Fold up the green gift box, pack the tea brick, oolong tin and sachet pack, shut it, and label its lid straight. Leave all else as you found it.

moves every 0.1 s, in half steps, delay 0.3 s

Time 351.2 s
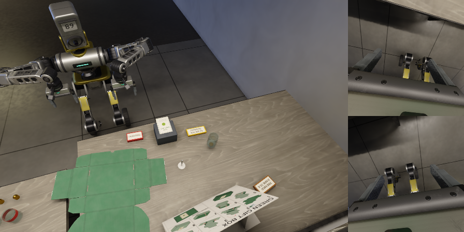C552 R346725444500600500406500467110e275682449 L431719457500600500406500467110e459676523

hold
R502500501
R509500509503502495500
R521498522510506490500
R532496538516510484500e500500500
R545492554524514477500
R556484570533518472500e501504498
R564472583542524469500e502506497
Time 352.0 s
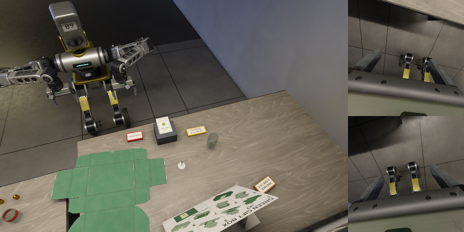C552 R349725447505600505405506470110e275682448 L431719457500600500406500467110e459676523

R570456594551530470500e502506497
R573438604561534470500e502508497
R572420608571538472500e501510496
R568398608583542476500e501510496
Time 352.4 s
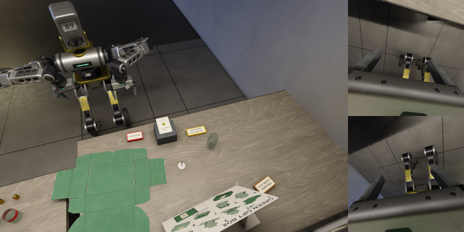C552 R361720463527592527405530489110e276683448 L431719457500600500406500467110e459675523

R561380600595542484500e502512494
R554364583605542491500e503512495
R546356563612540502500e502514494
R536354538618536511500e502514494
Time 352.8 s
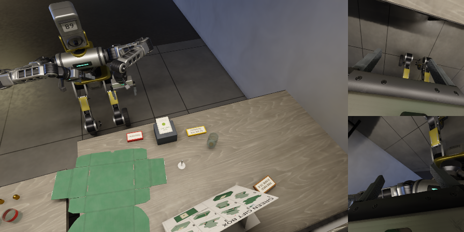C552 R375702485553561558415540536110e276685447 L431719457500600500406500467110e459675523

R531362515622532516500
R527376490624530522500
R524396470622524528500
R521418456620518532500
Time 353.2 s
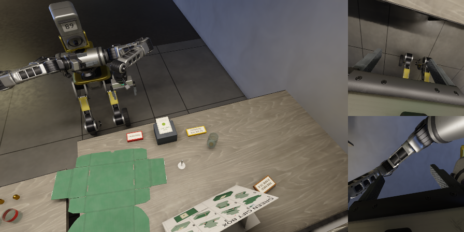C552 R384672497571510569431489572110e277687446 L432719457500600500406500467110e459675523

R519444450616514534500
R517470446609512536500
R516492447602512536500
R514510453592510534500
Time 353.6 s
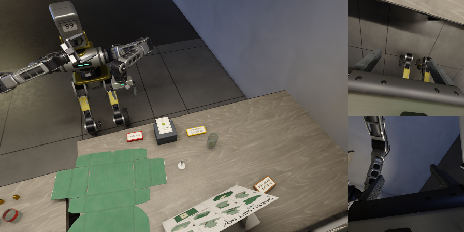C552 R389652490584474547453421540110e277690445 L432719457500600500406500467110e459675523

R511524461581508531500e505512496
R508530469571506531500e502510497
R505532476559506527500e502508497
R502530484548506522500e500506497
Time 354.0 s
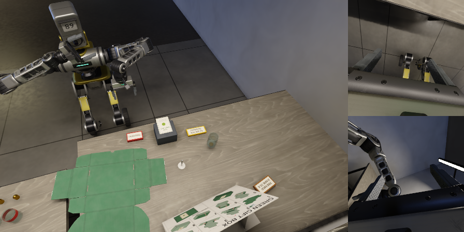C552 R392651480594473520478405477110e277691445 L432719457500600500406500467110e459676523

R500526490536506516500
R499520494523504512500
R501510496513502507500
hold
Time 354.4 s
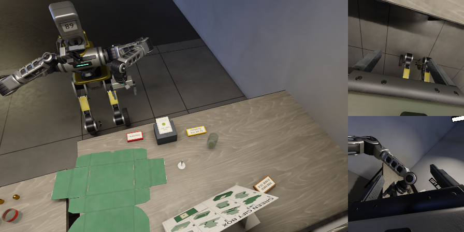C552 R393658475599486507493420441110e278693444 L431719457500600500406500467110e459675523

hold
R500500500
hold
L500498500
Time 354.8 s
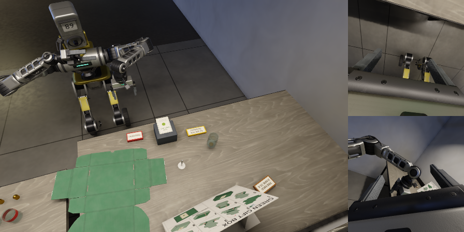C552 R393660475599489505495424435110e278693444 L432719457500600500406500467110e459676523

R500492500e500492500 L500492500e500492500
R500478500e500478500 L500478500e500478500
R500464500e500464500 L500464500e500464500
R500454500e500456500 L500454500e500456500
R500446500e499448502 L500446500e498452499
R500446500e499448502 L500448500e498452499
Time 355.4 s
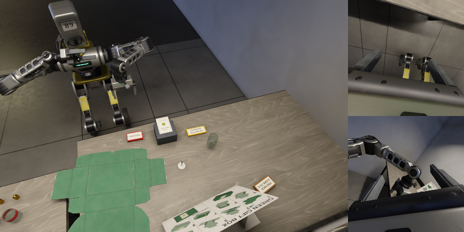C552 R393657475599489505495424435110e278688444 L432716457500600500406500467110e459671523

R499452502e499452502 L500450500e498454499
R500456500e500456500 L500456500e500456500
R500458500e500458500 L500458500e500456500
R500458500e500458500 L500460500e500458500
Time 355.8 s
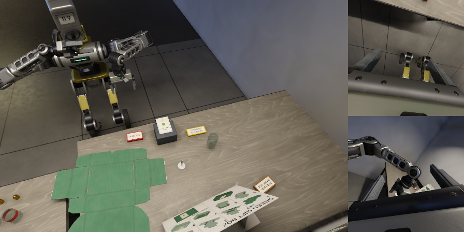C552 R393645475599489505495424435110e278677445 L432705457500600500406500467110e458661523

R500460500e500460500 L500460500e500460500
R500462500e500462500 L500462500e500460500
R500462500e500462500 L500460500e500460500
R500460500e500460500 L500460500e500460500
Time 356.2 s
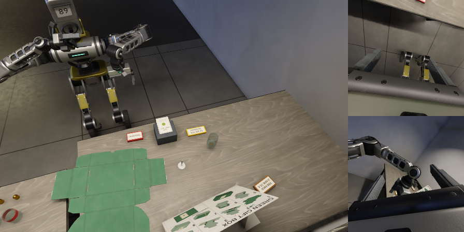C552 R393636475599489505495424435110e278668445 L432696457500600500406500467110e458652523

R500460500e500460500 L500460500e500460500
R500464500e500464500 L500466500e503462500
R500474500e500472497 L500474500e503466500
Re500486497 L500488500e503480500
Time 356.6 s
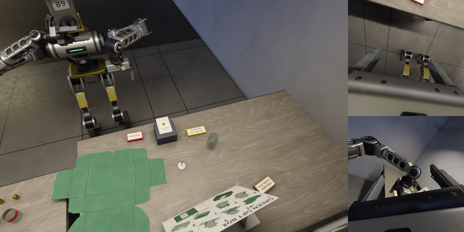C552 R393628475599489505495424435110e278660445 L432687457500600500406500467110e458644523

hold
hold
R500498500
hold
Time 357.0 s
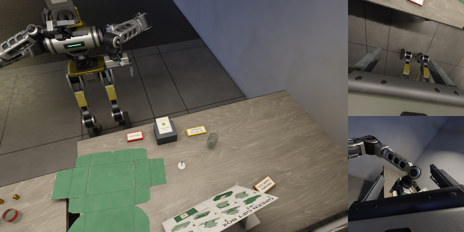C552 R393624475599489505495424435110e278656444 L431683457500600500406500467110e459639523

hold
B502500505
B505500515
B509500528
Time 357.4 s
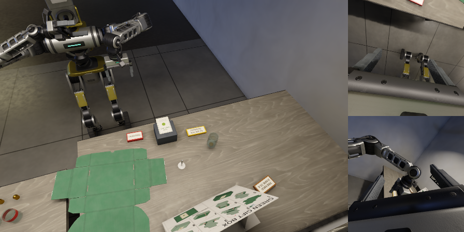C552 R393624475599489505495424435110e278656444 L432683457500600500406500467110e459639523

R503500500 L503500500 B513501541
B517501552
L502500501 B520501561
L502500501 B523501568
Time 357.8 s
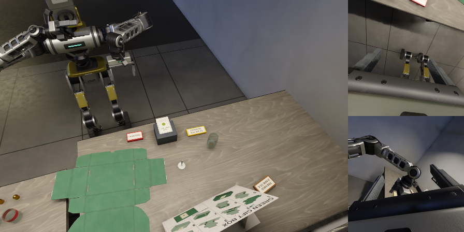C552 R398623475599489511499424435110e287656436 L437683459500600500408500462110e462639528

R502500501500498500500 B524502574
L502500501 B525502578
R502500501 B525502579
B525501577
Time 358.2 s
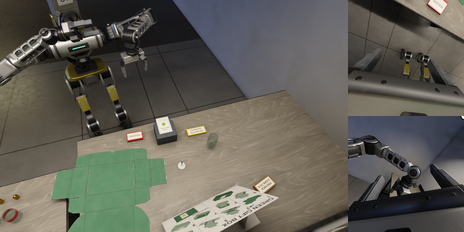C552 R414623479595489529511424436110e313656419 L455683471500600500416500445110e466639543

B524501573
B523501568
B520502560
B516501551
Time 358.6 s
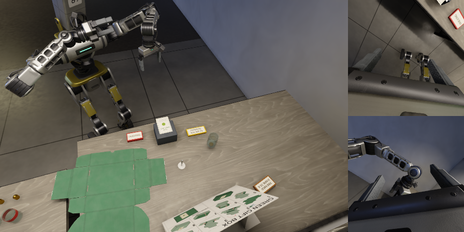C552 R432624487586489551526424440110e347656406 L474683489500600500431500427110e468639562

B513501540
L498498499 B509500528
R500500497 L500500497 B505500515
R498500496500502500500 L500500497
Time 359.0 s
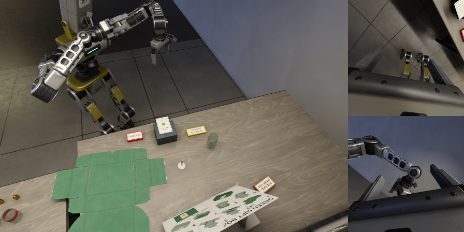C552 R444624496576490564536424445110e372656401 L485683505500600500444500417110e467639575

R497498498
hold
L500500500
hold
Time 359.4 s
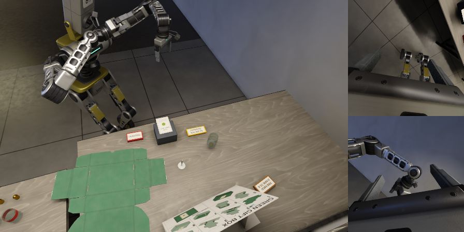C552 R446624498573489567538424447110e376656401 L487683508500600500448500415110e467639576

hold
L500500500 B500500499
B502500494
B506500485
B510500474
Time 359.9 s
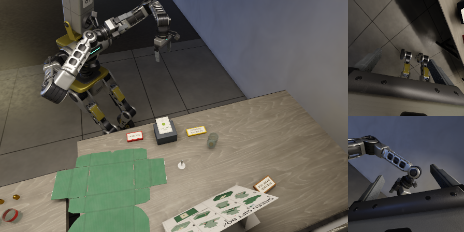C552 R446623497574489567538424446110e375656401 L487683508500600500448500415110e467639576

B514500463
R500500497 L500500497 B518499454
B522499445
B525498437
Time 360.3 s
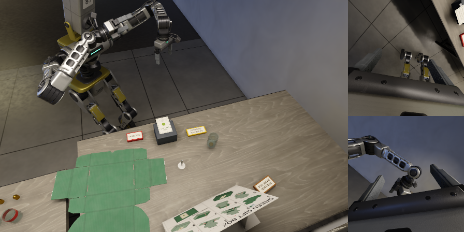C552 R447623490578489561534424444110e370656398 L489683497500600500442500419110e473639567

B527498430
L500500497 B529498425
R498500499 B530498421
B530498419
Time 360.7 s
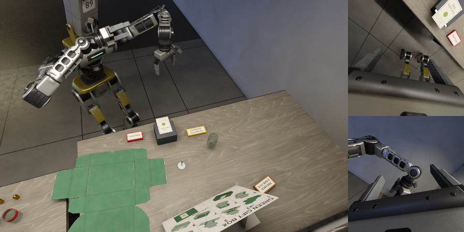C552 R448623469588490546523424439110e356656393 L491683468500600500428500430110e488639540

B531498419
B531498421
B530498423
B528498427
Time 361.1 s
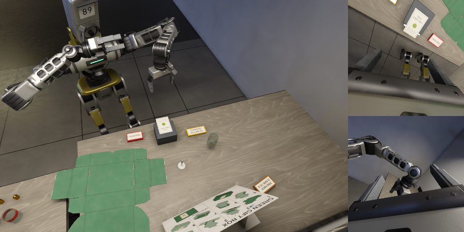C552 R444623442596489524508424435110e336656390 L485683431500600500414500449110e499639501

B526498432
B523498440
B520499448
L500500503 B516499457
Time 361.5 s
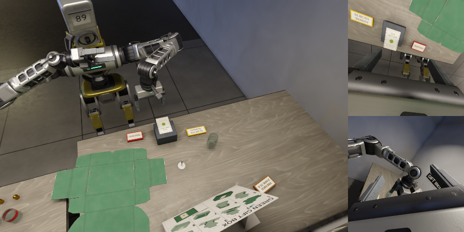C552 R435623419599489503494424435110e318656391 L472683399500600500405500469110e501639464

B512500466
R502500501 B509500477
L502498501 B505500488
L503500502
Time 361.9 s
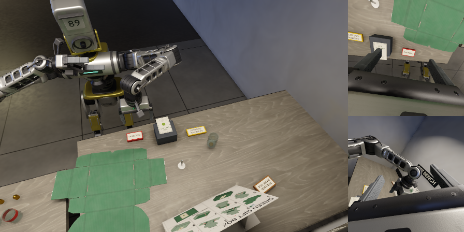C552 R426623406599489489485424436110e307656394 L461683382500600500402500482110e499639442

hold
hold
hold
R500502497502502501495 L498502499
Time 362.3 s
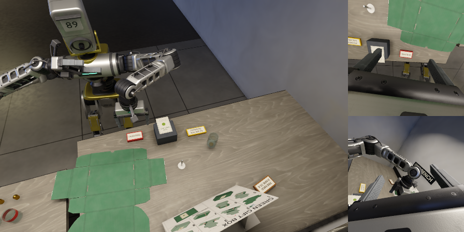C552 R425623404599489487484424437110e306656395 L460683380500600500401500484110e498639439

R501514488509508504500 L496510495
R501532474519516508485 L491520489498500499497
R502566452537530517500 L485538477496500499500
R501598440551544522485 L478554469496500499500
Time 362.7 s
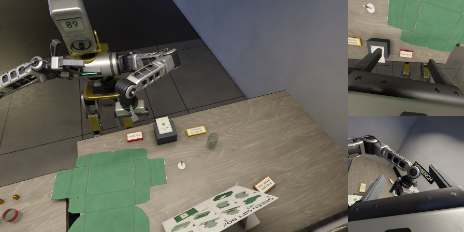C552 R425624403598491485483426435105e306656395 L459684379500600500401500484110e498639439

R496618443557548524500 L476564465494500498500
R489628450557550524484e534502487 L475566463493500500496
R484632461557548524500e535500488 L472566463493500500500
R481634472554546521485e537510487 L472566463493500500500
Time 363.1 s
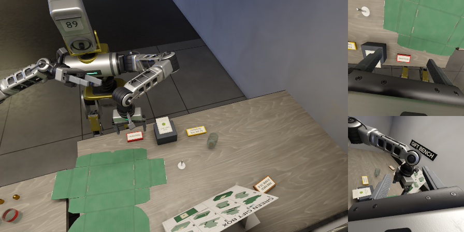C552 R425643392590514459472447420075e311658392 L455694373501600497401501484107e496643434

R478636479551544522500e539518486 L471566462493500500500
R475636487549542521485e537526487 L472566460493500500496
R473632493548542519500e534530487 L474566461493500500500
R471632496548542519484e533538489 L472566463493500500500
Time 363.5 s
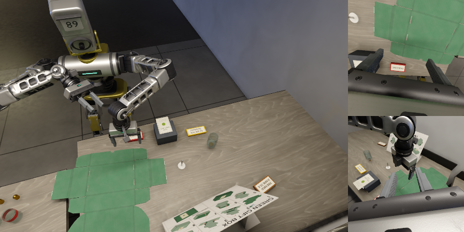C552 R421672385568547444450474417044e319661389 L449708365501600492401500484103e492648427

R470632501548540519500e529544491 L472566463493500500500e469524468
R470632503546540518487e525550493 L472566463494500498496
R468630507546540518500 L474566461494500498500
R466628510546540518500 L472568463493500500500
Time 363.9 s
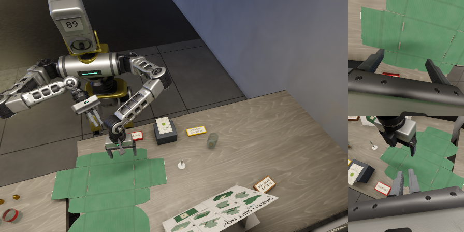C552 R416700384543574449429493430013e325669387 L444723357502599487401500484099e486653419

R465628512546542518500 L472566463493500500500
R466626513546542518500 L472564463491500499500
R467620516547540517500e503560510 L475564463491500499500
R468610514544538517500 L476560465
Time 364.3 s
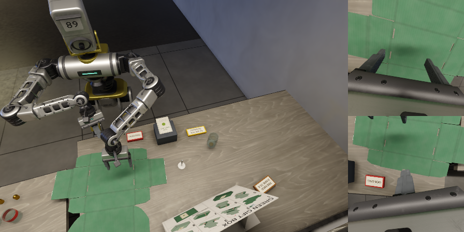C552 R408727386519593468411502454000e328682387 L438737349503599483401500484095e479661413

R476582510533530512500 L481544474496500499500
R484552508521520508500 L487528483
R492522504509510504500 L495512494
hold
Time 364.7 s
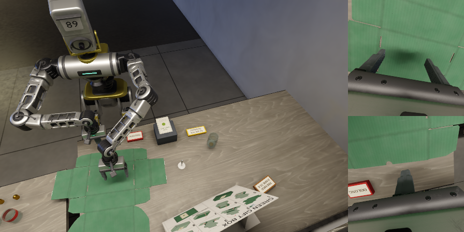C552 R402750389502600496402501480000e329694389 L433749342504598479401500484095e471670408

R500500500500500500500
hold
R501500498 L501502498
R500508497 L501508498
R501516498 L500518500
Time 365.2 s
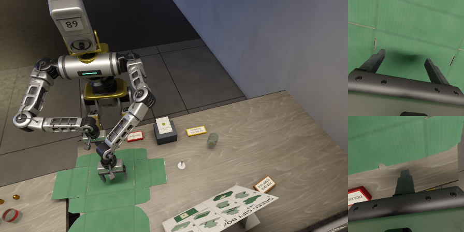C552 R401753389500600500401500484000e329696390 L432751341504598478401500484095e470671408

R500526500 L499530502e492512497
R500532500 L500538500e492514497
R500530497 L500540500
R500522497 L500538500
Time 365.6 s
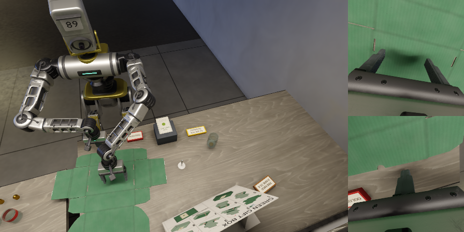C552 R401756389500600500401500484000e329697390 L432754341504598478401500484095e469673407

R500512500 L500530500
R501504498 L500528500
R502504487 L500530500500500500500
R504504478
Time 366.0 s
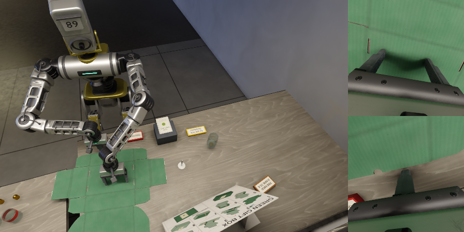C552 R401761389500600500401500484000e329699391 L432760341504597478401500484095e467676407

R502504477
R502504484
hold
hold
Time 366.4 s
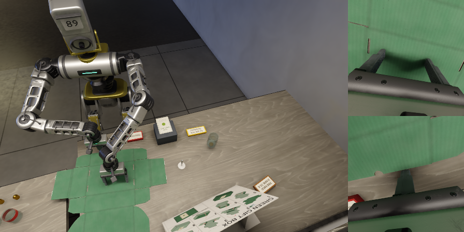C552 R401761387500600500401500484000e330699391 L432760341504597477401500484095e467676407

R502504487 L500532500
R502502484 L500534500
R502500484
R503496485
R502486487496500499500
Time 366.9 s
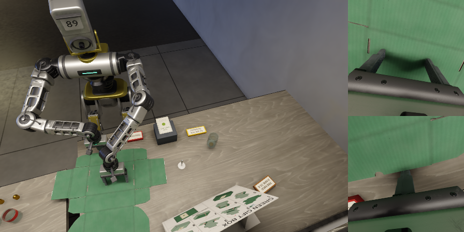C552 R401761387500600501401500484000e330699391 L432760341504597477401500484095e467677407

R504476488493500495500
R503468485490502486500
R503464485491502474500
R504462483495500462500e431492510
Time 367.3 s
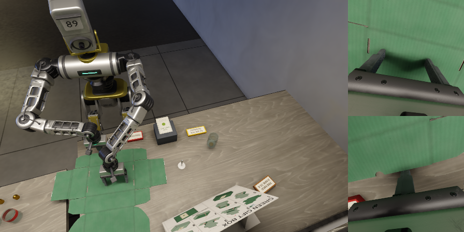C552 R402758385501600499401501484000e330698390 L432760340504597477401500484095e467677407

R505460479499500453500
R507462470506500447500
R511466461510500448500
R513474450511500457500
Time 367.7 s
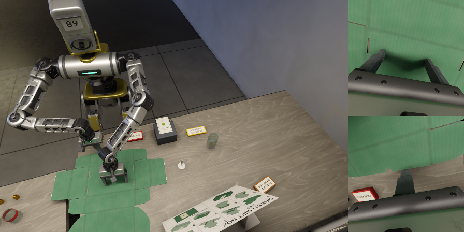C552 R402750382526596495404525484000e316697392 L432760340504597477401500484095e467676407

R515482444509498467500
R515494442504500473500
R511504444499504477500
R502510445495506487500
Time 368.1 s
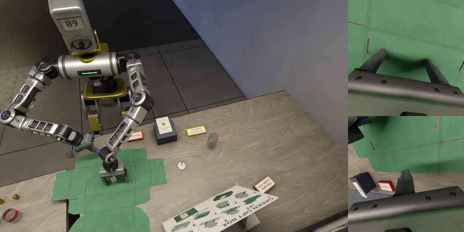C552 R405743373555583501418555486000e307700397 L432760340504597477401500484095e467676407

R495512445492506497500
R494514449492506501500
R494518454492506504500
R493526458495504507500
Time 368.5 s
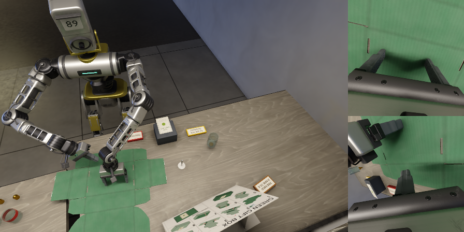C552 R405744362564577497423563487000e307703398 L432760340504597477401500484095e467676407

R492530463498502506500
R497522476
R500510490e503494495
hold
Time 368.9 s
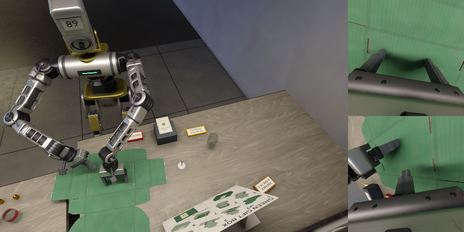C552 R404749354561579492421560487000e310704397 L432760340504597477401500484095e467676407

R500500500
R504488515501500498500
R507476532503498495500
R509474543507496493500
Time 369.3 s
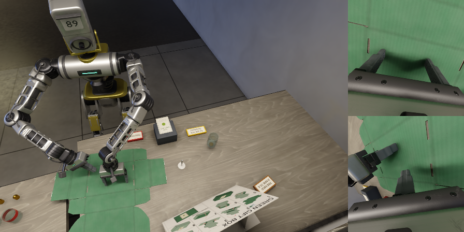C552 R404749353561579492421560487000e311703397 L432760340504597477401500484095e467677407

R509484549509494494500
R509494553509494501500
R505500558509494509500
R500504559506496516500
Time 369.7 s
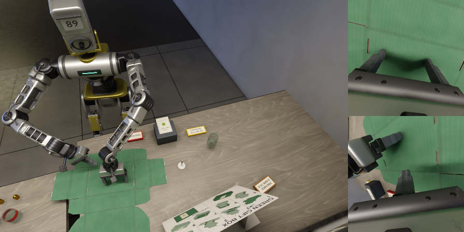C552 R405744362564577496423563487000e307703398 L432760340504597477401500484095e467677407

R496508554502498518500
R498508530
R499506509
hold
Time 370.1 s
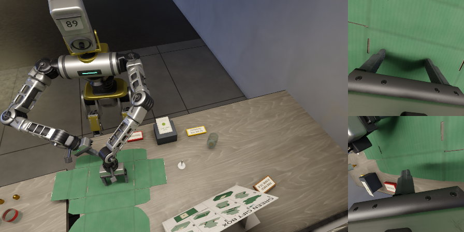C552 R405744375556583500418556487000e307701398 L432760340504597477401500484095e467677407

hold
hold
hold
R502504494
hold
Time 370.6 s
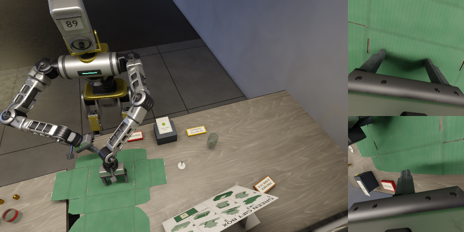C552 R405745376555583500418555487000e306701398 L432760340504597477401500484095e467676407

R503504495
hold
hold
hold
R486506500500500507500
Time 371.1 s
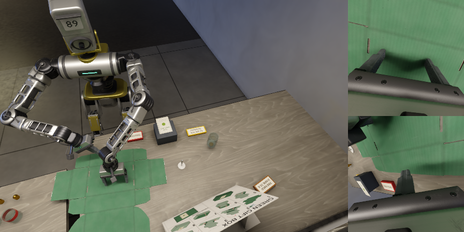C552 R406745376555583500418555487000e307702398 L432760340504597477401500484095e467676407

R468510504498500513500 L499534504
R444514509495500521500 L491534506
R425518515495500528500e465474507 L478534506
R414520517494500533500e464472509 L455534507
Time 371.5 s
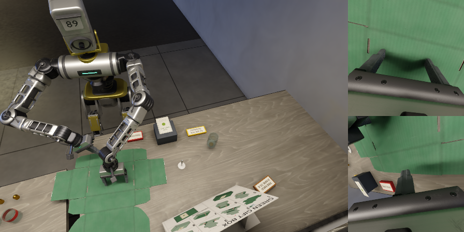C552 R402746376552586500415551486000e305701398 L432760340504597477401500484095e467676407

R411522518494500533500e465476512 L433536508
R410522519494500533500 L423536509
R411518518493500534500 L421536510
R414518517494500533500 L426536511
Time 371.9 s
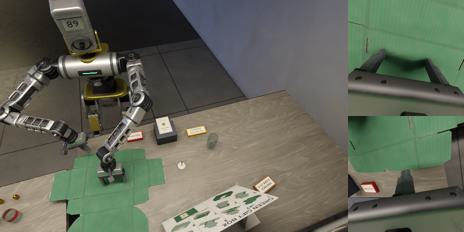C552 R385749380532595495406531484000e298696400 L426760340504597476401500484095e463677406

R421518515493500530500 L430536512e445524495
R439514510496500522500 L439536513e452520498
R461508506498500516500 L455536512e463518500
R483504500
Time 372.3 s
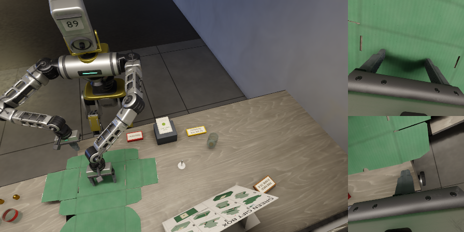C552 R367753385509599489402507483000e291693403 L414760340504597476401500483094e454678404

R496504499
hold
hold
hold
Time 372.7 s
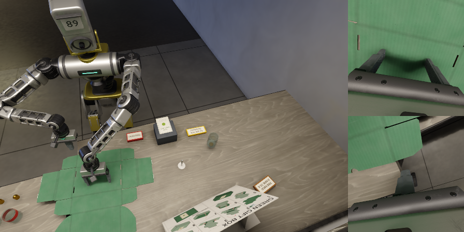C552 R362754386502599488401500483000e290692404 L410760340504597476401500483095e450678404

hold
R501504496500498500500 L479534512
R502508497 L468534514
R503510500500498500500 L456536517
R501508498500498500500 L450536518
L452536519
R500504497 L463536518
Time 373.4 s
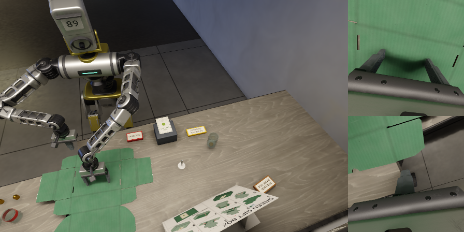C552 R363754386502599488402500482000e291692404 L407760340504597476401500483094e448679404

L474536516
hold
hold
hold
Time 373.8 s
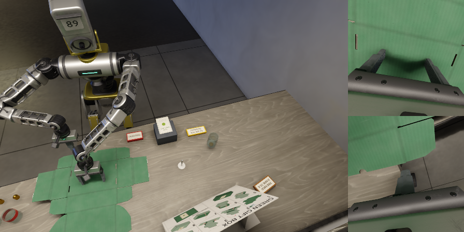C552 R363755386502599487402500481000e291693404 L402760341504597475401500483094e445679404

hold
hold
hold
R497502498
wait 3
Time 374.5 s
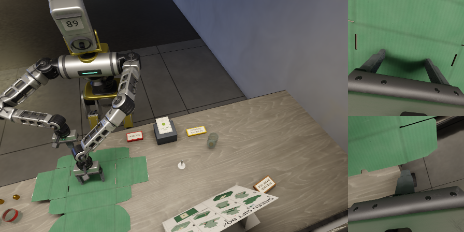C552 R363755386502599487402500481000e291693404 L401760342504597475401500483094e444680404

R500512497
R498524496
R497536493503498500500
R497542493
R499540494500498500500
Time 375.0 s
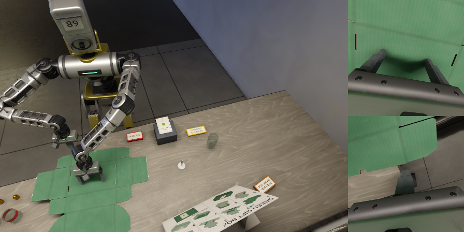C552 R362757386502599488402500481000e291693404 L401760342504597475401500483094e444680404

R499530494
R503516482
R504506473
R504502478
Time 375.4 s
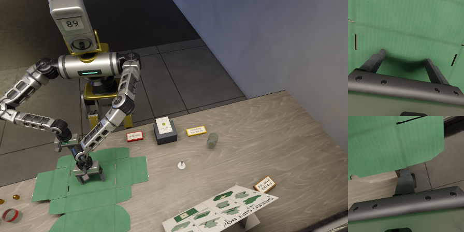C552 R362764385502599488402500480000e291697405 L401760342504597475401500483094e444680404

hold
hold
R501500488
R500500490
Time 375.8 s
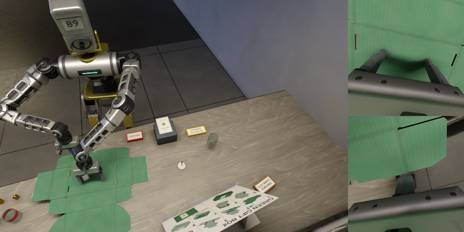C552 R363765383502599489402500480000e292697404 L401760341504597475401500483094e444680404

R500496490
R500490490
R501482488
R502476487500500497500
R504468483499500487500
R507460480503502475500
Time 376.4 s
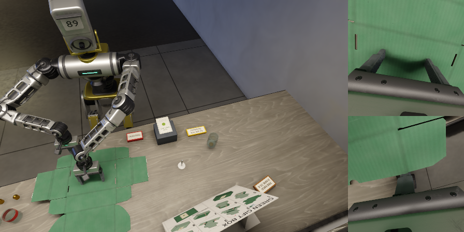C552 R362763383502599489402500480000e292696404 L401760341504597475401500483094e444680404

R511456474507502463500
R516454467509500453500
R522454459511498447500
R527456453511500447500
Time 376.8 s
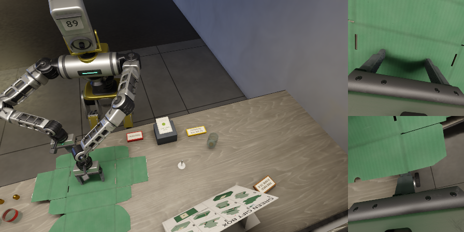C552 R364756381517598493403515481000e287693408 L401760341504597475402500483094e444680404

R528462447511500457500
R528470444509498467500e511504488
R522482442503500472500e511504488
R515490442499504474500
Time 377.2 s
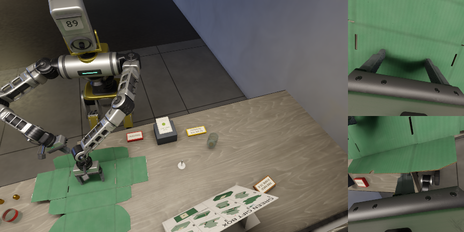C552 R368747373550587502415549483000e282692412 L401760341504597475402500483094e444680404

R511498444496506485500
R510504445492508494500
R510512448490508500500
R508518451492506504500
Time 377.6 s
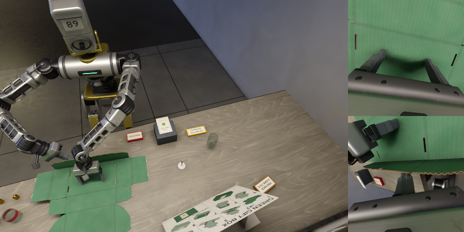C552 R372744363563577502424563484000e285694410 L401760341504597475402500483094e444680404

R507526456495504504500
R506528460497502505500
R504520473
hold
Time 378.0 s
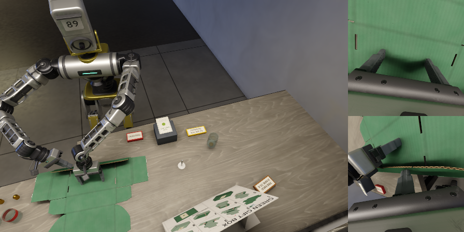C552 R374747354562578496422561484000e289696406 L401760341504597475402500483094e444680404

hold
R500504490
R497490505498502496500
R494478523499500494500
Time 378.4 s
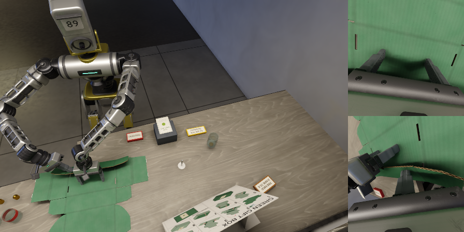C552 R374749352561579496421559484000e291697405 L401760341505597475402500482094e444680404

R492476536505498493500
R490482545508496496500
R489494553509494501500
R488502558509492509500
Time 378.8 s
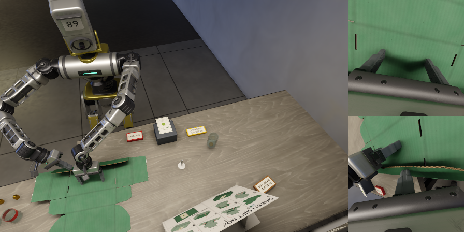C552 R373745356563577497423562484000e287696408 L401760341504597475402500482094e444680404

R486508557505494513500
R486508551501498516500e481480513
R490506532499500512500
hold
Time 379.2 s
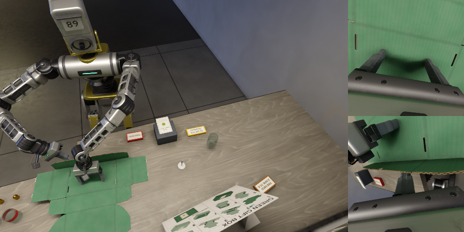C552 R371745368559581503421559484000e283694412 L401760341504597475402500482094e444680404

hold
hold
R500488497
R500468497
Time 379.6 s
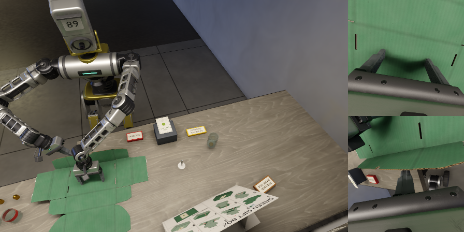C552 R369745373555583502418555483000e281692413 L401760341504597475402500482094e444680404

R497440488498500503500
R495424472494500508500
R494432439487502515500
R495454408478504521500
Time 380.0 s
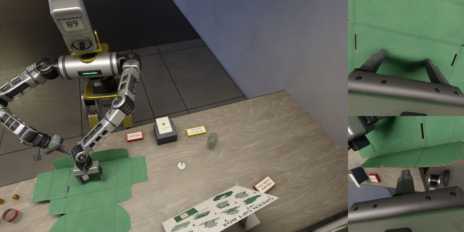C552 R369740373555584502418554483000e281690413 L401760341504597475402500482094e444680404

R497480387475506524500 L494534523
R498504383475506524500e555486451 L499534536
R499522384478506521500e556492456 L510536554
R502532388479506519500e558498460 L520536568
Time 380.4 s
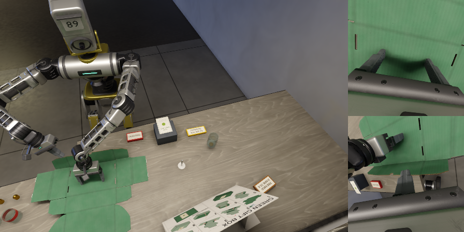C552 R368727355542590488411539479000e288685404 L401760342504597475401500483095e444679404

R505544390479506519500 L530536575
R506552391480504518500 L534536576e549488503
R506556396480504518500 L535536574e541488505
R502560398480506518500 L530536571
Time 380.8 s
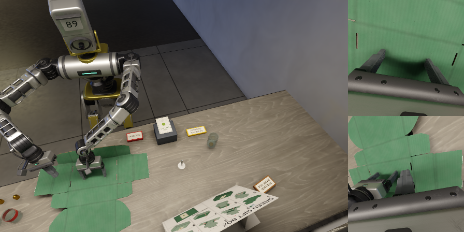C552 R369733332528592473405522478000e300684396 L403760351504596474401500485095e453674404

R501562402481508516500 L524536559
R501558412482506514500 L520536544
R501546434486504512500 L515536530
R501532457489504509500
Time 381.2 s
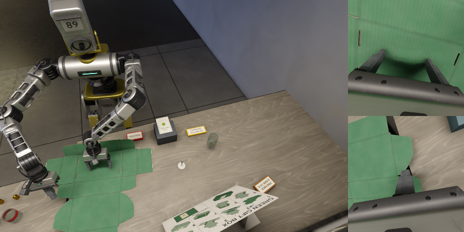C552 R369744311516590460402508480000e317688390 L408760361504596474401500485094e460669405

R501518478 L509536521
hold
R500504497
hold
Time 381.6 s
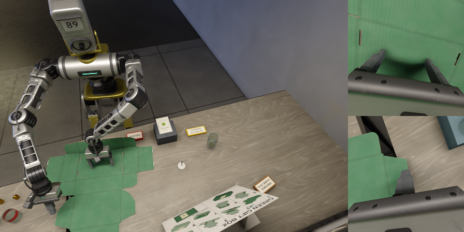C552 R370750301509587452402500482000e329691388 L409760363504597474401500485094e461668405

L509536519
L516536522
L523536526
L529536525
L531536525
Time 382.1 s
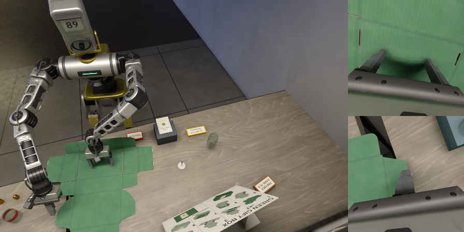C552 R370750301509587452402500482000e329691388 L409760363504597474401500485094e461668405

hold
hold
hold
hold
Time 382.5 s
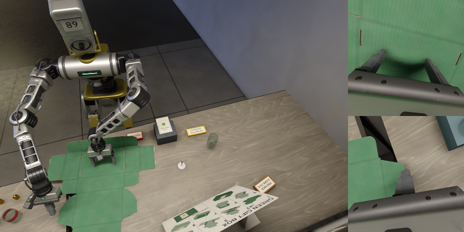C552 R369750301509587452402500482000e329691388 L412760366504597475401500485094e464668406

hold
hold
R504504498
hold
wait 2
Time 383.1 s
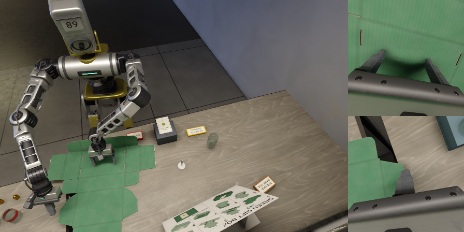C552 R370751301509587452402500482000e329691388 L412760366504597475401500485094e464668406

L515518513
R501504498502500501500 L517498510504498501490
R500504500 L526460499500498500500e525470510
R498502503503500500500 L534422480494498501478e532444518
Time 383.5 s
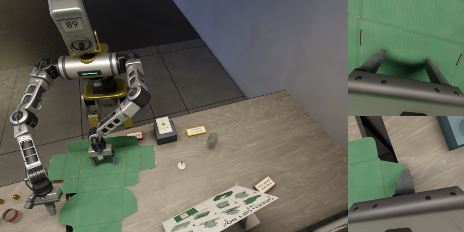C552 R370751301509587452402500482000e329691388 L412760366504597476401500485095e465667406

R495502504503502500500 L551422453490500500500
R495506504504502501500 L573450429488500499478
R498506503 L584476413488500499500
R498504503502502501500 L585492408488500499478
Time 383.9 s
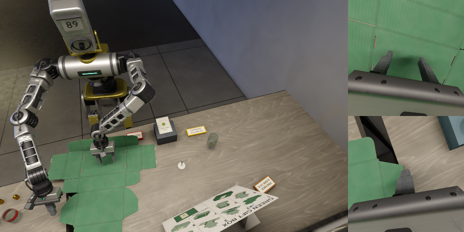C552 R369751301509588454402500483000e330691388 L420748363504596473401499484062e471659410

R495504504502502501500 L584504407488500499500e514526500
R495506504504502501500 L584512407490500497482e506528499
R495506504 L586518411490502497500
R498504503503502500500 L586524414490502497500
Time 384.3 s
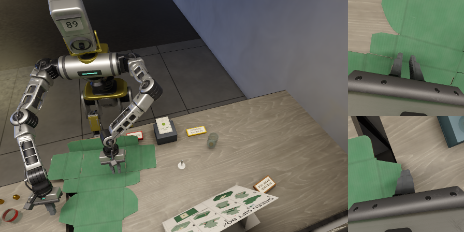C552 R369752302507589455401500484000e330691388 L438745344504594465401499484018e478662412

R498504503503502500500 L585526418490500497500
R498504503 L580524427490500497500
R498504503502500501500 L563520447492502497500
L540514467494502498500
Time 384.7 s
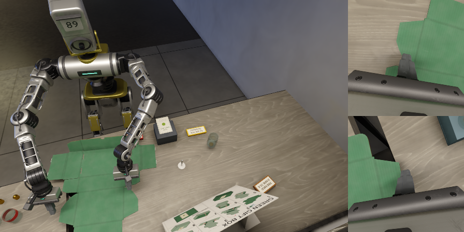C552 R368753302507590457401500485000e330691388 L456749325506591459401499485000e477673411

L516508484
L503502495
hold
L500500500
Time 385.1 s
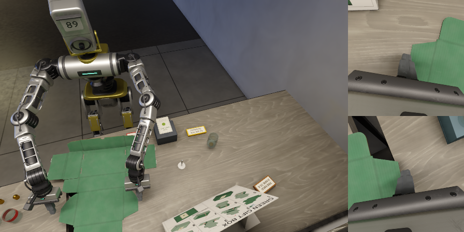C552 R368753303506591458401500485000e330691388 L466752318506589455401500486000e474680410

hold
hold
R499500502
R498498503
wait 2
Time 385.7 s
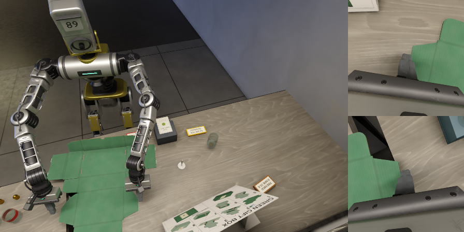C552 R368753303506590458401500485000e330691388 L466752318506589455401500486000e474680410

hold
R502508501 L502508501
R503518502 L502518501
R505530503502502501500 L500530503503500500500
R505534503 L499534502
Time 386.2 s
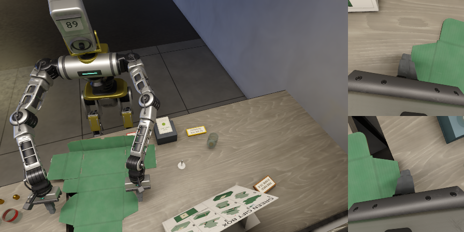C552 R367753303506590458401500485000e329691388 L466752318506589455401500486000e474680410

R505530503 L499530502
R504522501 L497524500
R509510501 L491512499
R516502502 L487504498
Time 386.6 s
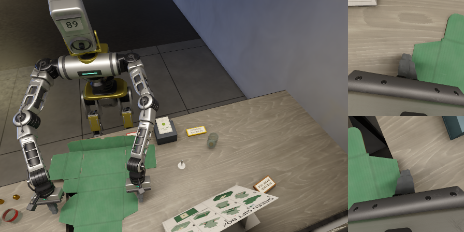C552 R368759304506591459401500486000e332694389 L466758318507590456401500486000e472685409

R513500502 L484504498
hold
R503494500 L488500499
R503488500 L488494499
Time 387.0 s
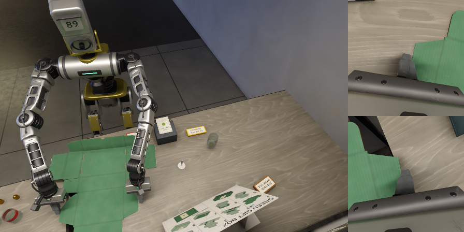C552 R371761304506591458401500486000e334695389 L465760318507590456401501485000e471686409

R506482499 L488484499e499482494
R509476501 L490474500
R512470501 L488468499
R516468502 L484468498
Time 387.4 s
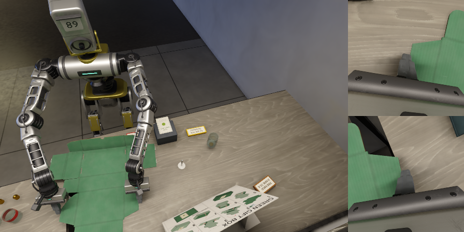C552 R370760304505591458401499486000e333694389 L465759318507590456401501485000e471684409

R520468502 L478468496
R527468504e502480497 L474468499
R529470504e504478498 L470470498
R528474505 L471472496
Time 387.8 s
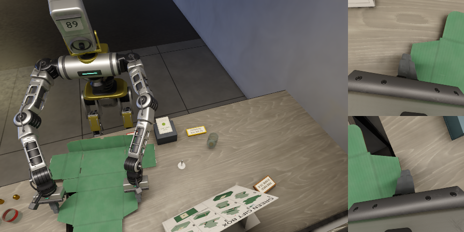C552 R371754304504591458401498487000e332691388 L464753318508590456401502485000e472680409

R531480505 L468480497
R529488504 L469486495
R507504500 L491502499
R481522499 L516520502
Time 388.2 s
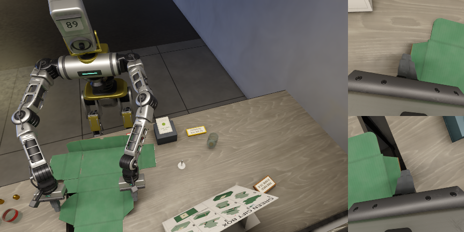C552 R375748305505591458401499486000e334688387 L459747317508590456401501485000e471676408

R470532498 L531532505
R470532498 L531530505
R469522495 L531520505
R466512496 L531510505
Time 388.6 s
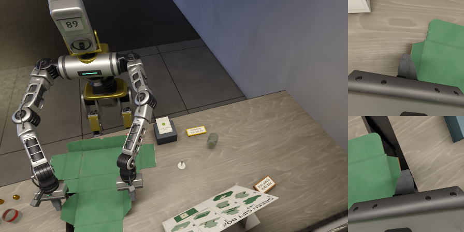C552 R375749305505591458401499486000e333689388 L460748317507590456401501485000e472678408

R478504496 L520502502
hold
hold
hold
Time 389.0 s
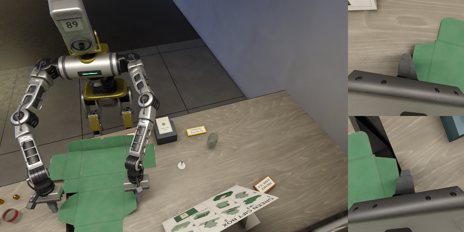C552 R368753304506591458401500486000e329691388 L466752318507590456401500486000e475680410

R500490500 L500486500
R500476500 L500466500500500500510
R500454500500500497500 L498434503503500500508e512454504
R502442501501500496522 L490414510506498499516e509442504
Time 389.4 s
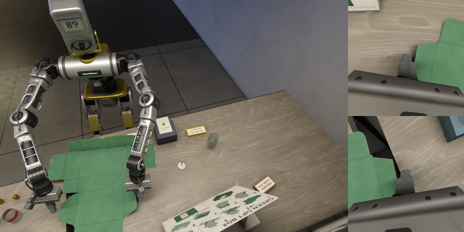C552 R368752304506591459401500486000e329691388 L467751318507590456401500486000e475679410

R503448502502502480500 L469414527510498500500e507434505
R508462503502502462539 L443438545514498500522
R509474504501502451500 L424474559514498500500
R510482507503502448524 L415508564514498500519
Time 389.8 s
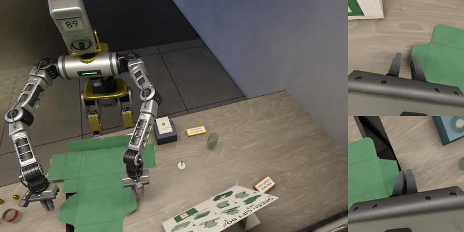C552 R368743304508591459401503486020e327687388 L465737320507591458401501485026e477672410

R510486507504502446500 L415530567512498501500
R509488504501504447523 L415538567509500501519e488492496
R507492505501504447500 L417544571509500501500e483492496
R507494505504502446517 L420542573508500503512e482492494
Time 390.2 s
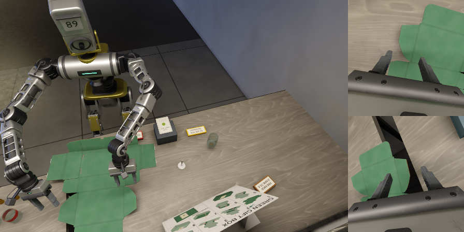C552 R370737305543581460410542489069e314691391 L447734334507595469401502483064e476662411

R506496502504502446500 L424542576508500503500
R507498500504502446500 L426540575508500503500
R507500497503504448500 L428538576505502503500
R503502495502504450500 L436532572505502503500
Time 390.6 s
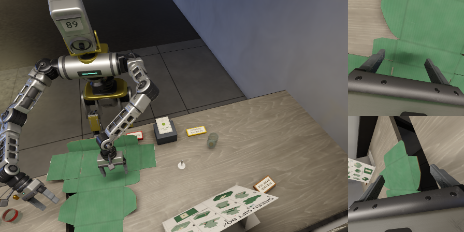C552 R372735306570560461433573492110e310700396 L430743349506596474401502484095e473660410

R503502495502502462500 L452522557e480498493
R504502498502500477500 L472512536503500502500
R504498498501500488500 L487506518
hold
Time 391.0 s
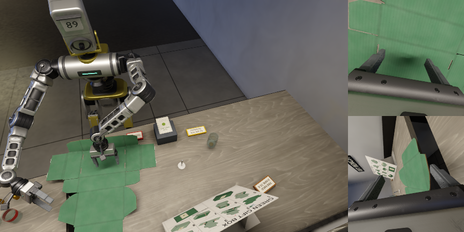C552 R372736305585534460461592495110e314708398 L416750364504597477401500484095e468661408

hold
hold
R506510502499500502500 L500506500
R512520504 L500516500
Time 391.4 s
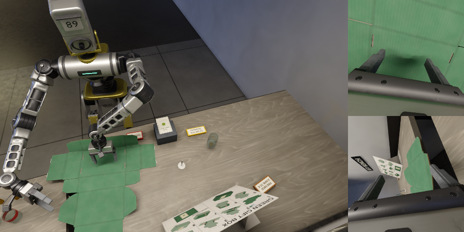C552 R373736305587529460466594496110e316709398 L415751366503597477401500484095e468661408

R524532505 L498528499
R534534504 L498536499
R543530506 L500538500
R547520507498500499500e517510500 L499538502
R544516507e514508500 L500534500
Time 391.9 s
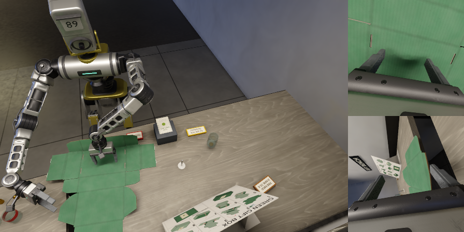C552 R376740306587529460466594495110e320711398 L414755366503597478401500484095e467665407

R537512507499500502473 L499532502
R519508504492496504500 L499534502
R505504503485490507460 L499534502503500500500
R495500507480486510464
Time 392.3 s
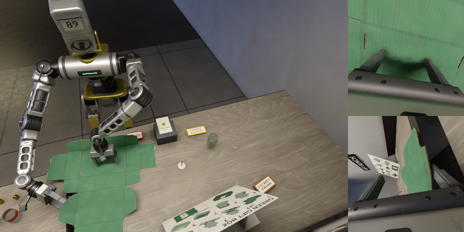C552 R386744308587529460466594494110e323713398 L414760366504597477401500484095e466667407

R493494507475484511460
R491486513471478513465
R493472520465474514500
R497454532461468516500
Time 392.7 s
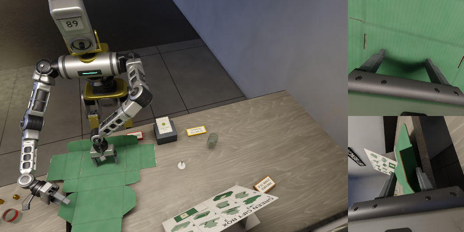C552 R386745309588530462461590481033e322713399 L414760366504597477401500484095e466668407

R493440544460464518500
R492436553458468517500
R490440559455472515500
R489450563455476515500e430496533
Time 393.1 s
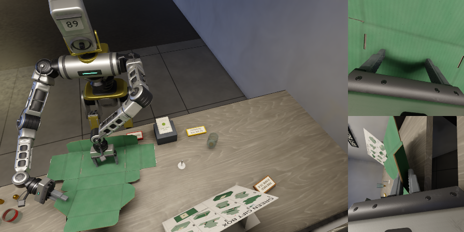C552 R384737315590532471458576450013e315712400 L414760366504597477401500484095e466668407

R488458568454480516500e428492539
R490468572454484516500
R490476576454488516500
R490486576454492516500
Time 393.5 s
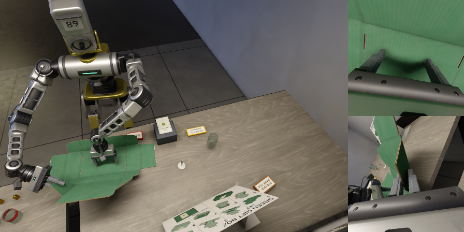C552 R381725328591535477462549422013e300711407 L414760366504597477401500484095e466668407

R491492575455494515500
R495498563463494510500
R499500543475496507504
R504500501500498500500
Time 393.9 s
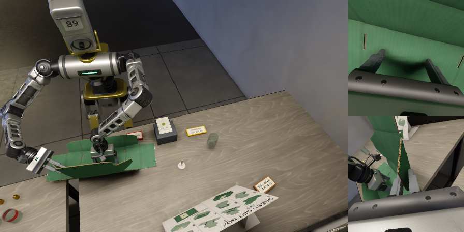C552 R379721344588537471463514408013e285710418 L414760366504597477401500484095e466668407

R512500459526500491512
R519508422549502483500
R521516402565506478507e581508425
R523530396570514474500e588504425
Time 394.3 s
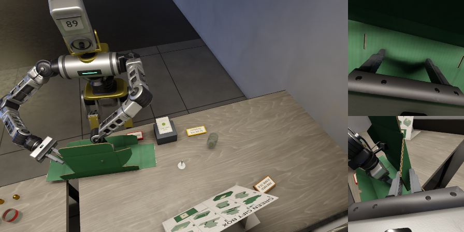C552 R378720350587537468464503407027e285710419 L414760366504597477401500484095e466668407

R520544396567522474500
R514560402565526478500
R498562410557528482500
R457530437537520490500
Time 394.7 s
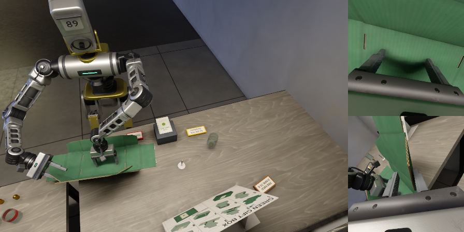C552 R382724330591534477462548421034e302711405 L414760366504597477401500484095e466668407

R419492462516510494500
R415476478
R439482486
R467492491
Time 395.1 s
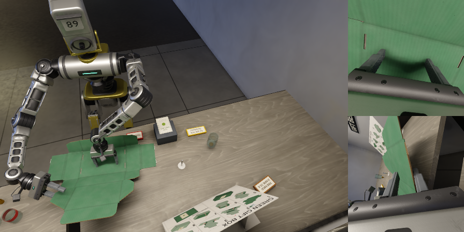C552 R378731315591532475459575448034e312709399 L414760366504597477401500484095e466668407

hold
hold
hold
hold
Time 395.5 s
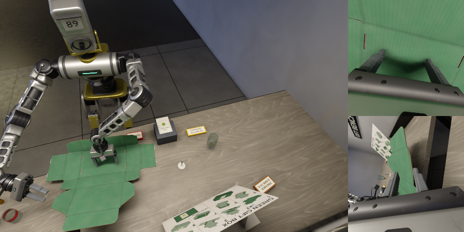C552 R366727313591532474459576449034e309706399 L414760366504597477401500484095e466668407

hold
R502508494
R500510493
hold
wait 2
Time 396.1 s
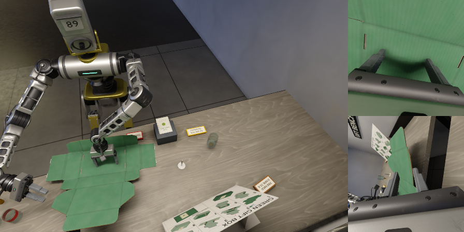C552 R367728313591532474459576449034e310706398 L414760366504597477401500484095e466668407

R502506497503502500500 L499518502e496500499
R501510498506504499492 L499498502502504501500
R500514500510508497500 L500460503500514500500
R499516504513510495487 L503420502499528502503
R500516507515512493500 L518410503497552505500e561448531
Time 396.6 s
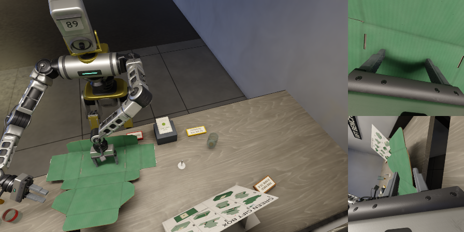C552 R367729313591532473459577451032e309707399 L414760366503597478401500485095e466667407

R500522507516512494492 L538426502495572507500e580460543
R501522506516512494500 L561450504494580505500
R502520504515512493496e489508512 L580472508494582505500
R501520506515512493500 L594498513494578505500
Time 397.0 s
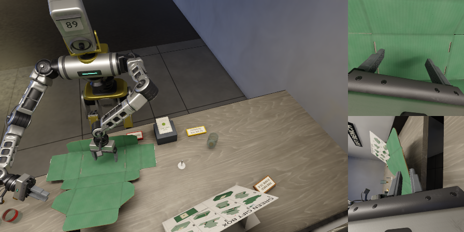C552 R367733314590531469458583463011e307710402 L418743366492597476402497519098e477657413

R501520506516512494495 L602516516494574505504
R503522507516512494500 L603530522494572505500
R501522506515512493500 L602538526492568504500
R499520504515512493500 L593546535492566504500e549542559
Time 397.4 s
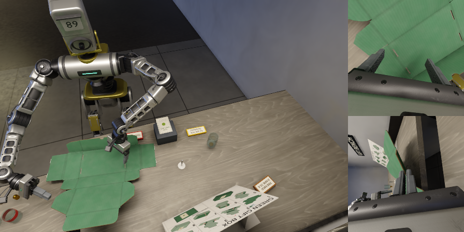C552 R367737315588531465459588476000e305712404 L437741369476595481428496569103e498662427

R499518504513510495500 L584546541493562503500e536532550
R499516504511508495500 L562536537493550503500
R499512504507506497500 L537524527494536501500
R500504503504502498500 L517512514497520500500
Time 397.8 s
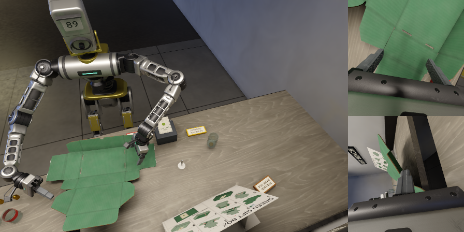C552 R367741316587532461462592489000e303714407 L457750376465593490468498595102e509671440

L505504503
hold
hold
hold
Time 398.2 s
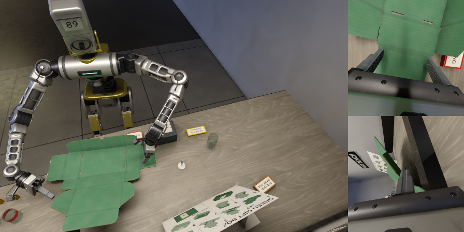C552 R367742317586532460463593494000e303715408 L462753380463593494484500599102e511674443

hold
hold
R500498503
R500496503
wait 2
R508504496 L500506500
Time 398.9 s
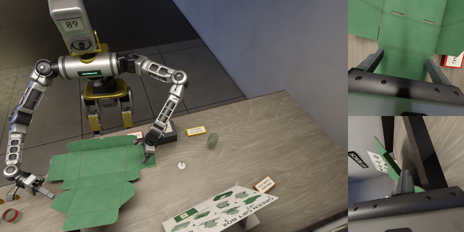C552 R367742317586531460463593493000e302715408 L462753380463593494484500599102e511674443

R517508493 L500512500
R531512488 L500520500
R537514482502500501500 L500524500
R540514482 L502526501
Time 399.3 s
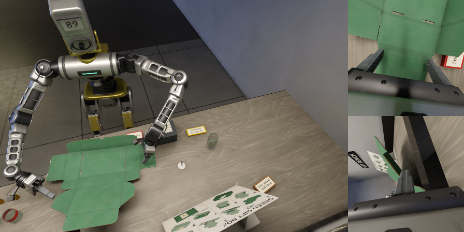C552 R369743316586531461463593494000e304715407 L462754380463593494484500599102e511674443

R540516482502498501500 L502526501
R540516482 L500526500
R540514482 L498526499
R530512485 L500528500501500498500
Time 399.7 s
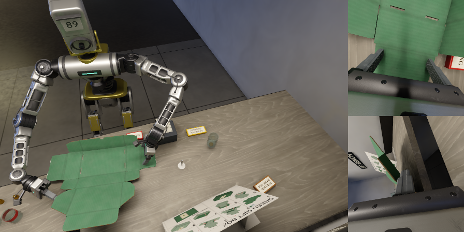C552 R377745312586532461463593494000e313715403 L462759380463593494484500599102e511677442

R520508490502498501500 L500532500
R510492500504492501500
R508470513507482500500
R505448528510472503500
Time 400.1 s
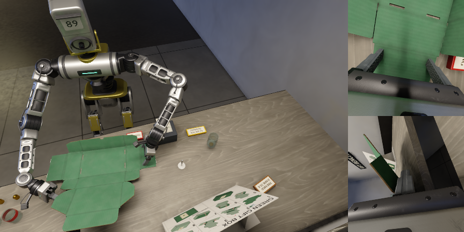C552 R383747310587532462463593494000e321713399 L462759380463593494484500599102e510677442

R504434542515464503500
R502430556519458504500
R499436566520456507500
R495446575519456508500e484460484
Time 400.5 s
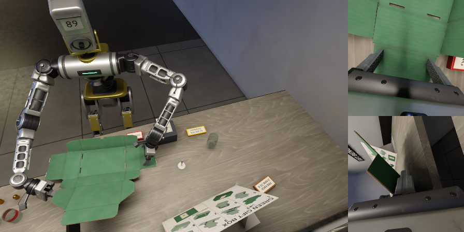C552 R384737316592535481463593493000e320708396 L462759380463593494484500599102e510677442

R493456581516458512500
R492468583513468512500
R491480585510478514500
R489494588507486515500
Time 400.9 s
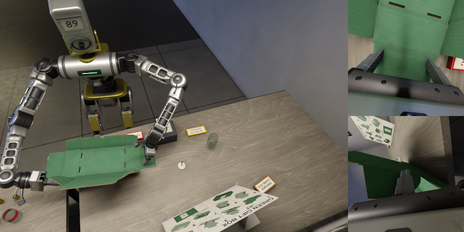C552 R383725332590541515459591493000e316700393 L462759380463593494484500599102e510677442

R489502588504490515500
R488512585501494516500e432504540
R488522582497498518500e433498543
R487534580494504518500e432494547
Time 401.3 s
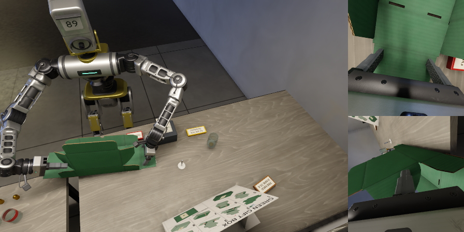C552 R380722351582550527450586492000e303702400 L462759380463593494484500599102e510677442

R488542572492508519500e437496551
R488550565489510519500
R489552556488510516500
R493542541491508513500
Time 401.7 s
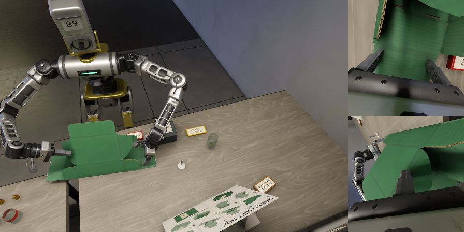C552 R377728368576562522439578490000e288701409 L462759380463593494484500599102e510677442

R497528525494504508500
R500516510
R500508503502500501500
hold
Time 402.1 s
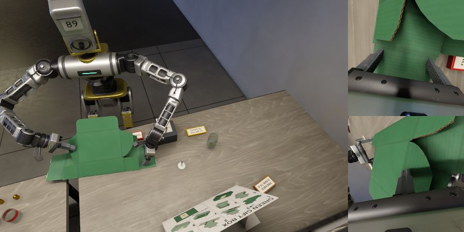C552 R375736378570570512431571488000e281700417 L462759380463593494485500599102e510677441

hold
hold
hold
hold
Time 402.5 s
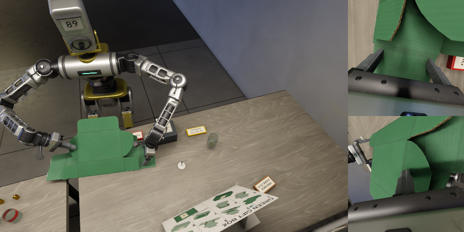C552 R375737378570570511431571489000e281700417 L462759380463593494485500599102e510677441

hold
hold
hold
hold
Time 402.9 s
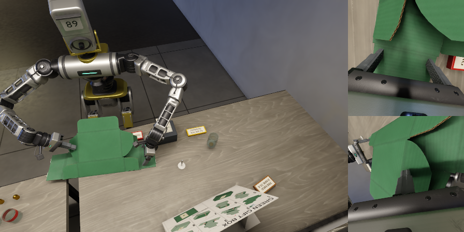C552 R375737378570570512431571489000e281700417 L462759380463593494485500599102e510677441

hold
hold
hold
hold
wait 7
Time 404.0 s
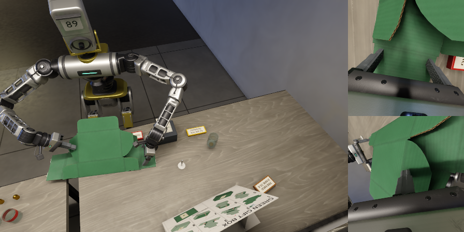C552 R375737378570570512431571489000e281700417 L462759380463593494485500599102e510677441

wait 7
R507488480503496495500
R511470461510492490500
R517452436514488483500
R521444416515486479500
R522448400512488477500
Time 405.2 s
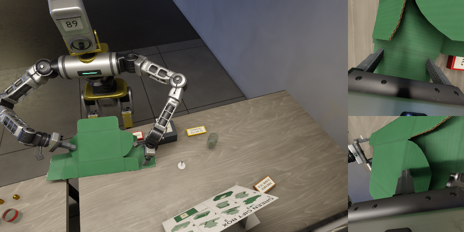C552 R375735376571568514432573489000e283701414 L462759380463593494485500599102e510677441

R522462393509494477500
R520478386504502478500
R516494381498510479500
R502508381492522480500
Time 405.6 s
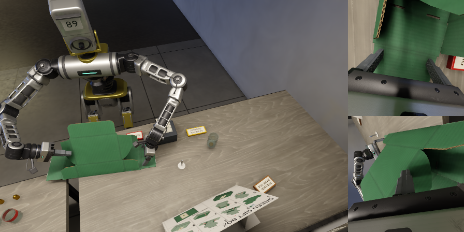C552 R379724359579555527445583491000e299702402 L462759380463593494485500599102e510677441

R487518385488530482500
R469520409488534486500
R464518437489530492500e483506510
R473512466492520497500e473504510
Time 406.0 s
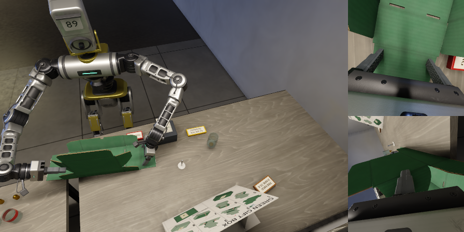C552 R381722335589542518459591493000e315700394 L462759380463593494485500599102e510677441

Re487502505
hold
hold
hold
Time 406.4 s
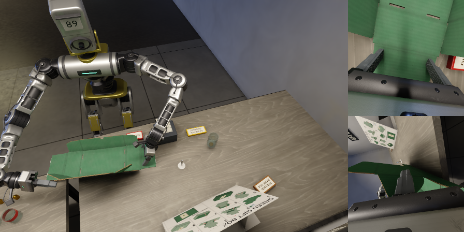C552 R375724324593537500463593494000e312701395 L462759380463593494485500599102e510677441

hold
R502506494
R503508492
hold
hold
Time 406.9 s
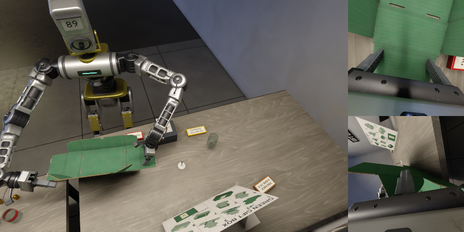C552 R375725324593537500463593494000e312701395 L462759380463593494485500599102e510677441

R500506497
R492516504502498504500
R479530512503494510500
R455548522503490520500
R431568524505488531500
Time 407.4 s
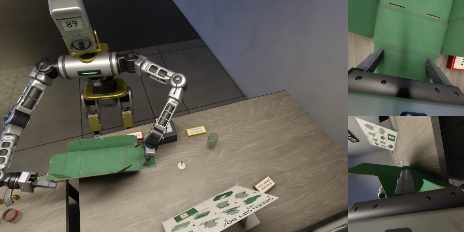C552 R375726324593537500463593494000e313701395 L462759380463593494485500599102e510677441

R426586518505488545500
R441594510502488553500
R498584506499492543500
R551568507499496526500
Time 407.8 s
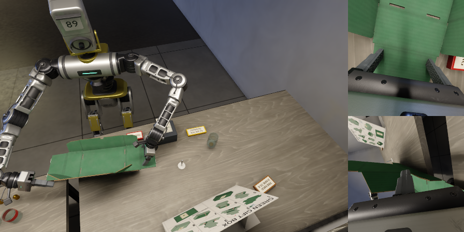C552 R364737329585553507448585493000e310700396 L462759380463593494485500599102e510677441

R566546508
R544528504
R522514501
hold
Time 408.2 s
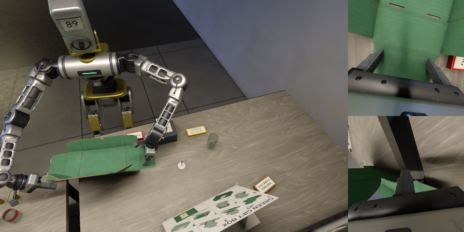C552 R366752331568573511428568489000e315702395 L462759380463593494485500599102e510677441

hold
hold
hold
hold
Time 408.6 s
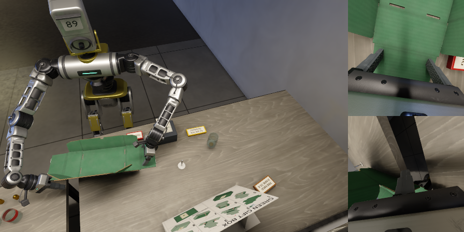C552 R369754332568573510428568489000e316703395 L462759380463593494485500599102e510677441

hold
R501502498
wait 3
R497500510e473498510
R492496529500502500500
R491490547501506496500
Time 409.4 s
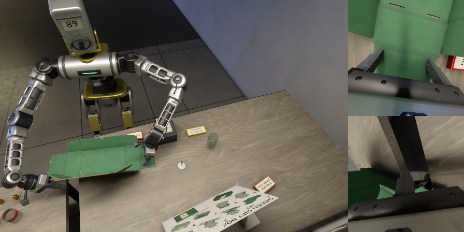C552 R369754332568573510428568489000e315703395 L462759380463593494485500599102e510677441

R496484561501512491500
R508480567501522488500
R523478563502530487500
R544484556501534488500
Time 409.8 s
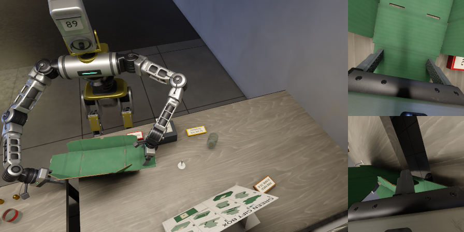C552 R368752342570571507429570492000e300705403 L462759380463593494485500599102e510677441

R558492546500536493500
R568504532501536496500e486498512
R573514515501536496500
R572524495500536497500
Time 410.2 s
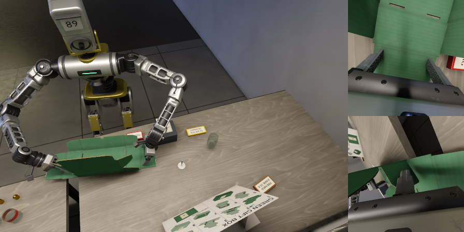C552 R375748354574566489435575509000e287706414 L462759380463593494485500599102e510677441

R564530482501534498500
R548530478503524500500
R531522478502512501500
R513514485
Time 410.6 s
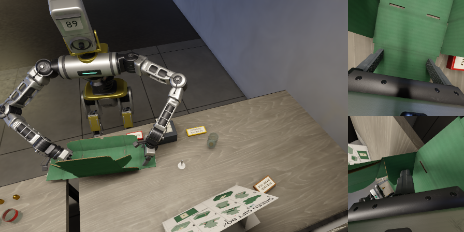C552 R389752355570564470441577525000e292709411 L462759380463593494485500599102e510677441

R500504493500500500500
R484490506500494500500
R465474514500486500500
R438462515502472501500
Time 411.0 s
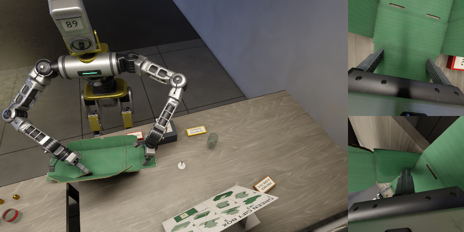C552 R393755352569564466442577528000e296712410 L462759380463593494485500599102e510677441

R417456512502464501500
R413450529502468504500
R417452554503476507500
R428458576503480510500
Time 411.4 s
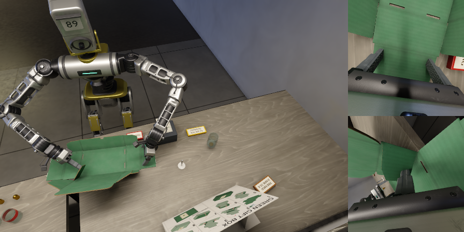C552 R381747356573565478438576518000e286704413 L462759380463593494485500599102e510677441

R436470589503480510500
R451486603504480508500
R464502609508478506500
R480518614511478505500
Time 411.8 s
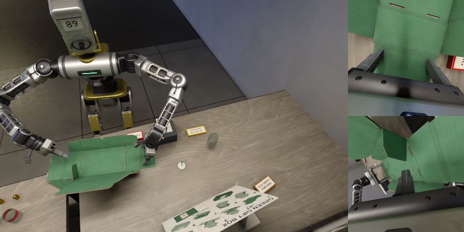C552 R365738371572569490431572508000e273694425 L462759380463593494485500599102e510677441

R491534609514482505500
R500556576507492505500
R503574534495502504500
R506572495492506501500
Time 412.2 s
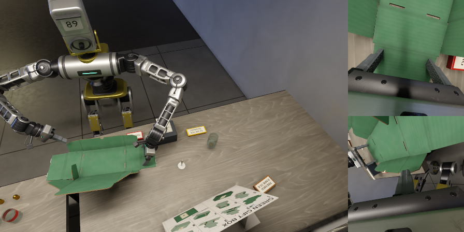C552 R359740394569572505428569502000e266686436 L462759380463593494485500599102e510677441

R507556473493508500500
R504532473
R502512487499502502500
hold
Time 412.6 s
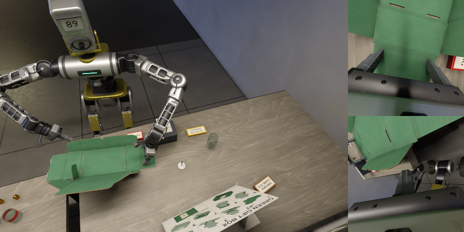C552 R360754397569573499427569502000e267690436 L462759380463593494485500599102e510677441

hold
hold
hold
R501500496
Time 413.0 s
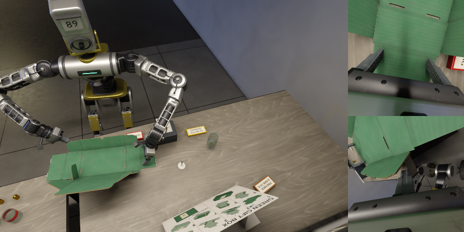C552 R360755395568573498427568502000e267691435 L462759380463593494485500599102e510677441

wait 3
R501494481e503494490
R504486461501500498500e508502481
R513480440500496493500
R526476433501490488500
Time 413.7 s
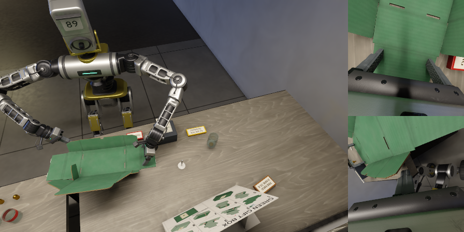C552 R360755395568573498427568502000e268691435 L462759380463593494485500599102e510677441

R547474435500486486500
R566480446500482486500
R578494467500480490500
R583508488501480496500
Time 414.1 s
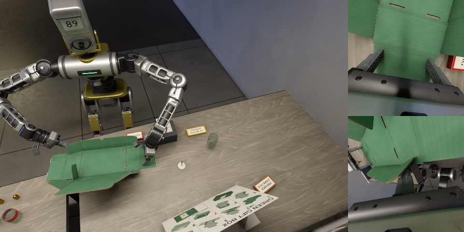C552 R363750383572569502431572499000e273696427 L462759380463593494485500599102e510677441

R578524511500482500500
R568532529500484500500
R547530534500490500500e523516485
R527522527
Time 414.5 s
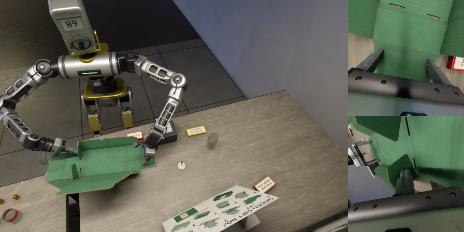C552 R379749378575564513437577489000e285705416 L462759380463593494484500599102e510677441

R511512513500498500500
R502504501
R490492486502502501500
R476480475502506501500
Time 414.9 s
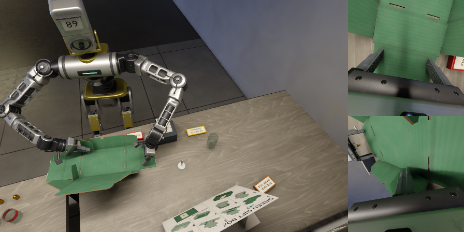C552 R388754385575564517437577485000e288708414 L462759380463593494484500599102e510677441

R453468466500510500500
R435462461500514503500
R424468455499512512500
R422480454498506520500
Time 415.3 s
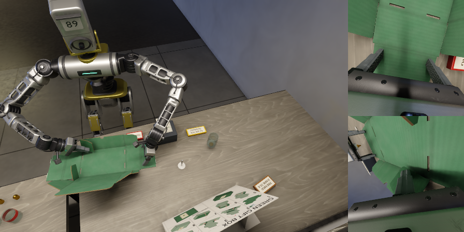C552 R384751382575564516437576486000e285705416 L462759380463593494484500599102e510677441

R434492458498500523500
R454496465498498520500
R478500479498498513500
hold
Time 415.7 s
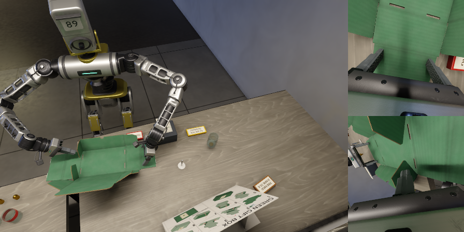C552 R370745374571570510431571490000e280699418 L462759380463593494484500599102e510677441

hold
hold
hold
hold
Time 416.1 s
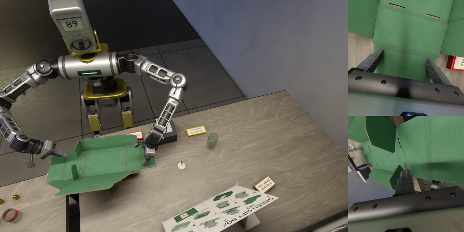C552 R364745370563577509424564488000e280697417 L462759380463593494484500599102e510677441

R502504497
hold
R502504497
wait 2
R508490499497492500510 L502516501e498496496
R518474498492480504524 L500496500503496500483
R536450498483458507500 L500464497511480505500
R548434502474440509520 L497432493520460510466
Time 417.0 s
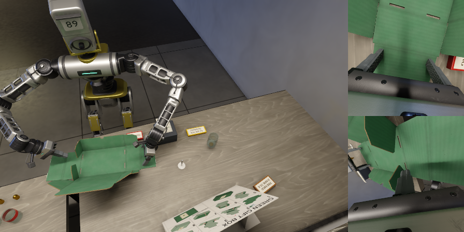C552 R364744370563577510424564486006e280697416 L462759380463593494484500599102e510677441

R556436504470430511500 L501428474530442517500
R562456503466428513519e573476432 L505446455538430520472e486486478
R568484502465426514500 L512466435543424523500e475494460
R568510502464426516517 L517478421541424525477
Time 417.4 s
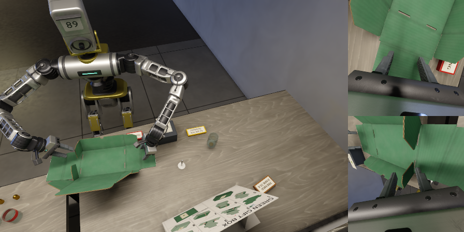C552 R372734370554582518431556454044e286696409 L462750379460591496465489593057e511674442

R568538502463428518500 L520494414540424526500
R564558499461430516500 L520508411539426525495
R561574497464432516500 L514522412539428525500e444558445
R555578495465438514500 L510530421534432524500e442570451
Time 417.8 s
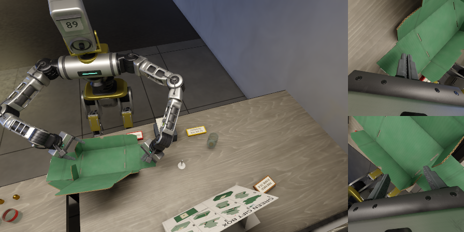C552 R388733371531593519469528409080e308692394 L465743362444583496426452547002e504675432

R541564495473456510500 L505534445526448519500e450562467
R524540497483472507500 L503526468516466512500
R510520497 L502514484508482503500
R503506500497496500500
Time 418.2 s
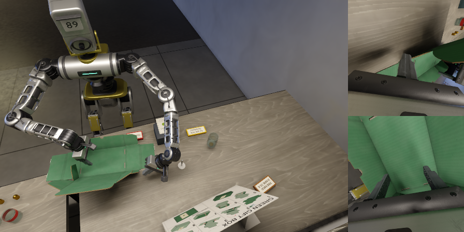C552 R399748370515599505510504401080e322695390 L468748346434574487426433496000e492687422

hold
hold
hold
hold
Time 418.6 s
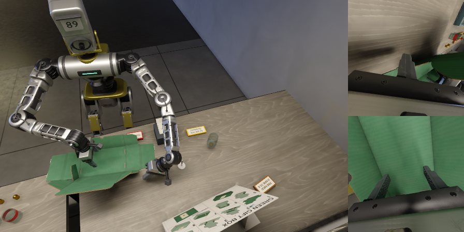C552 R401750370513599502516500401080e324695390 L468750344434573484427432488000e490689421

hold
R499498502
hold
R499500502
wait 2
R500510500 L491504499
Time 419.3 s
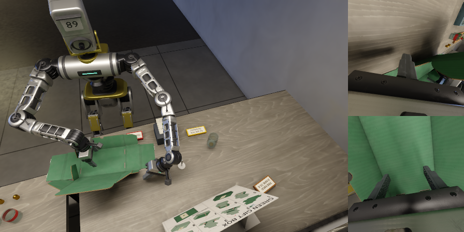C552 R400750370514599502516500401080e324695390 L468750344434574484427432488000e491689421

R500522500 L484510498502500501500
R500534500 L472514497
R500542500 L466516496
R498546499 L464518496
R498546499 L466518496502502501500
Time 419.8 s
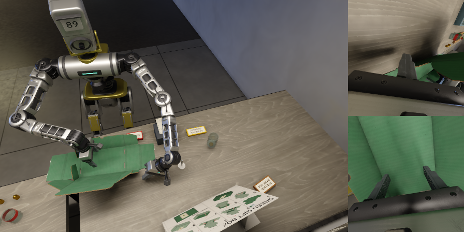C552 R400753370514599502516500401080e324697391 L465751344434573485428432488000e489690420

R500536500 L473514496
R499536502 L483510500
R499538502 L492502514502500501500
L498492533503502502500
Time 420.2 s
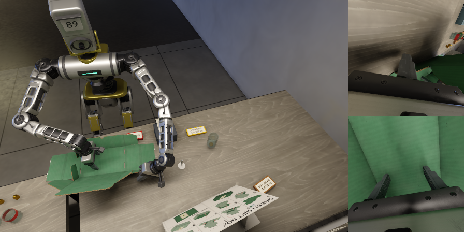C552 R400760370514599502516500401080e325700392 L459754343433573485428432488000e487692419

L494480550503496507500
L486474561501490508500e580470570
L471474565499480512500e577470578
L454474558500468514500
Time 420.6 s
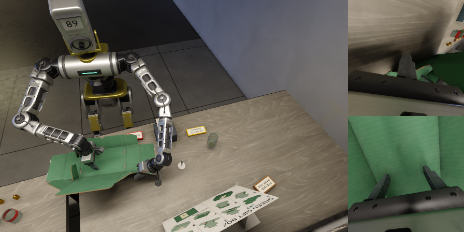C552 R400760370514599502516500401080e325700392 L456753348432572486429431488000e495690425

L434480541498460513500
L419490523499458509500
L424504507499462504500
L441514492500470503500
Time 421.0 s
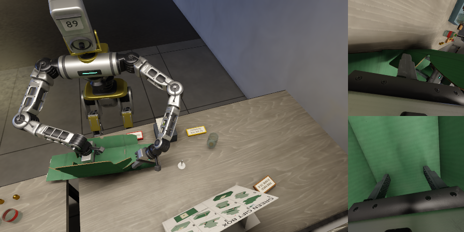C552 R400760370513599502516500401080e325700392 L449748361431567473438425476000e509684440

L453520483500476503500
L457524481500478503500
L465524480502480501500
L479522478502482501500
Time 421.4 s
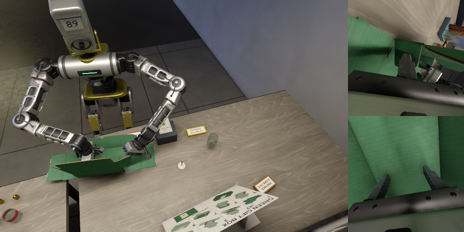C552 R400760370513599502516500401080e325700392 L435748362438564455448423462000e506678435

L493516483
hold
L508494503500506500500
L513482512502514501500
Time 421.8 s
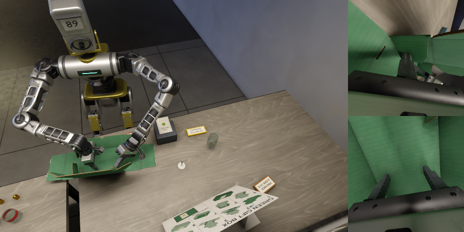C552 R400760370513599502516500401080e325700392 L428753359444564447454423456000e495666423

L531474512501518498500
L552474513500520497500
L557472516501524498500
L556472521501524498500
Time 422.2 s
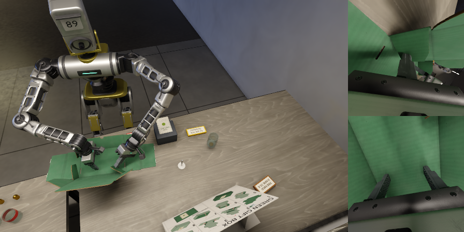C552 R400760370513599502516500401080e325700392 L430750360441564451452423458000e504676432

L551468546501522498500
L547468578503516495500
L539468600505516493500
L531474608506518492500
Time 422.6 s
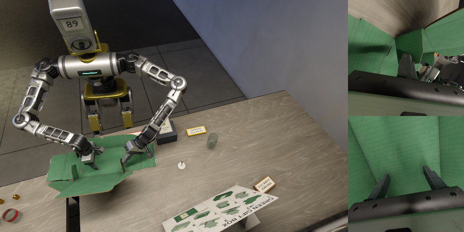C552 R400760370513599502516500401080e325700392 L442743365435565461444424467000e512682447

L515486614511522491500
L499498618519524487500
L484512619530526482500
L475522617536526477500
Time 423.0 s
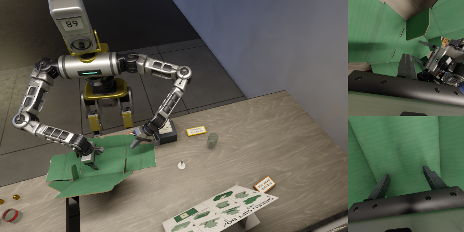C552 R400760370513599502516500401080e325700392 L450737387434570471436428472000e519678465

L477542587527516475500e499496484
L485562546510504473500e496502475
L496562499491494479500e496504478
L502552470482490487500
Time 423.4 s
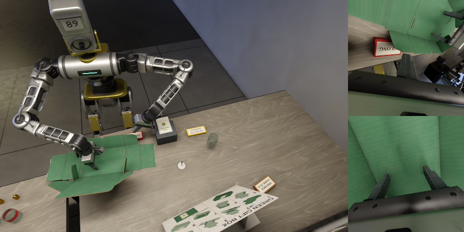C552 R400760370513599502516500401080e325700392 L446739412442582497422444471000e519677469

L503532468485492494500
hold
L502502494
hold
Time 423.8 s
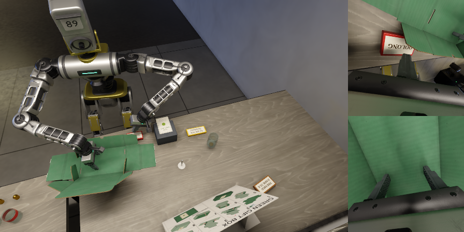C552 R400760370513599502516500401080e325700392 L445751412454588490417453471000e518678465

hold
L503498485498498499500
L508492469496498499500
L507486446493502510500
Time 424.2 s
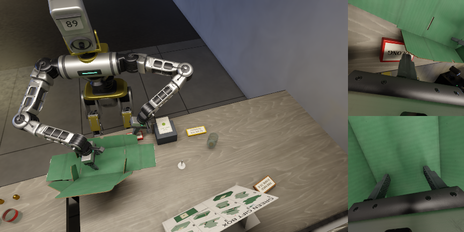C552 R400760370513599502516500401080e325700392 L445752411454588488417453471000e519678465

L500482428490506525500
L484486422488510538500
L466490424487514545500
L447498437489518539500
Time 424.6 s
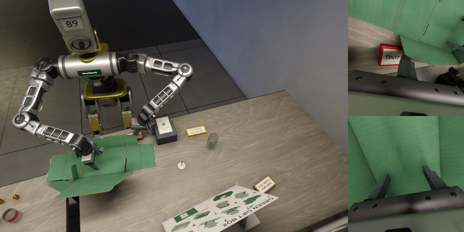C552 R400760370513599502516500401080e325700392 L446749403450585485419448474000e518678462

L433506452493518527500
L427518475498518513500e471528437
L429530493499518504500e470520442
L444530506500514500500
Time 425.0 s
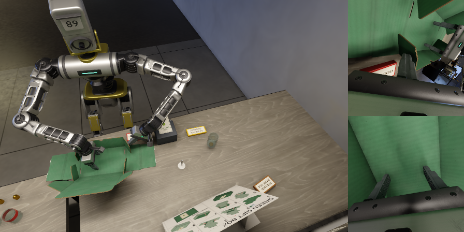C552 R400760370513599502516500401080e325700392 L438747390427567485435426487000e514685452

L463526510501508498500
L483516507
hold
L511494495502498501500
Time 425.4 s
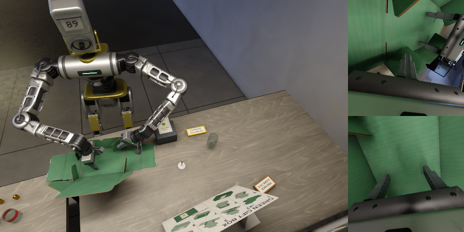C552 R400760370513599502516500401080e325700392 L425752389423564493436423495000e509689443

L527480490502496501500
L550470489500490500500
L570464491500486497500
L583472488503488490500
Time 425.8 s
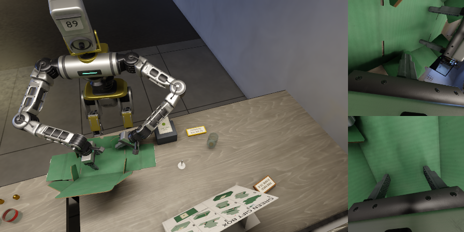C552 R400760370513599502516500401080e325700392 L425752389423564493436423494000e510688444

L585484477504494481500
L574496472504500478500
L557500475504502481500e498478489
Re500508503 L532502483504502488500e497484490
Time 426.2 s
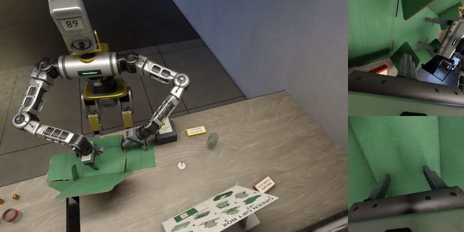C552 R400760370513599502516500401080e325700392 L440745387428568487433427489000e515683452

L511502491502500494500
hold
hold
hold
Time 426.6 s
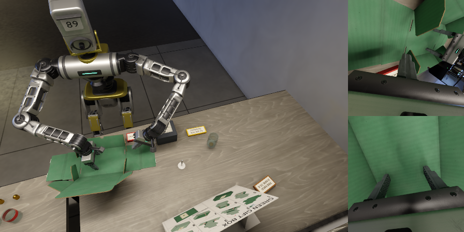C552 R400760370513599502516500401080e325700391 L450744384436576489425435488000e514680451

hold
L501504496
L501506496
L501506496
hold
L501504496
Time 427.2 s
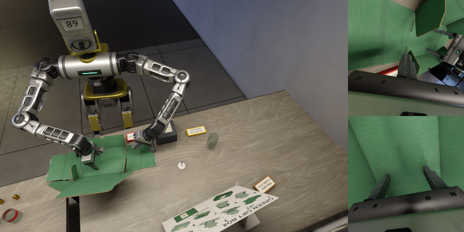C552 R400760370513599502516500401080e325699391 L450745383437577489424436488000e514680451

hold
L505504496501500498500
L522510496504500488500
L546518498504500473500
L578528497508500454500
L606534497510500438500
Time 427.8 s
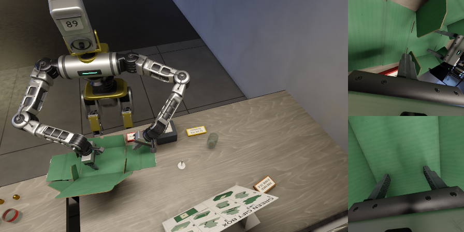C552 R400760370513599502516500401080e325699391 L452746383439579490422438487000e514680450

L618536496512500432500e492472477
L610532498511500437500
L584522496508500451500
L552514496505500469500
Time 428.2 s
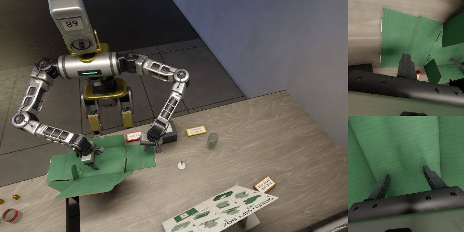C552 R400760370513599502516500401080e325699391 L471752384475597496405474484000e513675448

L525508496503500485500
hold
hold
L497510498
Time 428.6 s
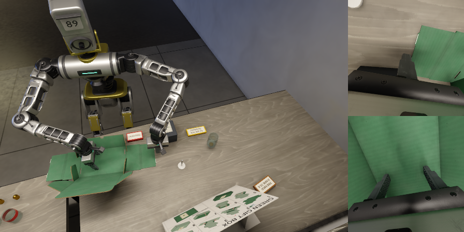C552 R400760370513599502516500401080e325699391 L484754384499600500401499484000e512673445

L495518497
L492528497
L492532497
L495530497
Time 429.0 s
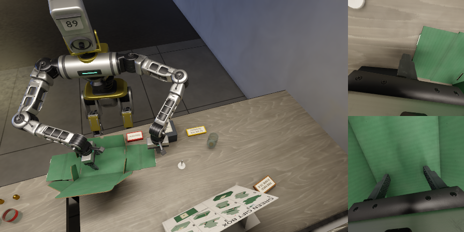C552 R400760370513599502516500401080e325699391 L483756384500600500401500484000e512674444

L495524497
L488514496
L481510496
L477510494
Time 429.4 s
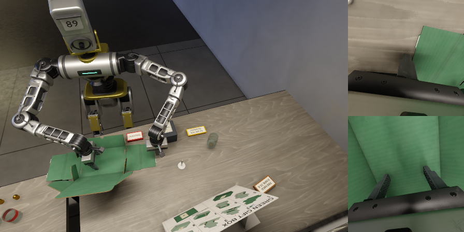C552 R400760370513599502516500401080e325699391 L482761383500600500401500484000e511676442

L482508494
L486502495
L488494496
L485478497e503484500
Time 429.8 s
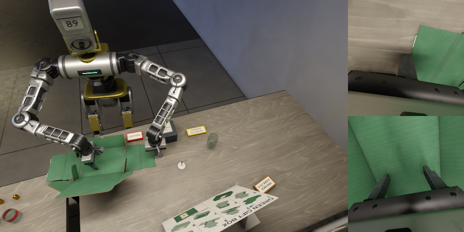C552 R400760370513599502516500401080e325699391 L480761383501600500401501483000e510676441

L482464494
L475456494
L470452493
L461454492
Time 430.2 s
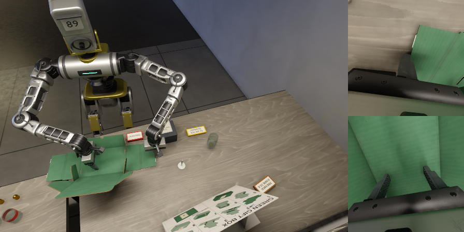C552 R400760370513599502516500401080e325699391 L480757383501600500401501483000e510674441

L455460490
L453470491
L460480491
L495502497499502509500
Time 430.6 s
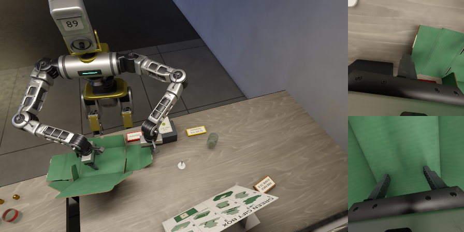C552 R400760370513599502516500401080e325699391 L474746382501600500401501483000e509670440

L532526503498502513500
L554552507497500518500
L554564507499500519500e517526534
L542566503497500518500e511524523
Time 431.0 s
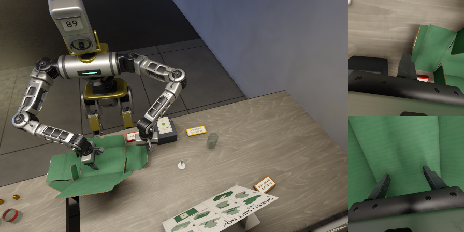C552 R400760370513599502516500401080e325699391 L473745382496600499401496484000e510671442

L526558501498500513500
L513536499499500509500
L505514496
hold
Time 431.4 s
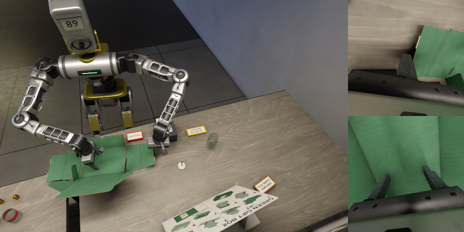C552 R400760370513599502516500401080e325699391 L482758384484599497403484484000e513676447

hold
L483504496500500503500
L469500492499500509500
L464484492498500516500
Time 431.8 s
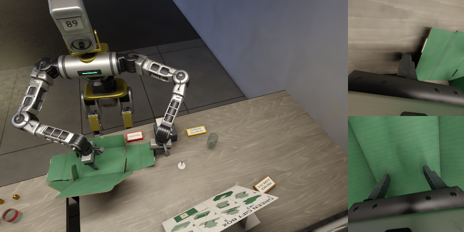C552 R400760370513599502516500401080e325699391 L482759384483598497403482484000e513677448

L466464493497500525500
L460452491495500531500
L451452489496500534500
L447452489494500533500
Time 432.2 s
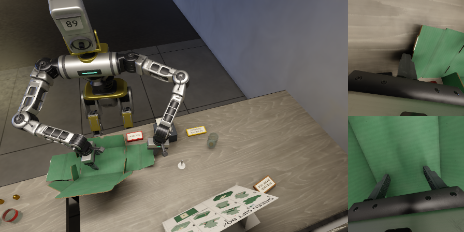C552 R400760370513599502516500401080e325699391 L476755383472596495405472485000e514677449

L444454489492498531500
L439456489491498523500
L436458486492496514500e499488494
L433462487495496507500
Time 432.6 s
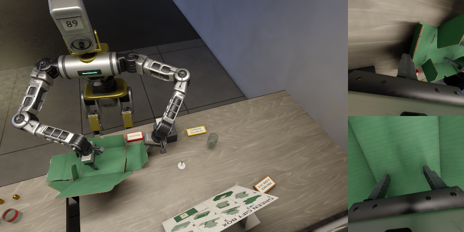C552 R400760370513599502516500401080e325699391 L465745381451586490415450486000e515677452

L436468486496496502500
L438476487496498499500
L442484488497498500521
L451496489498500506500
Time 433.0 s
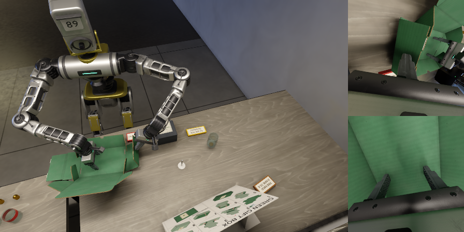C552 R400760370513599502516500401080e325699391 L452736379446583484418444486000e514675449

L463510490498500513540
L476524493498500520500
L483530493498500520522
L476536493497498505500
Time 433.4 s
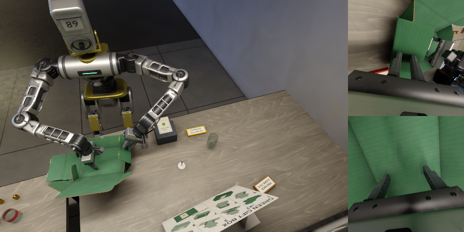C552 R400760370513599502516500401080e325699391 L441734377443580481421440487050e512675445

L464538492495494489500e483492468
L469532492496492478500
L483522496497494473500
L497518498498496482500
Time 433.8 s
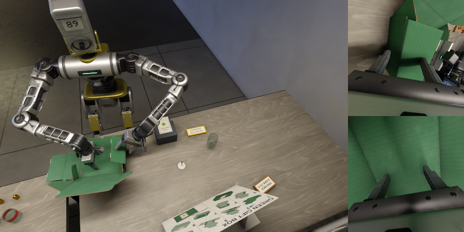C552 R400760370513599502516500401080e325699391 L435740376439576477424436488073e511678443

hold
L507516500503500495500
hold
R499534502
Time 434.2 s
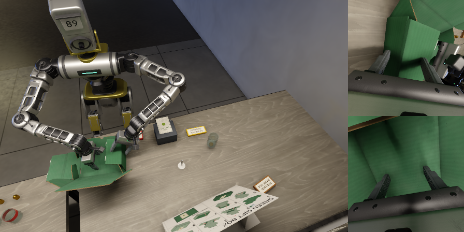C552 R400760370514599502516500401080e325699391 L432741375448581473419443487074e509675439

R499522502
R497502500500500500508
R490464500499500504500 L508514499
R480424498496502509512
R461400489492502514500
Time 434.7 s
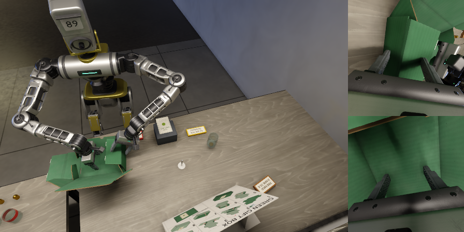C552 R400760370513599502516500401088e325699391 L432741375447581474419443487074e509675439

R439406486493502520506
R422422481495502524500
R418442481497502525500
R431466483498502520500
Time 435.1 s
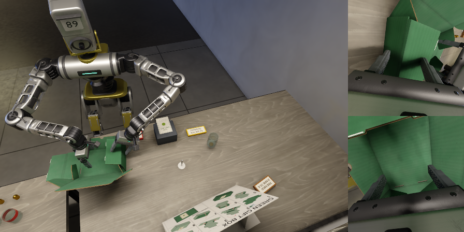C552 R392742368503600498515497401106e321689389 L432741375448581474419443487073e509675439

R451486489500500517500
R475498494
R492502497499500504500
hold
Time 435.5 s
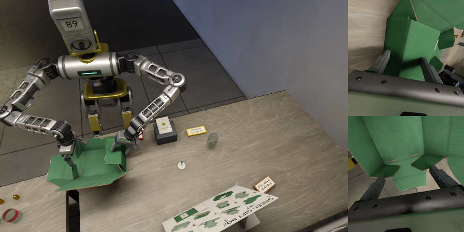C552 R377733365488599496514497401106e315683390 L432741375448581474419443487073e509675439

R501502498
R501502498
R501508498
R501518498500500500503
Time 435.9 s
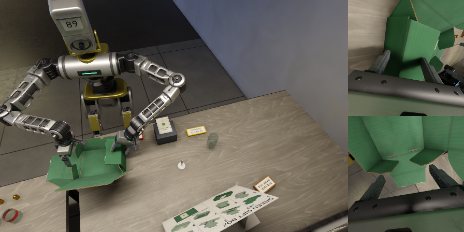C552 R376733365487599495514497401106e315683390 L432741375448581474419443487073e509675439

R501528498
R501532498503502500500e503506500
R501530498e503504500
R501522498500500500487e499508502
R500522500
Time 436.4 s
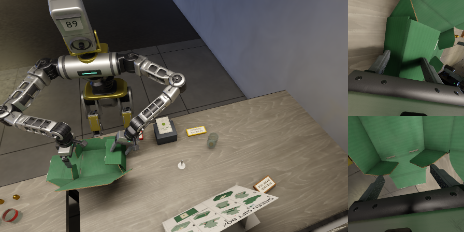C552 R376737365486599495514497401109e315685390 L432741375448581474419443487074e509675439

R500526500500500500471
R499526502
R498524503500500500485
R499528504503502500500
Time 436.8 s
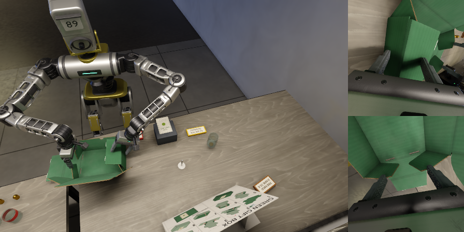C552 R376739365487599495514497401082e315685390 L432742375448581474418444487073e509675439

R499524504503502500486
R498528503504502501500
R498524503504502501490
R498526503
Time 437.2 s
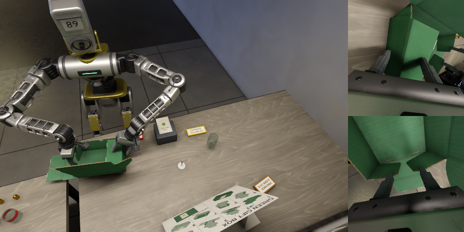C552 R376741365487599494512496401049e315686390 L433742375449582474418445486072e509675439

R499524502504502501494
R499526502504502501500
R498522503504502501500
R498522503504502501500
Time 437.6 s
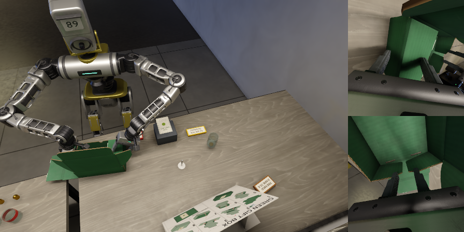C552 R376743365487599495511497401029e315687390 L433742375449582474418445486072e508675439

hold
hold
L497514498496496485496
L492524497492494470485
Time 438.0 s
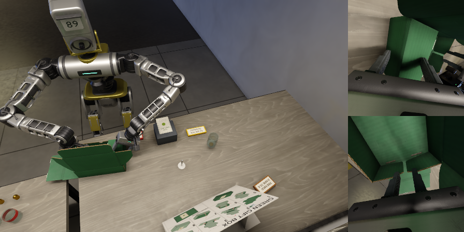C552 R376743366486599496510497401029e316687390 L433742375449582474418445486072e508675438

L495532497495496459500
L500540497501498454490e450478439
L504548498504498449500
L504552498505500452495
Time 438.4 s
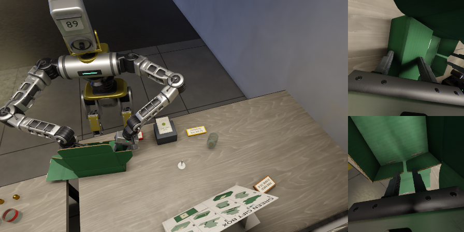C552 R376743366486599496510497401029e316687390 L432745375462587470411456486057e504672433

L507548497506500460500
R497522500504500501500 L507538497505500472484
L510522500
L504514501500500500490
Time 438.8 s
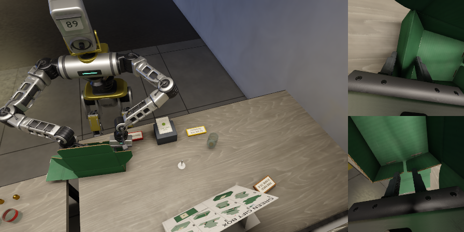C552 R376743366486599496510498401029e316687390 L433754375494596472402490485043e492670420

L510512503500500507490
L509508501500502510490
L509506501501500508490
L503504500501500506493
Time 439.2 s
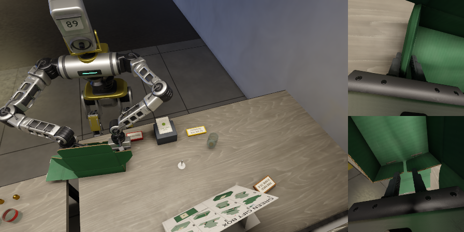C552 R376743366486599497510498401029e316687390 L435757375504596473401499484021e491670419

L503504500502500501494
L500504500502500501494
L503504500501500498495
L503502500502500497495
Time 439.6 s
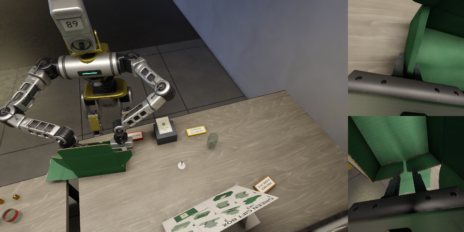C552 R376743366486599497510498401029e316687390 L437757376500596473401496484011e492671420

L504502501503502492500e490490493
L504502501503500490500
L504502501503500490500
hold
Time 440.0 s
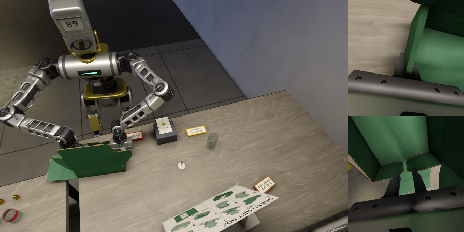C552 R376743366486599497510498401029e316687390 L437757376504596474401500484008e491670419

L506504499503500492500
hold
hold
hold
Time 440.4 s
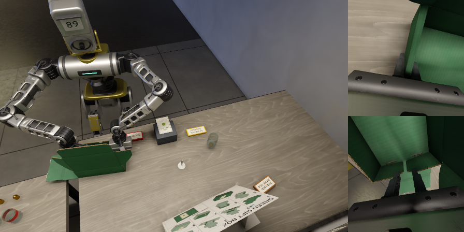C552 R376743366486599497510498401029e316687390 L437757376506596474401502484009e490670419

L506504499494500491507
L506506499484500488500
L506506499475500490500
L504508501475500490507
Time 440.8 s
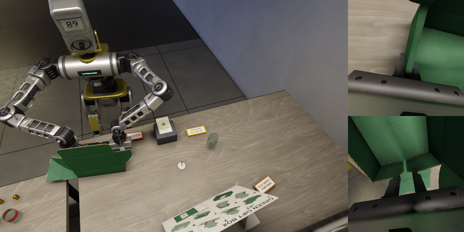C552 R376743366486599497510498401029e316687390 L437757376506596473401502485009e490670419

R496522502 L506512499484500491507
L504518498
L503522500495500494500
L504526501
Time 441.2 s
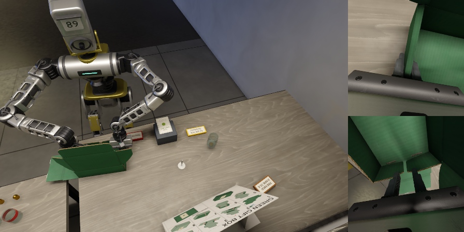C552 R377743366486599497510498401029e316687390 L437757376509592461401503484010e491671419

L504530501
L504532501
hold
hold
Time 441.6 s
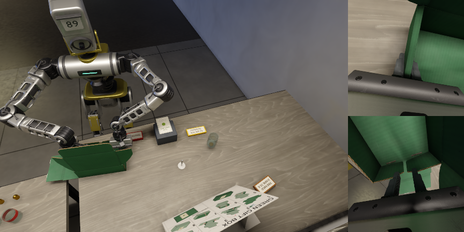C552 R377743366487599496510498401029e316687390 L437757376509591460401503484010e491671419

hold
hold
L504532501
L504536501
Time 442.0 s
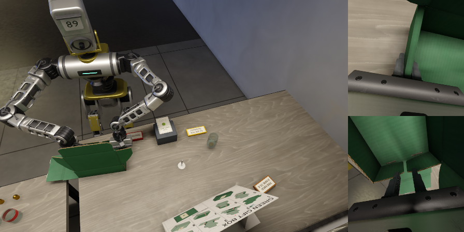C552 R376743366487599496510498401028e316687390 L437758376510591460401503484010e490671419

hold
hold
R497504500
R496484502504502501500
R496450509502508501500
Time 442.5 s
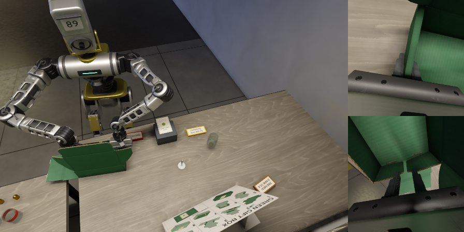C552 R376743366486599496510498401028e316687390 L437758376509591460401503483010e490671419

R490418517497518500490e480458500
R467414526493540500500e461436506
R440432526491562499491e437448519 Le490514490
R415476508492574497500e422482533
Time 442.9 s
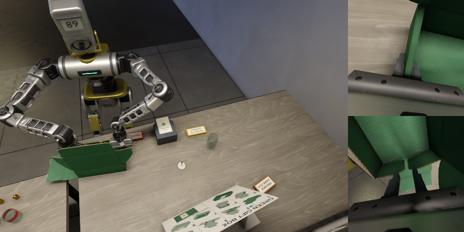C552 R375736367486599497506498400030e314683390 L437758376509591460401503483010e491671419

R402516486493576495495e418508542
R401548473496574495500e422522547
R410562465496568492493e436522545
R418572461496566492500
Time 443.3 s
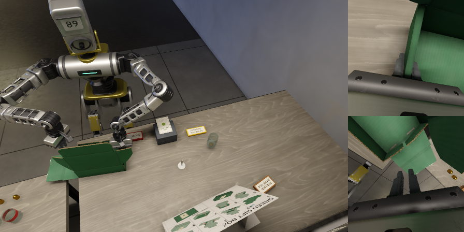C552 R361725371487599497462492408006e299677396 L437758376509591460401503484010e490671419

R425578461497566490500
R432582464498568489500
R443580466497568490500
R461562475497554493500
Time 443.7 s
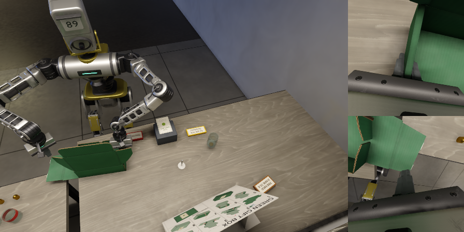C552 R343739364492600500421493439000e287683405 L437758376509591460401503484010e490671419

R479540485499536494500
R491520491500518497500
hold
hold
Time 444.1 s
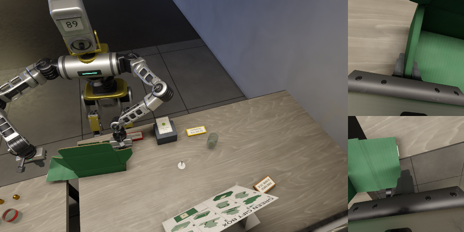C552 R332753358499600500403499478000e283687409 L437758376509591460401503484010e490671419

hold
hold
hold
R503504495
hold
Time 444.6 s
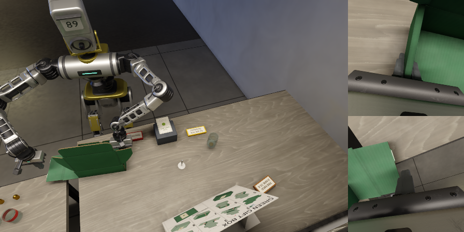C552 R331754358500600500402500482000e283688409 L437758376509591460401503484010e490671419

hold
R500502497
hold
R500504497
R501510498
R503520500
R507530500
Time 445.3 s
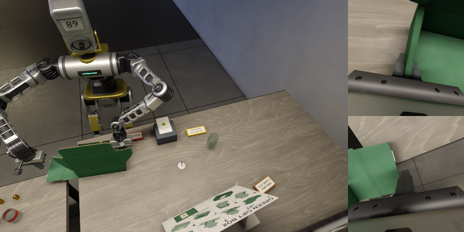C552 R332754358500600500402500482000e283688409 L437758376509591460401503484010e490671419

R508536499
R506534499
R506526499
R513514499
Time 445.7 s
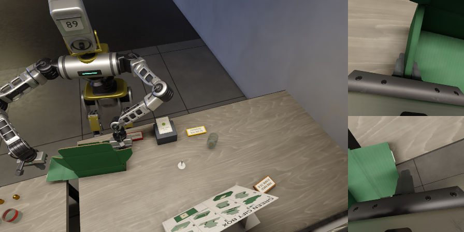C552 R332759358500600500402500482000e284690409 L437758376509591460401503484010e490671419

R519506501
R517502500
R511500498
R511494498500498497500
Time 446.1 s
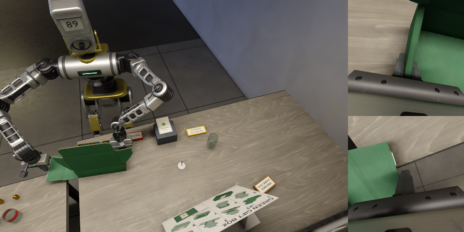C552 R334763358500600500402500482000e286692408 L437758376509591460401503484010e490671419

R513486499
R513474499
R516464502e498478496
R523456502e499476494
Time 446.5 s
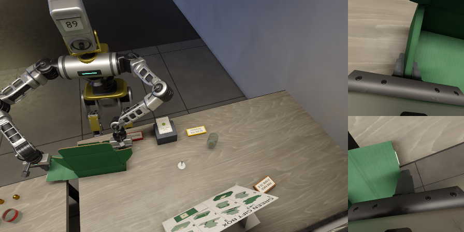C552 R335762358499600500402499482000e286691408 L437758376509591460401503484010e490671419

R528452503e503482492
R535454503
R541458505
R545466505501500498500
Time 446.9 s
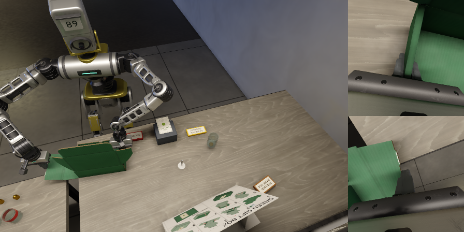C552 R337754359499600499402499482000e285687407 L437758376509591460401503484010e490671419

R538478502
R504498498502500494500
R467518491502500487500
R447544489503500482500
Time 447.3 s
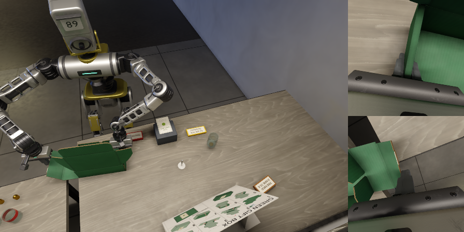C552 R344745360500600500402500482000e288685404 L437758376509591460401503484010e490671419

R448562487504500481500
R463566490504500483500
R476558493502500487500
R488534496501500491500
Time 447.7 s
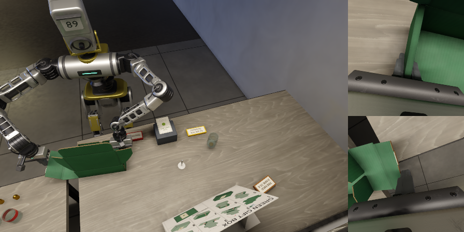C552 R337751359509600501402509482000e282688410 L437758376509591460401503484010e490671419

R497512498
hold
hold
R517502500501500498500
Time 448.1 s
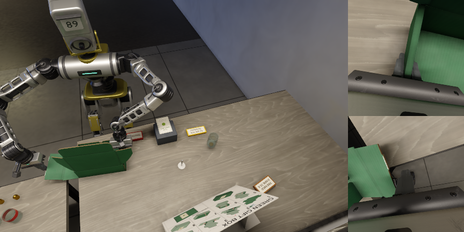C552 R332760358518598503403518482000e281691413 L437758376509591460401503484010e490671419

R532496503503500492500
R536480504504500483500
R535462503505500476500
R539452504504500471500
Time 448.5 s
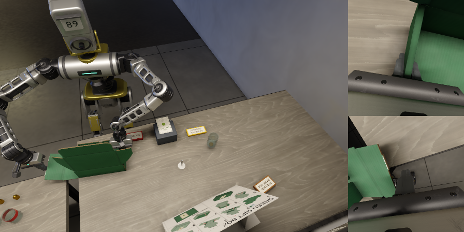C552 R335760358519598503403519483000e282691412 L437758376509591460401503484010e490671419

R548450505504500466500
R553452506504502466500e493492507
R556454508503502468500
R560456509499502477500
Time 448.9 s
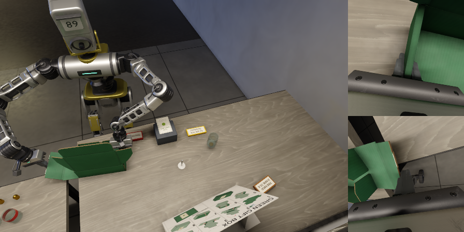C552 R342751360536593506409537483000e280690414 L437758376509591460401503484010e490671419

R565458509498504486500
R569462507496504492500
R566468508495502497500
R564474507497502498500
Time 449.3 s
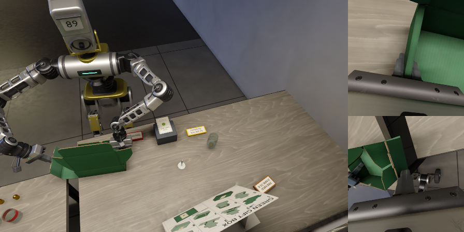C552 R354741362554584506417554485000e279689414 L437758376509591460401503484010e490671419

R561482507497504498521
R559496508490508490500
R548510505487512483538
R528526503494510478500
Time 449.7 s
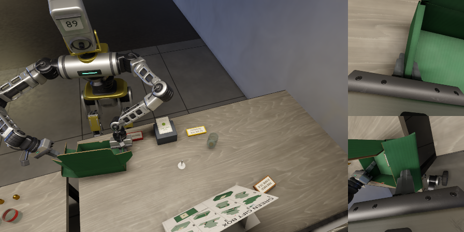C552 R366734364556583502418556485001e283689410 L437758376509591460401503484010e490671419

R523530502498504479523
R528540503496504495500e508512496
R536540504493504510500
R532534503488506521500
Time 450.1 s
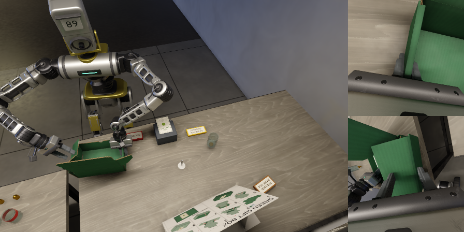C552 R375735366564576493424563486055e282691412 L437758376509591460401503484010e490671419

R519524501488506523500
R508512499492504514500
R502506497498502506500
R498504496500500503500
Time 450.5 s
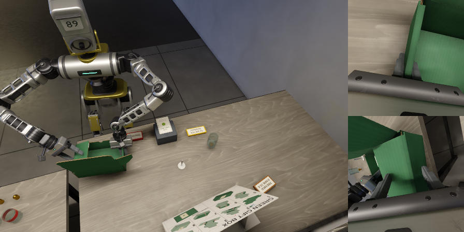C552 R381742367561578485420559485073e286693409 L437758376509591460401503484010e490671419

hold
hold
hold
hold
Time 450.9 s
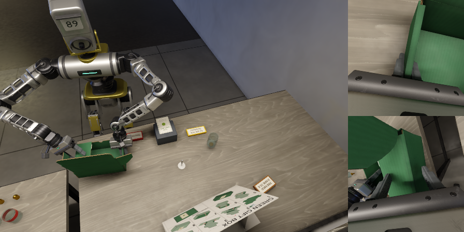C552 R382742367557580482418555485073e286693408 L437758376509591460401503484010e490671419

R504516498501498516495
R507526497501498530484
R505536496496498539500
R499542494492500546490
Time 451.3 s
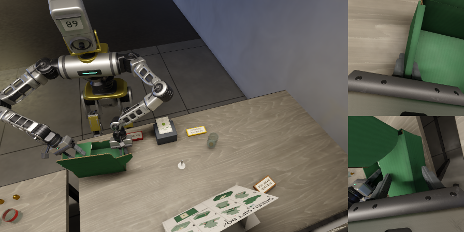C552 R382742367556581482417554485073e288693407 L437758376509591460401503484010e490671419

R496546495489500549500
R495552497492500549495
R493546495494500540500e558502470
R495538497495500528484e544502480
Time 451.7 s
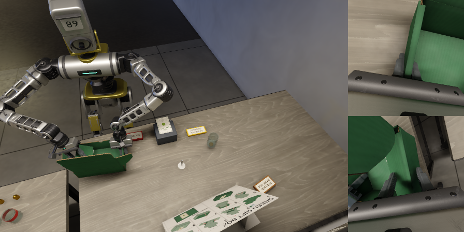C552 R382749367530593479405527482047e299693398 L437758376509591460401503484010e490671419

R492522494
R495514497503500500490
R490512497505500493490
R488512496503500492490
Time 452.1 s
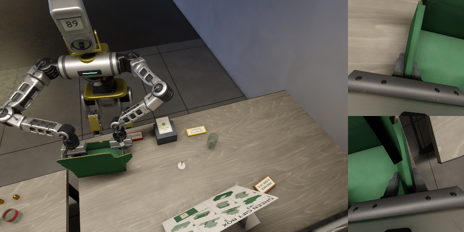C552 R380756366505596474402501482029e308693394 L437758376509591460401503484010e490671419

R490512497502500497490
R491512496502500501490
R492512497501500508491
R492512497500500514493
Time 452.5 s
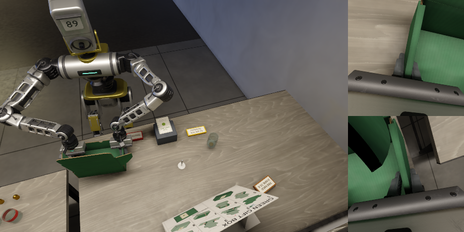C552 R379756366510596475402506482018e304693396 L437758376509591460401503484010e490671419

R492512497500500514494
R494510498498500513495
R494510498500500510495
R495510497500500507495
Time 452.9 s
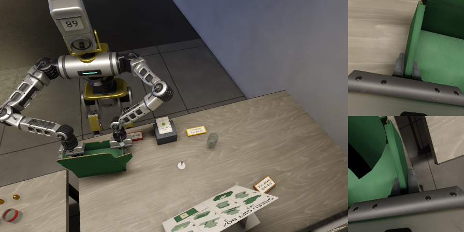C552 R378756366505596474402500482009e306693395 L437758376509591460401503484010e490671419

hold
hold
R495512497491500506507
R495512497482500504500
R494512498473500503500
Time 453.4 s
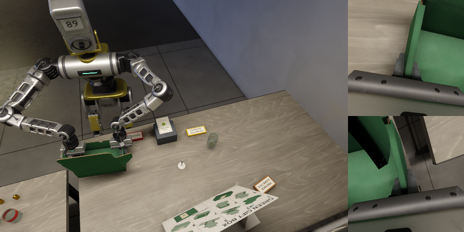C552 R378756366503596474402499482009e306693395 L437758376509591460401503484010e490671419

R496514499476500503507
R496518499483500503500
R496522499
R494526501
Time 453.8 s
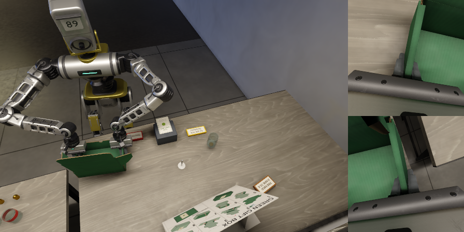C552 R378757366505592460402497482010e305694396 L437758376509591460401503484010e490671419

R494528501
R494530501501502506500
R494532501
hold
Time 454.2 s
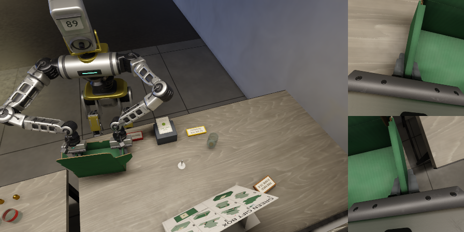C552 R378757366506590458402498482010e304695396 L437758376509591460401503484010e490671419

hold
hold
R501504496500500500500 L501504496500500500500
hold
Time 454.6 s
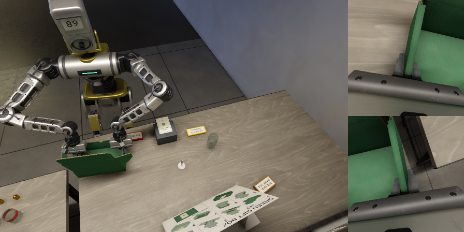C552 R378757366505590458402497482010e304695396 L437758376509591460401503484010e490671419

hold
R500504500499500502507
R500500500500500500500 L500500500500500500500
hold
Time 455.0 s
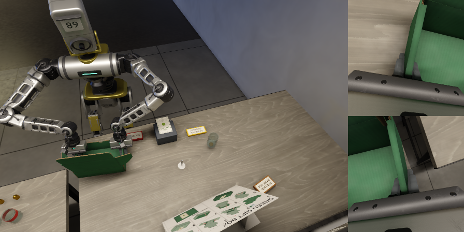C552 R378757365506591458402498482010e304695396 L437758375508592461401502484009e491671419

hold
hold
hold
R500502500499500502520 L501502498500500500521
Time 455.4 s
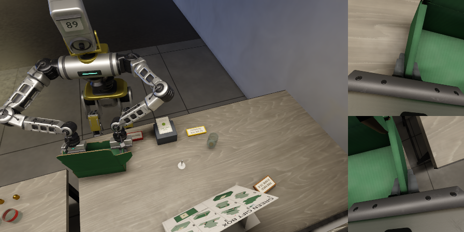C552 R378757365506591458402499482010e304695396 L437758375507592461401501483009e491671419

hold
hold
R500504500
hold
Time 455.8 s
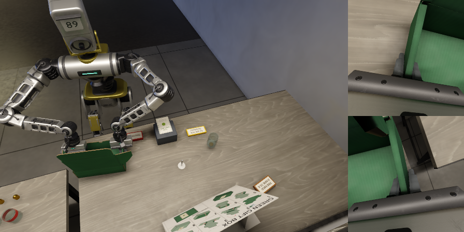C552 R378757365506591458402498483029e304695396 L437758375507592461401501483030e491671419

hold
R498502503498500506500 L500512503497500493500
R497494508 L501512508494500491500
R496464522499500504500 L500494517
R497424532499500502503 L498470523498498496500
R497402542500500500500 L494446523
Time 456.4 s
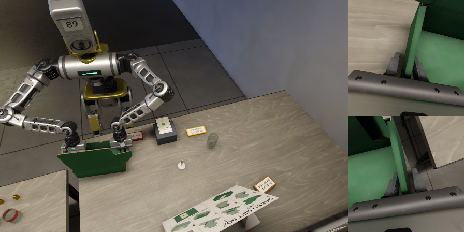C552 R377757366504591458402496482030e305695396 L437758375510591460401503483030e490671419

R493402544501500498523e488454496 L491436526e505460511
R473412525505500496500e463452510 L492438529e503458512
R446422500507500493521e433454531 L492438529
R420440482507500490500 L490438525500498503500
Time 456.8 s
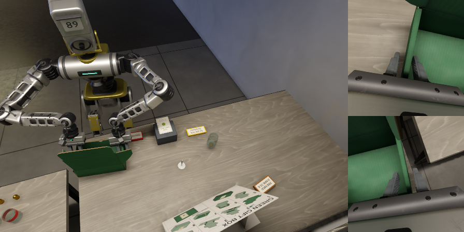C552 R377741373503591458402495482047e302688395 L436750380512591459402505482030e492665420

R408454471503502490510 L492438521502498504500
R405464471500502490500 L496438512
R410470478498504489500 L499440502501500498500
R430478487497504490500 L501454496500502497500
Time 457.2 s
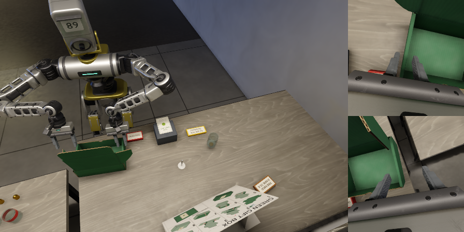C552 R364726373509592461402502482085e286680406 L435736386511591459402504482030e494658424

R453486493 L502472494500502497500e498478506
R480494498 L503488495
R493498500
R500502500501500498500
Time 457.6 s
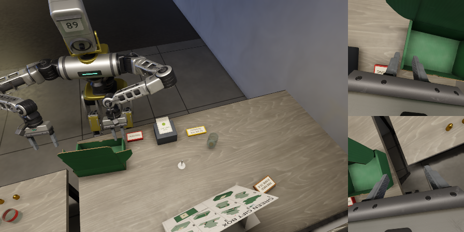C552 R347720369514590460402509484085e273678420 L434725386511591460402505483030e494652427

hold
hold
hold
R500500500
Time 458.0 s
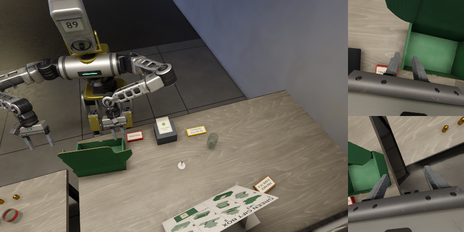C552 R345719368515590460402509484085e272677421 L435724386512591460402505483030e494652427

R499498502 L500500503
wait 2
L500498500
hold
L500500500
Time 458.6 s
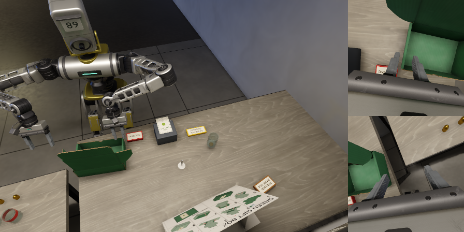C552 R345719369515590460402509484085e272677421 L435724386512591460402505483030e494652427

B499500502
B496500509
B493500519
B489500529
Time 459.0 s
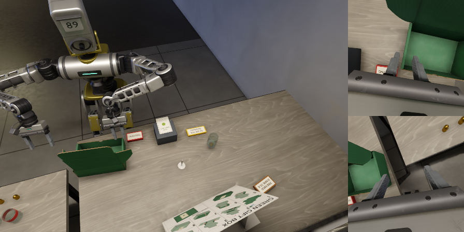C552 R345719369515590460402509484085e272677421 L435724386512591460402505482030e494651427

L502500501 B484499539
R502500501 B480499548
B478499556
B475499563
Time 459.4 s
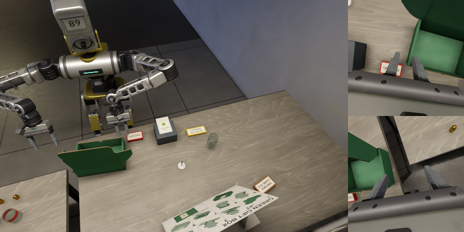C552 R354719370518591462403509476085e277677416 L442724395515591461403505475030e497651440

R501500498 B473498569
L500500503 B470498574
B469498578
R502500501 B468498581
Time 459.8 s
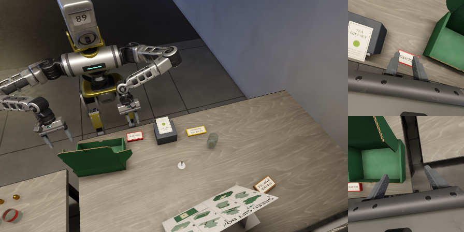C552 R372719376525591465409509459085e288677407 L454724416522591464410505458030e501652471

B468497583
B467497583
B468497581
B469498579
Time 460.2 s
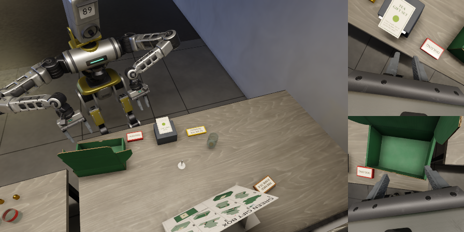C552 R394719388532591472421509439085e305677398 L464724447530591470422505437030e497652511

B470498575
B472498570
B475498564
B478499557
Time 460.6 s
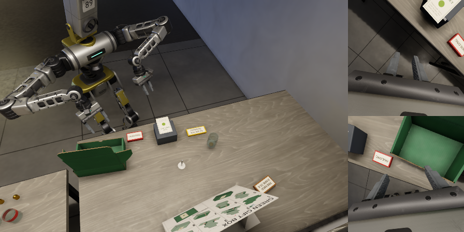C552 R413719405538591480438509422085e323677394 L467724478536591478439505421030e483652548

R500500497 L501500498 B481500549
R498500499 B484500540
B488499531
L500500497 B492499521
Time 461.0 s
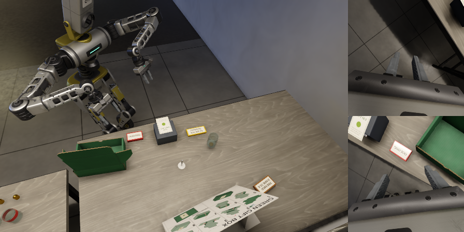C552 R423719420541591487452509413085e337677394 L464724501539591484453505412030e468652573

B496500510
R498500499
R498500499 L501500498
hold
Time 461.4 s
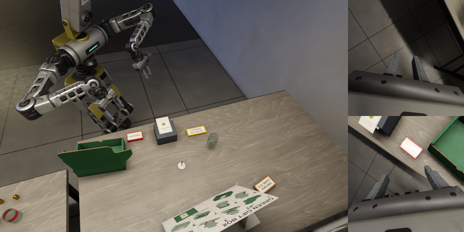C552 R426719426541590490458509410085e342677394 L461724510540591487460505409030e461652582

hold
hold
hold
B504500502
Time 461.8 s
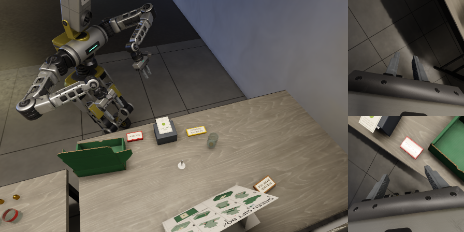C552 R426719425541590490458509410085e342677394 L462724509540591487459505409030e461651581

B510500506
B517500510
B523500514
B530501518
B536501522
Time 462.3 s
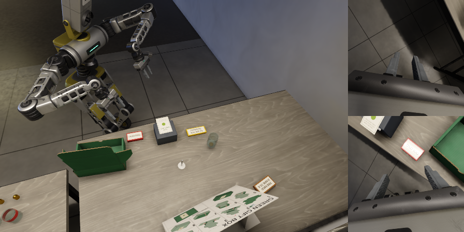C552 R431719425542590491459509409085e347677393 L465724509540591488461505408030e464651581

B542501525
R502500501 B548501528
B553501531
B557502534
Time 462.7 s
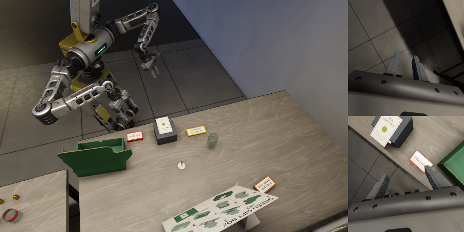C552 R450719424542590493465509407085e369677386 L479724510541591490467505406030e473651582

L502500501 B561502537
B564502539
B568502540
B570503542
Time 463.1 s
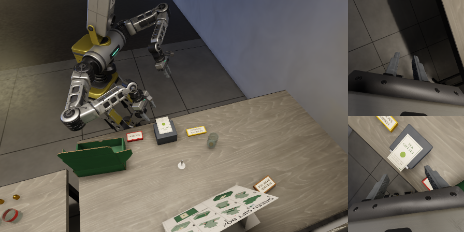C552 R482719425543590497475509404085e405677379 L502724514542591494476505403030e489651584

B572503543
R502500501 B574503544
B575503545
B574503545
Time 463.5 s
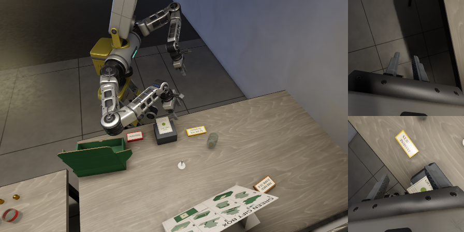C552 R521719430542590503487509401085e450677375 L530724521542591500488505401030e508651590

B574503544
B573503543
B571503543
B568503541
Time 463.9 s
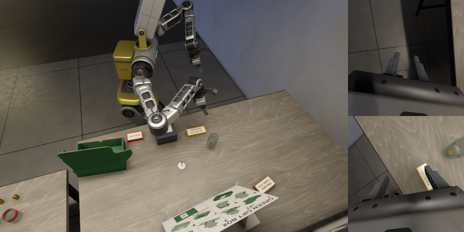C552 R562719441542590508500509400085e498677378 L559724532542591505501505400030e528651598

B566503539
B563502537
B558502535
B553502533
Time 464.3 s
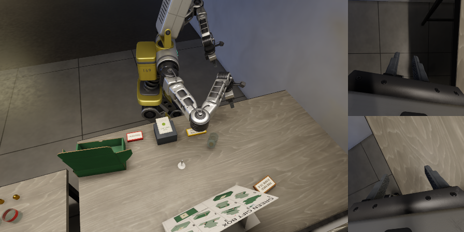C552 R598719456540591513512509401085e543677385 L584724546541591510514505401030e545651607

B549501530
B544501526
B538501522
B532501519
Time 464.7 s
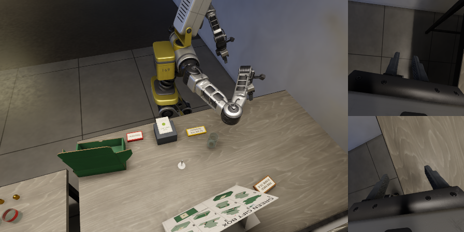C552 R622719470539591517521509403085e570677393 L600724558540591514522505403030e555651615

B525500516
R500500497 L500500497 B519500512
B512500507
B506500503
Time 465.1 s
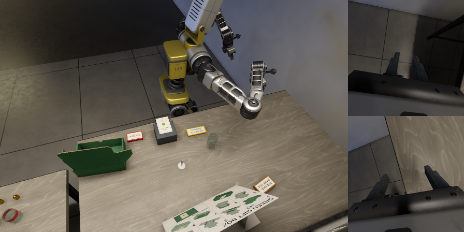C552 R641719482538591519527509404085e597677403 L613724569539591517529505404030e565651623

hold
hold
hold
hold
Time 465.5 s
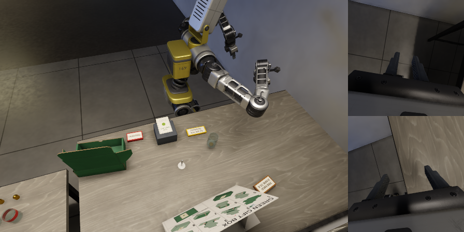C552 R644719484537591520529509405085e602677405 L615724571538591517530505405030e567652624

R506502482500512500500
R509502460502526501500
R515504424503546502500
R518508395504564505500
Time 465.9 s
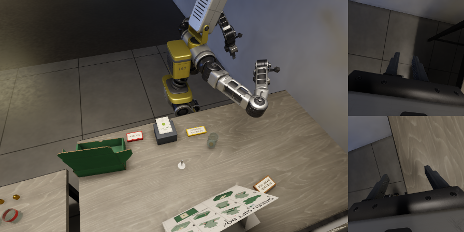C552 R644719483538590519526509404085e601677404 L615724570538591517530505405030e567652624

R515512376504576505500
R509514371504580505500
R501514368505582503500
R494516368505580503500
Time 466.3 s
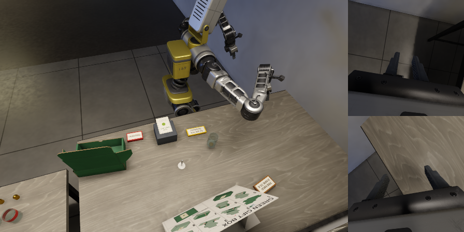C552 R648721463540591504483512402085e591676397 L615724570538591517530505405030e567652624

R487518370502580504500
R482520371502578504500
R478520373502576504500
R473520373503574502500
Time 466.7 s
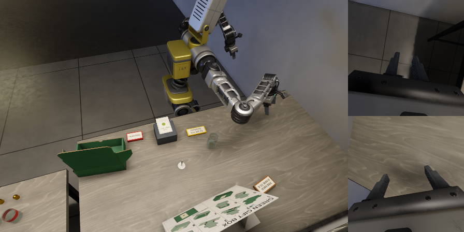C552 R647724435534593485431514429085e578674392 L615724570538591517530505405030e567652624

R471522376502574501500e461498489
R470522377500572503500
R470520377500570503500
R467520378500570503500
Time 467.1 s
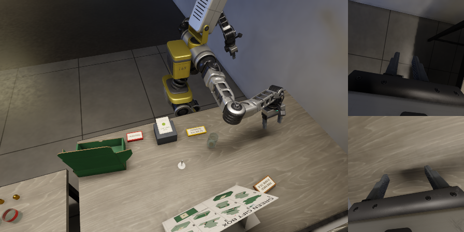C552 R642729408520594471404513477085e568672389 L615724570538591517530505405030e567651624

R469520379502568501500
R470520380502566501500
R473520380502566501500
R473520383500564503500
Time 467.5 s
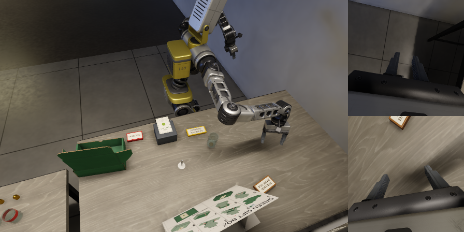C552 R636733382501595467405511528085e564671388 L615724570538591517530505405030e567651624

R477518388500560503500
R481516396499556502500
R487510419500542500500
R491506447500526500500
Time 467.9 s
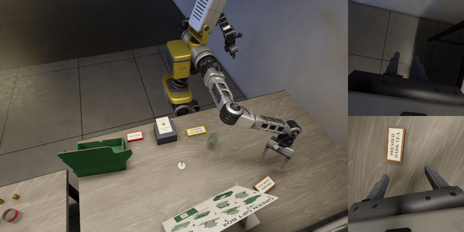C552 R630738356485595472428509569085e570672389 L615724570538591517530505405030e567651624

R496504475500512500500
R500502493
hold
hold
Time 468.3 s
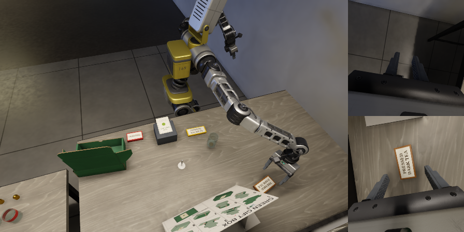C552 R628739344479595477445508583085e576675391 L615724570538591517530505405030e567651624

R498514496498500499497
R493530490
R486548485499500502497
R486558485
R489562487500500500497
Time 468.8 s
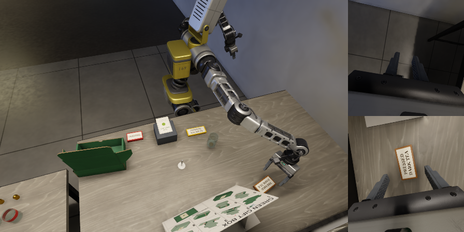C552 R627741343479595476446509584082e578675391 L615724570538591517530505405030e567651624

R491558491
R496544495
R498526499
R500512500
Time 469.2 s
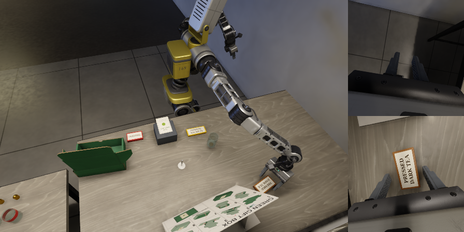C552 R625753340478595476446509584076e581678393 L615724570538591517530505405030e567651624

hold
hold
R500500500500500500497
hold
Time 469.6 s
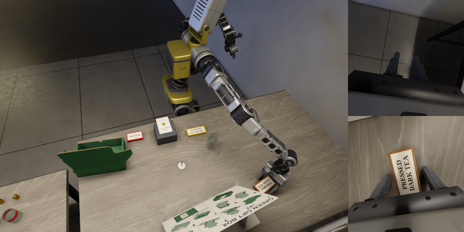C552 R624758340478595476446509584076e583680394 L615724570538591517530505405030e567651624

hold
R500500500500500500497
hold
R500500500500500500497
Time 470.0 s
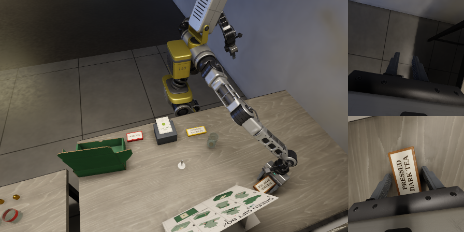C552 R624758340478595476446509584073e583680394 L615724570538591517530505405030e567651624

hold
R500500500500500500497
hold
R500500500500500500497
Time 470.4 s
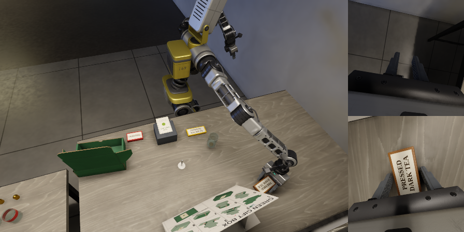C552 R624759340478595476446509584067e583680394 L615724570538591517530505405030e567651624

hold
R500500500500500500497
hold
R500500500500500500497
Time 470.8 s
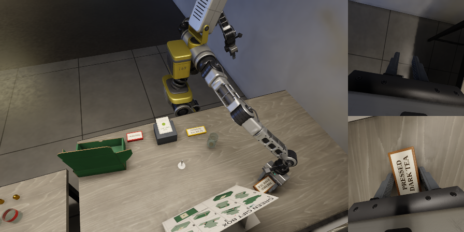C552 R624759340478595476446509584061e583680394 L615724570538591517530505405030e567651624

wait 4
R500482500
R500462503500498500500
R504436518500488500500
R510418537498474499500
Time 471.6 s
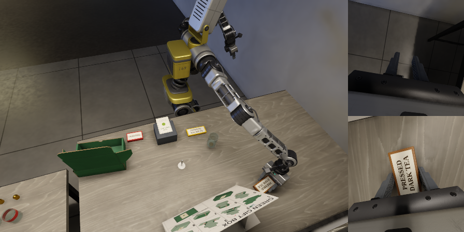C552 R624757340478595476446509584058e582679393 L615724570538591517530505405030e567651624

R516414560498458499500e424468480
R521422581498446499500e432478486
R529436597497438500500e447486492
R534448603497434500500e464490496
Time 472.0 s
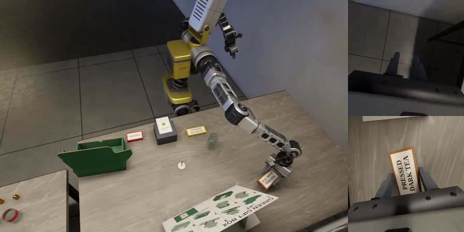C552 R626742347484594472432510572058e570672389 L615724570538591517530505405030e567651624

R538460608497432500500e477494498
R537472613498430499500e488498499
R538482616498430499500
R539490617498430499500
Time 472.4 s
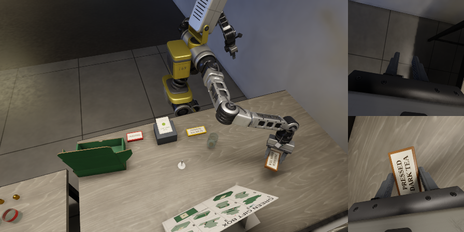C552 R633730368499594465406512533058e561670388 L615724570538591517530505405030e567652624

R540498620497430500500
R536504622497432500500
R533508622498432499500
R530512620498434499500
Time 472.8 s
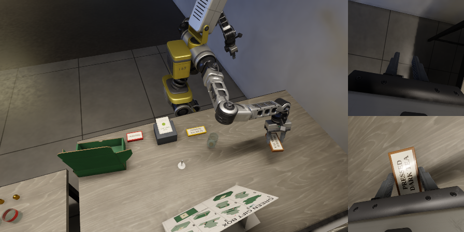C552 R641727393518593467402513482058e563670388 L615724570538591517530505405030e567651624

R526516622498434499500
R523518622497434498500
R518518623497434498500
R512520624497434498500
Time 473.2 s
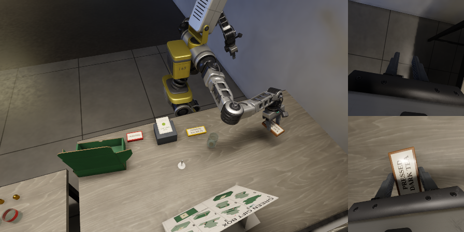C552 R647730419533592478423513438058e570672389 L615724570538591517530505405030e567652624

R506520625498436499500
R502518624498436499500
R496516625497436498500
R489514625497436498500e563518533
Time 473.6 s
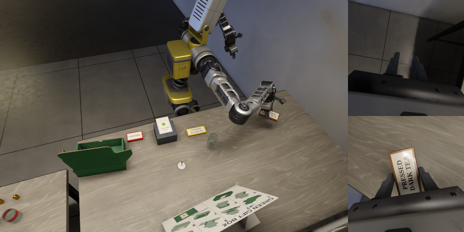C552 R649734445541591494461511409058e582676393 L615724570538591517530505405030e567652624

R483512620498440499500
R481506609498444499500
R481506582498458499500
R487502552498474499500
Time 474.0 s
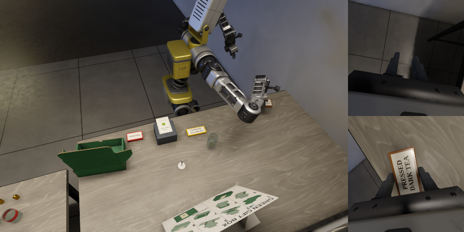C552 R647737472541590511506509401058e595681400 L615724570538591517530505405030e567651624

R493500524500488500500
hold
hold
R500500500
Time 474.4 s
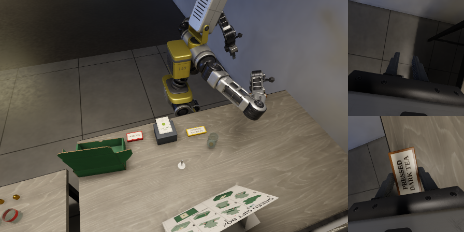C552 R644738484538590519528508404058e602683405 L615724570538591517530505405030e567651624

R500498500
R500490500e500488500 L500490500e500492500
R500476500e500472500 L500476500e500476500
R500460500e500460500 L500460500e500460500
R500448500e500454500 L500450500e497452500
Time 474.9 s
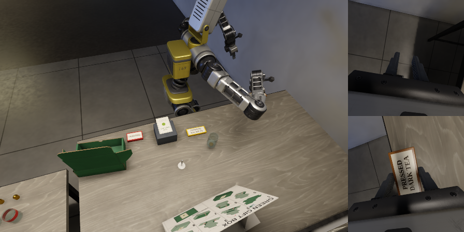C552 R644738484538590519528508404058e602682405 L615724570538591517530505405030e567651624

R498448499e498454499 L500448500e497454500
R498454499e498456499 L500454500e499458502
R500456500e500458500 L500456500e500458500
R502458501e500458500 L500460500e500458500
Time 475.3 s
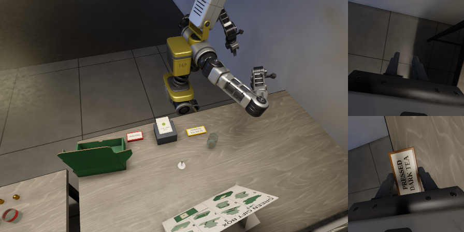C552 R644728485538590519528508404058e602673405 L615715570539591517530505405030e566642624

R500462500e500460500 L500462500e500460500
R500472500e500464500 L500472500e503466500
R500486500e500478500 Le504478498
hold
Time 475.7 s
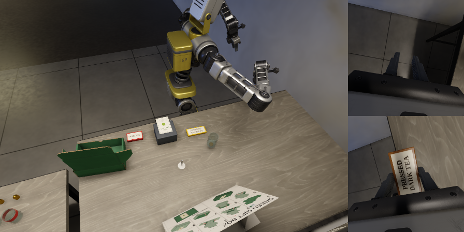C552 R644719484538590519528508404058e602664405 L615706570538591517530505405030e566633624

hold
hold
hold
hold
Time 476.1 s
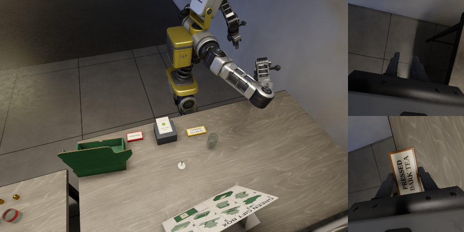C552 R644717484538590519528508404058e602662405 L615703570538591517530505405030e567630624

B496500498
B490500495
B483500491
B477500487
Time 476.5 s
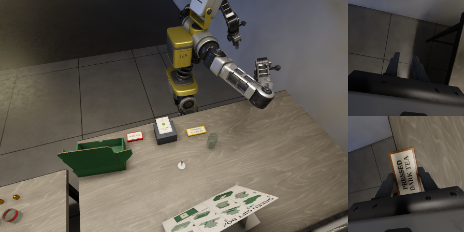C552 R644717484538590519528508404058e601662405 L615703570538591517530505405030e567630624

B470501484
B464501480
B458501477
L498498499 B452501474
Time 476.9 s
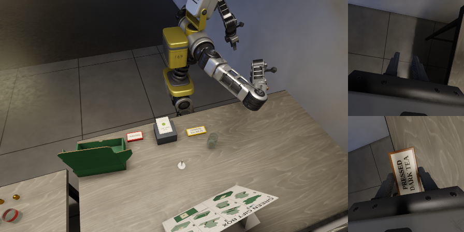C552 R634717478539590518525508403058e588662400 L608703565539591516527505404030e562630620

R498500499 B447501472
B443501469
R498498499 B439502466
B435502464
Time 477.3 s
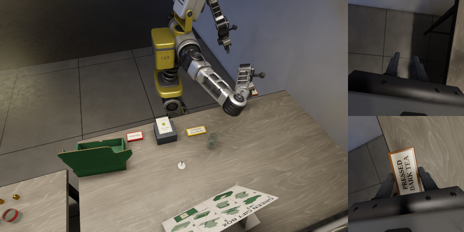C552 R612717465540590515517508402058e561662391 L592703553540591513520505402030e550630612

B431503463
B429503461
B427503460
L500500500 B426502460
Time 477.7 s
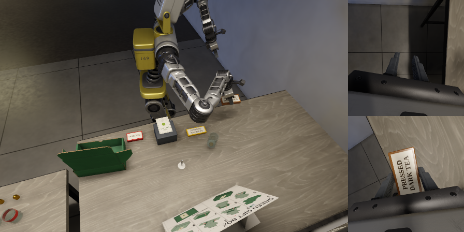C552 R580717449542590511507508401058e521662381 L570703540541591509509505401030e534630602

B426502460
B426503459
B426503459
B428503460
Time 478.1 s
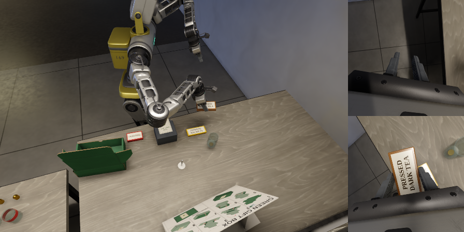C552 R541717436543590506495508400058e475662376 L542703527542591504497505400030e514630593

B430503462
R500500500 B432502463
B435502465
B439502467
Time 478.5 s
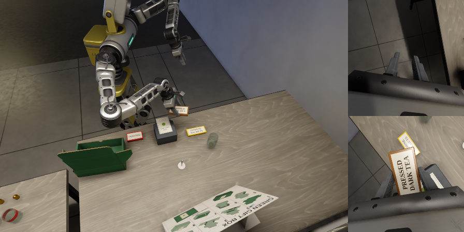C552 R502717428543590500483508402058e429662376 L514703518542591499486505401030e494630587

B444502469
B449501471
B454501474
B459501478
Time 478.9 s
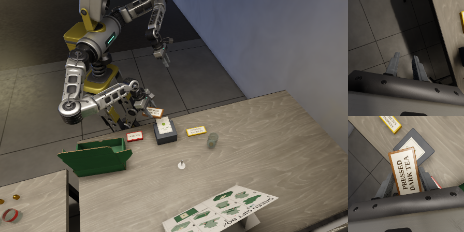C552 R468717425543590496474508404058e390662380 L489703513542591494476505403030e476630584

R502500501 B465501481
B471500485
R503500500 L502500501 B478500488
R503500500 B484500492
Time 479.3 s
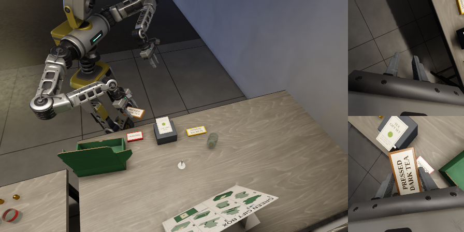C552 R445717424543590493467508406058e364662385 L471703511541591492469505405030e464630583

B491500495
hold
hold
hold
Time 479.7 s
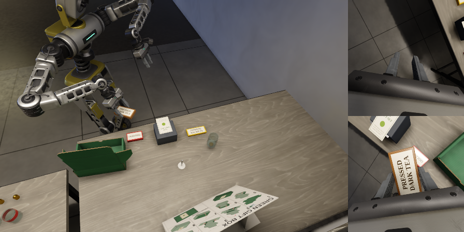C552 R436717425542590492465508407058e354662387 L464703511541591490467505406030e458630583

hold
hold
B500500498
B502500491
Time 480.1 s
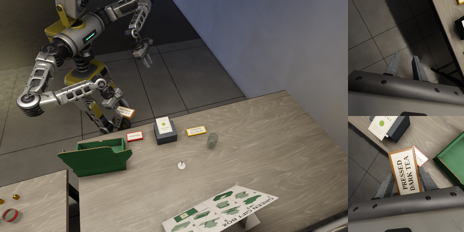C552 R436717425542590492465508407058e354662387 L465703511541591490467505406030e459630582

B504500481
B507500470
R498500499 B509500460
L500500497 B511499450
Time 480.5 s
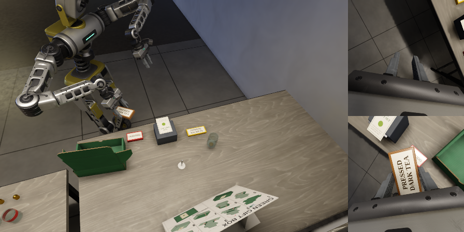C552 R434717422542590491462508408058e351662387 L465703508541591489464505407030e461630580

R498500499 B513499442
B514499435
B515499429
L500500500 B516499424
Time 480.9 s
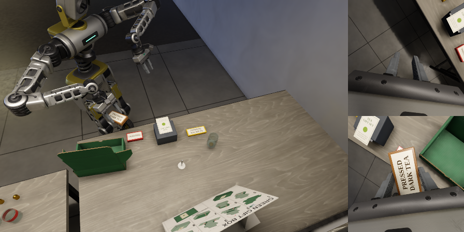C552 R424717411540590485450508414058e337662388 L467703491539591484451505413030e473630562

R498500499 B518499421
B518499419
B518499419
B517499420
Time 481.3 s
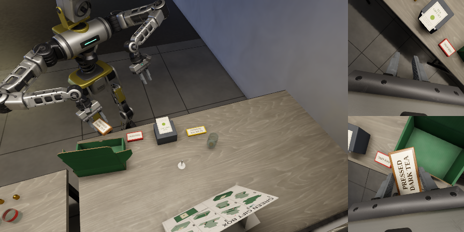C552 R405717396536590477432508427058e315662393 L464703464534591476433505426030e486630533

B517498422
B516498426
B515499432
B513500439
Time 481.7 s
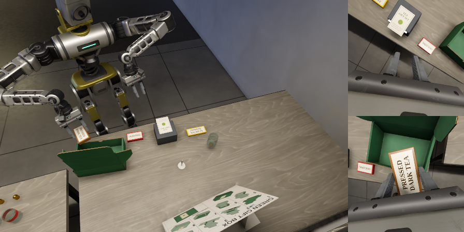C552 R381717385529590469417508445058e293662403 L455703438528591468418505443030e492630499

R502498501 B511500447
B510499456
B508499465
L502500501 B505500475
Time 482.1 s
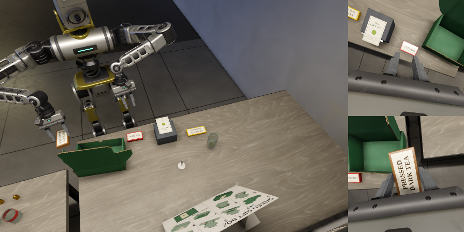C552 R362717381523590464408508462058e278662415 L444703419521591464409505460030e492630472

R502498501 B503500486
R504498501
hold
hold
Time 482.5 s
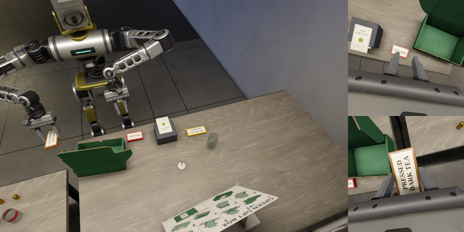C552 R353717380520590462405508469058e273662420 L438703411518591462406505467030e490630462

hold
hold
hold
R513504502502500501500
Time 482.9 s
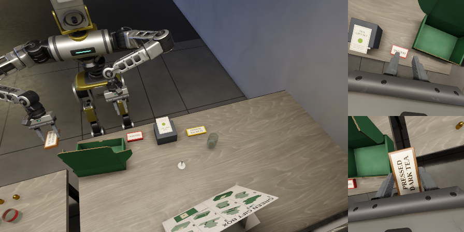C552 R353717379520590462405508469058e273662420 L438703411518591462406505467030e490630461

R531512508505502503500
R558518512507504507500
R581520514510504510500
R598518511510504510500
R605516504507506507500e617520436
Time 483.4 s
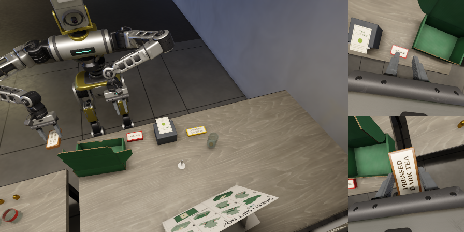C552 R358718380518592464405507470058e280664414 L438703411518591462406505467030e490630461

R605520491505508506500e618516449
R600526478504508505500e613516463
R586534463502508504500
R571540452499508502500
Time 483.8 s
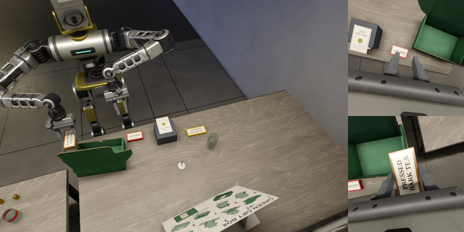C552 R379722382511595469403503474058e304669400 L438703411518591462406505467030e490630461

R546534457497506500500
R525524469
R509512484
R502504494
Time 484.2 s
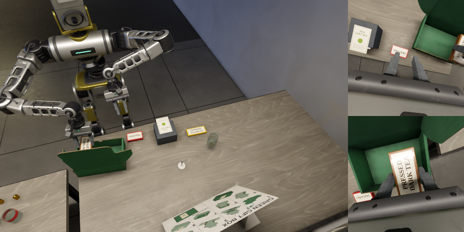C552 R396730374506595470402500481058e322673397 L438703411518591462406505467030e490630461

R500500500500500500500
hold
R500500500
R500512497
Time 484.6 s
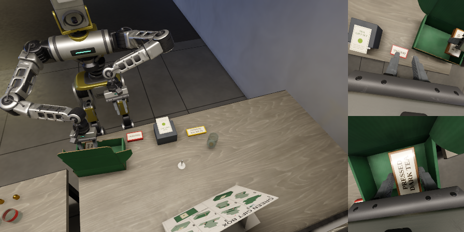C552 R398732371506595470402500481058e323674397 L438703411518591462406505467030e490630461

R501528496
R501548496
R500562497
R500568497e509526509
R498566499e510526510
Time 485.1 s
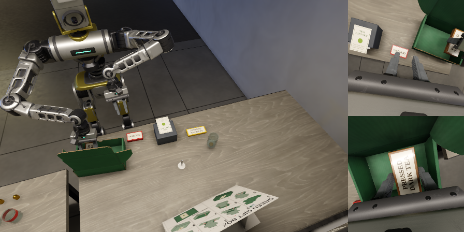C552 R398736370506595470402500481058e324677398 L438703411518591462406505467030e490630461

R500560500e510524510
R499552502
R500536500
R500522500500500500509
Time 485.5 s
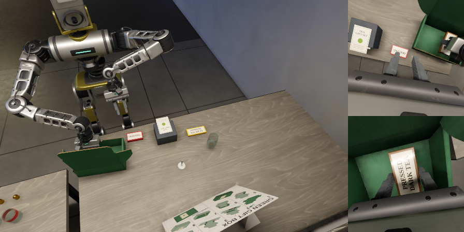C552 R398751370505595470402500481058e326682400 L438703411518591462406505467030e490630461

hold
hold
R500500500
hold
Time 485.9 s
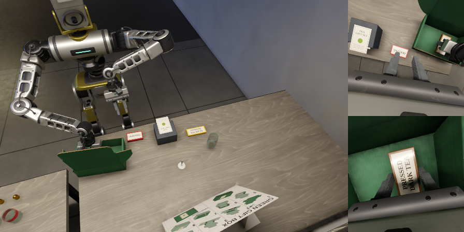C552 R398758370506595470402500481067e327685401 L438703411518591462406505467030e490630461

hold
R499486502 L516506502500494500503
R500468503 L535512503499486502509
R500442503 L564524507499472504500
R500420503 L589532510498462506508
R500406503500498500500e487454483 L605538511497456505500e541528556
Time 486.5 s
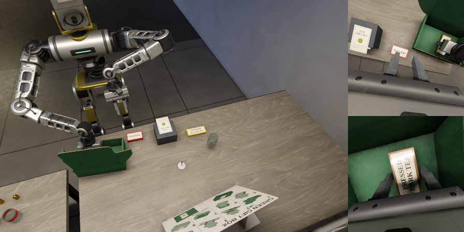C552 R398756370506595470402500481067e326684401 L440704411519591463407505464040e492631463

R506404509500492500505e492452484 L608540514497454505508
R522412521497468500500e495456487 L608540511498452506500
R543424533497444500505e505462489 L609540512498452506508
R559442547496430502500e516470492 L609540512498452506500
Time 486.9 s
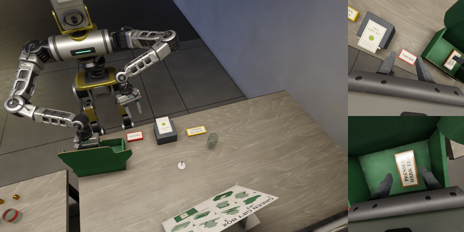C552 R398739371506595469402500480067e324675398 L459711413526591467420501440056e501637474

R571460558496426502504e529480494 L608540514498454506508
R577484565496428502500e544490497 L607540512499454504500
R578500566497430500505 L607540512498452503507
R577514568497430500500 L607538512497452505500
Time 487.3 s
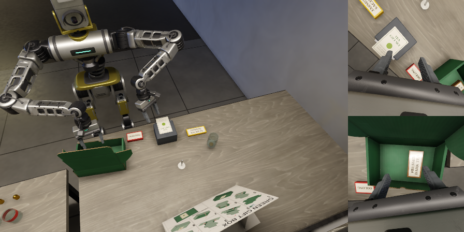C552 R406725377516594471414499448077e325670396 L480718416531592475442497418063e505642483

R574526568496432502503 L608540514498454506500
R571536566496434502500 L607540512498454506500
R568544563498434503500 L605540511497454505500
R560550560497436505500 L602538512497454505500
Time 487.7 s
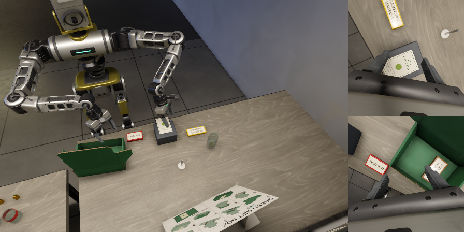C552 R424724393529594482458496409089e338670397 L505728419534593486478494403078e507648490

R552552554495440504500e555516520 L595534511498458503500
R538542540496454502500 L570526508498468503500
R523528524499468502500 L544516504499480502500
R509514511500484500500 L522508501500490500500
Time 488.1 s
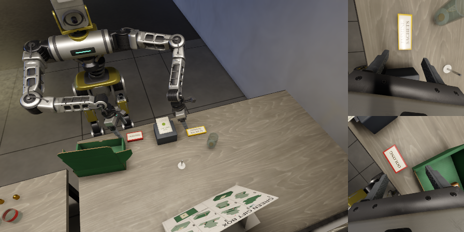C552 R437734407532595494504492400089e350674401 L528736422533594496513492401078e507653488

hold
hold
hold
hold
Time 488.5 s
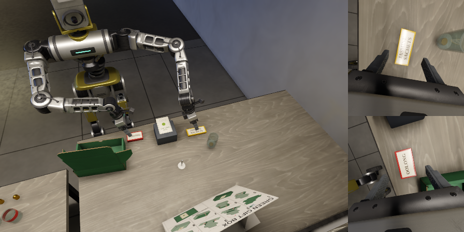C552 R442739411532595499524491403089e354676402 L536740423532595500526492404078e506654486

hold
R506512499500500500497 L504512501500500500497
R513528499500502500500 L509528501
R520548500500502500497 L514548500500500500497
R524560500500504500500 L517560500
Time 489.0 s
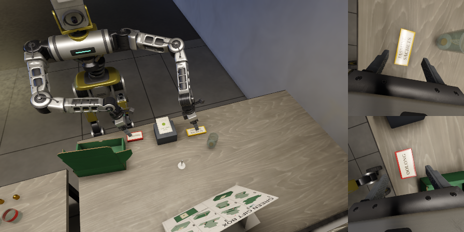C552 R442740411532595499524491403086e354676403 L536740423532595500526491404075e506655485

R520564500500502500497 L513564499e489528467
R513558499 L508558499500498500500
R506542499 L506542499
R502526501 L502526501
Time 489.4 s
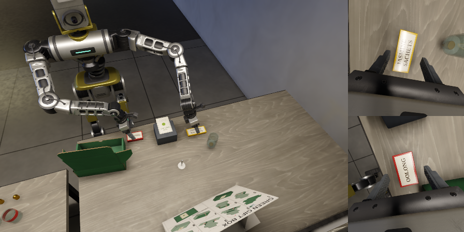C552 R447752411532595499522491403080e359682407 L539752423532595500526492404072e505660481

R500512500 L500512500500500500497
hold
R500500500 L500500500
R500500500500500500497 L502498501500500500497
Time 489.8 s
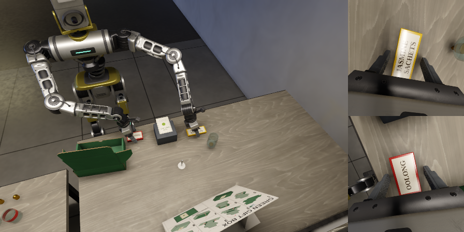C552 R447758411532595499522491403080e361686410 L540759423532595501526492404069e503664478

hold
L500500500499500502497
R500500500500500500497
L500500500500500500497
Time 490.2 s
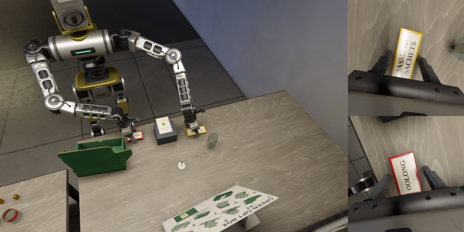C552 R447758411532595499522491403077e361686410 L540758423532595501526492404066e503664478

R500500500500500500497
L500500500500500500497
R500500500500500500497
L500500500500500500497
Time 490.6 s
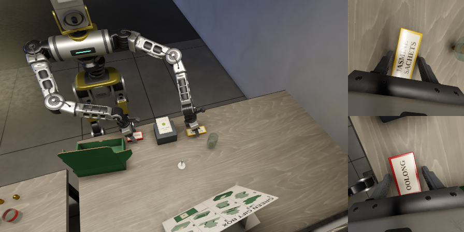C552 R447758411532595499522491403071e361686410 L540758423532595500526491404060e503664478

R500500500500500500497
L500500500500500500497
R500500500500500500497
L500500500500500500497
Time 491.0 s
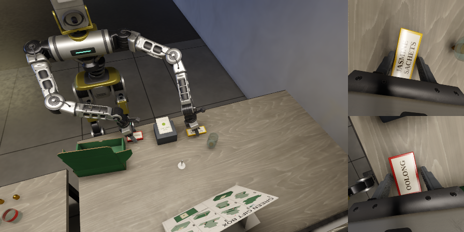C552 R447758411532595499522491403065e361686410 L540758423532595500526491404054e503664478

R500500500500500500497
hold
R500500500500500500497 L500500500500500500497
hold
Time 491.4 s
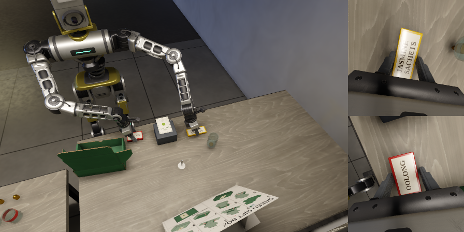C552 R447758411532595499522491403059e361686410 L540758423532595500526491404050e503664478

R500500500500500500497
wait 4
R500486500 L500498500
R499466502500502500500 L500496500
R500436500501512498500e492464480 L500492500
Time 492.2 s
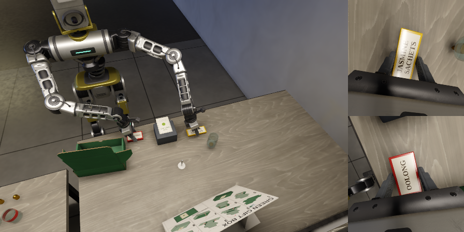C552 R447758411532595499522491403056e361686410 L540758423532595500526491404049e503664478

R498412499501524498500 L500488500
R491402489502546497500 L500486500
R479404475503566495500 L500486500
R465416453506576495500 L500484500
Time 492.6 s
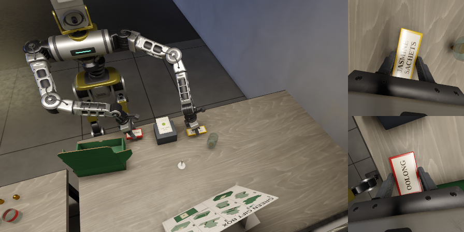C552 R447746411532595496513492401056e359679406 L540757423532595500526491404049e503663478

R453430435506578495500e463470476 L500484500
R444450420505578496500e461476479 L500484500
R437468416505578496500e456484483 L500486500
R433488415506578499500 L500484500
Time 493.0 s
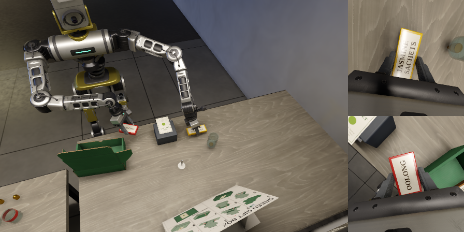C552 R440728402530594483463496407056e352672401 L540754423532595500526491404049e504661480

R431504414506576499500 L500486500
R433522425504574501500 L500486500
R440536440504570501500 L500488500
R458538463502554501500 L500490500
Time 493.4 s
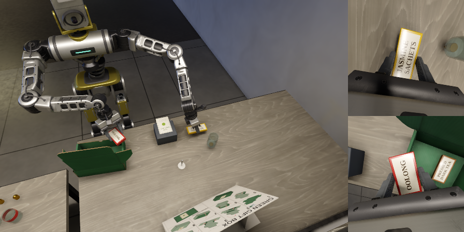C552 R426724384519594472418499442056e344671398 L540751423532595500526491404049e505660481

R476530483502536501500 L500494500
R491516496500518500500
hold
hold
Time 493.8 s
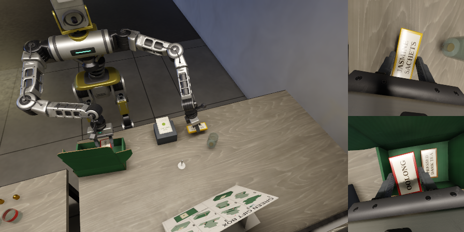C552 R417732375506595470402500479056e342675399 L540749423532595500526491404049e505659482

R501514498
R501530498e503506502
R500548497
R501560496
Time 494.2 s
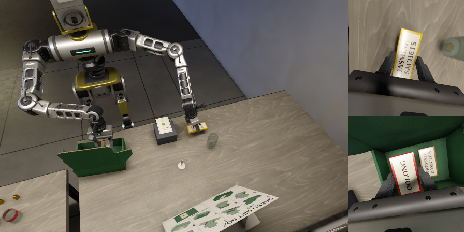C552 R417733374506595469402500482056e342676399 L540748423532595500526491404049e505659482

R500568497502498501500
R500566500
R500560500
R502552501
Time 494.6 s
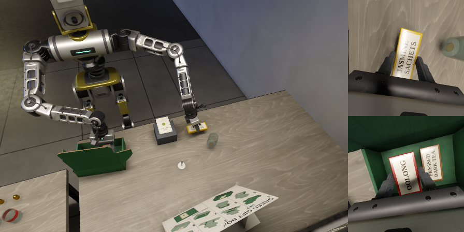C552 R417745374505595470402500481056e344681401 L540749423532595500526491404049e505659482

R500538500
R500522500500500500509
R500510500
hold
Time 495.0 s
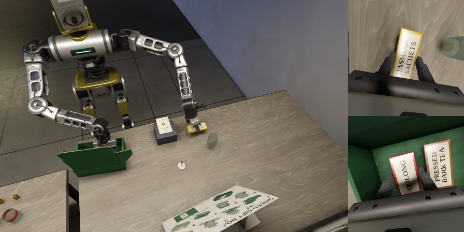C552 R417757374505595470402499481056e346686404 L540749423532595500526491404049e505659482

hold
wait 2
R500490500 L491486496498508499500
R500476500 L479468488500518497500
R499456502e490476486 L457446477500534497500
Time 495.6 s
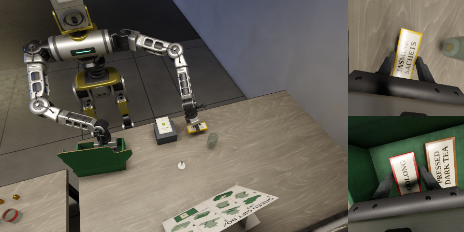C552 R417758374505595470402499481065e346687404 L540749423532595500526491404049e505659482

R500442503e490466483 L434432468502546497500e505462521
R500434503 L414430463502550497500e502460514
R499430502 L400438461502548497500
R498430503 L393450460501546498500
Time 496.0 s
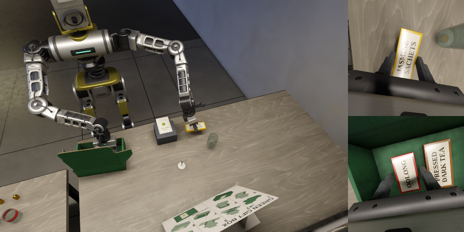C552 R417751374505595470402499481065e344682402 L534741419532594494509491401049e506653486

R495430504 L389458460501546498500
R480440503498500499500 L384468459501544498500e488480465
R462450502498498499500 L383474458503542500500
R443464501 L381480457503540500500
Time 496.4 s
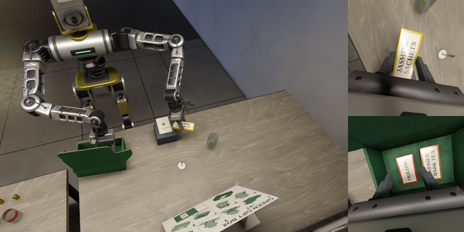C552 R417737375505595470402500481065e342676399 L512728411531594484473492404049e506648485

R434476499 L381486459503540500500
R431484497 L381492459503540500500e468488435
R431488497e434486499 L380496458501538498500e460486429
R431490497 L380500458501538498500e455494429
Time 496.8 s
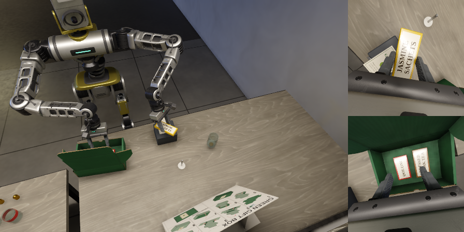C552 R407727375506595469402500480065e330672397 L487723402526594477445494417049e502645474

R429490496 L380506458503538500500e449502427
R429492496 L383512458503538500500e440508425
R429494496 L384514456503538500500e435508429
R428496498 L384520456503538500500e430516433
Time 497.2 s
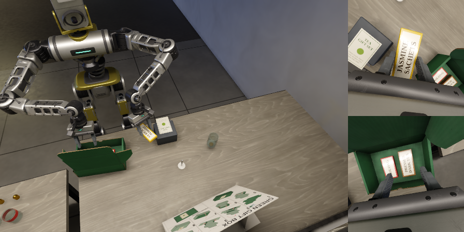C552 R393724374506595469402500480065e315670397 L462722393519594472424496436049e492644458

R430494499502502501500 L384524456503538500500e425522436
R432496498 L388528457503536500500e421528441
R438496497 L400528461503534500500e428530453
R452498498 L425524471501526498500e442522468
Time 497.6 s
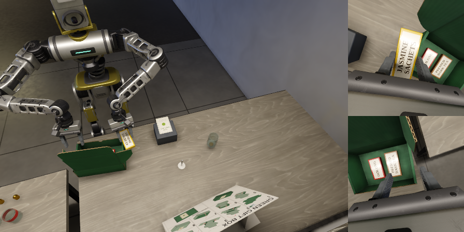C552 R377722374506595469402500480065e301668401 L437726383512595470409498459049e478647444

R468500500 L452518481500516500500
R486498500 L479506488
R496498499500502500500 L495500497500502500500
hold
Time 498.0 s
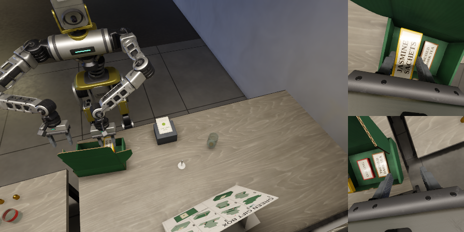C552 R366722373506595469402500481065e292667405 L418732376506595470402500480049e465652436

R500500500
hold
hold
hold
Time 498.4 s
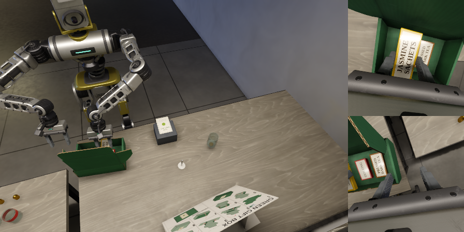C552 R364722373506595470402500481065e291666406 L416732375506595470402500482049e464652435

L503498500
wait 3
L498512499
L500526497
L501542496
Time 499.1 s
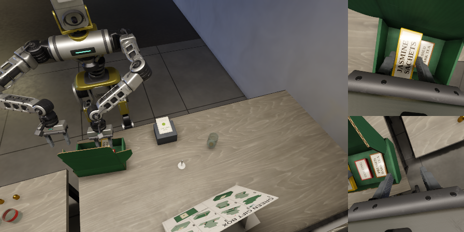C552 R365722373506595469402500481065e291666406 L417732375506595470402500482049e464652436

L500550493
L499558494
L500556497
L500552500e487528498
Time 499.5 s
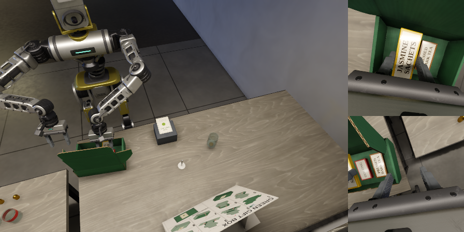C552 R365722373506595469402500481065e291666406 L417740374506595470402500482049e462658435

L502544501e488522499
L500530500e493518500
L500518500499500502509e496510499
L500510500e497504498
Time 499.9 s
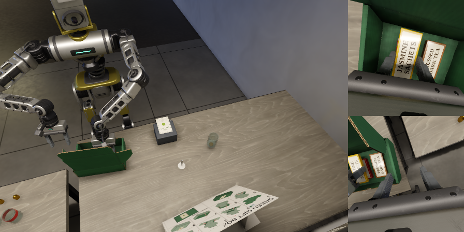C552 R365722373506595470402500481065e291666406 L417751374506595470402500482049e460664434

L500502500500500500500e497502498
hold
hold
hold
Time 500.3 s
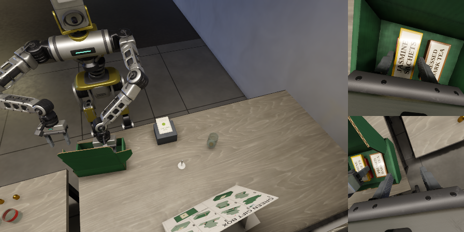C552 R365722373506595470402500481065e291667406 L417753374505595469402500482058e459666434

R501496498498498499500 L500484500
R505492496497496498497 L500464503
R509484494494494498500 L499430504
R511478491492494497497 L499404504500504500497
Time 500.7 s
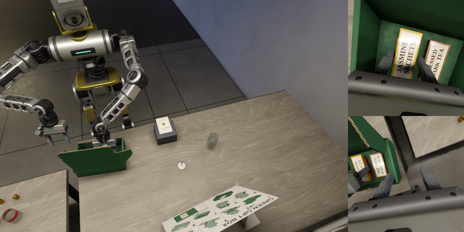C552 R365721373506595469402500481065e291667406 L417752374505595470402500482058e459665434

R514472488491492496500e500496500 L506388502503520502500e535432513
R514472488488492496497e500490500 L513386502505538503497e543434523
R515472489488492496500 L524386497507554505500e551444529
R515472489489490495497 L534392490507562505497
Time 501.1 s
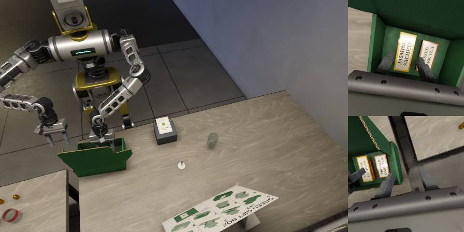C552 R367717371510593465403501476059e291666406 L417734375503595470401499488055e465654436

R515472489489490495500 L551398480507564505500
R515472489488492496497 L563408474507564505497
R517472487488492496500 L575424468506566502500
R515474489491492496497 L583442463504566501497
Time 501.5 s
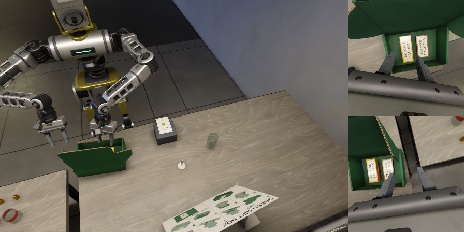C552 R370711369516589458405502469053e291664405 L424710373488596476404496529049e475645442

R513476489491492496500 L582468465504562501500
R511478491491492496497 L575490468504558501497
R509482491492494497500 L567504472503552500500
R506486495494496498497 L551510480501540498500
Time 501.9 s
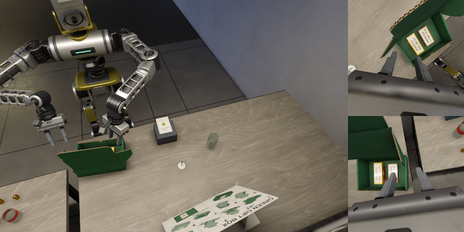C552 R373705367521585452407502464047e291663405 L441697366477597488428492568043e474646442

R505490496 L534512487500528497500
R503496500498498499500 L517508493
hold
hold
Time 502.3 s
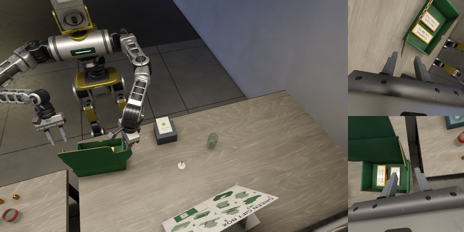C552 R375702365524583449408502461041e291662405 L452699362475597497451490587040e464649435

R500500500 L500500500500500500500
hold
hold
hold
hold
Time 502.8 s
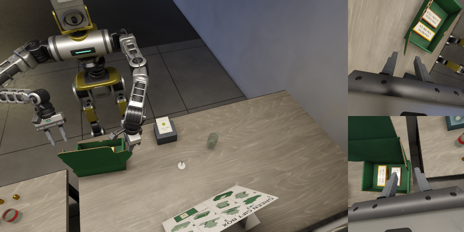C552 R375702365524582449408502460041e291662405 L453699361475597497453490588040e463649435

hold
L498500499
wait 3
R502508494500500500497 L497510500500500500497
R504518488500500500492 L496522499500500500493
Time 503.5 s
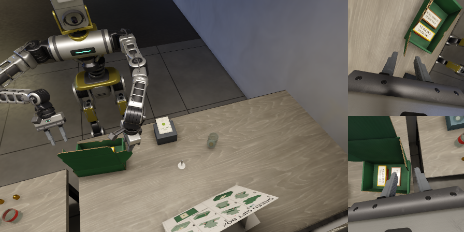C552 R375702365524582449408502460041e291662405 L453699361475597497453490588040e462649435

R506530482500498500500 L493534500
R509536477500498500492 L491542499498500499492
R509540477 L488546499
R509538477500500500497 L488544499500500500497
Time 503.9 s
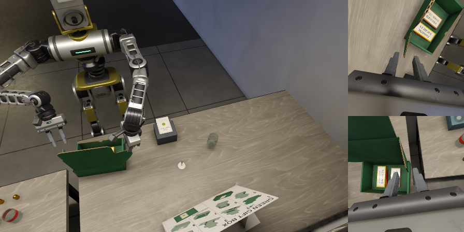C552 R376706363524582449408502460033e292664405 L452703361475597497453490588033e463651435

R508530481 L491534499
R507520487500500500478 L496522499500500500478
R503510495 L498512499
hold
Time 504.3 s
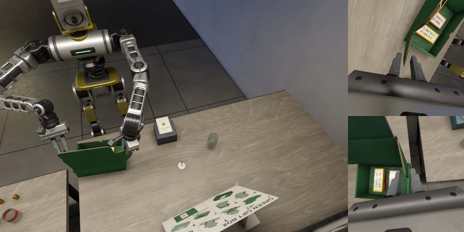C552 R378713358524583449409502459022e294667404 L449712361475597497453491588022e463656435

hold
hold
hold
R500504500500502500500 L498506503500492497500e521492508
R502506501497504500500 L495506507498480496500
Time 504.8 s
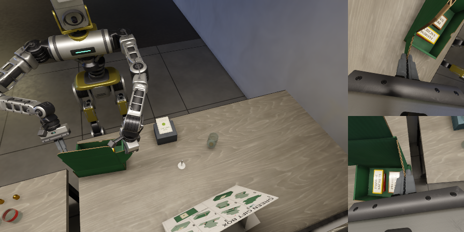C552 R378714358525582449409502459002e295668404 L449713361475597497453491588002e462656435

R504506505494508501500e505498496 L490506515495464497500
R504508508493512500500 L486506522493452495500
R505508511493514500500 L483508524493444495500
R505508511493514500500 L480508525492440497500e544476531
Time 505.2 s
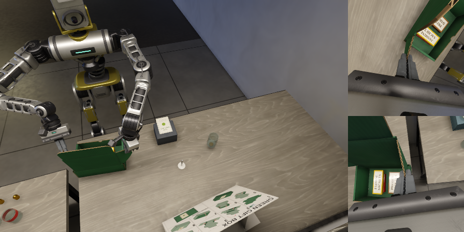C552 R378714358524581447408502461002e295668404 L449713362477597493444493583002e467655437

R506508509493514500500 L478510524492438497500e530474524
R506508509491516499500 L478510521491438499500e517474514
R506508509491516499500 L476510517493440500500
R506508509493514500500 L477510515492438501500
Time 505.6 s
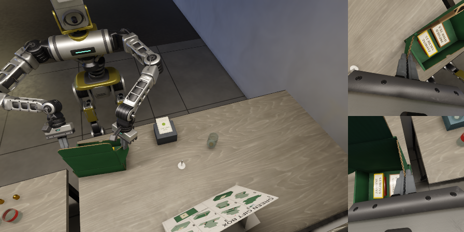C552 R379715360518577438404500472002e298670403 L444713368487597477413500549002e480649445

R506508509494514498500 L476510513492438501500
R506508509492514497500 L476510510492438504500
R506508509492514497500 L478510506492442504500
R503510510490512497500 L481512506490448503500
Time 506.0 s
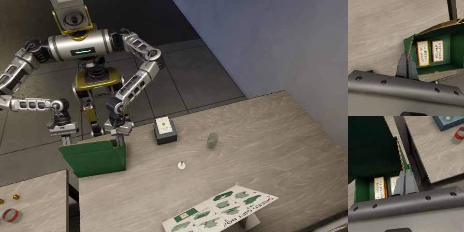C552 R381716363512572432401500483002e302673402 L439714371500594467400502507002e480645446

R500518517478508496500 L487520518477466501500e497496498
R496528527463504493500 L495530531465486494500
R491536533456500493500 L499538539457498491500
R490540532451496492500e502550521 L499542539454502489500
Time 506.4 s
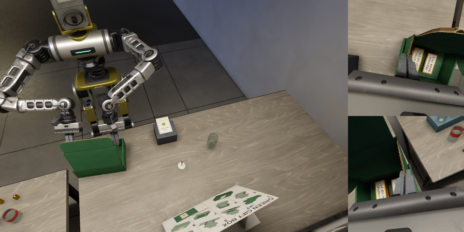C552 R381718365508563423400502491002e306677402 L434716373511590458404498473002e478644444

R490542527452496495500e508548520 L500546534452504488500
R491540523454494496500e513544519 L501544530457506489500
R494530515465494497500 L502534521470504491500
R496518509478496499500 L502522514480502493500
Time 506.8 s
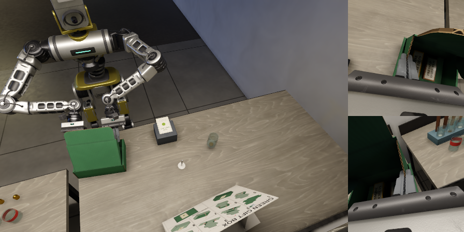C552 R380725371512536408401504488002e305685405 L433722380515572432403496475002e482648447

R497508505 L501512506
R499502502496500499500 L500506503498500499500
hold
hold
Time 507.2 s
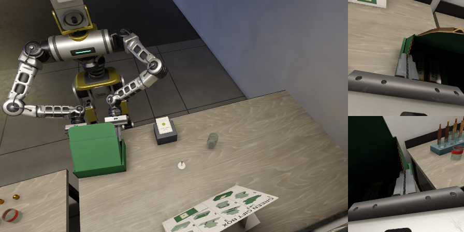C552 R379731374516515402401502484002e308692408 L433728384516554418402497479002e483659447

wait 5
L502502501500498500512
hold
R500498500
hold
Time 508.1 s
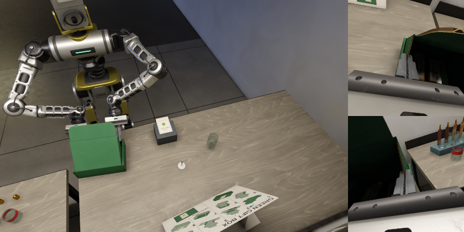C552 R379731374516514402401502484002e308692409 L433728384516554417402497479006e483660448

L498494506
L496486519
L509478536e520480514
L534470552e547486544
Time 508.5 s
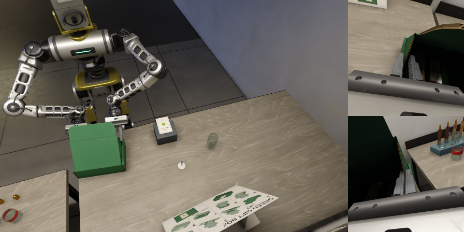C552 R379731374516515402401502484002e308692409 L433728385517554418402498479014e483660448

L564464551503504500507e573484580
L585460539505512496500e587478612
L586450515511524491516e580456626
L573436491517538487500e558442618
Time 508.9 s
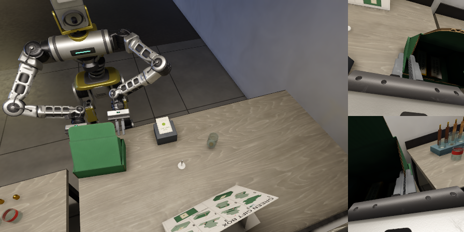C552 R379731374516515402401502484002e308692409 L440722394516555418402498480015e492657457

L543426467519546487511e529434577
L507430453520550485500e499430522
L474434440520550485511e474422471
L450442432520548485500e459432441
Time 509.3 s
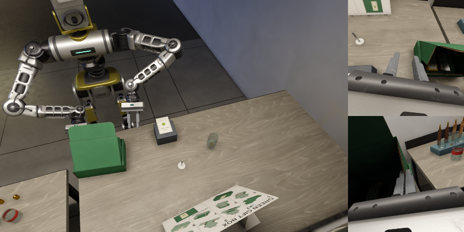C552 R379731374516514402401502484002e308692409 L455710393501563422400507504042e504646480

L431452431520548485510e449452424
L416466435520546485500e440472413
L408472439520546485511
L404482446522548484500
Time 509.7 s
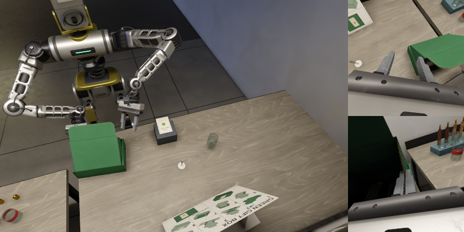C552 R379731374516514402401502484002e308692409 L446697379483574435409514540063e497632469

L399490452522550484504
L394498463524554483500
L395506479526558481500e389522418
L404518500527564480500
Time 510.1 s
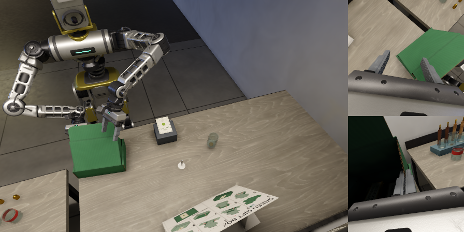C552 R379731374516515402401502484002e308692409 L426692367473586456430514570078e481632450

L421524515525562479500
L449524523519548484500
L475516521511530491500
L495508511
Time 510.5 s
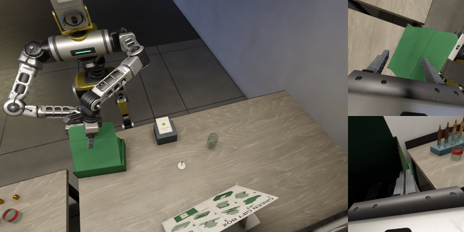C552 R379731374516514402401502484002e308692409 L406696366473595487470504595078e458638435

L500502503501504498500
hold
hold
L497510508
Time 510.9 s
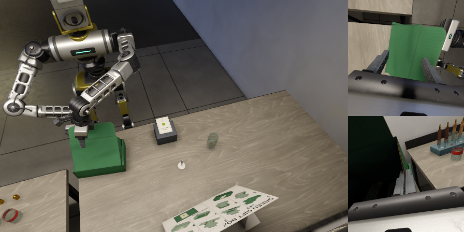C552 R379731374516515402401502484002e308692409 L402698369476597496483500599078e453640433

L496520517
L495532528
L493538534500498500500e524500507
L492546536e521506505
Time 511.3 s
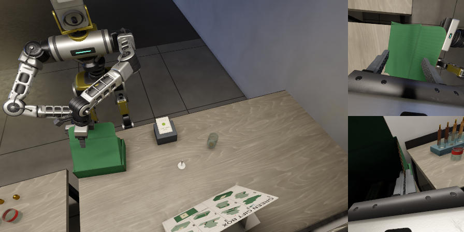C552 R379731374516515402401502484002e308692409 L402700370476597496483500599078e454640433

R500498500 L493552530e515510503
L495562521
L499564509
L503562492
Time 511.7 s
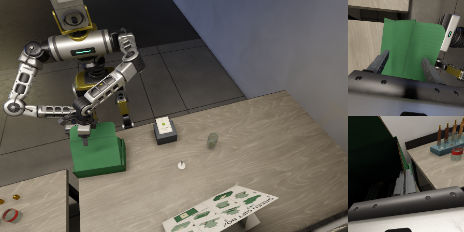C552 R379731374516513402401502484002e308693409 L400708377476597495482500598078e458641434

L508556479
L509542474
L508526479
L503506492
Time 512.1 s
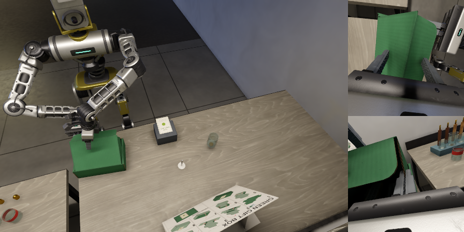C552 R379731374516514402401502484002e308693409 L401719376476597496482499598078e457648433

L499494509
L496478519
L493468524
L494466518e511470505
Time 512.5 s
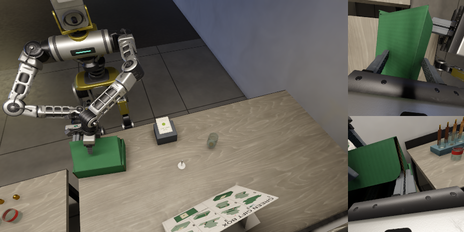C552 R379731374516515402401502484002e308692409 L401722374476597497483499598078e456651432

L495472511e503476502
L499484504e500486500
hold
hold
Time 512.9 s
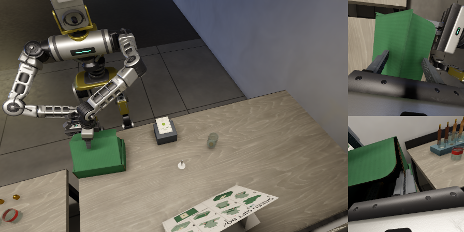C552 R379731374516515402401502484002e308692409 L400715379476597496483500598078e459644434

hold
R500500500500500500512
hold
hold
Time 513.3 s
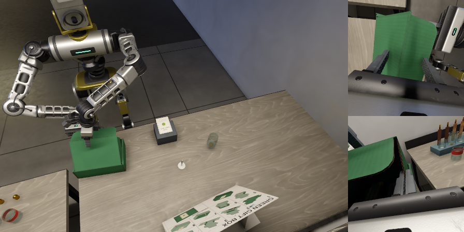C552 R379731374516515402401502484002e308692409 L400715379476597496483500598078e459644434

hold
R499500509
R495496524
R484494543
R464490560
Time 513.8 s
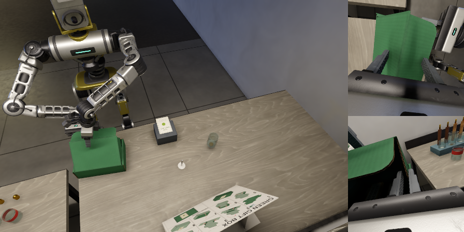C552 R379731375516515402401502484014e307692409 L400715379476597496482500598078e459644434

R446496552504492505511
R433506521512476518500
R437514492521460530517
R452518478529448538500
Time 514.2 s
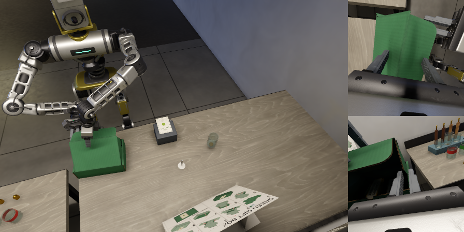C552 R372730385518516403402501482025e301693412 L400715379476597496483500598078e459644434

R465516473535442544517
R471510472535440544500
R478502472532444538518e447410536
R490494476526452529500e478428514
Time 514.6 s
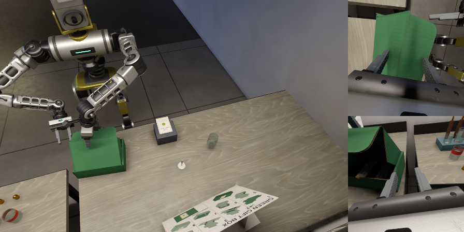C552 R361733381541541419416483448059e278671417 L400715379476597496483500598078e459644434

R499490477521458522500
R500492476519462521513e518436478 Le500500500
R504492478514468518500e528442471
R506492482510476514500e530450472
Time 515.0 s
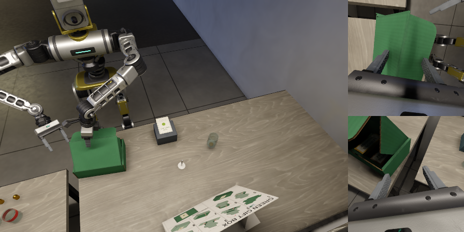C552 R358732376554566447445479419077e271655421 L400715379476597496483500598078e459644434

R508496486509480511500e531466473
R509496487509482511500e529476477
R511498488509482509500e528482478
R511498488509480509500e527484480
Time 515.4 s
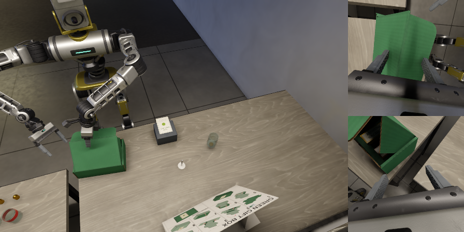C552 R359731372555576464464482408090e277645416 L400714379476597496483500598078e459644434

R510496485507480510500e522490484
R518498486509476511500e520508482
R535510486517464514500e540534465
R552516483520452517500e562546451
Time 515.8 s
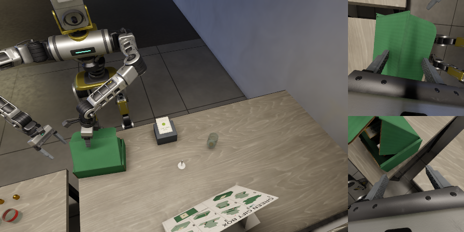C552 R361730369553581476478485404090e282641411 L400715379476597496483500598078e459644434

R553518488520454514500e568548453
R541516495513466509500
R523512499507482505500
hold
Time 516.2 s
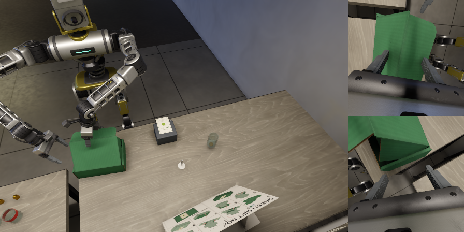C552 R370733366547588501509497400090e293649403 L400715379476597496483500598078e459644434

hold
R500500500500500500500
hold
hold
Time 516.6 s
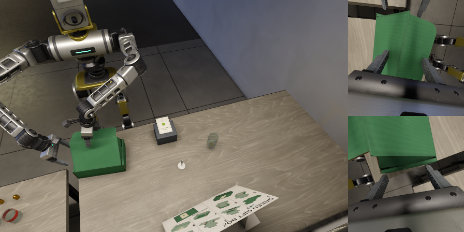C552 R373734366545589508517500401090e298652401 L400715379476597496483500598078e459644434

R501504498
R504508498
R510516497
R515522496499498502500
R514528498
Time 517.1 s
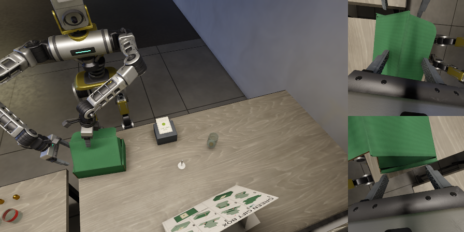C552 R373735366545589508517500401090e299652401 L400715379476597496482500598078e459644434

R510528497
R506524499
R501516498
R498514499 L500506497
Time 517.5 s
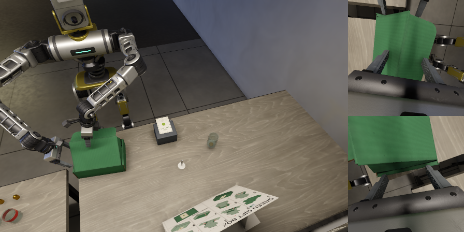C552 R376740365544589508518500402090e302656399 L400715379476597496482500598078e459644434

L499516494
L501528488500498500500
L503536482500498500490
L503540475498500499500
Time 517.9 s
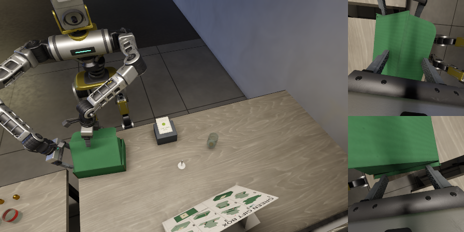C552 R376741365545589508518500402090e303657399 L400715379476597496483500598078e459645434

L504538471494500498490
L502538480482500497491
L500540493469498495500
L499540504463498493500e517474507
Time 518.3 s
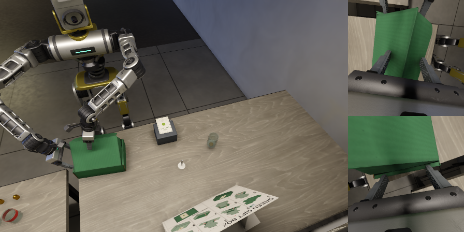C552 R376741365545589508518500402090e303657399 L400722376477597495482501598059e456650433

R497514500 L497538510465500494503
L497538515475502497500
L497540518491502499512
L498538520513500502500
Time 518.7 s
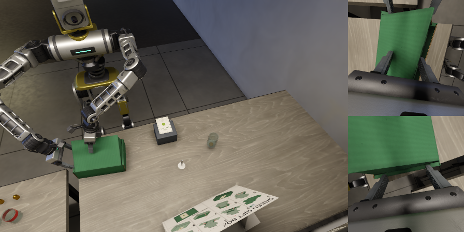C552 R376741365545589508518500402090e302657399 L400729375481595475482522596064e459646434

L498532520531498505522
L497530525535500506500
L495530528525500506500
L494528525515500503500
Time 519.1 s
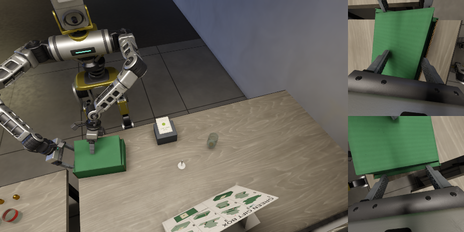C552 R376741365545589508518500402090e302657399 L400736379481594473482524595091e459650433

L498522513e495506497
Re507498497 L499514504e494502498
L499508502
hold
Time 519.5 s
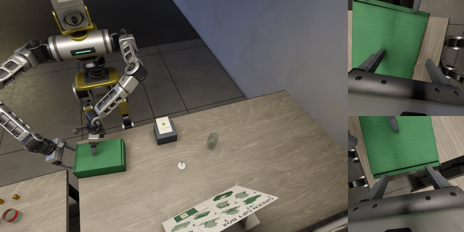C552 R376741365545589508518500402090e302657399 L399741383478597486481510598099e458654433

hold
R493504500 L499500502
R484492498 L499492502
R473468496 L499480502
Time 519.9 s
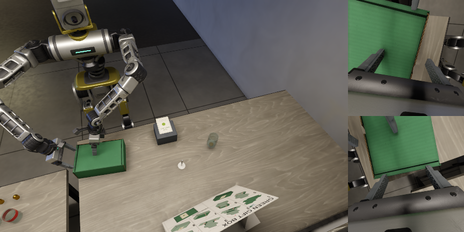C552 R376741365545589508518500402090e303656399 L399742384478597486481510598099e458654433

R469442495499500502500 L500468500
R477430498 L500464500
R490430500499500502500e483458510 L500466500
R501446498500500500500 L500474500
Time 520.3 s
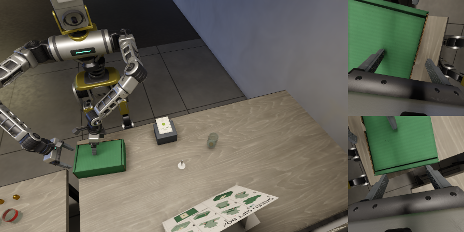C552 R372737364544589508518500402090e298653401 L399739384478597487482509598099e459652433

R507466500 L500484500
R506486499
R503494500501500498500
hold
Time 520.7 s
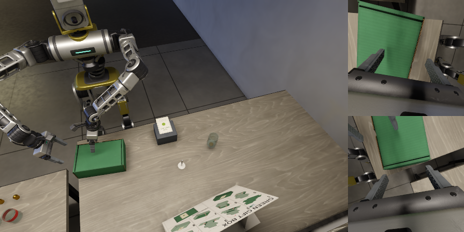C552 R371724364544590507518499402090e295647402 L399733384478597487482509598099e460649434

R500502500 L500500500
hold
hold
R500502500
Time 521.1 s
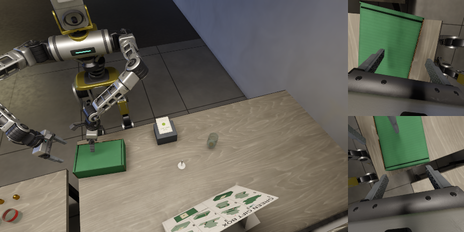C552 R371722364545589508518500402090e295647402 L399732384478597487482509598099e460649434

R501504498
hold
hold
hold
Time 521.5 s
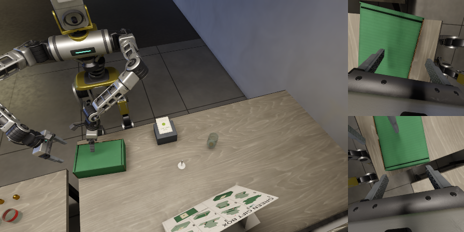C552 R371723364545589508518500402090e296647402 L399732384478597487482509598099e460649434

B500500501
B497500511
B492500527
L502500501 B486499545
R503498502 L503500502 B483499557
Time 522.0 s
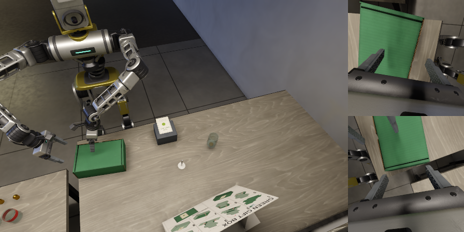C552 R373723364545589509519500402090e297647402 L400732384478597487481509598099e461649435

R503498502500498500500 B482499563
R502500501 B483499560
B485499550
B490500534
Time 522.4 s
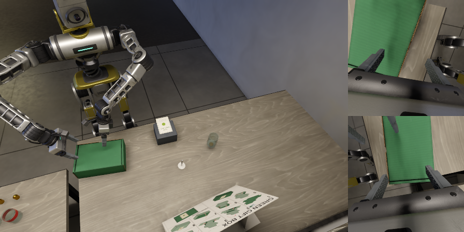C552 R391723371543589515534500406090e310647396 L415732395480597484466509594099e467649455

R497500498 L498500499
R497502498500502500500 L498500496
hold
hold
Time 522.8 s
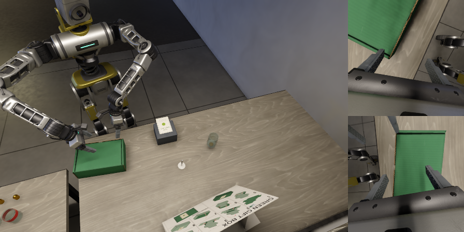C552 R403723378540589520544500410090e320647394 L424732404482597481456509589099e470649469

L500500503
hold
hold
hold
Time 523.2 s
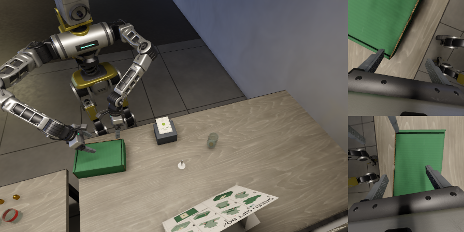C552 R402723377541589520543500410090e319647394 L423732403482597482456509590099e469649468

L516500509495500497495
L535500520489500492479
L563502535477500484500
L586502552469502478483
L601500562465502477500e571468580
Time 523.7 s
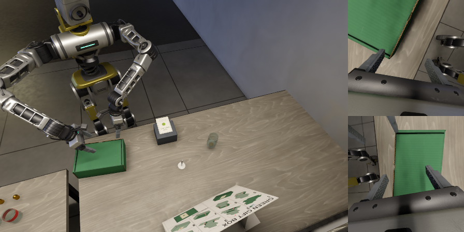C552 R402723377541589520543500410090e319647394 L426732405484597480456512589080e472647471

L604500565463502476484e582512598
L605498563461502475500e588554622
L605496563460502474486e577564636
Re500500500 L607496564460502474500e560568654
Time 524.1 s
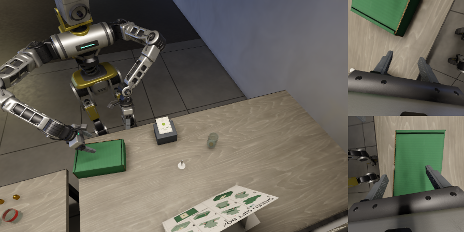C552 R402723377541589520543500410090e319647394 L444733416498591458461538584047e486642487

L607494564460502474500e539560658
L606496561463500473500
L597494557464502474500
L573494545472502480500
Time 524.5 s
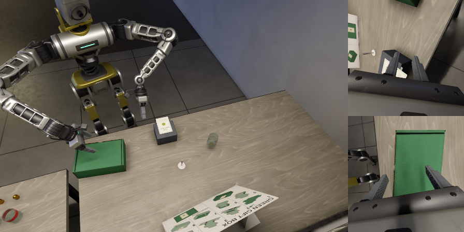C552 R402723377541589520543500410090e319647394 L466732430513574434472566569031e499656518

L547496531483502486500
L522498514493500493500
hold
hold
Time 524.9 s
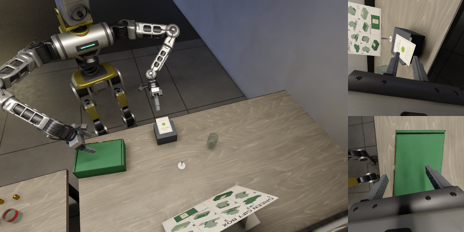C552 R402723377541589520543500410090e319647394 L483731442522555420484583553031e499662541

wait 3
L501500498
L502500497
hold
hold
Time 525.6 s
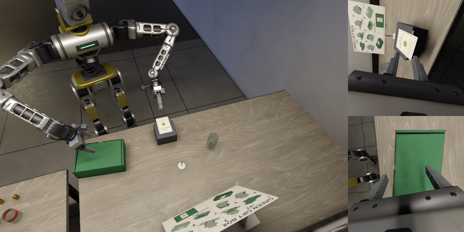C552 R402723377541589520543500410090e319647394 L485731442523553419486585551031e499662541

hold
L500508497494500498500
L499518494490500497497
L499530492485500497500
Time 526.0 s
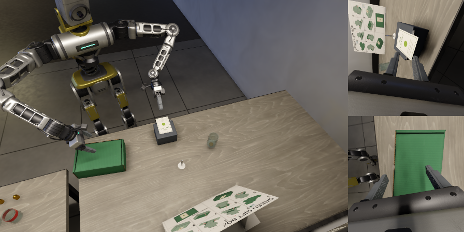C552 R402723377541589520543500410090e319647394 L486731442523553419486585551031e499662541

L501534488481498496500
L502536484479498495500
L502534480479500495496
L504524473
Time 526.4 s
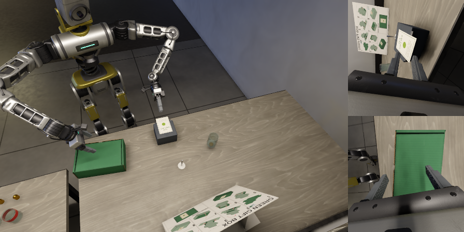C552 R402723377541589520543500410090e319647394 L486736440525544414488590542028e498668539

L507512470494500498500e498512469
L506504475
L504504483500500500476
L503502492
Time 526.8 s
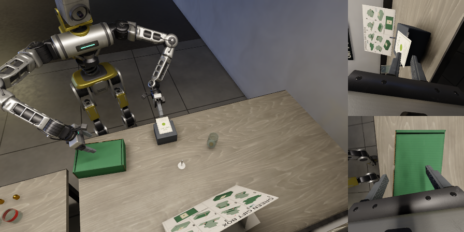C552 R402723377541589520543500410090e319647394 L486741435526534410490594533024e497675533

hold
hold
hold
hold
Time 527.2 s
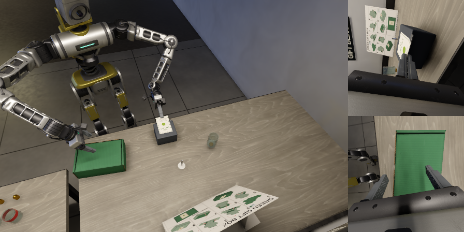C552 R402723378541589519543500410090e319647394 L487740433526532409491595531000e497675531

L501506498506500502500
L501500496508500503500
L503486492512500504500
L503470490512500504500
L505458486512500504500
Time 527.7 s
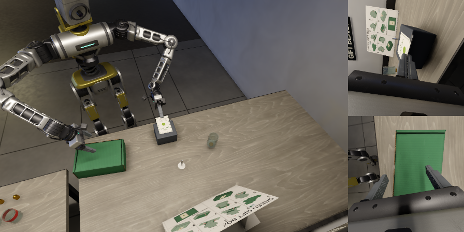C552 R402723377541589520543500410090e319647394 L487740433526533409491594531000e497674531

L504458488512500504500
L505458486512500504500
L503458485512500504500
L503460485512500504500
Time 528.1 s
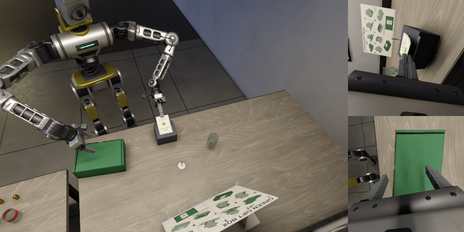C552 R402723377541589520543500410090e319647394 L488734431525541413488591539000e499668532

L504460483510500503500e504456481
L504460481509500501500e504456483
L506460482e502464487
L504470488503500502500e500478493
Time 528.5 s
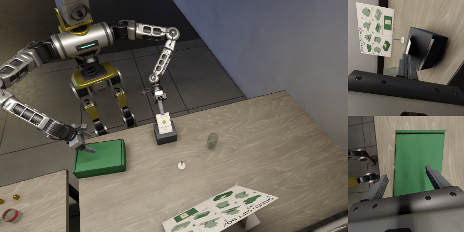C552 R402723377541589520543500410090e319647394 L489725428524549416486587547000e500659530

L501480491
L502490494
L501496498
hold
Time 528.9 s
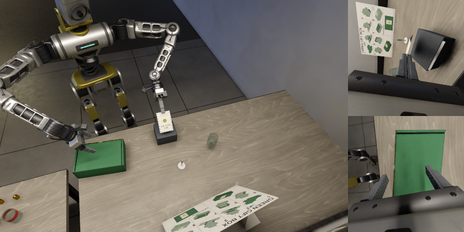C552 R402723377541589520543500410090e319647394 L490718424524553418485585550000e500654528

hold
hold
hold
R498500499499500502496 L487496493
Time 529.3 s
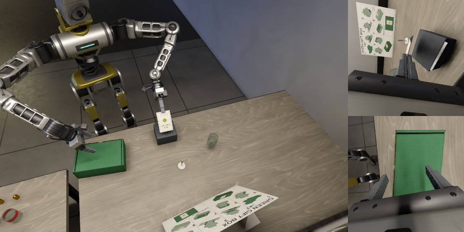C552 R402723377541589520543500410090e319647394 L490717424524553418485585550000e500653528

R495502497498502503485 L469490485498500499500
R492504494498504506500 L441484473497502498500
R489504492498506506488 L418480463495502497500
R487504491497508508500 L405478457495502497500e488502417
R484506491496508509488 L401482453494502498500e480502407
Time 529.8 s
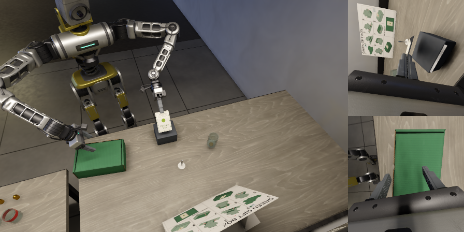C552 R402723377539590518542500409075e319646394 L485715422524552418485586550000e500654523

R484506491496506509500 L398486449494502498500e472508401
R484504491496506509488 L398492449494502498500e462514399
R484504491496508509500e497500500 L400494448496502499500
R484504491496508509489e498506499 L401498446496504499500
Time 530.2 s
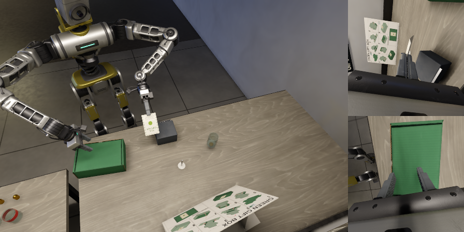C552 R399724375535593514538500407051e319645394 L465711412524548415488588546000e496655504

R484508491496508509500 L400504443496504499500
R485504490496506509488 L402508445496504499500
R485504490496506509500 L402510445496504499500
R484504491496508509491e500502500 L402512445496504499500e423528432
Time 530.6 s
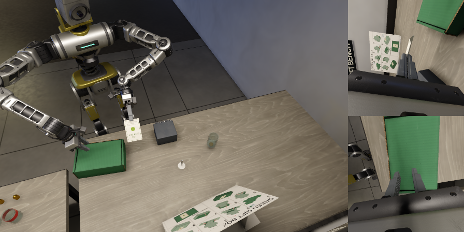C552 R395725373529595510533500405028e319645394 L444710401522545413489589543000e485659484

R484506491496508509500e497506500 L402518445497506500500e417526438
R483506490496508509495e498506499 L405522444497506500500e416522445
R478506486495510514500 L409524445
R474508484494512515500 L416524449498504499500
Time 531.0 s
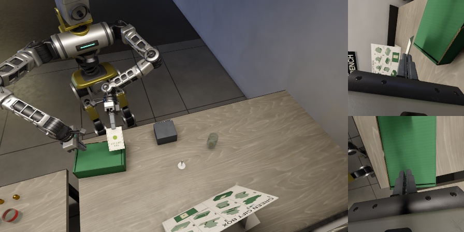C552 R392726371523597505527499404004e319645394 L423713389520542412491591541000e469665469

R478506486493510513500e501508498 L435518463498504499500
R486504492496508509500e498512499 L460512476497504500500
R492502497 L484506488
hold
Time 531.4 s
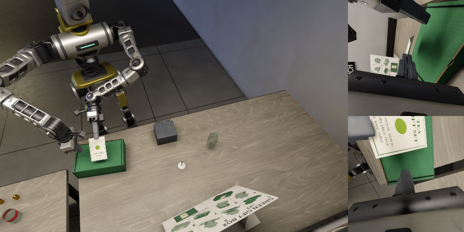C552 R387728368514599500520497402000e319645394 L404718377518541411492591540000e452671461

hold
hold
L500500500
L500502500
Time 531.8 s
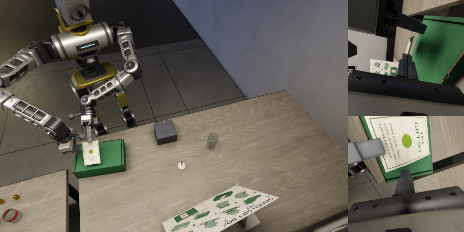C552 R386728367511599498518496402000e319646394 L401719375516540410493592539000e450672460

L501510498
L500520497
L498532503498500499500
L497538510496500499500
L499540519494500498500
R503502500 L498540523494500498500
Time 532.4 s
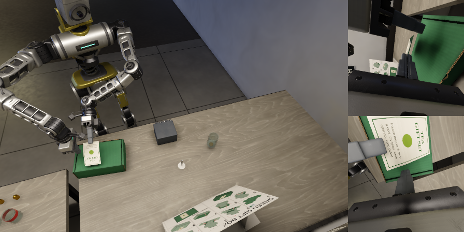C552 R386728367511599498518496402000e319646394 L401722375516540410493592539000e449674461

R512504501 L496540522496500499500e493524507
R524506505 L497538518496500499500e491522506
R539508508 L499532512e492516504
R549510511 L500524507e495514504
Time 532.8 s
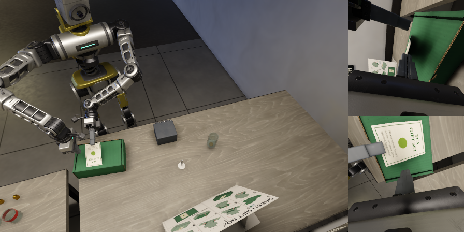C552 R387729367511599498518496402000e320646394 L400730379517536408494593536000e447680462

R555510510 L498512503
R552514510 L499504502500500500500
R547522509
R540532506
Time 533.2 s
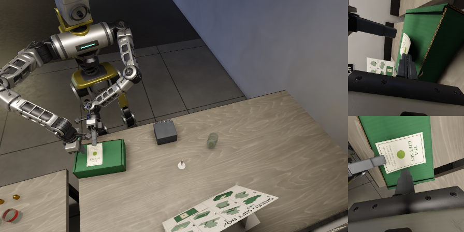C552 R395730369511599498518497402000e328647393 L400736381517535408494594534000e446683463

R524540505
R509542501
R502534501
R500522500e508506499 L500498500500500500513
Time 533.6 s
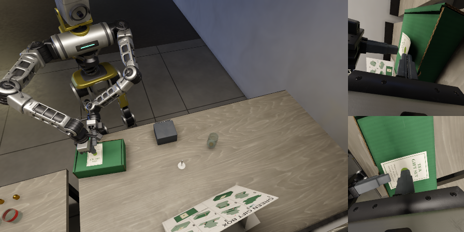C552 R404736371511599499518497402000e337652393 L400736381517534408494594534000e446683463

R498518499
hold
hold
hold
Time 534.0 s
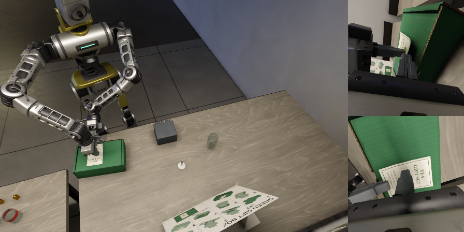C552 R405740371511599499518497402000e338653393 L400736381517535408494594534013e446683463

hold
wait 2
L502504497
hold
hold
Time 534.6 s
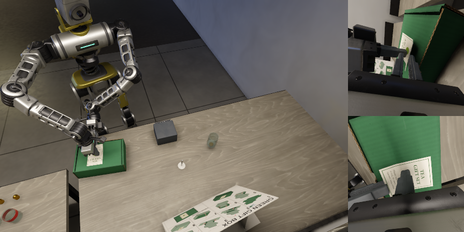C552 R405741371511599498518496402000e338653393 L400736381517535408494594534013e446683463

hold
L497500510
L498500523
L509498531
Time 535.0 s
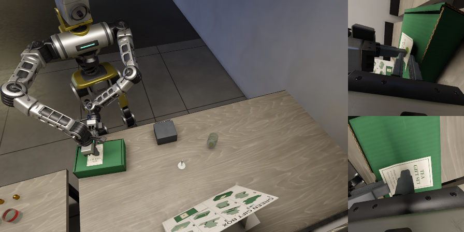C552 R405741371511599498518496402000e338653393 L400737381517535408494594534013e446683463

L523498534
L541496525
L552496510e545484513
L553504501e538486512
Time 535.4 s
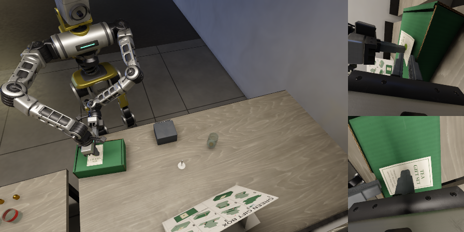C552 R405741371511599498518496402000e338653393 L402736388517535408494594534013e451683465

L544512500e528496513
L527518497e514502508
L509518494
R498510499 L501512496
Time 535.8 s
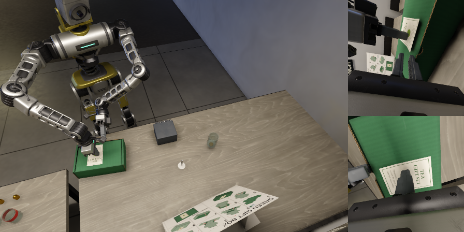C552 R405741371511599498518496402000e339653393 L412736389517535408494594534013e459681468

R498508499500500500540
R498508499500500500540
R498508499500500500540
R497508505502498501512
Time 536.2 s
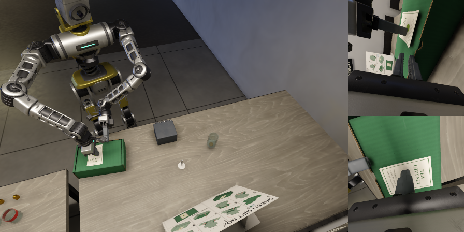C552 R405741371511599498518496402000e338653393 L413738389517534407494594533012e459682468

R498508506502498501540
R497508505502500501540
R498508503502500501514
L501510498
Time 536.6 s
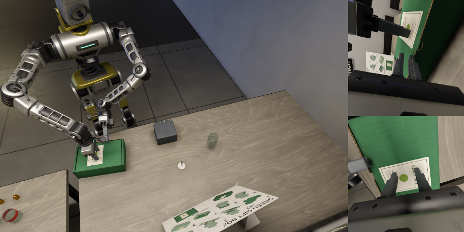C552 R405740370511599497518495402070e338653393 L413738389517534407494594533012e459682468

R498506503500500500491
R500496503
R506486499500500500464
R516484499500500500500
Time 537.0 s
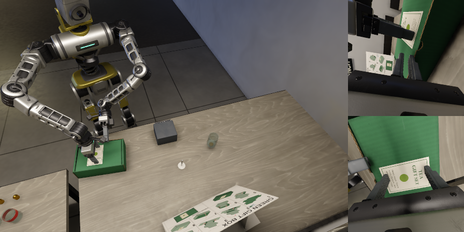C552 R405741371511599499518497402075e338653393 L413738389517534407494594533012e459682468

R523494502500500500461
R527502504
R524506505500500500491
R516512502
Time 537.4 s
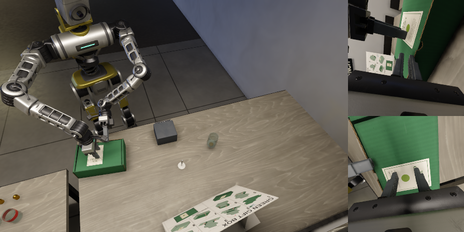C552 R408738371511599498518497402009e340653393 L413738389517534407494594533012e459682468

R507520500
R501516498
R501508498500500500540
R501508498500500500540
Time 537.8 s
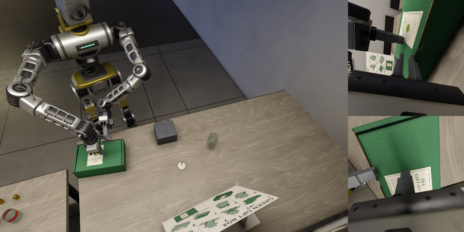C552 R411741372511599498518497402000e344655393 L413738389517534407494594533012e459682468

R501508498500500500540
R498508506502500501515 L501510498
R498508506502500501540
R498508503500500500540
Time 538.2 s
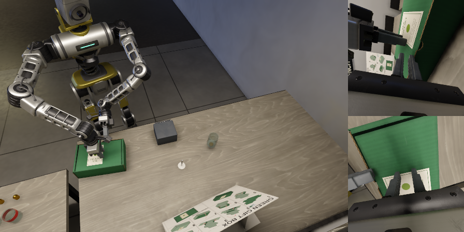C552 R412740371511599498518496402039e344655393 L413738389517534407494594533012e459682468

R499508504502498501514
hold
R498506503500500500491
R492496501
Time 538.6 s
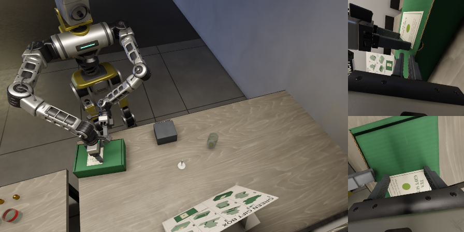C552 R411740372511599498518496402084e344655393 L413738389517534407494594533012e459682468

R486486495498500499462
R471486492500500500500e475484497
R457494491500500500461e465482497
R448502490
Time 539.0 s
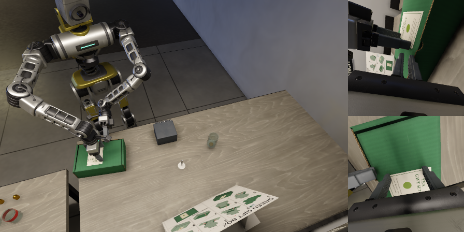C552 R410739372511599498518496402045e342654393 L413738389517534407494594533012e459682468

R451506489500500500490
R469514492
R488520496
hold
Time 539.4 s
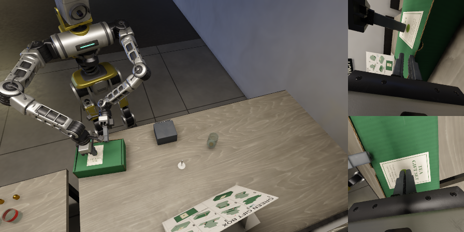C552 R400739370511599498518496402000e334651392 L413738389517534407494594533012e459682468

R498508499500500500540
R498508499502500501540
R498508499502500501540
R499508504502500501512
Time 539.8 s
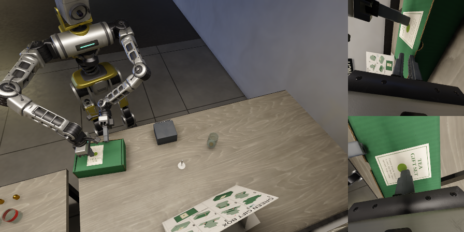C552 R399741370511599498518496402000e333652392 L413738389517534407494594533012e459682468

R499508504502500501540
R499508504500500500540
R501508506500500500513
hold
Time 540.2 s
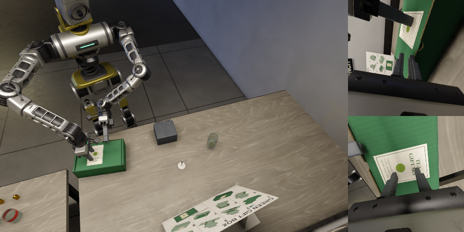C552 R398740369511599498518496402071e333653392 L413738389517534407494594533012e459682468

R500510503502500501500
hold
hold
R500492503 L501500498
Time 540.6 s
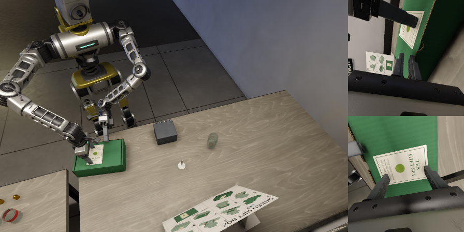C552 R398740369511599498518496402083e333653392 L413738389517534407494594533012e459682468

R498474503 L501488498502500501515
R490438503 L501466506
R480412510e458448507 L504448515497498500531
R463402518 L512448528496496502500
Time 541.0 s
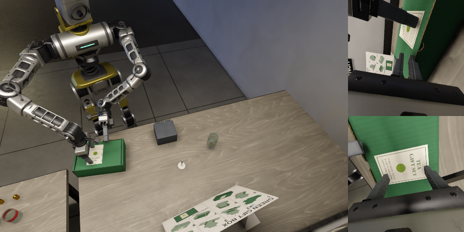C552 R398738370510599498518497402084e332651393 L414737389517535408494594534017e459681468

R448408522 L520456537498498503511e535476513
R437418523 L529472545500500500500e539476518
R435428522 L532486548502502497500e541478522
R448448517 L525492537
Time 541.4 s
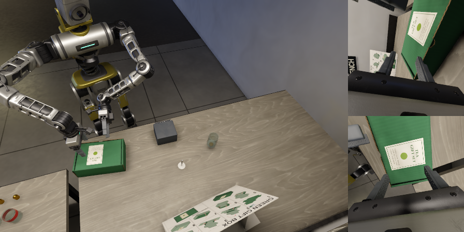C552 R391719373511599498518496402084e320641395 L416727394518533407492594532060e466676470

R467466508 L514494525
R484484501
hold
hold
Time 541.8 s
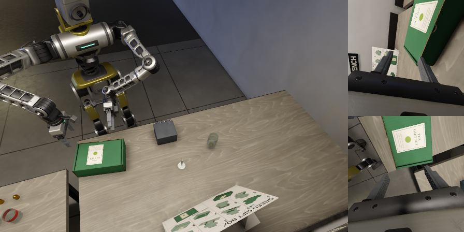C552 R380707376511599498518496402084e307638399 L421724402517534407494594533060e472673474

hold
hold
hold
R500500500 L499500502
hold
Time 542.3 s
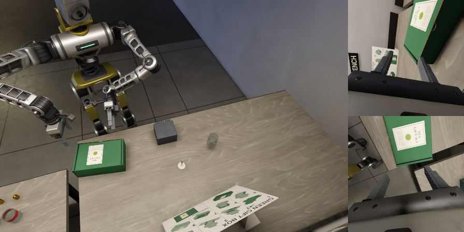C552 R379707376511599498518496402084e307637399 L421724403517534408494594533060e473673474

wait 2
L506488509500502500506
L512470521500502500520
L522448538
L527436549e542452527
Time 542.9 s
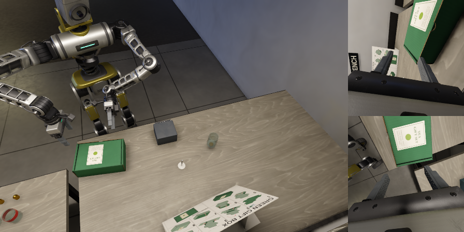C552 R379706376511599498518496402084e307637399 L421724403517534408494594533060e473672474

L523442541
L515460528
L508480513
hold
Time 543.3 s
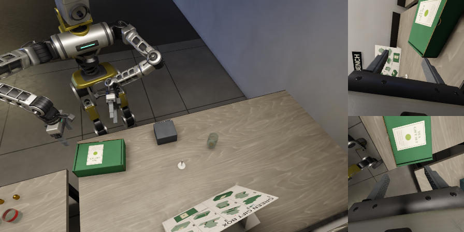C552 R380706376511599498518496402084e307637399 L425713411516534407494594533080e481664480

hold
hold
hold
hold
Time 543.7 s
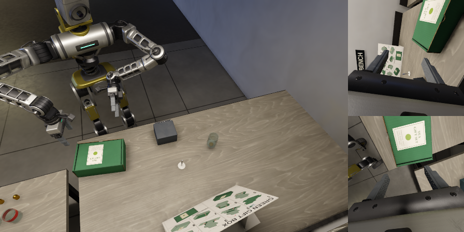C552 R379706376511599498518496402084e307637399 L427709414516534407494594533080e482662481

hold
hold
hold
hold
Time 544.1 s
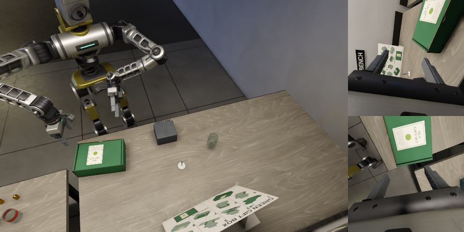C552 R379706376511599498518496402084e307637399 L427709414516534407494594533080e482663481

hold
hold
hold
hold
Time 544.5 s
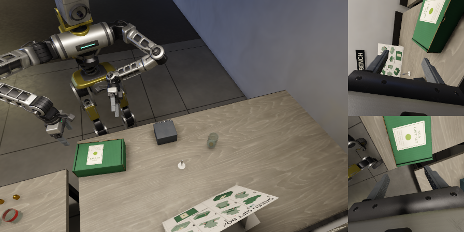C552 R379706376511599498518496402084e307637399 L427709414516534407494594533080e482663481

done
